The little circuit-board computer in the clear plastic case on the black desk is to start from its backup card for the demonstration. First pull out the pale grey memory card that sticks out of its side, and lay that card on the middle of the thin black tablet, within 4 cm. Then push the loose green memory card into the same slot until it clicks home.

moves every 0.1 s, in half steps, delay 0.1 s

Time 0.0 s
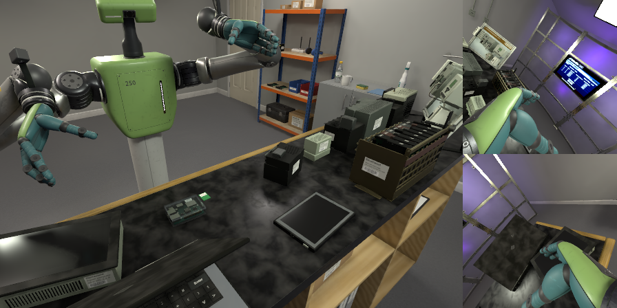C530 R418567362585548477458535416096t515488623i521606624m504606625r487607622l472604602e320587397 L515522429512529405401499487096t515512623i521394624m504394625r487393622l472396602e538543525

hold
Lm500502500
Li498500500m500519499r500511501l500502501
Li496500500m500544485r500542494l502524507
Li495500500m501556462r502564467l506554496
Lm502542456r503552448l507562468
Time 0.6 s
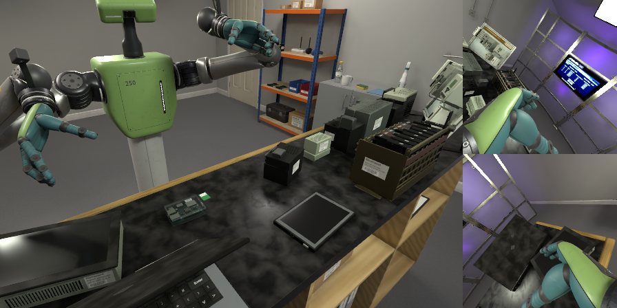C530 R418567362585548477458535416096t515488623i521606624m504606625r487607622l472604602e320587397 L515522429512529405401499487081t515512623i518394624m504437610r488435615l474421609e538543525

Li498500500m502519468r502524454l504539454
Lr501504475l502512462
Lm501502493
Lm500500495r500500498
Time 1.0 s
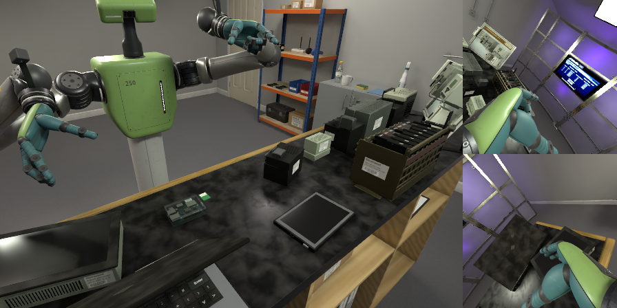C530 R418567362585548477458535416096t515488623i521606624m504606625r487607622l472604602e320587397 L515521429512529405401499487072t515512623i516395624m506457578r490460568l479461562e538543525

Rt507504501i500503499m500501500 Lr500500498l500500498
Rt537527501i501509496m500509499r500504499
Rt558557487i503525486m500522495r499513495l497504497
Rt551582467i505531479m500539482r497528485l494509493
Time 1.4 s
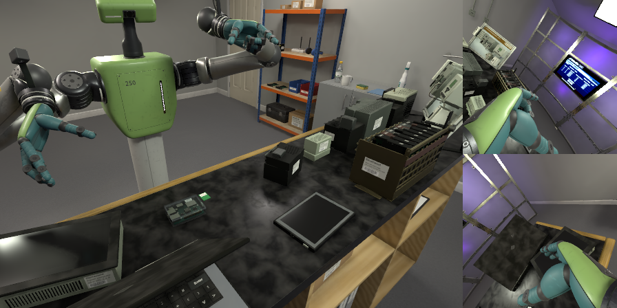C530 R418567362585548477458535416090t550511624i522614621m504616624r487611620l471605602e320587397 L515521429512529405401499487072t515512623i516395624m506456574r490460566l478461560e538543525

Rt512589453i505530475m500536479r495531480l490516486
Rt487563462l491516485
Rt479533481i501504496m501507493r498509492l494508492
Rt487510496i501501498m501499501r500503497l497503497
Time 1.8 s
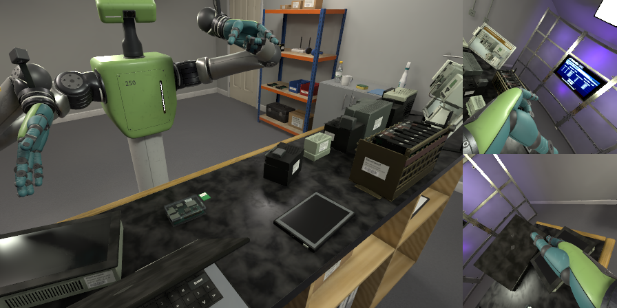C530 R418567362585548477458535416033t563599577i527641600m504651604r483642601l462619591e320587397 L515521429512529405401499487072t515512623i516395624m506456574r490460566l478461560e538543525

Rt493498506i501492507m500469519r501489509l499499501
Rt491489513i502481515m500414513r503445521l502475513
Rt484483516i502477516m501394471r506403496l512433505
Rt478482512i502484510m501423444r506411454l517422471
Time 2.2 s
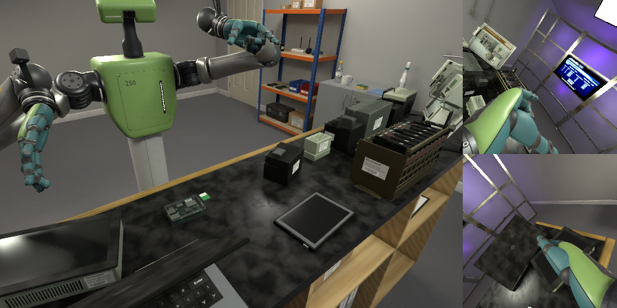C530 R418567362585548477458535416000t551591589i528621617m504568618r487587621l466590605e320587397 L515521429512529405401499487072t515512623i516395624m506456574r490460566l478461560e538543525

Ri501492503r503449441l511447450
Rt491496500i501498500m500497480l506485460
Rt497497500i500499500m500500493r501500488l503501483
Rt499497501i500501499m500501495r500501494l501501495
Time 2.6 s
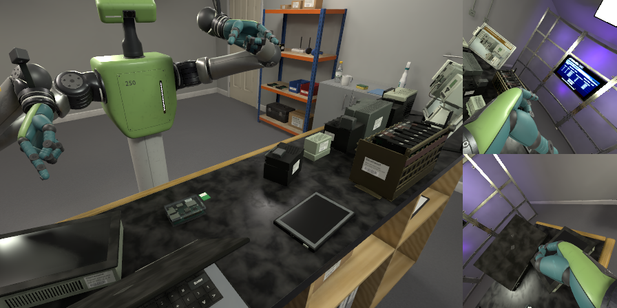C530 R418567362585548477458535416000t534581594i529608623m505539568r490536563l478538557e320587397 L515521429512529405401499487072t515512623i516395624m506456574r490460566l478461560e538543525

R503502501498498501500t499499500i500502499 L497502499501502497500t500494501i499505501
R504504500495492502500t500499500r500500498 L495508498503504492500t500489501i499511501
R510506502491486504500r500500499 L493516494505508487500t500488501i500511501
R514510502486478504500t500499500 L487522491508512479500t500489499i500512496
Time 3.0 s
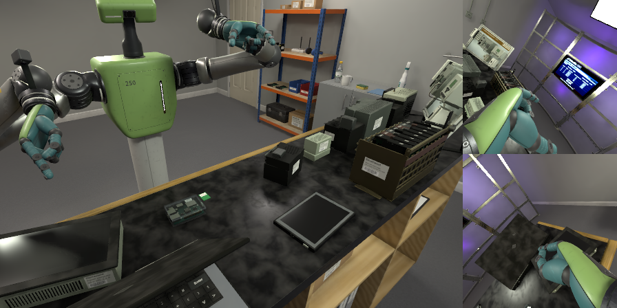C530 R419567362585548480462531413000t533579594i528607624m505540564r490537559l478538554e319587398 L514523429511530405401504490057t515502624i515405625m506456574r490460566l478461560e539544526

R519512503483472506500 L484526490510516474500t500490494i500513488
R520514504479470507500 L482528489509518472500t500488487i501514483
R521514504479470507500 L482530489508518470500t500489484i501511487
R521514504479470507500 L482530489510518469500t501490487i501503493e504510518
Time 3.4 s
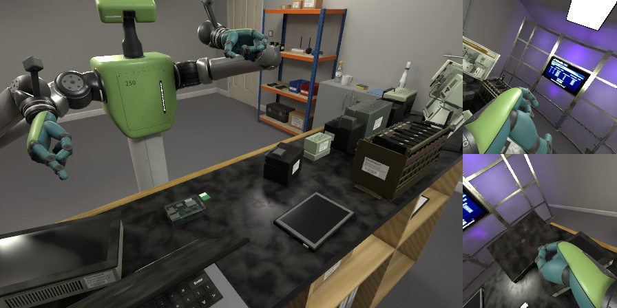C530 R424570363586551492481516403000t533578595i528607624m505540564r490537559l478538554e315588401 L510529426506535407403526503033t516488613i516422609m506456574r490460566l478461560e540547528

R521512504479470507500 L481532487512518468500t500495493i500503498e503508516
R521512504482470508500 L482530489510518469500t500497498i500503500e502510514
R521514504482470508500 L482530489509518472500t500498500i500501500e502512514
R521514504479470507500 L482528489511518471500t500495499i500504499m500500499r500499499l501500499
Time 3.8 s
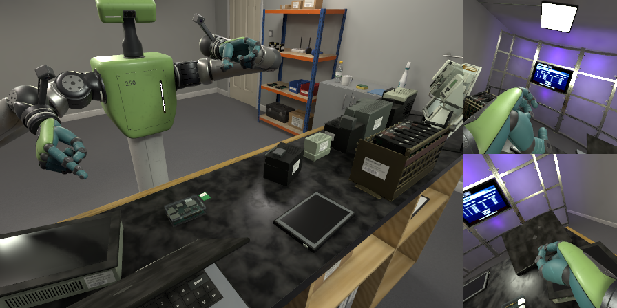C530 R428574365583556503504501400000t533578595i528607624m505540564r490537559l478538554e313588402 L506536424502542409413546519026t516482607i516425608m506456574r490460566l478461560e540549532

R521512504479470507500 L479530488510518469500t500498500i500501500m500501500r500499500l501500500
R524512505481470506500 L482530489510518469500t500498499i500504499m500500499l500500499
R524514505481470506500 L482530489511518471500t501495499i501507498m500500497r500500497l500500497
R521512504479470507500 L482528489509518472500t501500500i500499500m500500501r500501500l500501500
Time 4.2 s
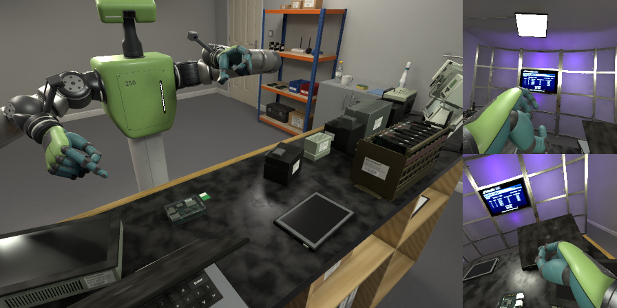C530 R433577366577562513527486405000t533578595i528607624m505540564r490537559l478538554e314589402 L501543421501549413430562534020t516478606i517429607m506456573r490459565l479461559e541551533

R522512505479468507500 L479530488510518469500m500500501r500500501l500500501e501502506
R524512505479470507500 L481530487510518469500t500503501m500500502r500500502e500498504
R524514505479470507500 L481528487511518471500
R524514505481470506500 L482528489511518471500
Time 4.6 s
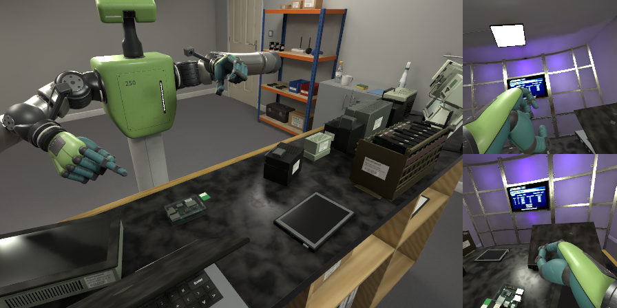C530 R438580367569569520550474417000t533578595i528607624m505540564r490537559l478538554e318590400 L497550419502556417451573548023t517479606i517426607m506456574r490460566l478461560e541552534

R523512503482470508500 L480528489509518472500
R522512505480470509500 L479530488510518469500
R522514505479470507500 L481530487510518469500
R524514505479470507500 L479530488510518469500e498490496
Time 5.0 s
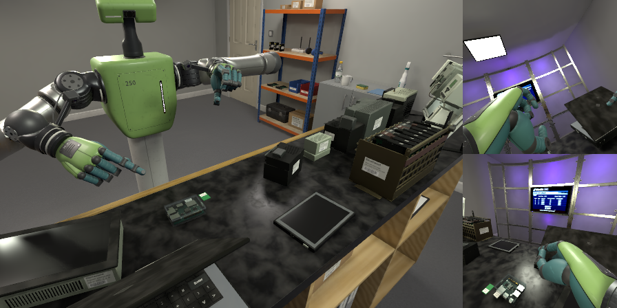C530 R443583368560577524568467435000t533578595i528607624m505540564r490537559l478538554e325593397 L493557416504561421476577559023t517479606i517426607m506456574r490460566l478461560e541552534

R525512506479470507500 L479530488511518471500e498486495
R525512506479468507500 L479530488511518471500e498488490
R525514506480468509500 L479530488510518469500e497488488
R523514507480470509500 L482530489511518471500e496484486
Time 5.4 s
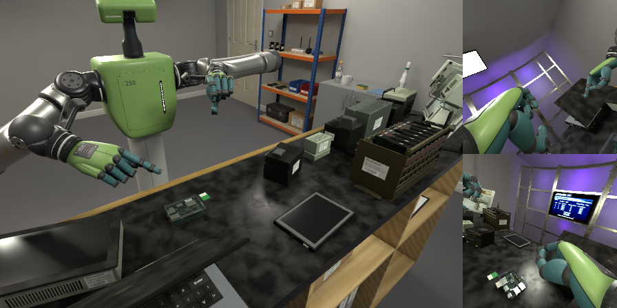C530 R448586370549584525584464459000t533578595i528607624m505540564r490537559l478538554e334594393 L488564413509566426503575567023t517479606i517426607m506456574r490460566l478461560e540549531

R523512507479470507500 L480530489511518471500e495482485
R524512505479470507500 L477530488510518469500e494478481
R524514505479470507500 L479530488511516471500e493476479
R523514507479470507500 L479530488511516471500e492474477
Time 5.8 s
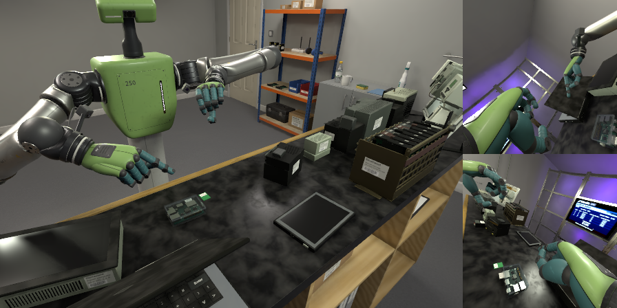C530 R453589371538590521592465485000t533578595i528607624m505540564r490537559l478538554e343595391 L484571411515570430528565571023t517479606i517426607m506456574r490460566l478461560e539544527

R524512509482470508500 L479530488508518470500e489470476
R523512507482470508500 L479530488511518471500e487466475
R523514507479470507500 L480530489511518471500e485464472
R523514507479472507500 L480530489511518471500
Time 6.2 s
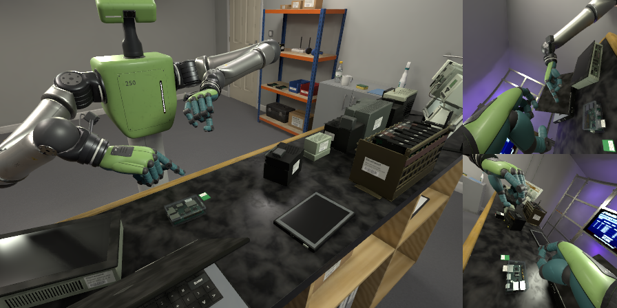C530 R457592372528595515595470512000t533578595i528607624m505540564r490537559l478538554e353593388 L479577409521571433551551569023t517479606i517426607m506456574r490460566l478461560e536537521

R521522508482474508500 L479530488510518469500
R519532507485476507500 L478532486510518469500
R512548503491484504500 L477532488511516471500
R507562501495492502500 L480530489511516471500
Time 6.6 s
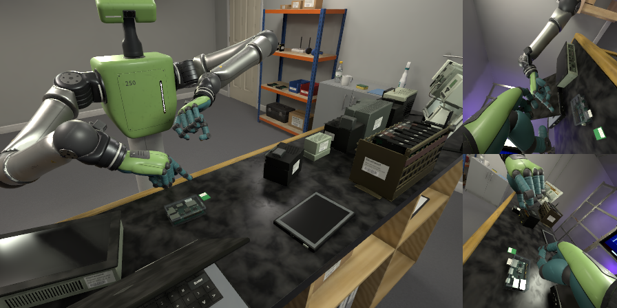C530 R461600373521597508592477531000t533578595i528607624m505540564r490537559l478538554e359594388 L475584406529570435569532565023t517479606i517426607m506456574r490460566l478461560e531529514

R503562501 L477530488510518469500
R500544500 L479530488511518471500
R498526501 L480536489511516471500
L482542489509512476500
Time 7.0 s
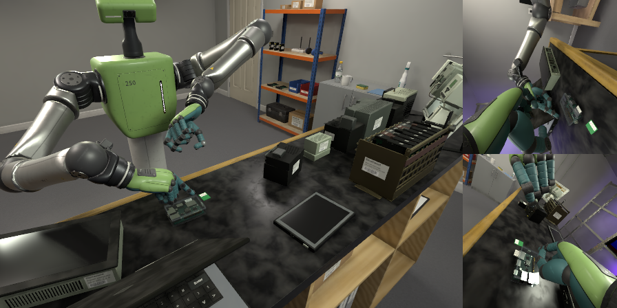C530 R461610373521598508592478532000t533578595i528607624m505540564r490537559l478538554e358598390 L471591403536568436582509556023t517479606i517426607m506456574r490460566l478461560e523520504

R500502500 L483556486507510481500e475504450
L486568484504506489500e495536450
L488576483e507560453
L490576483
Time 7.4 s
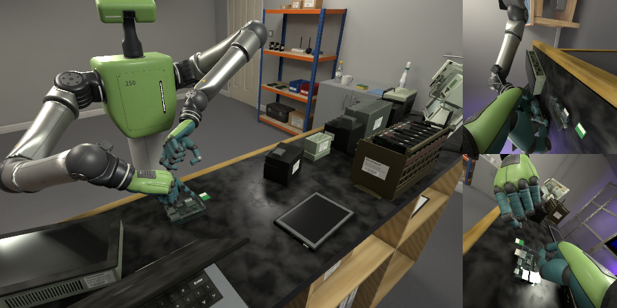C530 R461610373521598508592478532000t533578595i528607624m505540564r490537559l478538554e358598390 L468605400539567437585500552023t517479606i517426607m506456574r490460566l478461560e520526493

L492562486
L493544490
L496524495
L499510498
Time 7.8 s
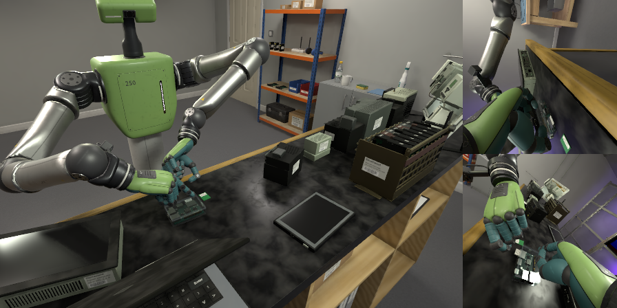C530 R461610373521598508592478532000t533578595i528607624m505540564r490537559l478538554e358598390 L466616398539567437585500552023t517479606i517426607m506456574r490460566l478461560e522536488

hold
hold
hold
R501508497 L503506497
R504516494 L507514490
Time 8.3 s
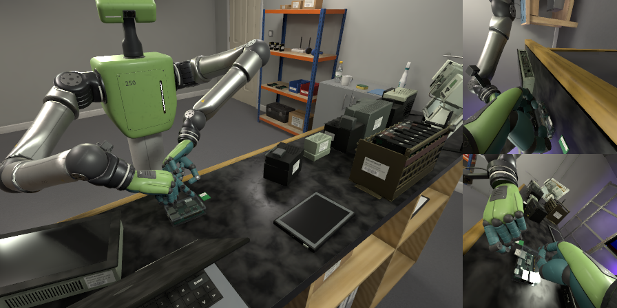C530 R461610373521597508592478532000t533578595i528607624m505540564r490537559l478538554e358599390 L466616398539567436585500552023t517479606i517426607m506456574r490460566l478461560e522537488

R504528489 L510522484501502497500
R505534487 L512528479
R503532488 L512526479502500499500
R501524493 L512522483
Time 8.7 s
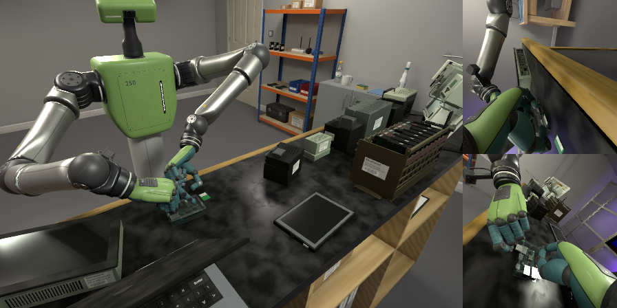C530 R462616371521597508592478532000t533578595i528607624m505540564r490537559l478538554e359601391 L469621394539567437586499552023t517479606i517426607m506456574r490460566l478461560e522541486

R499520498 L508516488
R500520500i500502498 L507512490499500498500
R500522500i500502498 L507506490
R500522500i500501498 L506502493500500500500
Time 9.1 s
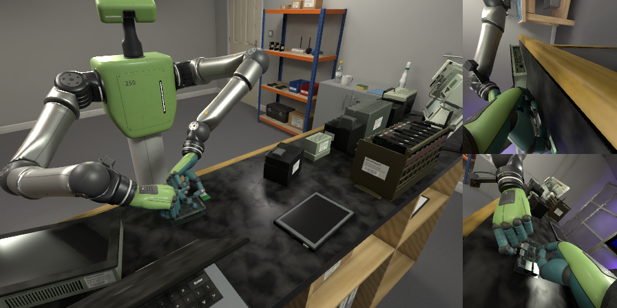C530 R462619370523597508592476532000t533578595i529610622m505540564r490537559l478538554e359602392 L470624392540567437585498552023t517479606i517426607m506456574r490460566l478461560e522543484

Ri500500498 L504502494
hold
R503518503i499496498
Ri499497498
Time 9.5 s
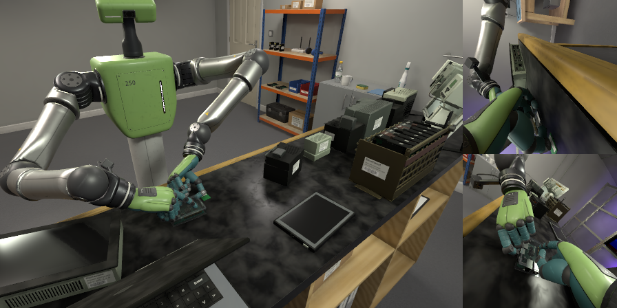C530 R462620370523597509591475532000t533578595i530614619m505540564r490537559l478538554e358603392 L471624391540567437585498552023t517479606i517426607m506456574r490460566l478461560e522544484

Ri498495500
Ri499497501
Ri499496503
Li500501501
Ri498495504 L502502499t500497500i500503501
Ri498494504 L504500498500504500500t501495500i501505500
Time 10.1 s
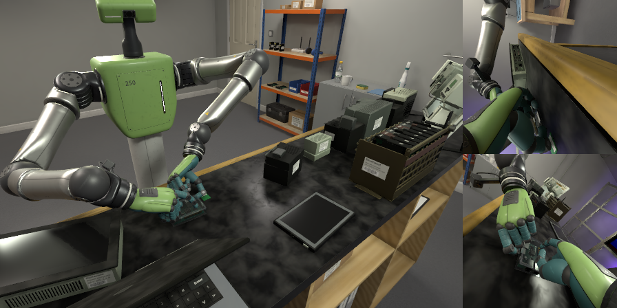C530 R462620370523597509592475532000t533578595i530614618m505540564r490537559l478538554e359603392 L471624391540567437586498552023t517479606i516427608m506456574r490460566l478461560e522544484

L504500498500508500500i501505500
Ri499493504 L504502498500508500500i501505500
Ri499493503 Li501505500
Ri499492504 Lt499498500i500505500
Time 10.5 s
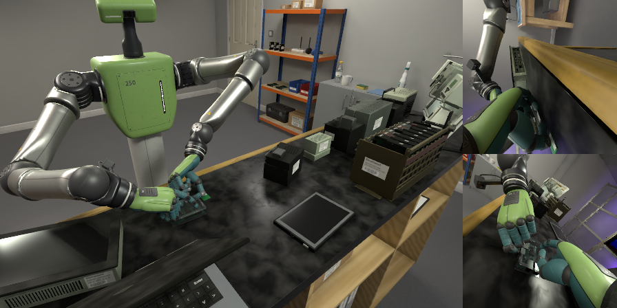C530 R462620370523597509591475532000t533578595i529613619m505540564r490537559l478538554e359603392 L471624391537567435588498548016t518475606i517432608m506456574r490460566l478461560e522544485

Ri499494503 Lt499498500i500505500
Ri499494503 Lt500496500i499500500
Ri498491503 Lt500496500i500499500
R501514502 Lt500499500i500501500
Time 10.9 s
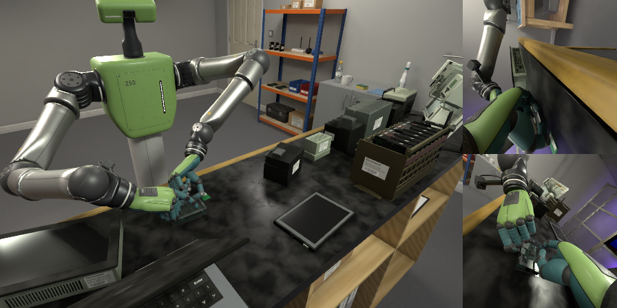C530 R462620370524597509591475532000t533578595i529614620m505540564r490537559l478538554e359603392 L471624391537567435588498548012t518473606i517435608m506456574r490460566l478461560e522544485

Ri499489504 Lt500498499i501506498m500500499r500500499l501500499
Ri499490504 Lt500494497i502510496m500500497r500500497l501500497
Lt500490496i502512494
Ri499489504 Li502511495m500500497r500500497
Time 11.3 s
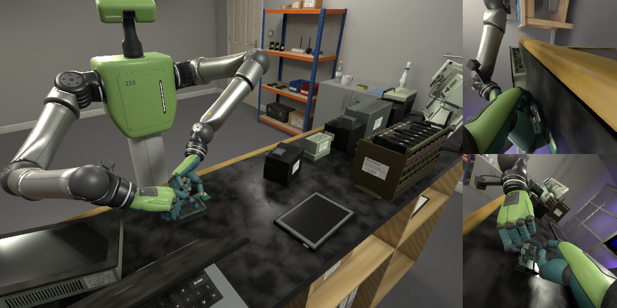C530 R462619370524597509591475532000t533578595i529613620m505540564r490537559l478538554e359603392 L471624391537567435588498548010t518472606i518436607m506456572r490460564l479461557e522544485

Ri499488504 L500500500t500489496i502512495m500500497r500500497l501500498
Lm500500497l501500498
Ri498488504 L497500503m500500497r500500497l500500498
Ri498487504 L496500506t501489495m500500497r500500497l500500498
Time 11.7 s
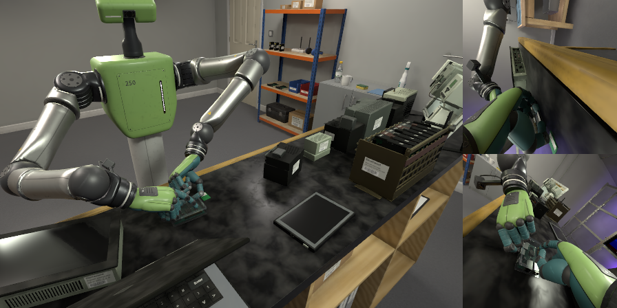C530 R462619370524597509591475532000t533578595i529612620m505540564r490537559l478538554e359603392 L471624391537567435588498548010t517471607i518437608m506456568r490460561l479461555e522543485

R498516501496500506500 L495500509
L493500510m500500497r500499497l500499498
Ri498487504 L492502512
Ri498486505 L490502516e498494501
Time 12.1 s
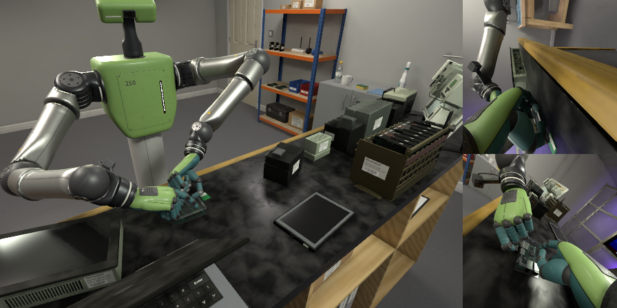C530 R463619370524597508591474532000t533578595i529611621m505540564r490537559l478538554e358603392 L470624393537567435588498548010t518471607i518436609m506456565r490459558l479460553e523544486

L488502517m500499498r499499499l500499499e498492501
L490502516e502498504
L493502514e503502503
L495502509r500499499l500499499e503502503
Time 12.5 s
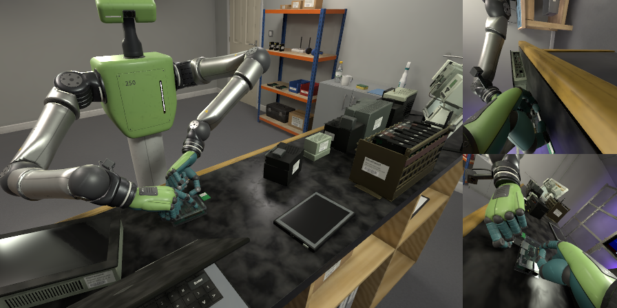C530 R463619370524597508591474532000t533578595i529611621m505540564r490537559l478538554e358603392 L468624396537567435588498548010t518471607i518436609m506455563r490458557l478459552e523543486

Ri499487504 L497502503e500502500
hold
L500502500
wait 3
R498512501 L506488499503494501500
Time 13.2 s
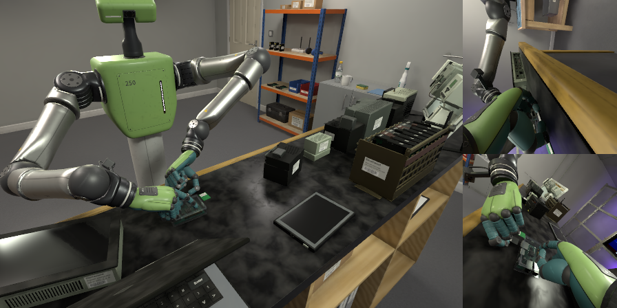C530 R463619370524597508591474532000t533578595i529611621m505540564r490537559l478538554e358603392 L467624397537567435588498548010t518471607i518436609m506455563r490458556l478458551e523543487

R498504501i498486504e499488494 L515472500503488503500
R498494501 L528450498505480506500
R497480499i499487503 L542440496506474508500
R497470499i499490502 L561446490506470508500t500491495r500499500
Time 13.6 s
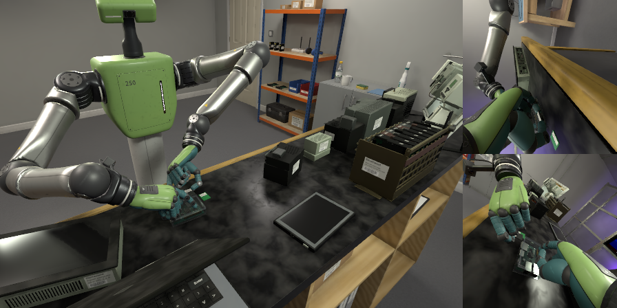C530 R463617371523597508592476532000t533578595i528603624m505540564r490537559l478538554e359601391 L472617397541570442582499557010t518471607i518436608m506455563r490458556l478458551e521532490

R495462498i500500499 L578464482506470508500t500494497i502508496
R487460495i501509498 L593480473503470507500t499496498i501506497
R474466490i501511497 L598490469503470507500
R456472485i501509498 L600494468505470506500i501507497e510510507
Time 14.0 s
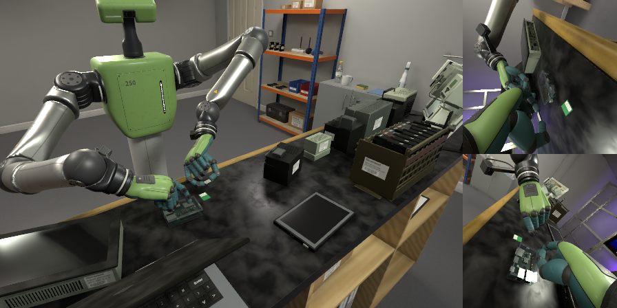C530 R460610370521597507592478532000t533578595i528603623m505540564r490537559l478538554e357597389 L490610393549575455567502574010t518471607i518436608m506455563r490457556l478458551e521527493

R440474479i501505498 L598494469504470505500e521532508
R437476478 L602496469502470505500t500494497i501508496e525544506
R440480479 L602496469503470507500t501493496i502509495e523548503
R456488485 L601496470505472506500i502510495e514540496
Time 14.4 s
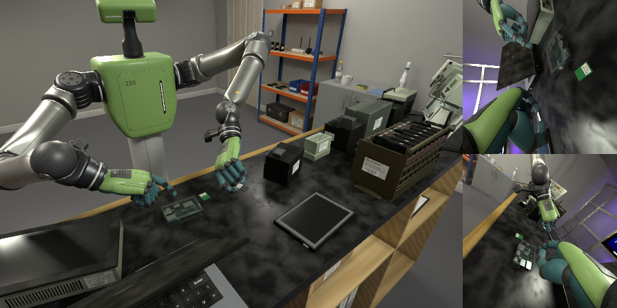C530 R448604365521597507592477532000t533578595i529609621m505540564r490537559l478538554e348594389 L513609387554578469548502588010t518471607i518436608m506455563r490457556l478458551e525535494

R472492491 L602496469504472505500t500491496i502511495e500526485
R487496495 L600500468502472505500t500490495i502512494e491516475
L596504470502474505500t500489495
R500500500 L591518472502482504500
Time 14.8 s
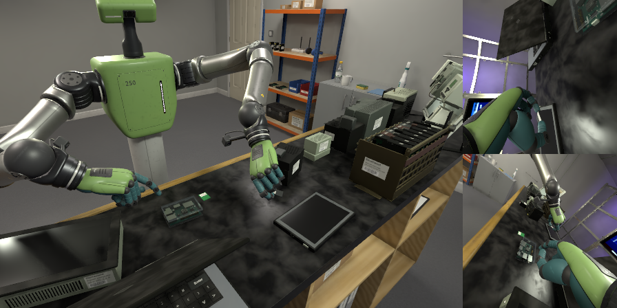C530 R442603363521597507592478532000t533578595i529610621m505540564r490537559l478538554e345594390 L535609381555582483528501596010t518471607i518436608m506455563r490457556l478458551e524540490

L581530476501488502500
L566540481
L551540486
L533536491
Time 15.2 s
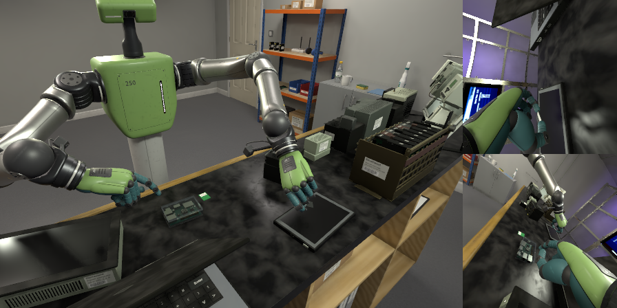C530 R442603364521597507592478532000t533578595i529610621m505540564r490537559l478538554e345594390 L551616376554583489521500598010t518471607i518436608m506455563r490457556l478458551e524550485

L517526494
L505516496
L499508498
L500504500
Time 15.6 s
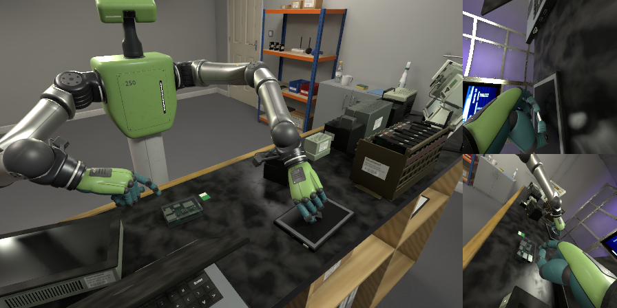C530 R442603364521597507592478532000t533578595i529610621m505540564r490537559l478538554e345594390 L555621375555583488521500598010t518471607i518436608m506455563r490457556l478458551e523554484

hold
hold
hold
L500502500
L500506500e497496497
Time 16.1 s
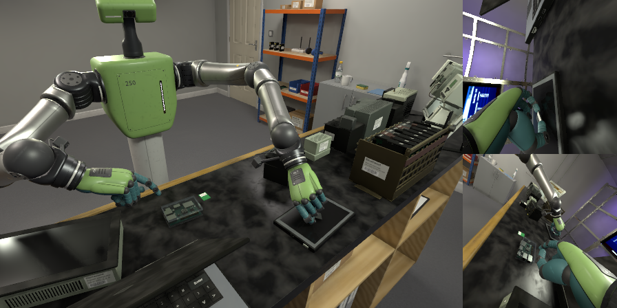C530 R442603364521597507592478532000t533578595i529610621m505540564r490537559l478538554e345594390 L555622375555583488521500598010t518471607i518436608m506455563r490457556l478458551e523554484

hold
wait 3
Lt500494497i501507497
Lt501500500i500501500
Lt500501500i500499500
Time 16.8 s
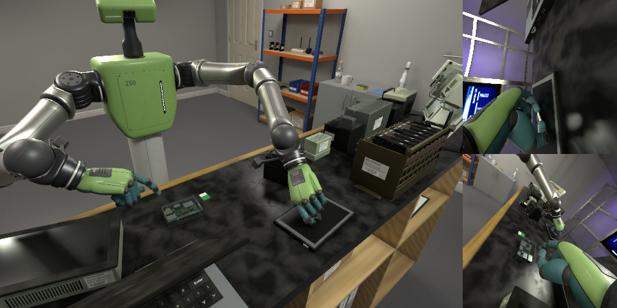C530 R442603364521597507592478532000t533578595i529610621m505540564r490537559l478538554e345594390 L554622375555583488521500598010t518471607i518436608m506455563r490457556l478458551e523554483

Lt500502500i500498500
Lt500503501i500498500
Lt500504501i500497500
Lt499508501i499491500m500501504r500502503l501502502
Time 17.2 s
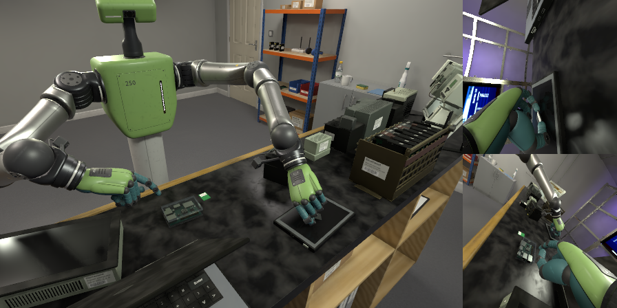C530 R442603364521597507592478532000t533578595i529610621m505540564r490537559l478538554e345594390 L554622375555583488521500598013t517473607i518434608m506455563r490457556l478458551e523554483

Lt499509501i499491499m500502507r500503504l500501503
Lt499509501i499492499m500501509r500501505l501502506
Lt500505499i500498499r500501503l500500504
Li500502500m500499504r500500502l500500502
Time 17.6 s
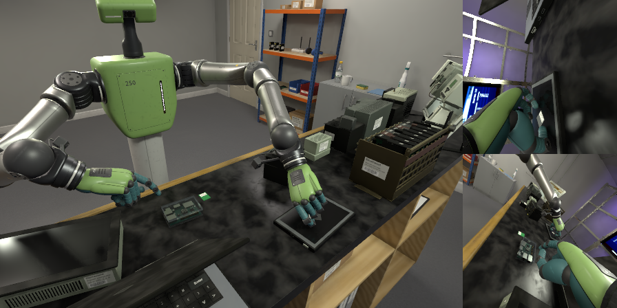C530 R442603364521597507592478532000t533578595i529610621m505540564r490537559l478538554e345594390 L554622375555583488521500598026t516482607i517425607m506457571r490459561l478460555e523554483

Lr500500502l500500502
L502498499t501500499m500500502r500500502
L502496499t502499499r500500502
L500486500t501497499r500500502l500500501
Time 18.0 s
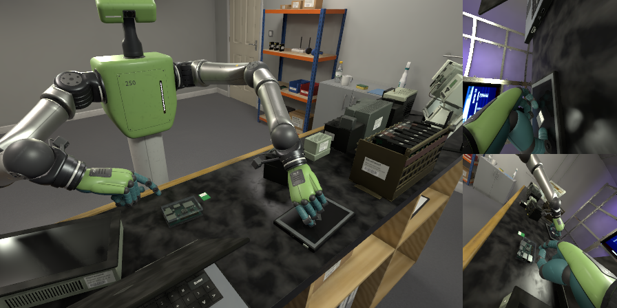C530 R442603364521597507592478532000t533578595i529610621m505540564r490537559l478538554e345594390 L555622375555583488521500598026t517483606i517427607m506457574r490459563l478460558e523554483

L496472502t500497500r500500502
L487462506501504502500r500500502
L470462511503512507500l501501501
L446466518505518511500
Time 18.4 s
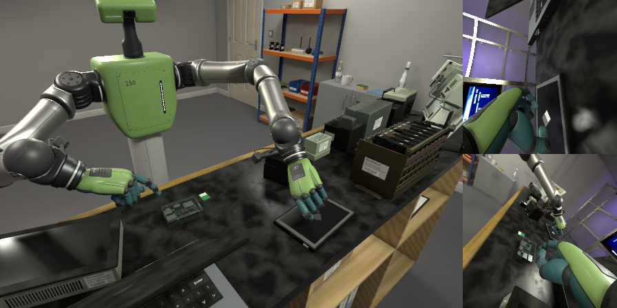C530 R442603364521597507592478532000t533578595i529610621m505540564r490537559l478538554e345594390 L553616376554584488523500597022t517480606i517427607m506457574r490460565l478460559e525550486

L426476527508524514500t500499500
L415484530511530515500e516488530
L411488531510532517500e514494527
L408490530511532519500e514502522
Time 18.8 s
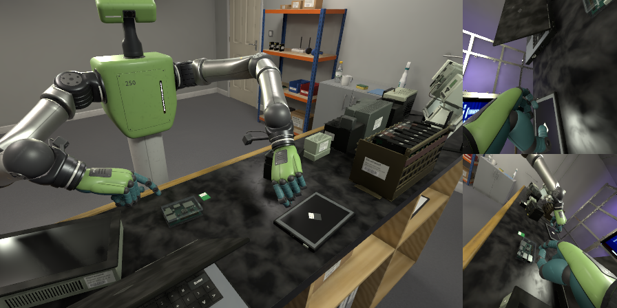C530 R442603364521597507592478532000t533578595i529610621m505540564r490537559l478538554e345594390 L536612382542589484542497591022t517479606i517427607m506457574r490460566l479461559e528547493

L411492531510530517500e512508517
L410498530510528517500e508510512
L413506531509526516500e505510506
L417514529508522514500
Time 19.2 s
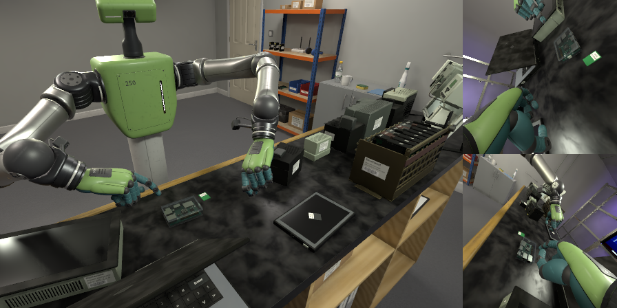C530 R442603364521597507592478532000t533578595i529610621m505540564r490537559l478538554e345594390 L516610388527595482561498580021t517479606i517427607m506457574r490460566l479461559e530548496

L417518529508520512500
L418520528508520512500
L418520528508520512500
L422522526507518510500e497510493
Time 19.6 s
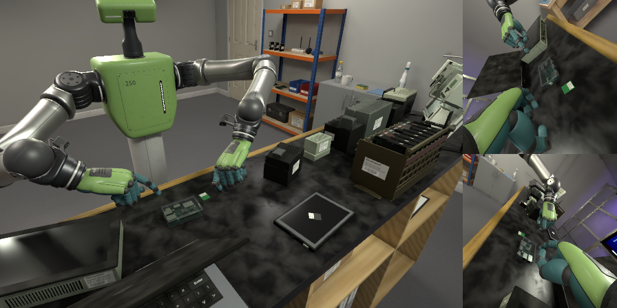C530 R442603364521597507592478532000t533578595i529610621m505540564r490537559l478538554e345594390 L497614394516598484572499569021t517479606i517427607m506457574r490460566l479461559e531552496

L427520524506516508500e495506489
L437516522506514508500e496510491
L455512516503510507500e497510493
L477506508502506504500
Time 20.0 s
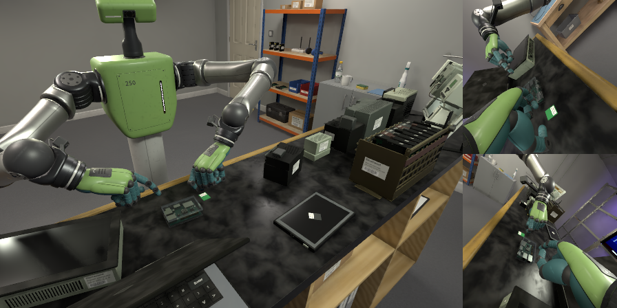C530 R442603364521597507592478532000t533578595i529610621m505540564r490537559l478538554e345594390 L482618399508599487580501560021t517479606i517427607m506457574r490460566l479461559e530553494

L490502502
hold
hold
hold
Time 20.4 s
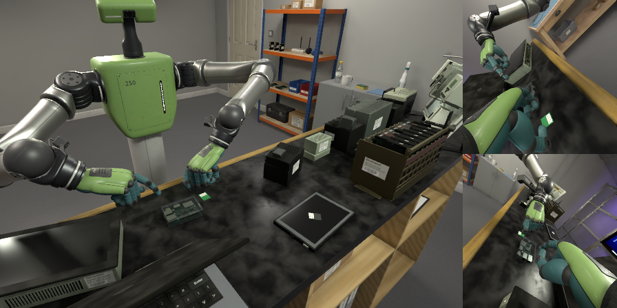C530 R442603364521597507592478532000t533578595i529610621m505540564r490537559l478538554e345594390 L480618400507599487581502559021t517479606i517427607m506457574r490460566l479461559e530553494

hold
L501510502
L501520502
L500528500
L500530500
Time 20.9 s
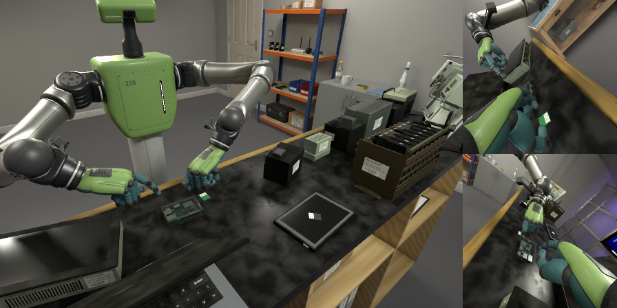C530 R442603364521597507592478532000t533578595i529610621m505540564r490537559l478538554e345594390 L480622400507599487581502559021t517479606i517427607m506457574r490460566l479461559e530555494

L500524500
L500518500
L500514500
L500508500
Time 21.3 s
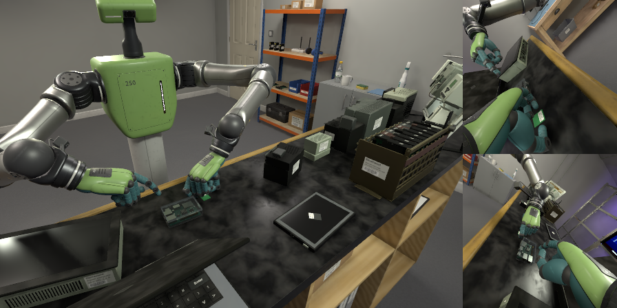C530 R442603364521597507592478532000t533578595i529610621m505540564r490537559l478538554e345594390 L480626400507599487581502559021t517479606i517428607m506457574r490460566l479461559e530558493

L500506500
hold
Li500500501
hold
Lt500498501i500502501
Lt500495501i500504501
hold
Li501505500
Li501505500
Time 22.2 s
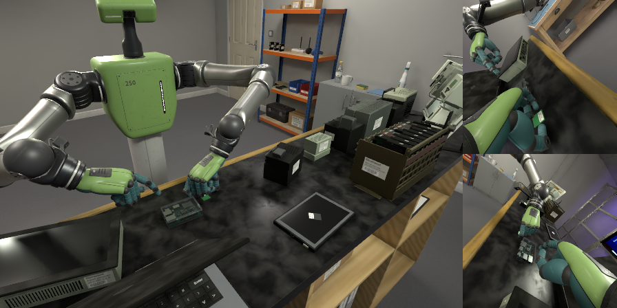C530 R442603364521597507592478532000t533578595i529610621m505540564r490537559l478538554e345594390 L480626400507599487581502559016t516475606i517431608m506457574r490460566l479461559e530558493

Lt501498500i501505500
Lt501498500i500504500
Lt501497500i500504501
Lt501497500i500504501
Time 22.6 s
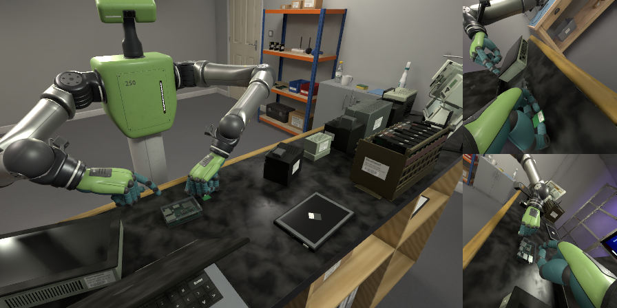C530 R442603364521597507592478532000t533578595i529610621m505540564r490537559l478538554e345594390 L480626400507599487581502559012t517473606i518436607m506457574r490460566l479461559e530558493

Lt501496501i501504501
Lt500499500i500501500
Lt500497498i500503498m500500497r500500498l500500498
Lt500497498i500503498r500500497
Lt501496498i501505498m500500497l501500497
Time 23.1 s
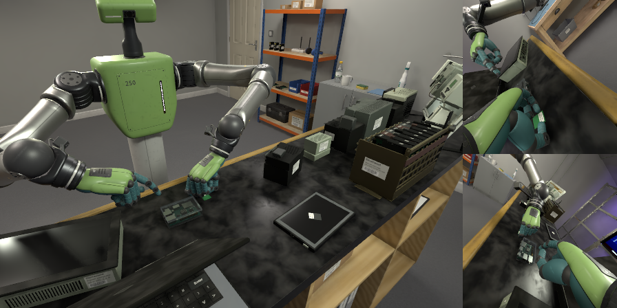C530 R442603364521597507592478532000t533578595i529610621m505540564r490537559l478538554e345594390 L480626400507599487581502559010t517472606i518437607m506457573r490460565l479461558e530558493

Li501505499m500500497r500500497
Lm500500497r500500497l501499498
Lm500500497l500500498
Lm500500497r500500497l500500498
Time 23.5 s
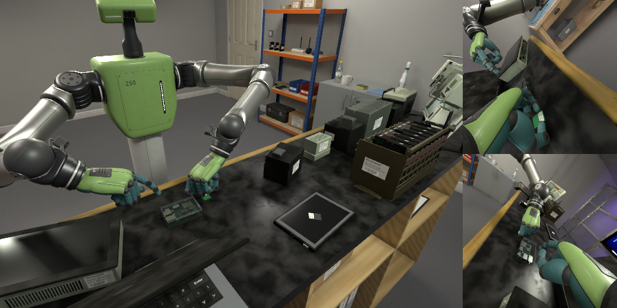C530 R442603364521597507592478532000t533578595i529610621m505540564r490537559l478538554e345594390 L480626400507599487581502559010t517471607i518437608m506457569r490460561l479460555e530558493

Lm500500497l500500498
hold
Lm500499498r500499498l500499499
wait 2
L500506500t500497498r499499499l500499499
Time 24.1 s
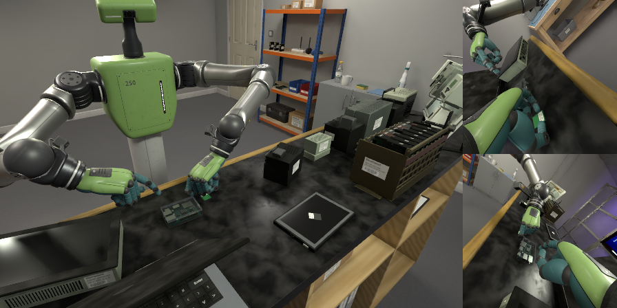C530 R442603364521597507592478532000t533578595i529610621m505540564r490537559l478538554e345594390 L480626400507599487581502559010t518471607i518437608m506456565r490459558l479459553e530558493

L500502500
L501496502
L503490501
L503480501
L503472501t500497500i500504499r500499500e500482504
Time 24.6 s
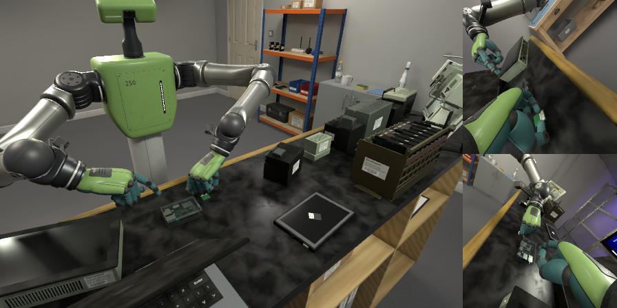C530 R442603364521597507592478532000t533578595i529610621m505540564r490537559l478538554e345594390 L481624400507599487581502559005t518469605i519441607m506456565r490458557l478459552e530557494

L501464502e500478504
L500460500501504502500t500497502i500503502m500501510r500502509l501502507e499482503
L496464495501512502500t500497501i500503502r500502509
L494476492500518500500t500496501i500504501m500500508
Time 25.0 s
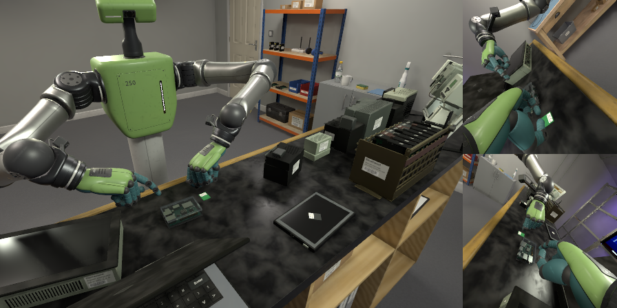C530 R442603364521597507592478532000t533578595i529610621m505540564r490537559l478538554e345594390 L481616400506599487583502555000t518466607i519444608m506457572r490460564l479461557e530554494

L496490495500512500500t500496500i501505500l500500502
L497498499500504500500
Lt500497500
L500500500t500501500i499495500
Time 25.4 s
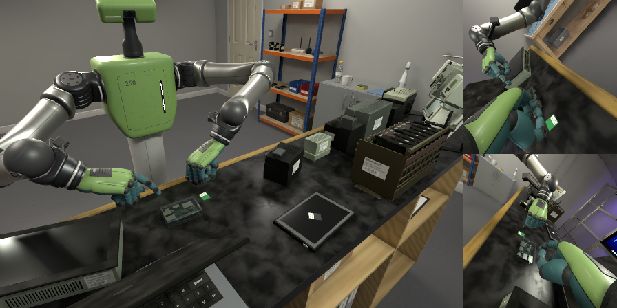C530 R442603364521597507592478532000t533578595i529610621m505540564r490537559l478538554e345594390 L480614399505599487586502551000t518462607i519448608m506456574r490460566l479461559e529554493

L501502502t500507500i499489500
L501506502503498501500t500512500i498484500
L503512501505494502500t499515500i498484499
L503516501505492502500t499510499
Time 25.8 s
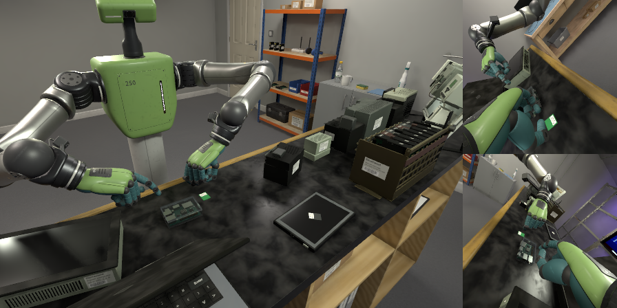C530 R442603364521597507592478532000t533578595i529610621m505540564r490537559l478538554e345594390 L480616400505599489585502552013t517472607i518433608m506456574r490460566l479461559e529555493

L501518502505492502500t499506500
L501518502506494504500
L501514502505494502500
L501508502503496501500
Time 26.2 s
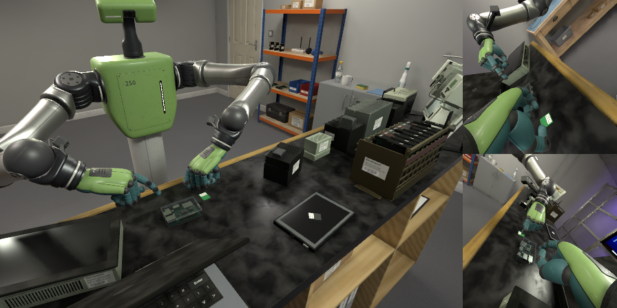C530 R442603364521597507592478532000t533578595i529610621m505540564r490537559l478538554e345594390 L480619400503600493582501557021t517478607i517428607m506456574r490460566l479461559e529556492

L500504500
hold
hold
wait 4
L500508500
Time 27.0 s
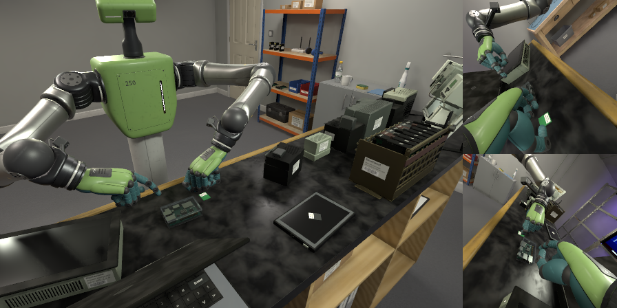C530 R442603364521597507592478532000t533578595i529610621m505540564r490537559l478538554e345594390 L480620400503600493582501557021t517478607i517428607m506456574r490460566l479461559e529556492

L501516502
L501522502502498499500
L501524502
L500520500
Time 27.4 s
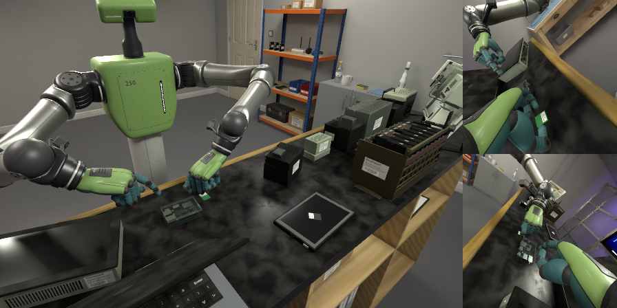C530 R442603364521597507592478532000t533578595i529610621m505540564r490537559l478538554e345594390 L480624401503600494581501558021t517478607i517428607m506456574r490460566l479461559e529559492

L500516500e499502498
L500512500
L500508500
hold
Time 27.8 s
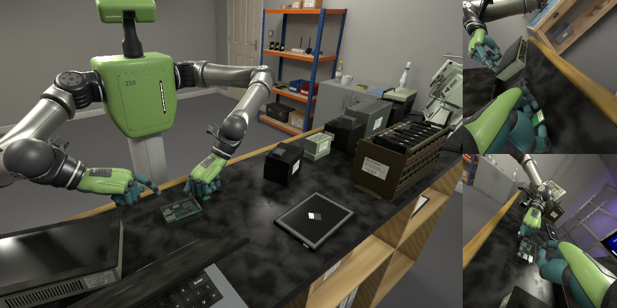C530 R442603364521597507592478532000t533578595i529610621m505540564r490537559l478538554e345594390 L480626401504600494581501558021t517478606i517428607m506456574r490460566l479461559e529559491

Li500499501
hold
Lt500501500
Lt501497500i500502501
Lt501495500i500504501
L501508502i500504501
Li500504500
Li500504501
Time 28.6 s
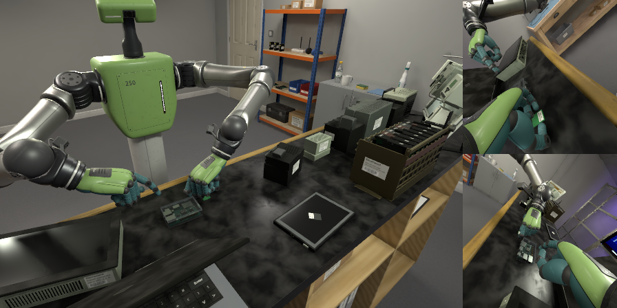C530 R442603364521597507592478532000t533578595i529610621m505540564r490537559l478538554e345594390 L480626401503600494581501558015t517474606i517432607m506456574r490460566l479461559e529559491

L501508502i500504501
Lt500498501i500504501
Lt500497501i500504501
Lt500496501i500504501
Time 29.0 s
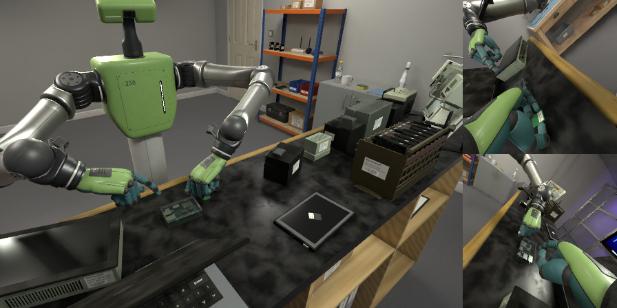C530 R442603364521597507592478532000t533578595i529610621m505540564r490537559l478538554e345594390 L480626401503600494581501558012t517473606i518436607m506456574r490460566l479461559e529559491

Lt500496500i500504501
Lt500501500i500501500
Lt500498499i500502499m500500498r500500499l500500499
Lt500497498i500503498m500500497r500500497l500500497
Lt500496499m500500497l501500497
Li501504499m500500497r500500497
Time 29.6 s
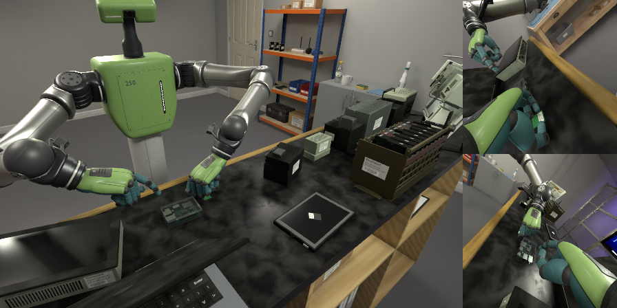C530 R442603364521597507592478532000t533578595i529610621m505540564r490537559l478538554e345594390 L480626401503600494581501558010t517471606i518436607m507456572r490460564l479461557e529559491

Lm500500497r500500497l501499498
hold
Lm500500497r500500497l500500498
Lm500500497r500500497l500500498
hold
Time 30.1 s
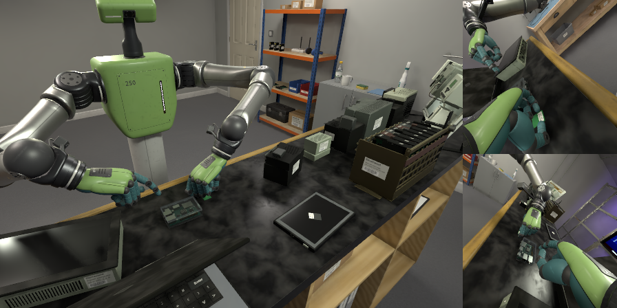C530 R442603364521597507592478532000t533578595i529610621m505540564r490537559l478538554e345594390 L480626401504600494581501558010t517471606i518436607m507456568r490460560l479460555e529559492

L501508502503500497500m500500497r500499498l500499498
L501508502506500493500
hold
L501508502m500499499r500498499
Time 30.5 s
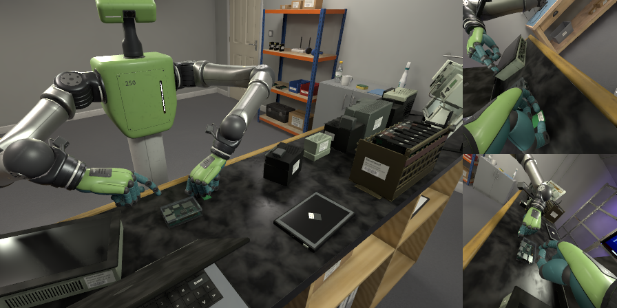C530 R442603364521597507592478532000t533578595i529610621m505540564r490537559l478538554e345594390 L480626401506600496581498558010t517471607i518436607m507456565r490459558l478459552e528558490

L501508502496500506500
L501508502492500510500
hold
L501508502499500503500
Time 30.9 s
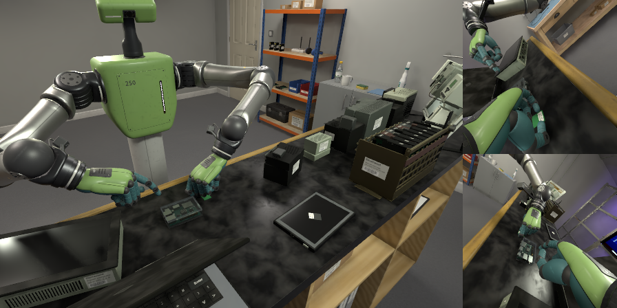C530 R442603364521597507592478532000t533578595i529610621m505540564r490537559l478538554e345594390 L481626401502600492581504559010t517471606i518436608m507455564r490458557l478459552e530560493

L500506500
L500504500
L500498500502502499500
L500490500503502497500
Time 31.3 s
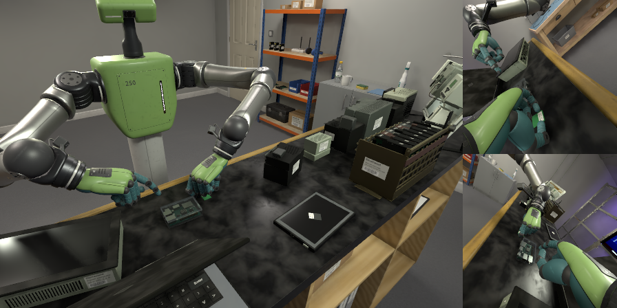C530 R442603364521597507592478532000t533578595i529610621m505540564r490537559l478538554e345594390 L481626401501600492581504558010t517471606i518436608m507455564r490457557l478459552e530560493

L499480498
L498472501501500497500
L500464500e497472499
L500458500502504499500
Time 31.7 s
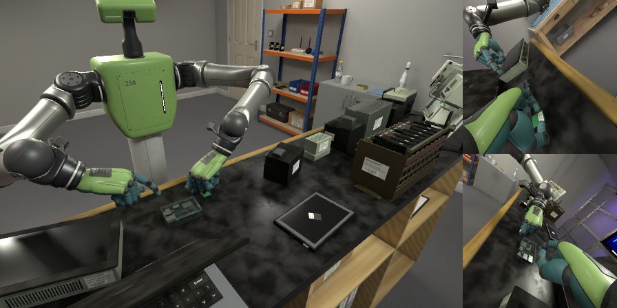C530 R442603364521597507592478532000t533578595i529610621m505540564r490537559l478538554e345594390 L480622401503600494582501558010t517471607i518436608m507455564r490457557l478459552e529556492

L497464497502512499500
L494474492500520500500
L491488489500528500500
L488496488500534500500
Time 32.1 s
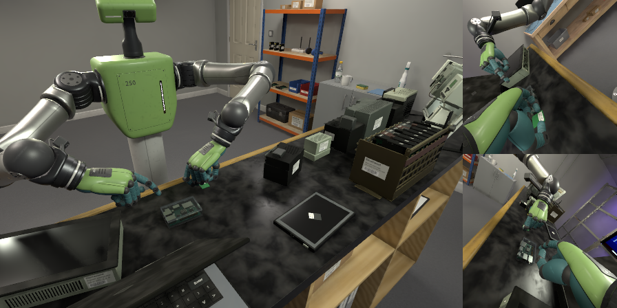C530 R442603364521597507592478532000t533578595i529610621m505540564r490537559l478538554e345594390 L480615400503600494588501548010t517471607i518436608m507455564r490457557l478459552e527556489

L487500486500534500500
L489500485500534500500e475512463
L487500486500534500500e471508460
L487500486500536500500e468510459
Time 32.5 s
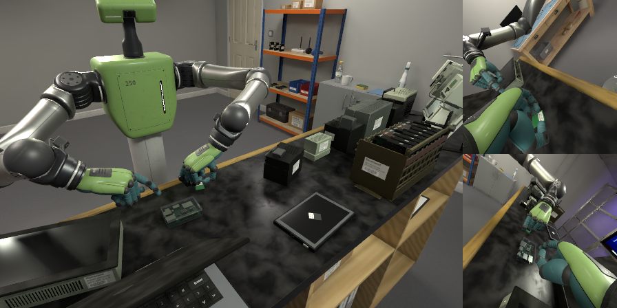C530 R442603364521597507592478532000t533578595i529610621m505540564r490537559l478538554e345594390 L477614397501600493597501524010t517471607i518436608m507455564r490457557l478459552e522560481

L487500486500536500500e464510459
L487500486500534500500
L487504486499528498500
L489506485499524498500
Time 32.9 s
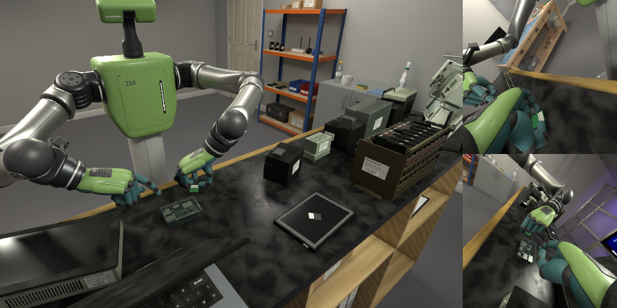C530 R442603364521597507592478532000t533578595i529610621m505540564r490537559l478538554e345594390 L474614394499600493600501498010t517471607i518436608m507455564r490457557l478459552e514562473

L492506488500516500500
L494506492
hold
hold
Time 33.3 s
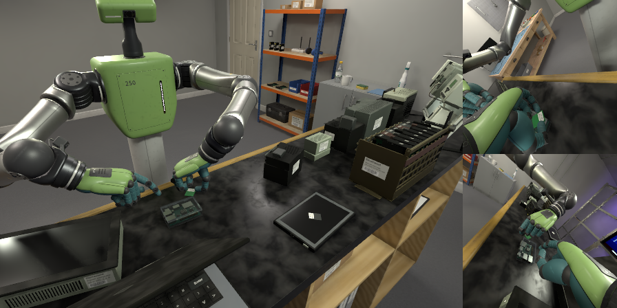C530 R442603364521597507592478532000t533578595i529610621m505540564r490537559l478538554e345594390 L472616391498600493599501489010t517471607i518436608m507455564r490457557l478459552e511563470

hold
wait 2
L501506502
L503510501
L503512501
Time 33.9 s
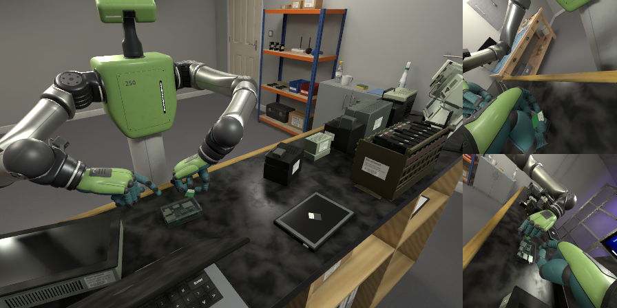C530 R442603364521597507592478532000t533578595i529610621m505540564r490537559l478538554e345594390 L473617392498600493599501489010t517471607i518436608m507455564r490457557l478459552e511564470

L503512501500498500500
L503510501
L503506501
L500502500
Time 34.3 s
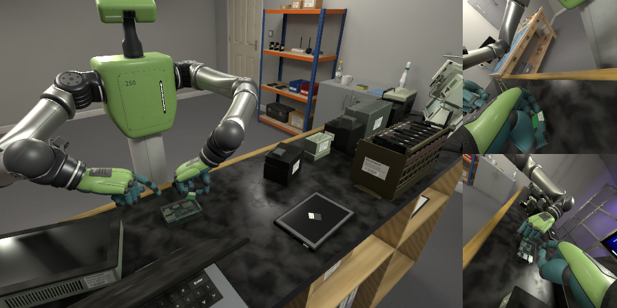C530 R442603364521597507592478532000t533578595i529610621m505540564r490537559l478538554e345594390 L473619392498600493599501490010t517471607i518436608m507455564r490457557l478459552e511565470

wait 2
Lt500499499i500503499
Lt501500500i500501500
Lt500501500i500499500
Lt499502500i500498500
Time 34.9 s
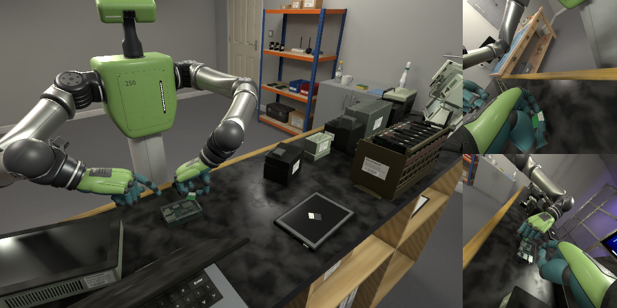C530 R442603364521597507592478532000t533578595i529610621m505540564r490537559l478538554e345594390 L473619392498600493599501490010t518471607i518436608m507455564r490457557l478459552e511565470

Lt499503500i500497500
Lt499507501i499493500m500501504r500500502l500501502
Li499493500m500500506r500500504l501502503
Lt500504500m500500506l500501505
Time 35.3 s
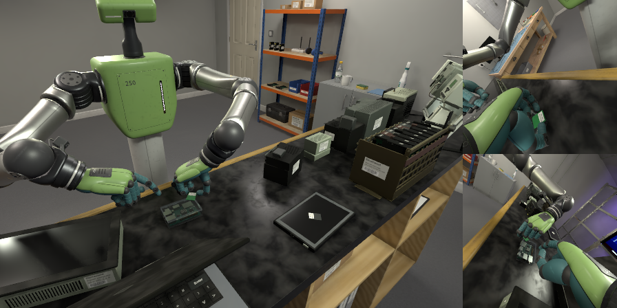C530 R442603364521597507592478532000t533578595i529610621m505540564r490537559l478538554e345594390 L473619392498600493599501490017t517476607i518431608m507456566r490458558l478460553e511565470

Lm500500506r500502506
Lr500502504l500500503
Lm500501503r500502503
Lr500500502l500500502
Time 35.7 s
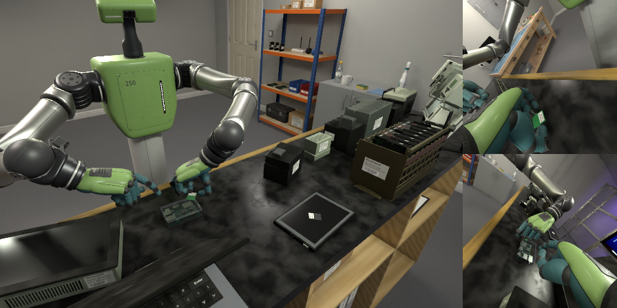C530 R442603364521597507592478532000t533578595i529610621m505540564r490537559l478538554e345594390 L473619392498600493599501490022t517478607i517427608m507456573r490460565l478461558e511565470

L500500500497500499500m500500501
L500500500494500501500r500500501
L501500502486500502500l501500501
L501502502475500503500e535500535
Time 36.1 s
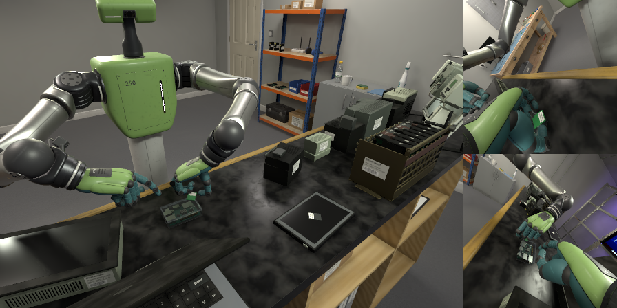C530 R442603364521597507592478532000t533578595i529610621m505540564r490537559l478538554e345594390 L473619392498599487599501489022t517479607i517427608m507456574r490460566l478461559e514565472

L502502504469500503500
L502500504465500505500
L502500504462502504500
L502502504462502504500
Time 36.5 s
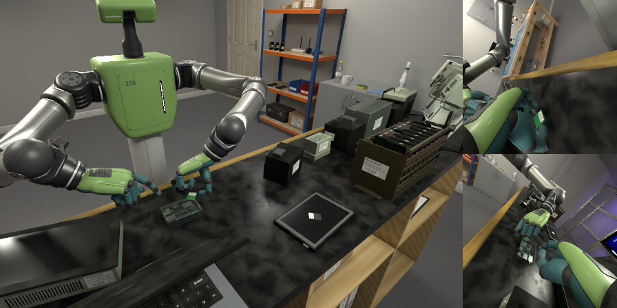C530 R442603364521597507592478532000t533578595i529610621m505540564r490537559l478538554e345594390 L473619391496592462599500489022t517478607i517427608m507456574r490460566l479461560e523568483

L499502503463500506500
L502504504463500506500
L503502501462500504500e524530544
L501504502462500504500e520532544
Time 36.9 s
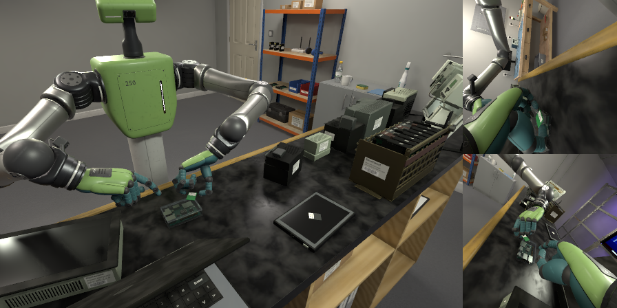C530 R442603364521597507592478532000t533578595i529610621m505540564r490537559l478538554e345594390 L473619391493578438599500489022t517478607i517427608m507456574r490460566l479461560e529574493

L501504502467500504500
L501502502476500504500
L500502500486502502500
hold
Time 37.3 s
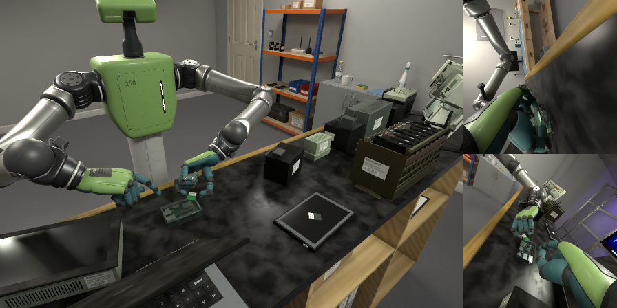C530 R442603364521597507592478532000t533578595i529610621m505540564r490537559l478538554e345594390 L473619391491565424599500488022t517478607i517427608m507456574r490460566l479461560e531581499

hold
hold
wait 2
L501500502500502500500t500495500i500505500
L499502503500504500500
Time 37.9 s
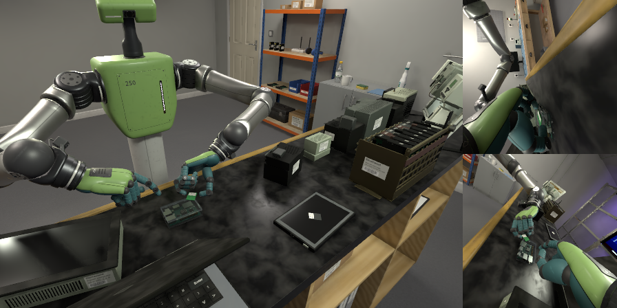C530 R442603364521597507592478532000t533578595i529610621m505540564r490537559l478538554e345594390 L473619391490564424599500487021t517478607i517428608m507456574r490460566l479461560e531581499

L501502502500504500500i500505500
Li501505500
Li501505500
L498500501t501498500i501505500
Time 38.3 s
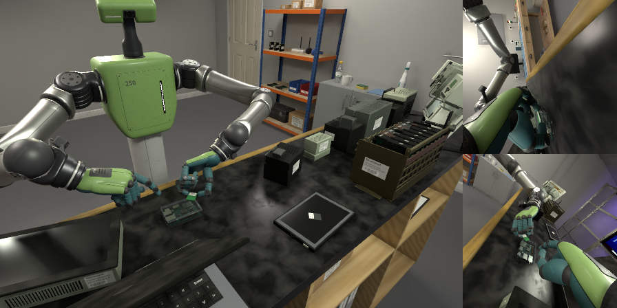C530 R442603364521597507592478532000t533578595i529610621m505540564r490537559l478538554e345594390 L473619391489564424599500485013t517473607i518435608m507456574r490460566l479461560e531582499

Lt501497500i501505500
Lt500499499i500502499
Lt500495497i501506496m500500498r500500498l500500498
Lt500490495i501510494m500500497r500500497
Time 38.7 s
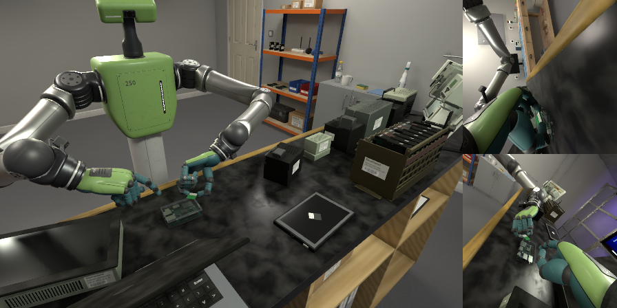C530 R442603364521597507592478532000t533578595i529610621m505540564r490537559l478538554e345594390 L473619391489564424599500485011t517473607i518438608m507456574r490460566l479461560e531582499

Lt501489495m500500497l501500497
Lt501488495i503513494m500500497r500500497l501500497
Lm500500497r500500497
L500498500i502513494m500500497l500500498
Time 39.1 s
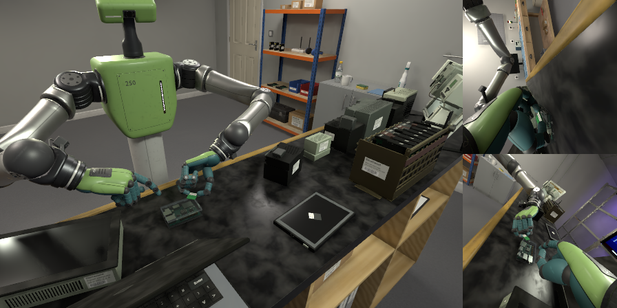C530 R442603364521597507592478532000t533578595i529610621m505540564r490537559l478538554e345594390 L473619391489564424599500485010t518471607i519437608m507456570r490460562l479461556e531582499

L499496503500498500500m500500497r500500497l500500498
L497494503502492499500
R503500501 L494492505504484500500m500500497r500500497l500499498
R511504504 L487494506504476500500
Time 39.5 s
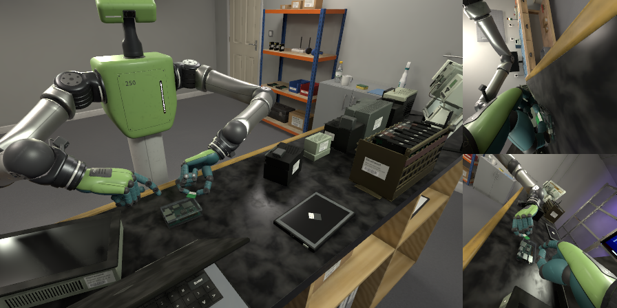C530 R442603364521597507592478532000t533578595i529610621m505540564r490537559l478538554e345594390 L472618392494566425600500492010t518472607i518437608m507456566r491460559l479460554e532579500

R523508507 L483500506506470499500m500500497r499499498l500499498e507442497
R542516514500502500500 L482502504507468501500e501424488
R558522518 L482502504507468501500e496418482
R562526520 L484502507507468501500t500488494m500499499r500499499l500499499e493442484
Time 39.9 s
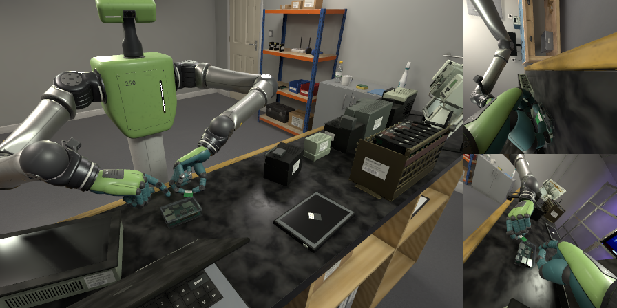C530 R451606366521597507592478531000t533578595i529610621m505540564r490537559l478538554e351596389 L469618393511569428599500515010t518472607i518437608m507456564r490459557l479459552e533564497

R554528517500502500500 L482500508507470501500e494492487
R538536511 L479500507507468501500
R520542506 L482502504507466501500t499488494r500498499
R508542503 L483502501505466502500
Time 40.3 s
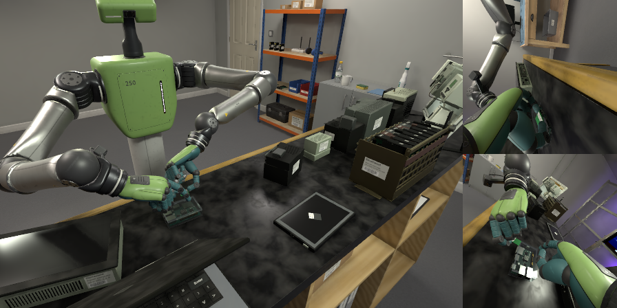C530 R460613369521598507593478531000t533578595i529610621m505540564r490537559l478538554e357599390 L466618394526573437593499537010t518472607i518437608m507455563r490458556l478458551e531567495

R501534502 L485504500507466501500
R500526500 L491512500507466501500
R499522498 L495518498505466502500
R500518500i499499501 L498522496504472500500
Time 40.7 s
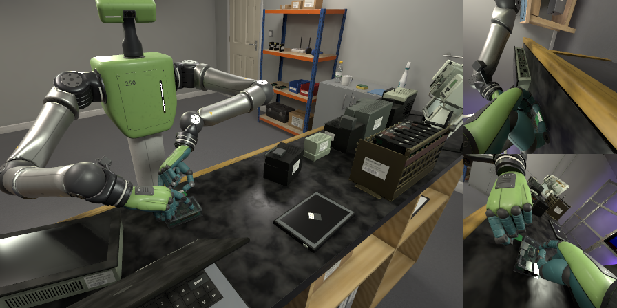C530 R460619369522597507592477531000t533578595i530612620m505540564r490537559l478538554e357602391 L464621395540576449580498560010t517471607i518437608m507455563r490457556l478458551e527574489

R500518500 L502522495504480500500
Ri499498501 L504514494
Ri499495502 L505508496502496499500
R501514502 L502506499
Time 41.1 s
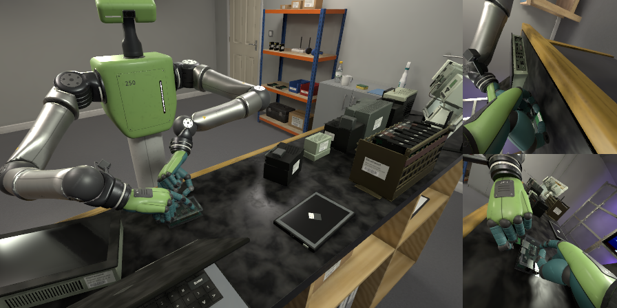C530 R460620369523597508592475531000t533578595i530614619m505540564r490537559l478538554e356602392 L465624394545577454574497567010t517471607i518437608m507455563r490457556l478458551e525577487

hold
Ri498494503
hold
Ri498493503
Ri498491504
Ri498490504
Ri498490504 L503498497507500501500
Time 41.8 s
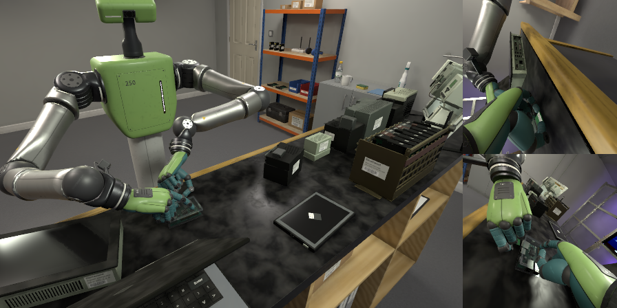C530 R460620369524597508592475531000t533578595i529614620m505540564r490537559l478538554e356603392 L465624394545577455574496567010t517471607i518437608m507455563r490457556l478458551e525577487

Ri498490504 L505498496517500503500
Ri498489504 L505498496515500504500
hold
hold
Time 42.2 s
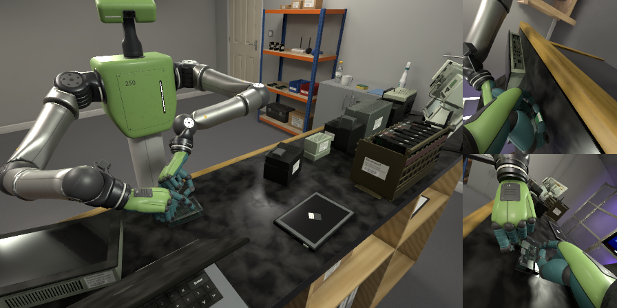C530 R460619369524597508592475531000t533578595i529613620m505540564r490537559l478538554e356603392 L465624394543582461574492567010t517471607i518437608m507455563r490457556l478458551e524574485

Ri498488504 L500500500
hold
Ri498487504
Ri498487504
Ri499486504
L504502498
L503502497
Ri498486504 L503502497
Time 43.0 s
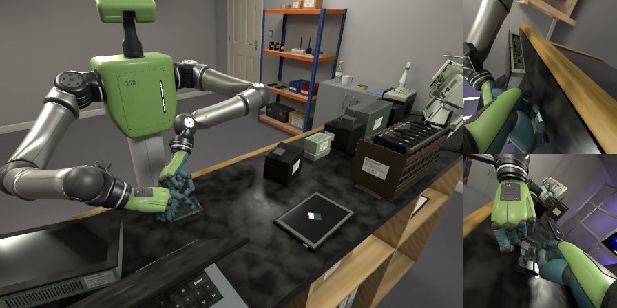C530 R460619369524597508592474530000t533578595i529611621m505540564r490537559l478538554e356603392 L466624394543582461574492567010t517471607i518437608m507455563r490457556l478458551e524574485

Ri498486505 L500502496
L503502497
Ri498485505 L503500497
L503500497
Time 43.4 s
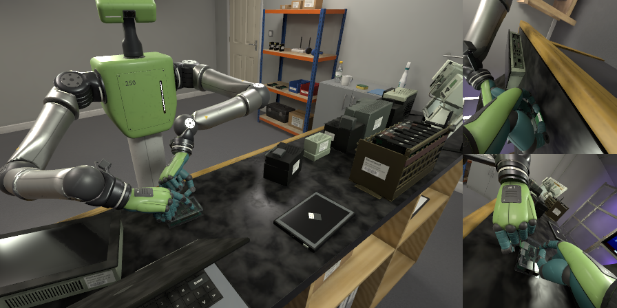C530 R460619369524597508592474530000t533578595i529611621m505540564r490537559l478538554e356603392 L466624393543582461574492567010t517471607i518437608m507455563r490457556l478458551e524574485

hold
hold
hold
Ri498485504 L499500498
L497500497
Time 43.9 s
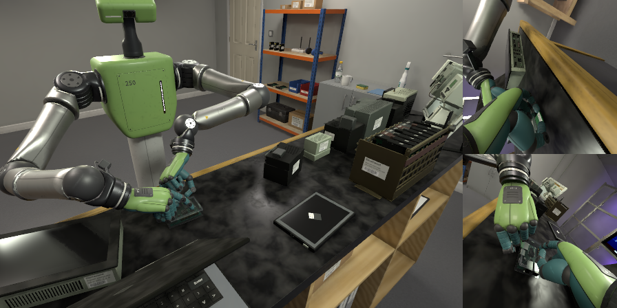C530 R460619369524597508592474530000t533578595i529611621m505540564r490537559l478538554e356603392 L466624393543582461574492567010t517471607i518437608m507455563r490457556l478458551e524574485

Ri498485504 L498500496500506500500
Ri498485504 L501500497500510500500
L504500498500516500500
Ri498485504 L505500498500520500500
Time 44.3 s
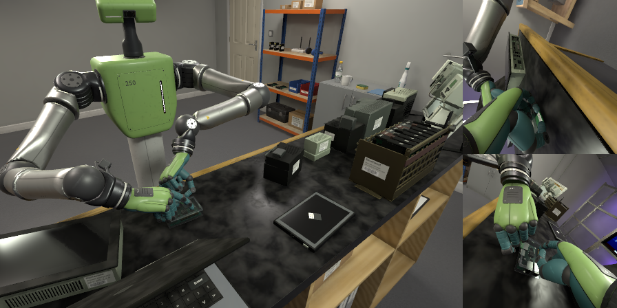C530 R460619369524597508592474530000t533578595i529610621m505540564r490537559l478538554e356603392 L466624393540581458579492561010t517471607i518437608m507455563r490457556l478458551e525573486

L505500498500518500500
L505500498500514500500
Le503490503
L501502497
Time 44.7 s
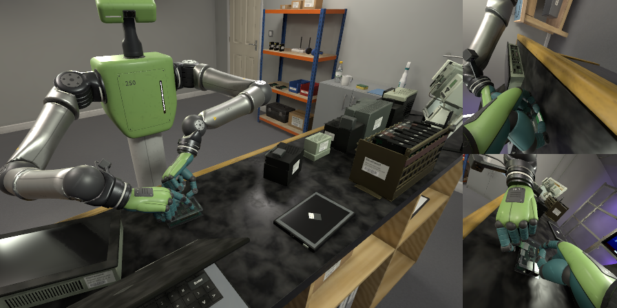C530 R460619369524597508592474530000t533578595i529610621m505540564r490537559l478538554e356603392 L467624392536581454585492553010t517471607i518437608m507455563r490457556l478458551e526571487

hold
Ri498484504
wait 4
L499502498
hold
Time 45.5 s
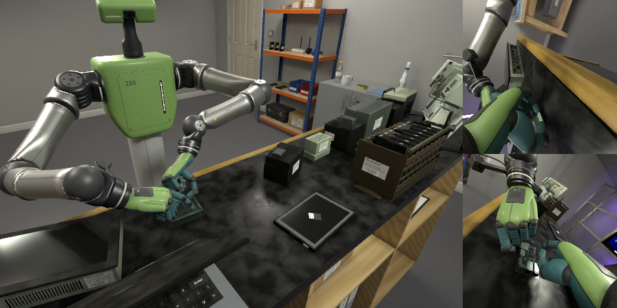C530 R460619369524597508592474530000t533578595i529610621m505540564r490537559l478538554e356603392 L467624392536581454584492553010t517471607i518437608m507455563r490457556l478458551e526571487

Ri499485505
hold
hold
L501500497
L502500495497500499500
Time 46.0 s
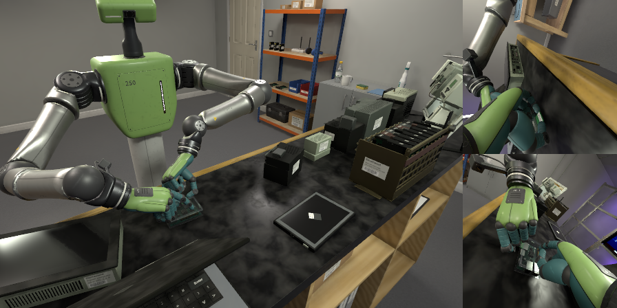C530 R460619369524597508592474530000t533578595i529610622m505540564r490537559l478538554e356603392 L467624392536581454584492553010t517471607i518437608m507455563r490457556l478458551e526571487

Ri498485504 L505500491491500495500
R497518499 L505502491487500491500
L505502491482500489500
Ri498485504 L503500492479500488500
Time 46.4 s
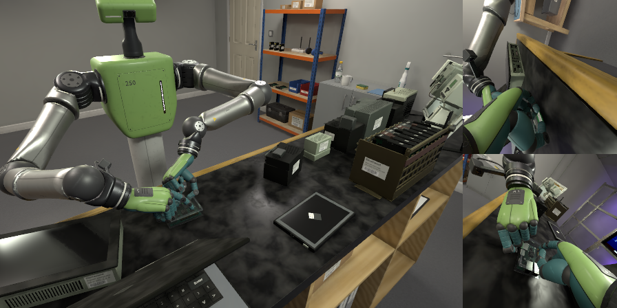C530 R460619369524597508592474530000t533578595i529610622m505540564r490537559l478538554e356603392 L468624391540576449584492554010t517471607i518437608m507455563r490457556l478458551e526574488

L503500492482500490500
L503498492488500492500
hold
L504500494
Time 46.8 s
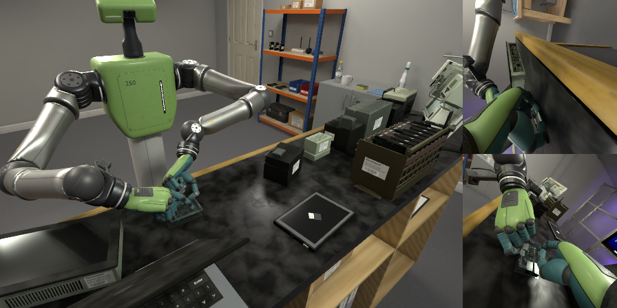C530 R460619369524597508592474530000t533578595i529610622m505540564r490537559l478538554e356603392 L468624389544567441584493554010t517471607i518437608m507455563r490457556l478458551e527577489

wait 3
L501500497
Ri499485503 L500500500
L498500501t499488493
L496502502
hold
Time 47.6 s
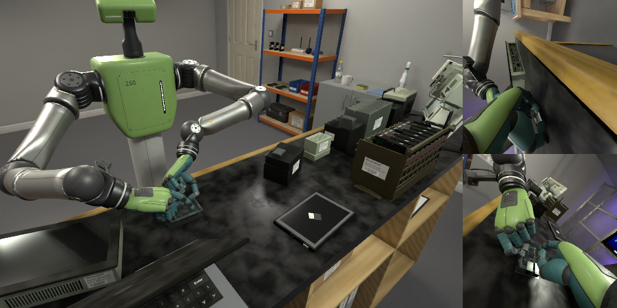C530 R460619369524597508592474530000t533578595i529609621m505540564r490537559l478538554e356603392 L469624389545567441584493554010t517471607i518437609m507455563r490457556l478458551e526577489

Ri499484504
hold
L500500500
hold
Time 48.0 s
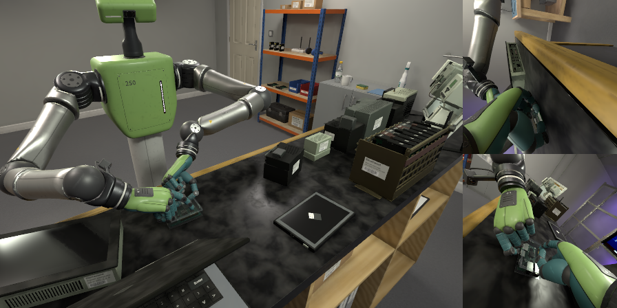C530 R460619369524597508592474530000t533578595i529609621m505540564r490537559l478538554e356603392 L468624389545567441584493554010t516471607i518437609m507455563r490457556l478458551e526578489

Ri498484505
Lt500492496i502510495
Lt500497499i501504499
Ri499485505 Lt500501500i500499500
Lt500502500
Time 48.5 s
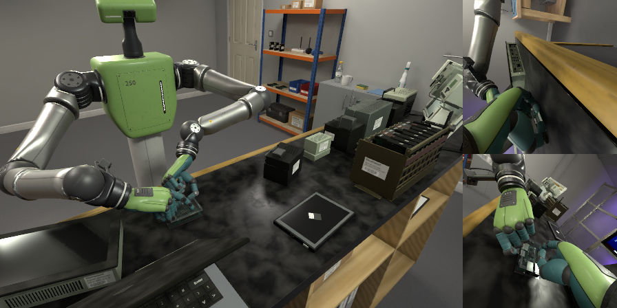C530 R460619369524597508592474530000t533578595i528609622m505540564r490537559l478538554e356603392 L468624389544567441584493554010t516471607i518437609m507455563r490457556l478458551e526577489

Lt500503500i500497500
Ri499486504 Lt500503501i500497500
Ri499487504 Lt500505500i499493500m500501502r500501502l500501501
Lt500506500i499492499m500501506r500502504
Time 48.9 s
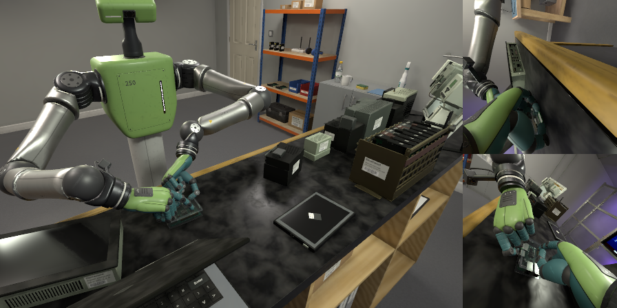C530 R460619369525597508592474530000t533578595i529610622m505540564r490537559l478538554e356603392 L468624389544567441584493554016t516475608i517433609m507455563r490457556l478459551e526577489

Lt500504499i499494499m500502507r500501503l501502505
Ri499487503 Lm500501507r500501506l501501504
Li500500499m500500506r500501505
Lr500500504l500500502
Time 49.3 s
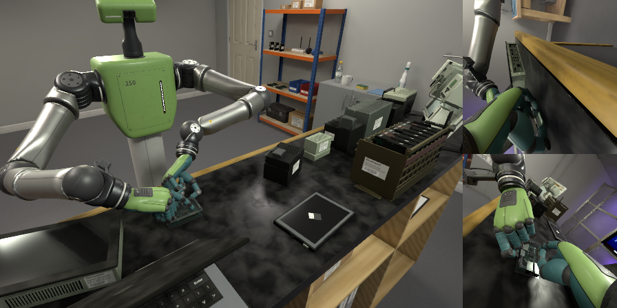C530 R460619369524597508592474530000t533578595i529610621m505540564r490537559l478538554e356603392 L468624389544567441584493554022t516479607i517427608m507457572r490459562l479460556e526577489

Ri499486503 Lt501500500r500500502l500500502
Ri499486504 Lr500500502
Ll500500502
Ri499485504
Ri499486504 Lr500500501
Ll501500501
Ri499486504
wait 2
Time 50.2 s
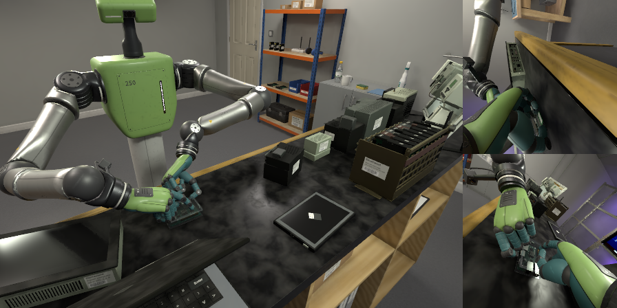C530 R460619369524597508592474530000t533578595i529610621m505540564r490537559l478538554e356603392 L468624389544567441584493554022t517479607i517428607m507457574r490459566l479461559e526577489

L501502502495506509500
L503504503490510516500
Ri498485505 L505504502492508510500
hold
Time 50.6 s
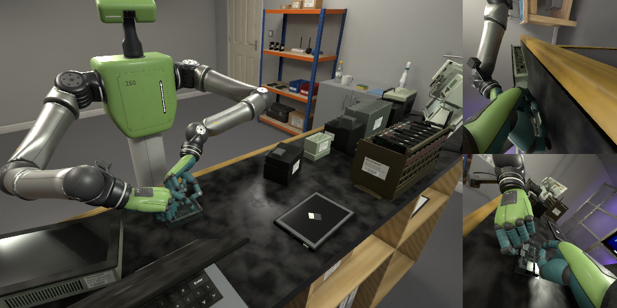C530 R460619369524597508592474530000t533578595i529610621m505540564r490537559l478538554e356603392 L468624390537567435586501550022t517479607i517428607m507457574r490459566l479461559e529580493

hold
hold
Lt500497500i500502501
Ri499486504 Lt500495500i500505501
hold
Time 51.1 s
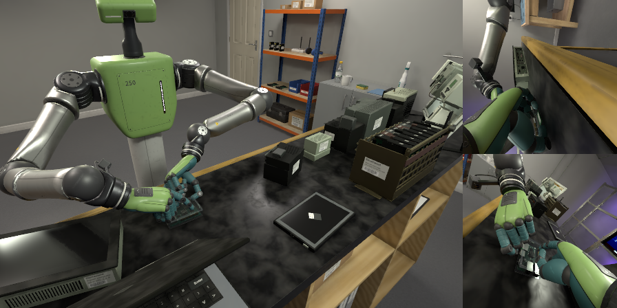C530 R460619369524597508592474530000t533578595i529610622m505540564r490537559l478538554e356603392 L468624390536567435587502550019t517477607i517429608m507457574r490459566l479461559e529580493

Li501505500
Lt501498500i501506500
hold
Lt501498500i501505500
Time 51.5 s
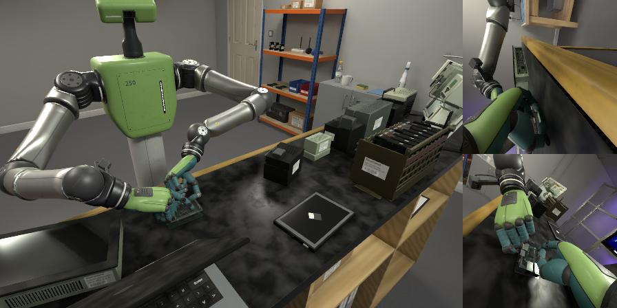C530 R460619369525597508592474530000t533578595i529610622m505540564r490537559l478538554e356603392 L468624390536567435587502550012t517474607i518436608m507457574r490459566l479461559e529580493

Ri499486503 Lt501497500i500501500
Lt500500499i500503498
Lt501495497i501507496m500500498r500500498l500500499
Lt501491496i502511494m500500497r500500497l500500497
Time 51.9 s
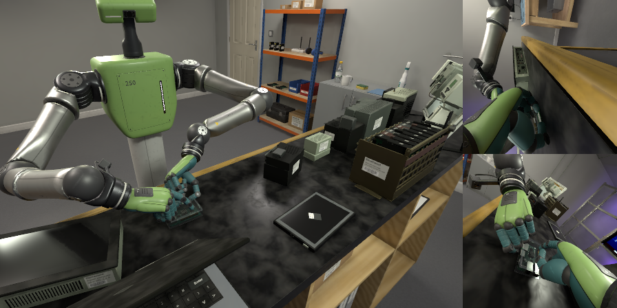C530 R460619369524597508592474530000t533578595i529610621m505540564r490537559l478538554e356603392 L468624390536567435587502550011t517473606i518437608m507457574r490459566l479461559e529580493

Li502510495m500500497
Lt500496498i501507497m500500497r500500497
Lt500498498i501506497m500500497r500500497l501500498
Ri498485504 Lm500500497l501499498
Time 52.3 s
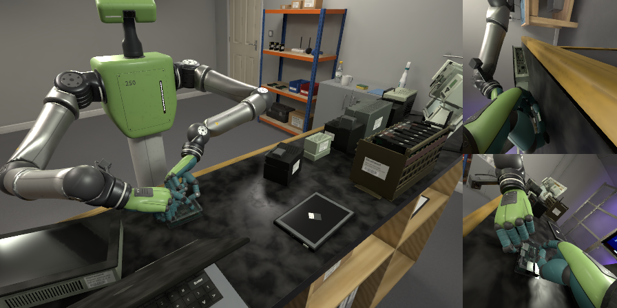C530 R460619369524597508592474530000t533578595i529610621m505540564r490537559l478538554e356603392 L468624390536567435587501550010t517471606i518437608m507456569r490459562l479461556e529580493

Lt500498499m500500497r500500497l501499498
Lm500500497l500500498
Ri499485505 Lm500500497r499500497l500500498
hold
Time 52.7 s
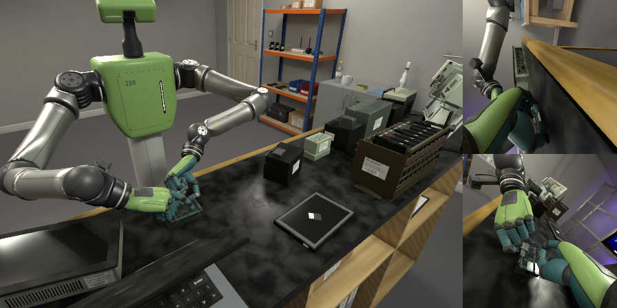C530 R460619369524597508592474530000t533578595i529610621m505540564r490537559l478538554e356603392 L468624390536567435587501550010t517471606i518437608m507456565r490460559l479460553e529580493

Lm500499498r500499498l500499498
Ri499486504 L498502501500496500500
L498502501500494500500
L495502502501494502500t500497498i501507497m500499499r499499499l500499499
L495502504t500498498
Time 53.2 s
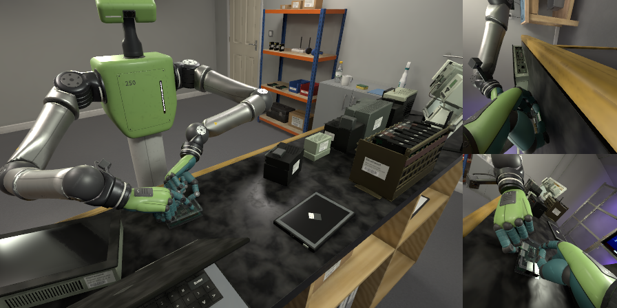C530 R460619369525597508592474530000t533578595i529609622m505540564r490537559l478538554e356603392 L468624390538567436585502552010t517471607i518437608m507455564r491459557l479459552e528582493

L496502506500498500500t500497498r499499499
L498502505t500498498m500500499r500499499
hold
L500502500
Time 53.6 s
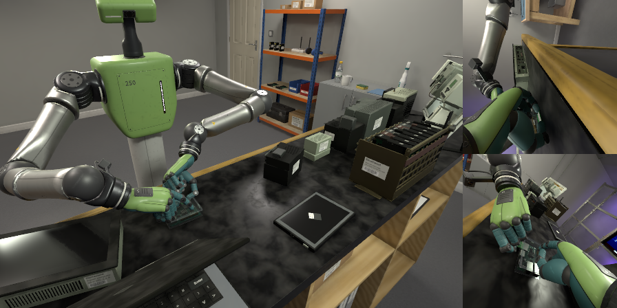C530 R460619369525597508592474530000t533578595i529609622m505540564r490537559l478538554e356603392 L467624391539567437584502554011t517471606i518437608m507455563r490458556l478458551e528582493

hold
hold
Ri498487503 L501502497
L504500494t501497498i502508496
L505500491t501496498i502509496
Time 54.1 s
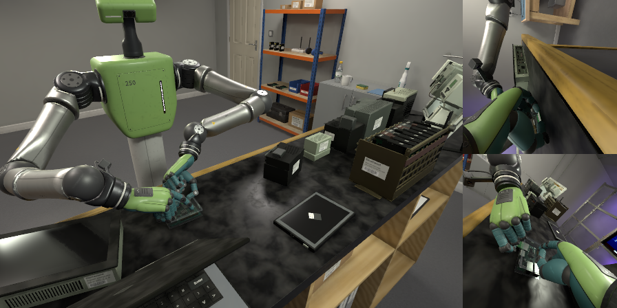C530 R460619369524597508592474530000t533578595i529609621m505540564r490537559l478538554e356603392 L467624391539567437584502554011t517471606i518437608m507455562r490457556l478458551e528582493

L506502489t500497498i501508496
L505502491t500498499i501507497
L506502493t500498498
L506502493t500496498i502508496
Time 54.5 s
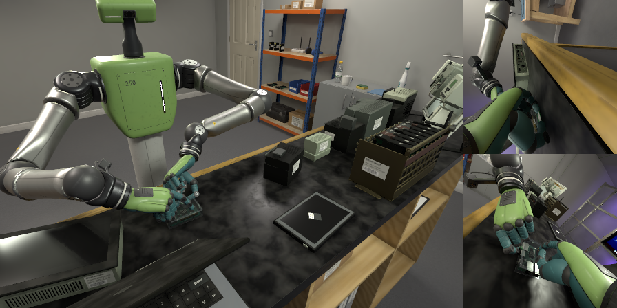C530 R460619369524597508592474530000t533578595i528610621m505540564r490537559l478538554e356603392 L468624390539567437584502554011t517471606i518437608m507455562r490457556l478458551e528582493

Ri499486504 L504502494t500495497i502509495
L504502494t500494497i502511495
L504502494t500493496i502512494
Lt499491496
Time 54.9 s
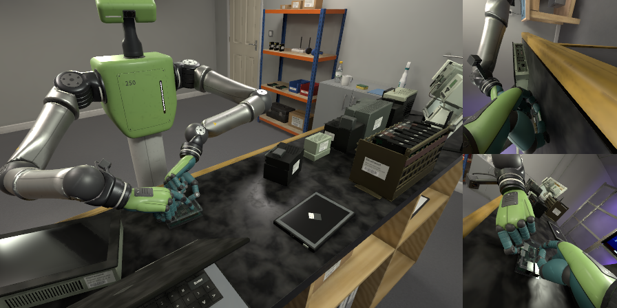C530 R460619369524597508592474530000t533578595i528610621m505540564r490537559l478538554e356603392 L468624389539567437584502554010t518471606i519437608m507455562r490457556l478458551e528582493

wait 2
Ri500486505
L501502497
Ri500487505
L500502500
Ri499488504 L498502501
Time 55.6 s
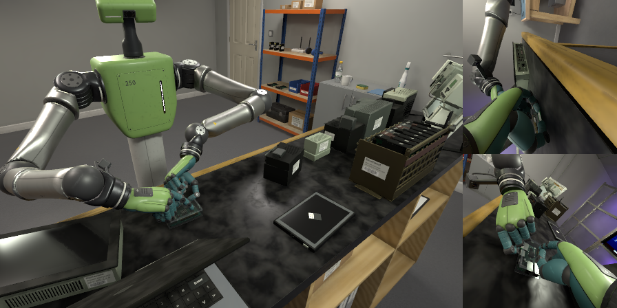C530 R460619369525597508592474530000t533578595i529610622m505540564r490537559l478538554e356603392 L468624389539567437584502554010t518471607i519437608m507455562r490457556l478458551e528582493

hold
Ri499487504 L498502501
hold
Ri499487503
hold
Ri499488503
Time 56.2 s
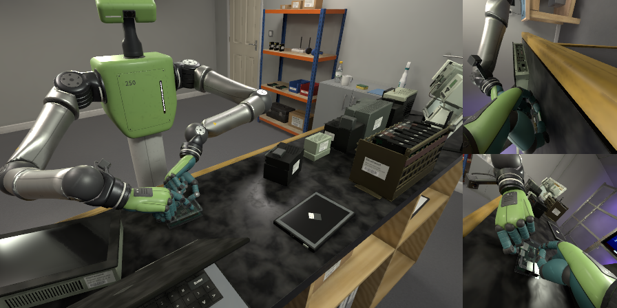C530 R460619369525597508592474530000t533578595i529610622m505540564r490537559l478538554e356603392 L468624389539567437584502554010t517471607i519437608m507455562r490457556l478458551e528582493

Ri499487503
hold
L498502501
hold
Ri498487504
hold
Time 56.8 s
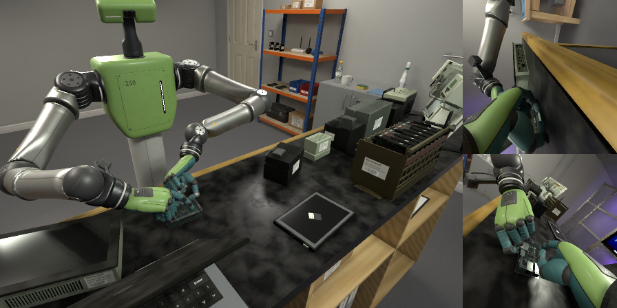C530 R460619369524597508592474530000t533578595i529610621m505540564r490537559l478538554e356603392 L468624389539567437584502554010t517471607i519437608m507455562r490457556l478458551e528582493

Lt501491495
hold
hold
L499502503
hold
Ri499486504 L498502501
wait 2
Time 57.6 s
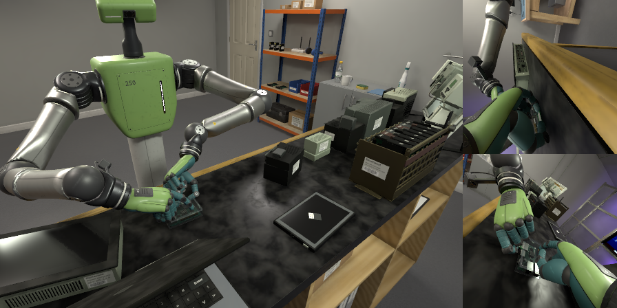C530 R460619369524597508592474530000t533578595i529610621m505540564r490537559l478538554e356603392 L468624390539567437584502554010t517471607i519437608m507455562r490457556l478458551e528582493

L497502503
L495502509
L492502512
Ri499486505 L491502515
L490500516500498500500e502500504
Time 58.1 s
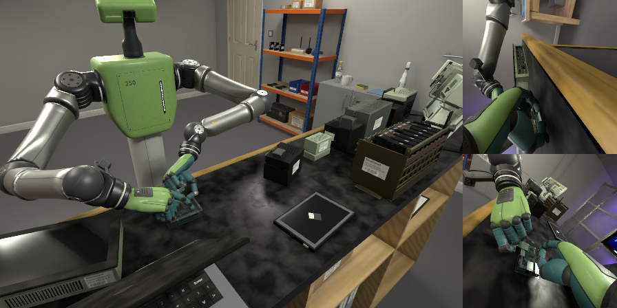C530 R460619369524597508592474530000t533578595i529610621m505540564r490537559l478538554e356603392 L467624392539567437584502554010t517471607i519437608m507455562r490457556l478458551e528583494

L488498517500496500500
L486496517500494500500t501493496i500511495
Ri499487504 L488496517500490500500t501497498i500507497
Ri499488504 L495500504500488500500t501498498i500506497
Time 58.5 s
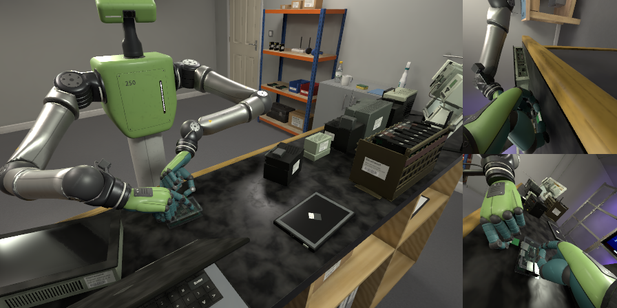C530 R460619369525597508592474530000t533578595i529610622m505540564r490537559l478538554e356603392 L464624396541567438582502557010t518471607i518437608m507455562r490457556l478458551e528584494

Ri499488503 L502502490500486500500
L507504486500490500500
L506504489500496500500t499498498
Ri498487504 L507504490
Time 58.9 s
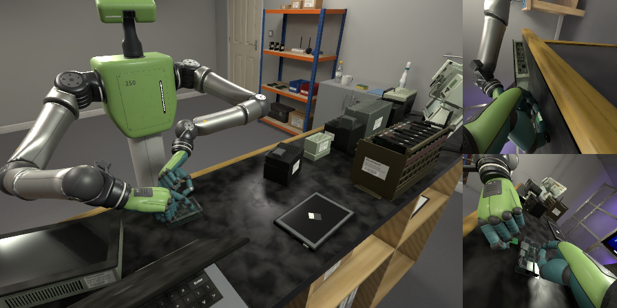C530 R460619369524597508592474530000t533578595i529610621m505540564r490537559l478538554e356603392 L464624395546567442578502563010t519471607i518437608m507455562r490457556l478458551e526586492

Lt499497498i501507497
L502502495t500495497i501508496
Lt500494497i502510496
Lt500493496i502511495
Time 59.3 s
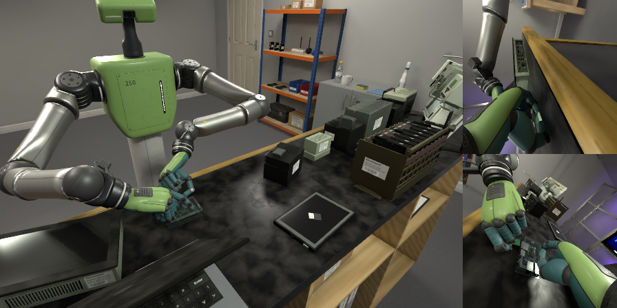C530 R460619369524597508592474530000t533578595i529610621m505540564r490537559l478538554e356603392 L465624394546567442577502563010t518471607i518437608m507455562r490457556l478458551e526586491

Lt500494497i502510496
Ri499486503 Lt500495497i501508496
Lt500498498i501506497
hold
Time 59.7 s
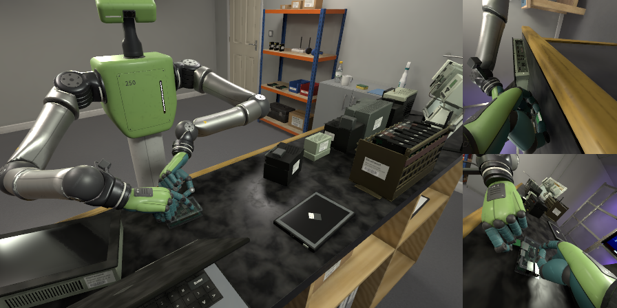C530 R460619369524597508592474530000t533578595i529610621m505540564r490537559l478538554e356603392 L465624394546567442577502563010t518471607i518437608m507455562r490457556l478458551e526586491

hold
L500502500510498502500
Ri499486504 L500500500520498504500
L501498497522498505500t500498498
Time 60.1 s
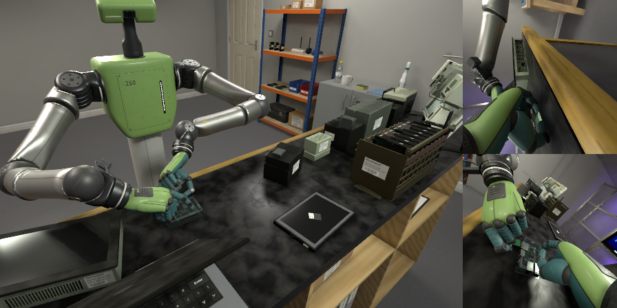C530 R460619369524597508592474530000t533578595i529610621m505540564r490537559l478538554e356603392 L465624394546570445577500564011t518471606i518436608m507455562r490457556l478458551e525583490

L501496497520498504500
Ri499486505 L499496498512500503500t499498498
hold
Ri498485505
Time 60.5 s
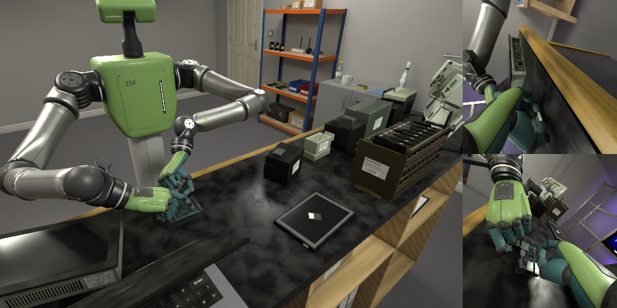C530 R460619369524597508592474530000t533578595i529610621m505540564r490537559l478538554e356603392 L465624394544577454577494564011t518471606i518437608m507455562r490457556l478458551e525580487

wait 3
Ri499486504
L501502497
L503502497
hold
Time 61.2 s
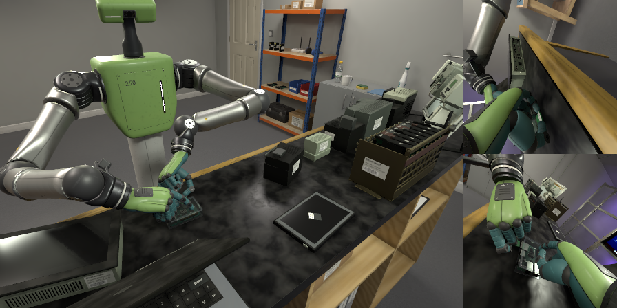C530 R460619369524597508592474530000t533578595i529610622m505540564r490537559l478538554e356603392 L465624394544577454577494564011t518471606i518437608m507455562r490457556l478458551e525580487

hold
L500500500
hold
Ri498487503 L502500499
L503500497
hold
L500502496
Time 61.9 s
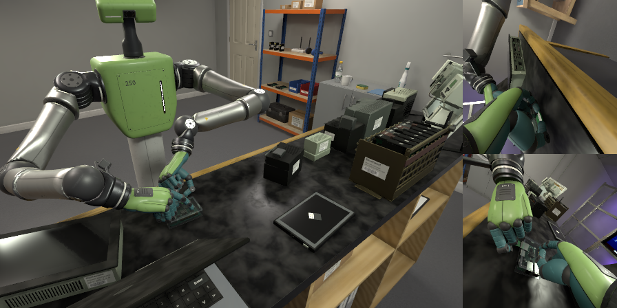C530 R460619369524597508592474530000t533578595i529610621m505540564r490537559l478538554e356603392 L465624394544577454577494564011t518471606i518437608m507455562r490457556l478458551e525579487

L502502495
Ri499486504
L503500497
hold
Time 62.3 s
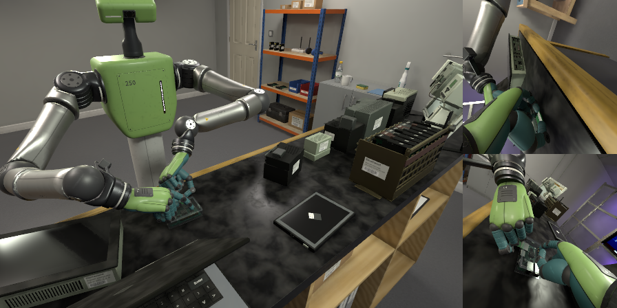C530 R460619369524597508592474530000t533578595i528610621m505540564r490537559l478538554e356603392 L466624393544577454577494564011t518471606i518437608m507455562r490457556l478458551e525580487

Lt499497498
Lt498496497i501508497
Lt498494497i501509497
Lt498493496i501510496
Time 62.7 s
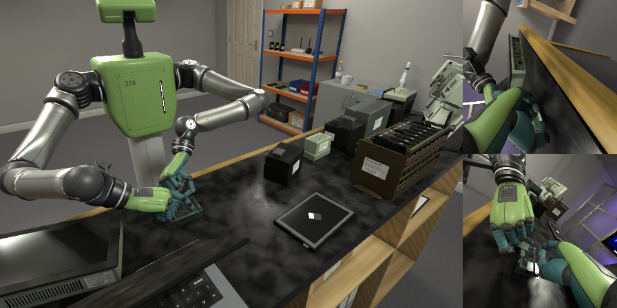C530 R460619369524597508592474530000t533578595i529610621m505540564r490537559l478538554e356603392 L466624393544577454577494564011t518471606i518437608m507455562r490457556l478458551e525579487

Lt499492496i502511495
Ri499486505 Lt499491495i502512494
hold
L501500497498498501500
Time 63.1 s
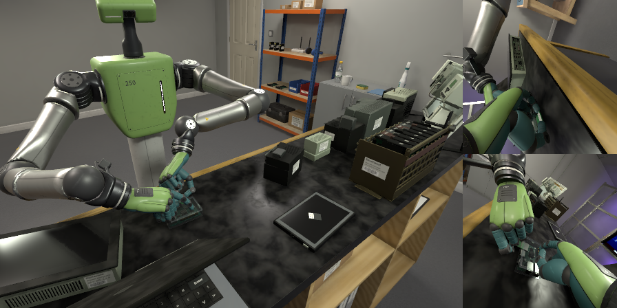C530 R460619369524597508592474530000t533578595i529610621m505540564r490537559l478538554e356603392 L466624393544577454577494564011t518471607i518437608m507455562r490457556l478458551e525579487

Ri499487504 L502500499
Ri499488504 L500500500495498498500
L498500501492496497500t499495497i502509496
Ri499488503 Lt498498497i501506497
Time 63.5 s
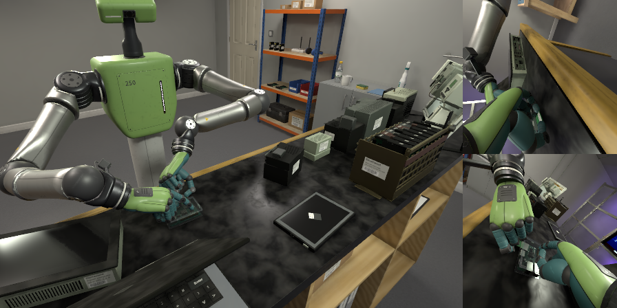C530 R460619369525597508592474530000t533578595i529610622m505540564r490537559l478538554e356603392 L466624393545576453576496565010t517471607i518437608m507455562r490457556l478458551e525581488

Ri499489503
Lt499498498
Ri499487503
hold
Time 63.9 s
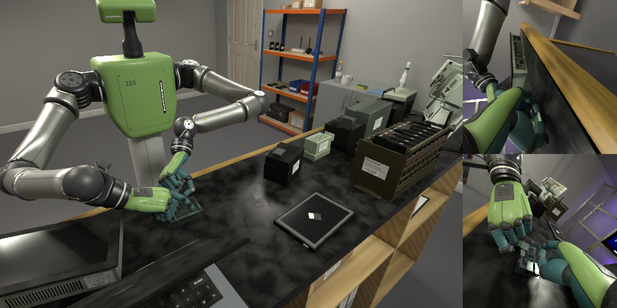C530 R460619369524597508592474530000t533578595i529610621m505540564r490537559l478538554e356603392 L465624393546575452575496566011t516471606i518437608m507455562r490457556l478458551e525581488

hold
Ri499487504 L501502502501500508500
L501502502503500516500
L501502502501500513500
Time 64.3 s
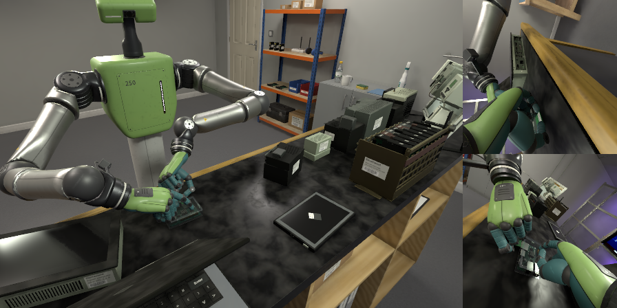C530 R460619369524597508592474530000t533578595i529610621m505540564r490537559l478538554e356603392 L465624394543577453575499566011t517471606i518437608m507455562r490457556l478458551e526582489

hold
L499500498
hold
hold
hold
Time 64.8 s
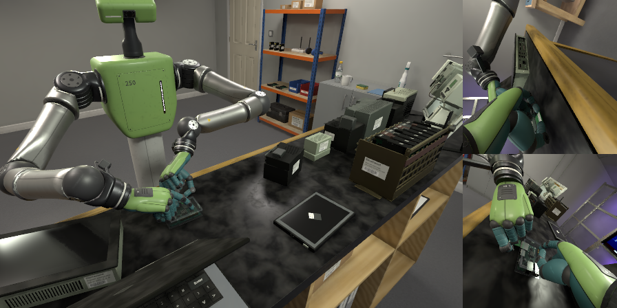C530 R460619369524597508592474530000t533578595i529610621m505540564r490537559l478538554e356603392 L465624394540579453575502566011t517471606i518437608m507455562r490457556l478458551e526582490

L501502497502498499500
L501502497504498498500
L501502497
Ri498486505 L503500497502498499500
L502500495
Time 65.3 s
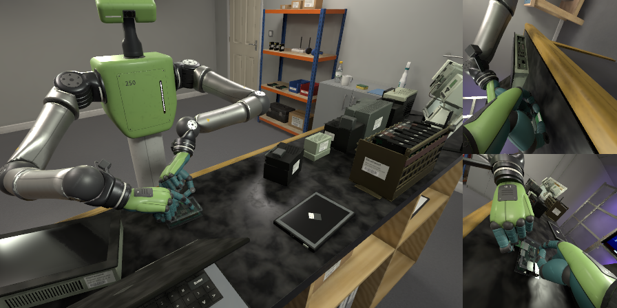C530 R460619369524597508592474530000t533578595i529610621m505540564r490537559l478538554e356603392 L465624393541579455574500567011t517471606i518437608m507455562r490457556l478458551e525582488

L502500495
Ri499487504 L503502497
Ri499486504 L503502497
hold
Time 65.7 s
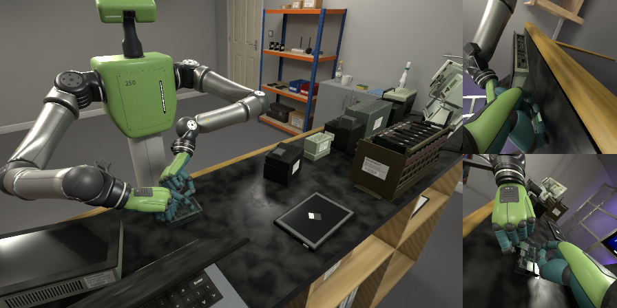C530 R460619369525597508592474530000t533578595i529610622m505540564r490537559l478538554e356603392 L466624393541579455574500567011t517471606i518437608m507455562r490457556l478458551e525582488

Ri499487503
L502500499
Ri499488503
hold
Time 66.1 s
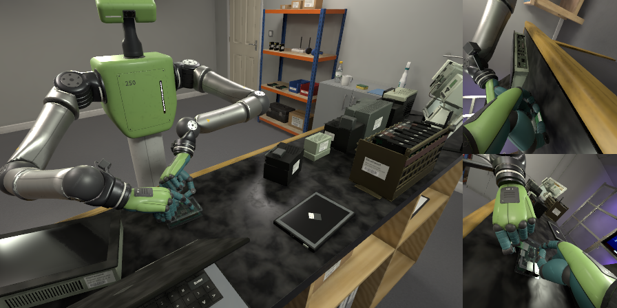C530 R460619369524597508592474530000t533578595i529610621m505540564r490537559l478538554e356603392 L466624392541579455574500567011t517471606i518437608m507455562r490457556l478458551e525582488

hold
L499500498501500497500
hold
Ri498487504 L501500497502508499500
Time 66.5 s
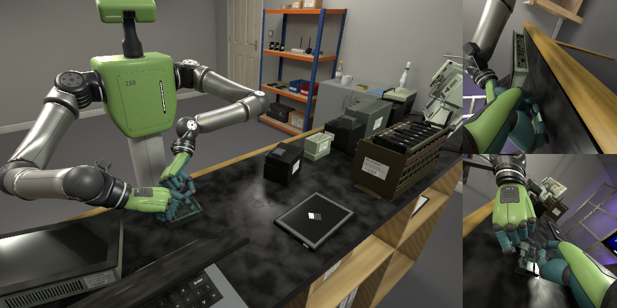C530 R460619369524597508592474530000t533578595i529610621m505540564r490537559l478538554e356603392 L466624392542579455574499567011t517471606i518437608m507455562r490457556l478458551e525581488

L504502498500516500500e510484507
L505502498500516500500
L507500497500514500500
Ri499487504 L506500495500510500500
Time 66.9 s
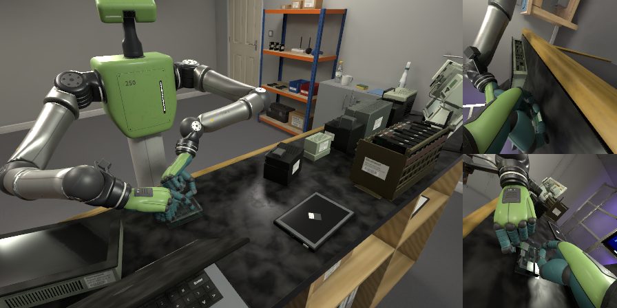C530 R460619369524597508592474530000t533578595i528610621m505540564r490537559l478538554e356603392 L466624392537579451581498559011t517471606i518437608m507455562r490457556l478458551e526578489

L506500493500506500500
L505500491
L504500494
L503500497498500501500
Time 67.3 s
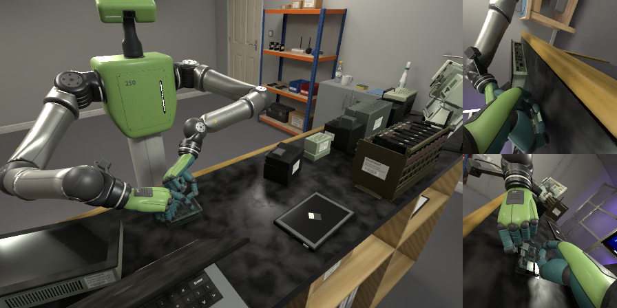C530 R460619369524597508592474530000t533578595i529610621m505540564r490537559l478538554e356603392 L467624391536579450582498557011t517471606i518437608m507455562r490457556l478458551e527578489

hold
hold
Lt500498499i501505498
Lt500499499i500502499
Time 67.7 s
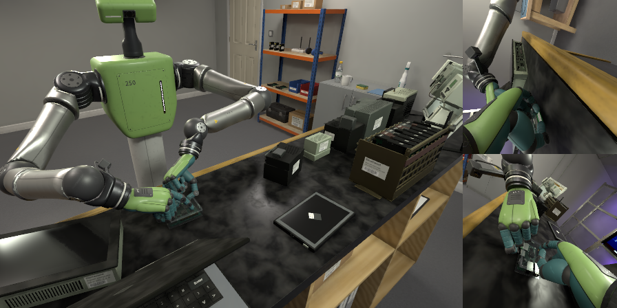C530 R460619369524597508592474530000t533578595i529610621m505540564r490537559l478538554e356603392 L467624390536579450582499557011t517471607i518437608m507455562r490457556l478458551e527578490

Lt500501500i500499500
Lt500502500i500498500
Lt500503500i500498500
Lt500503500i500497500
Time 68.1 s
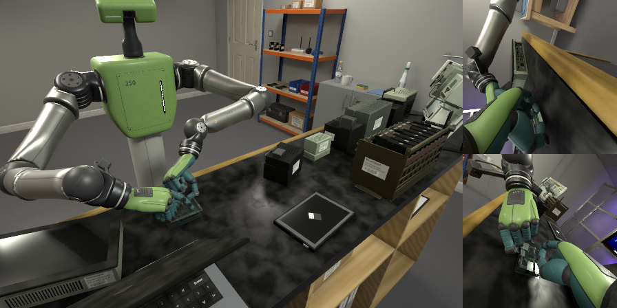C530 R460619369524597508592474530000t533578595i529610621m505540564r490537559l478538554e356603392 L468624390536579450582499557013t517473607i518435608m507455562r490457556l478458551e527578490

Lt499507501i499492500m500501505r500500503l500502504
Lt499505500m500502507r500501504l500501503
Lt500503500m500502508r500502507l501502506
Lm500500506r500501504l500501503
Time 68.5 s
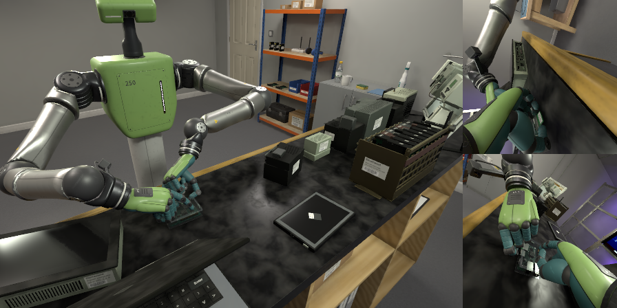C530 R460619369524597508592474530000t533578595i529610621m505540564r490537559l478538554e356603392 L468624390536579450582499557022t516479607i517427608m507457569r490459560l478460554e527578490

Lm500500505r500499504l500500503
Lr500500502l500500502
Lr500500502
L498502501
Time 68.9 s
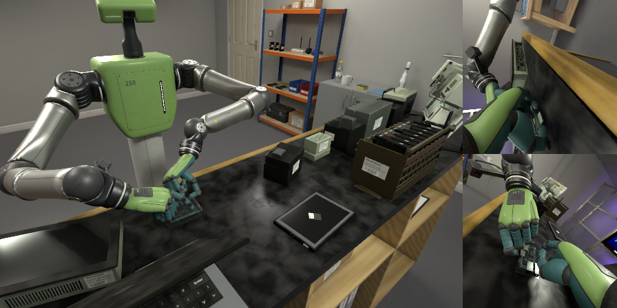C530 R460619369524597508592474530000t533578595i529610621m505540564r490537559l478538554e356603392 L468624390536579450582499557022t517479607i517427608m507457574r490459564l478460558e527578490

L495502504r500501501l501500501
Ri499486504 L494500511r500501501
L494500516499500498500
L504502518496502495500r500500501l500500501
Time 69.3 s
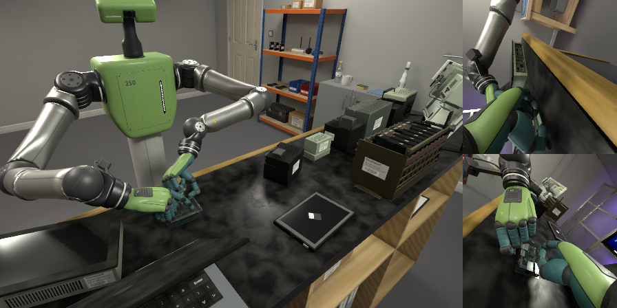C530 R460619369524597508592474530000t533578595i529610621m505540564r490537559l478538554e356603392 L466624393536578449582499557022t517479607i517427608m507457574r490460565l479460559e527579490

L513502518490506492500
L520502520487506491500
L523504516487506491500
L518504505492504493500
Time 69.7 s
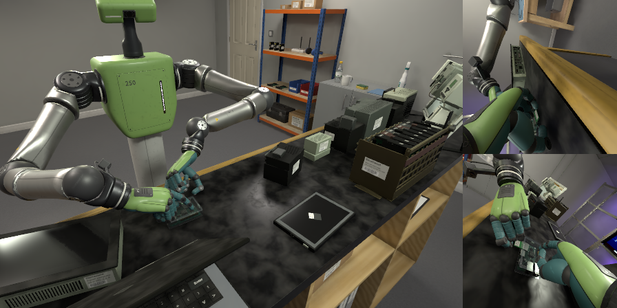C530 R460619369524597508592474530000t533578595i529610621m505540564r490537559l478538554e356603392 L470624396539571441585498553022t517479607i517427608m507457574r490460566l479461560e530581497

L512502497497502497500
L507502492
L506502493500500500500
L504502494i500501500
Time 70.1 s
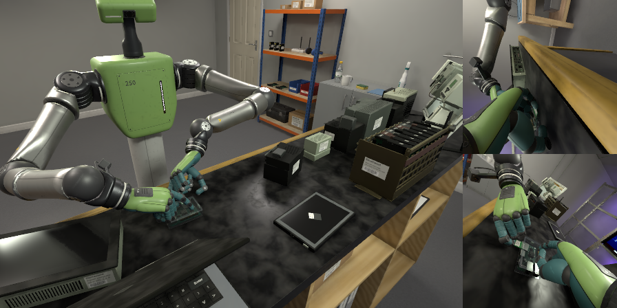C530 R460619369524597508592474530000t533578595i529610621m505540564r490537559l478538554e356603392 L472624396539570440585498552022t517479607i517427608m507457574r490460566l479461560e531581498

hold
L503502497
hold
hold
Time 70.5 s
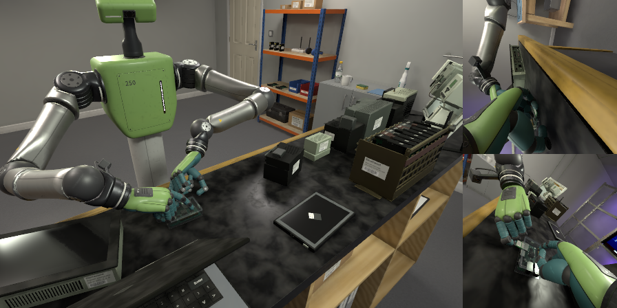C530 R460619369524597508592474530000t533578595i529610621m505540564r490537559l478538554e356603392 L472625395539570440585498552021t517479607i517428607m507457574r490460566l479461560e531581498

Li500499500
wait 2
L501502497
L503502497
L504502494
L504502494
L505502491
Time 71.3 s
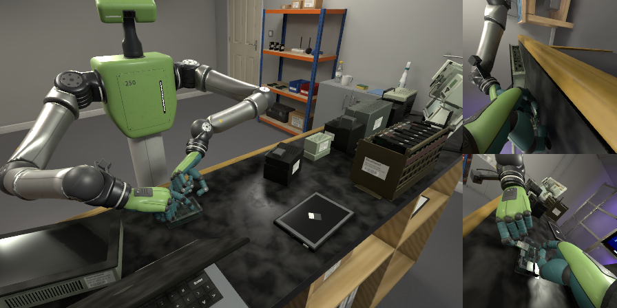C530 R460619369524597508592474530000t533578595i529610621m505540564r490537559l478538554e356603392 L472625395539570440585498552021t517479607i517428607m507457574r490460566l479461560e531580497

Ri499487504 L507502490
L508502490
Ri499487504
L507502492i499498502
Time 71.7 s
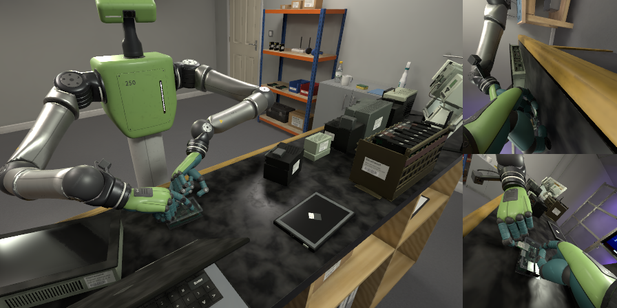C530 R460619369524597508592474530000t533578595i528610621m505540564r490537559l478538554e356603392 L473625394539570439586498552021t517479606i517429606m507457574r490460566l479461560e531580497

Ri500487504
hold
Ri502486504 Li498497503
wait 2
Ri502486504 L505502496
L502502499i498496502
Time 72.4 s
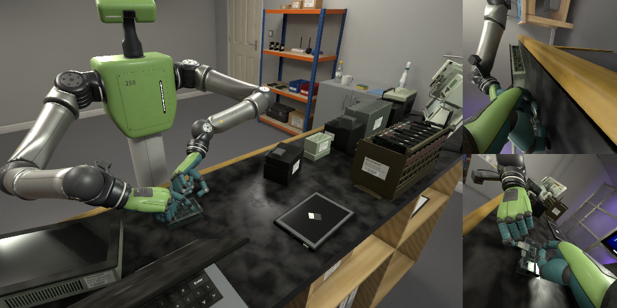C530 R460619369524597508592474530000t533578595i527610621m505540564r490537559l478538554e356603392 L473625394539570439586498552021t517479607i517429607m507457574r490460566l479461560e531580497

Ri502486504 L500502504
Ri502486504 L496500506
Ri502486504 L494500507
L496502506
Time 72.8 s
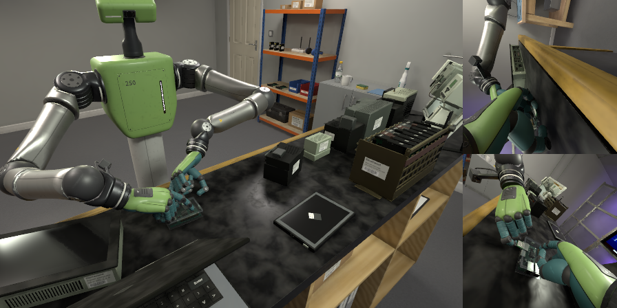C530 R460619369524597508592474529000t533578595i528610621m505540564r490537559l478538554e356603392 L472624395539570440585498552023t517479607i516425609m507457574r490460566l479461560e531581498

Ri502486504 Li499500500
Li499501500
L498502501i500502499
hold
L500502500i500503499
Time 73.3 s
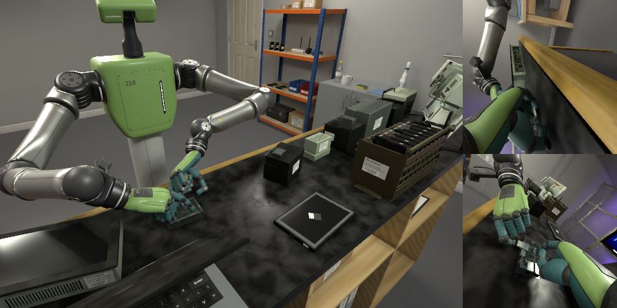C530 R460619369524597508592474529000t533578595i529610621m505540564r490537559l478538554e356603392 L472624396539570440585498552023t517479607i516425609m507457574r490460566l479461560e531581498

hold
L500500500
R497514503 L499498503i500502499
R500512504 L495492509
R502506505 L493476519501498502500
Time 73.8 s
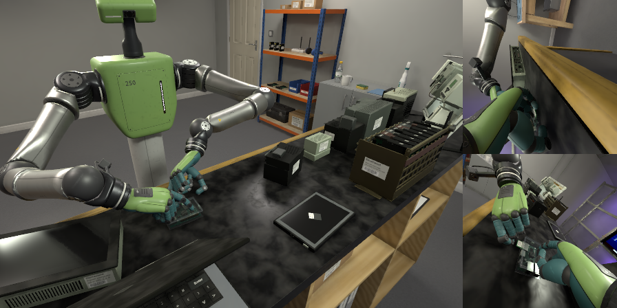C530 R461619369524597508592475529000t533578595i529609622m505540564r490537559l478538554e356602392 L471624397539570440585497553021t517479607i517428607m507457574r490460566l479461560e531581498

R502498505 L491460528503496503500i500499500
R503486503 L494444536507496506500e512458512
R503474501i500491502 L497432541510494508500e516446515
R497458499i500493501 L497430543510492508500e514448516
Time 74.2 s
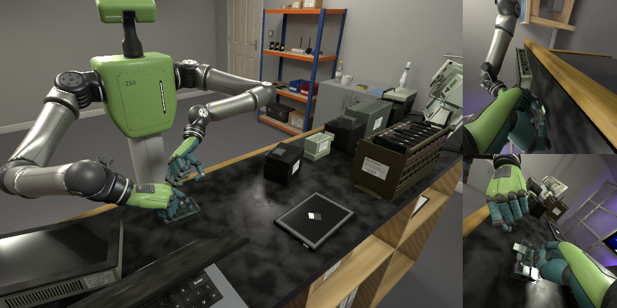C530 R461615369522597507592477530000t533578595i530597625m505540564r490537559l478538554e358600391 L470612404538574444583499555022t517479607i517427607m507457574r490460566l479460560e534573501

R488444499i499507498 L495432542509492509500
R473440494i498511497 L497446532507494506500
R462442493i498512497 L498464521506496504500
R453444488i499508498 L500482509
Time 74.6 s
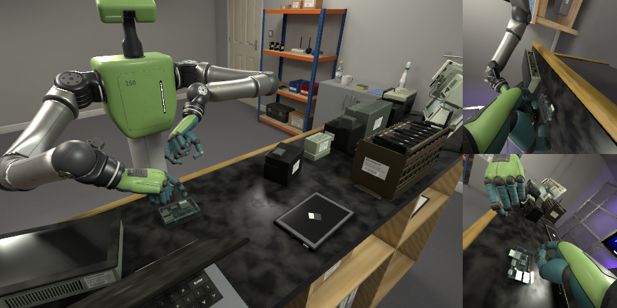C530 R456603368521597507593478530000t533578595i529606623m505540564r490537559l478538554e355595389 L469601412537578450581500559022t517479607i517427607m507457574r490460566l479460560e535565504

R454448490 L502494504
R464460492
R476474495
R490488498
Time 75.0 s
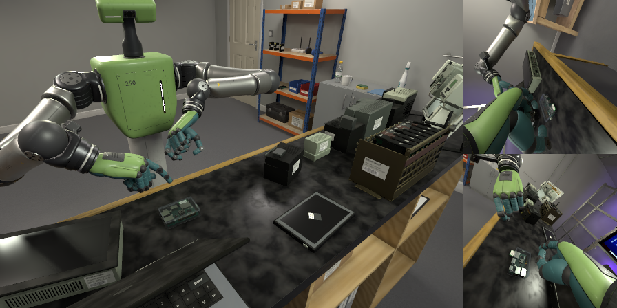C530 R448594367521597507593478530000t533578595i529610622m505540564r490537559l478538554e351591388 L469600412537579451580500559022t517479607i517427607m507457574r490460566l479460560e535565504

R497496499
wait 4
L498500501
hold
hold
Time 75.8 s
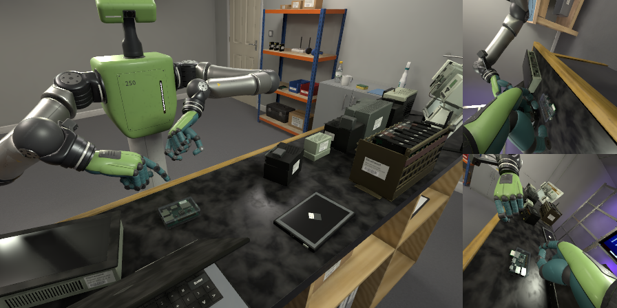C530 R448594367521597507593478530000t533578595i529610622m505540564r490537559l478538554e351591388 L469600412537579451580500559022t517479607i517427607m507457574r490460566l479460560e535565504

hold
hold
hold
hold
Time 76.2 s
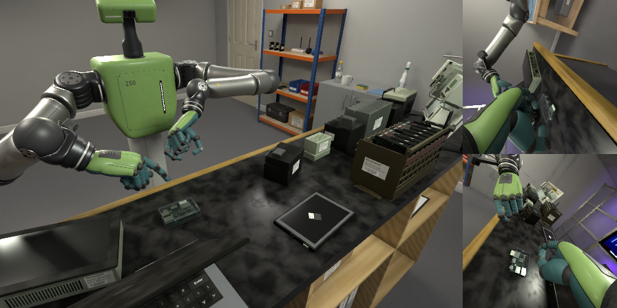C530 R448594367521597507593478530000t533578595i529610622m505540564r490537559l478538554e351591388 L469600412537579451580500559022t517479607i517427607m507457574r490460566l479460560e535565504

hold
hold
hold
hold
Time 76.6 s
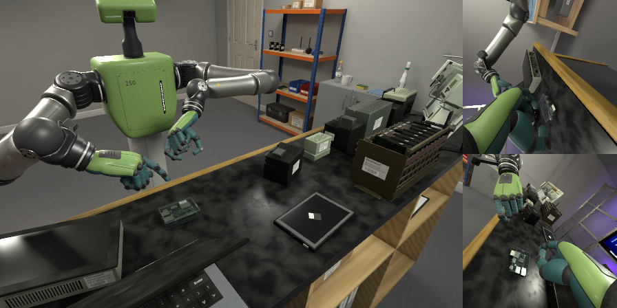C530 R448594367521597507593478530000t533578595i529610622m505540564r490537559l478538554e351591388 L469600412537579451580500559022t517479607i517427607m507457574r490460566l479460560e535565504

done
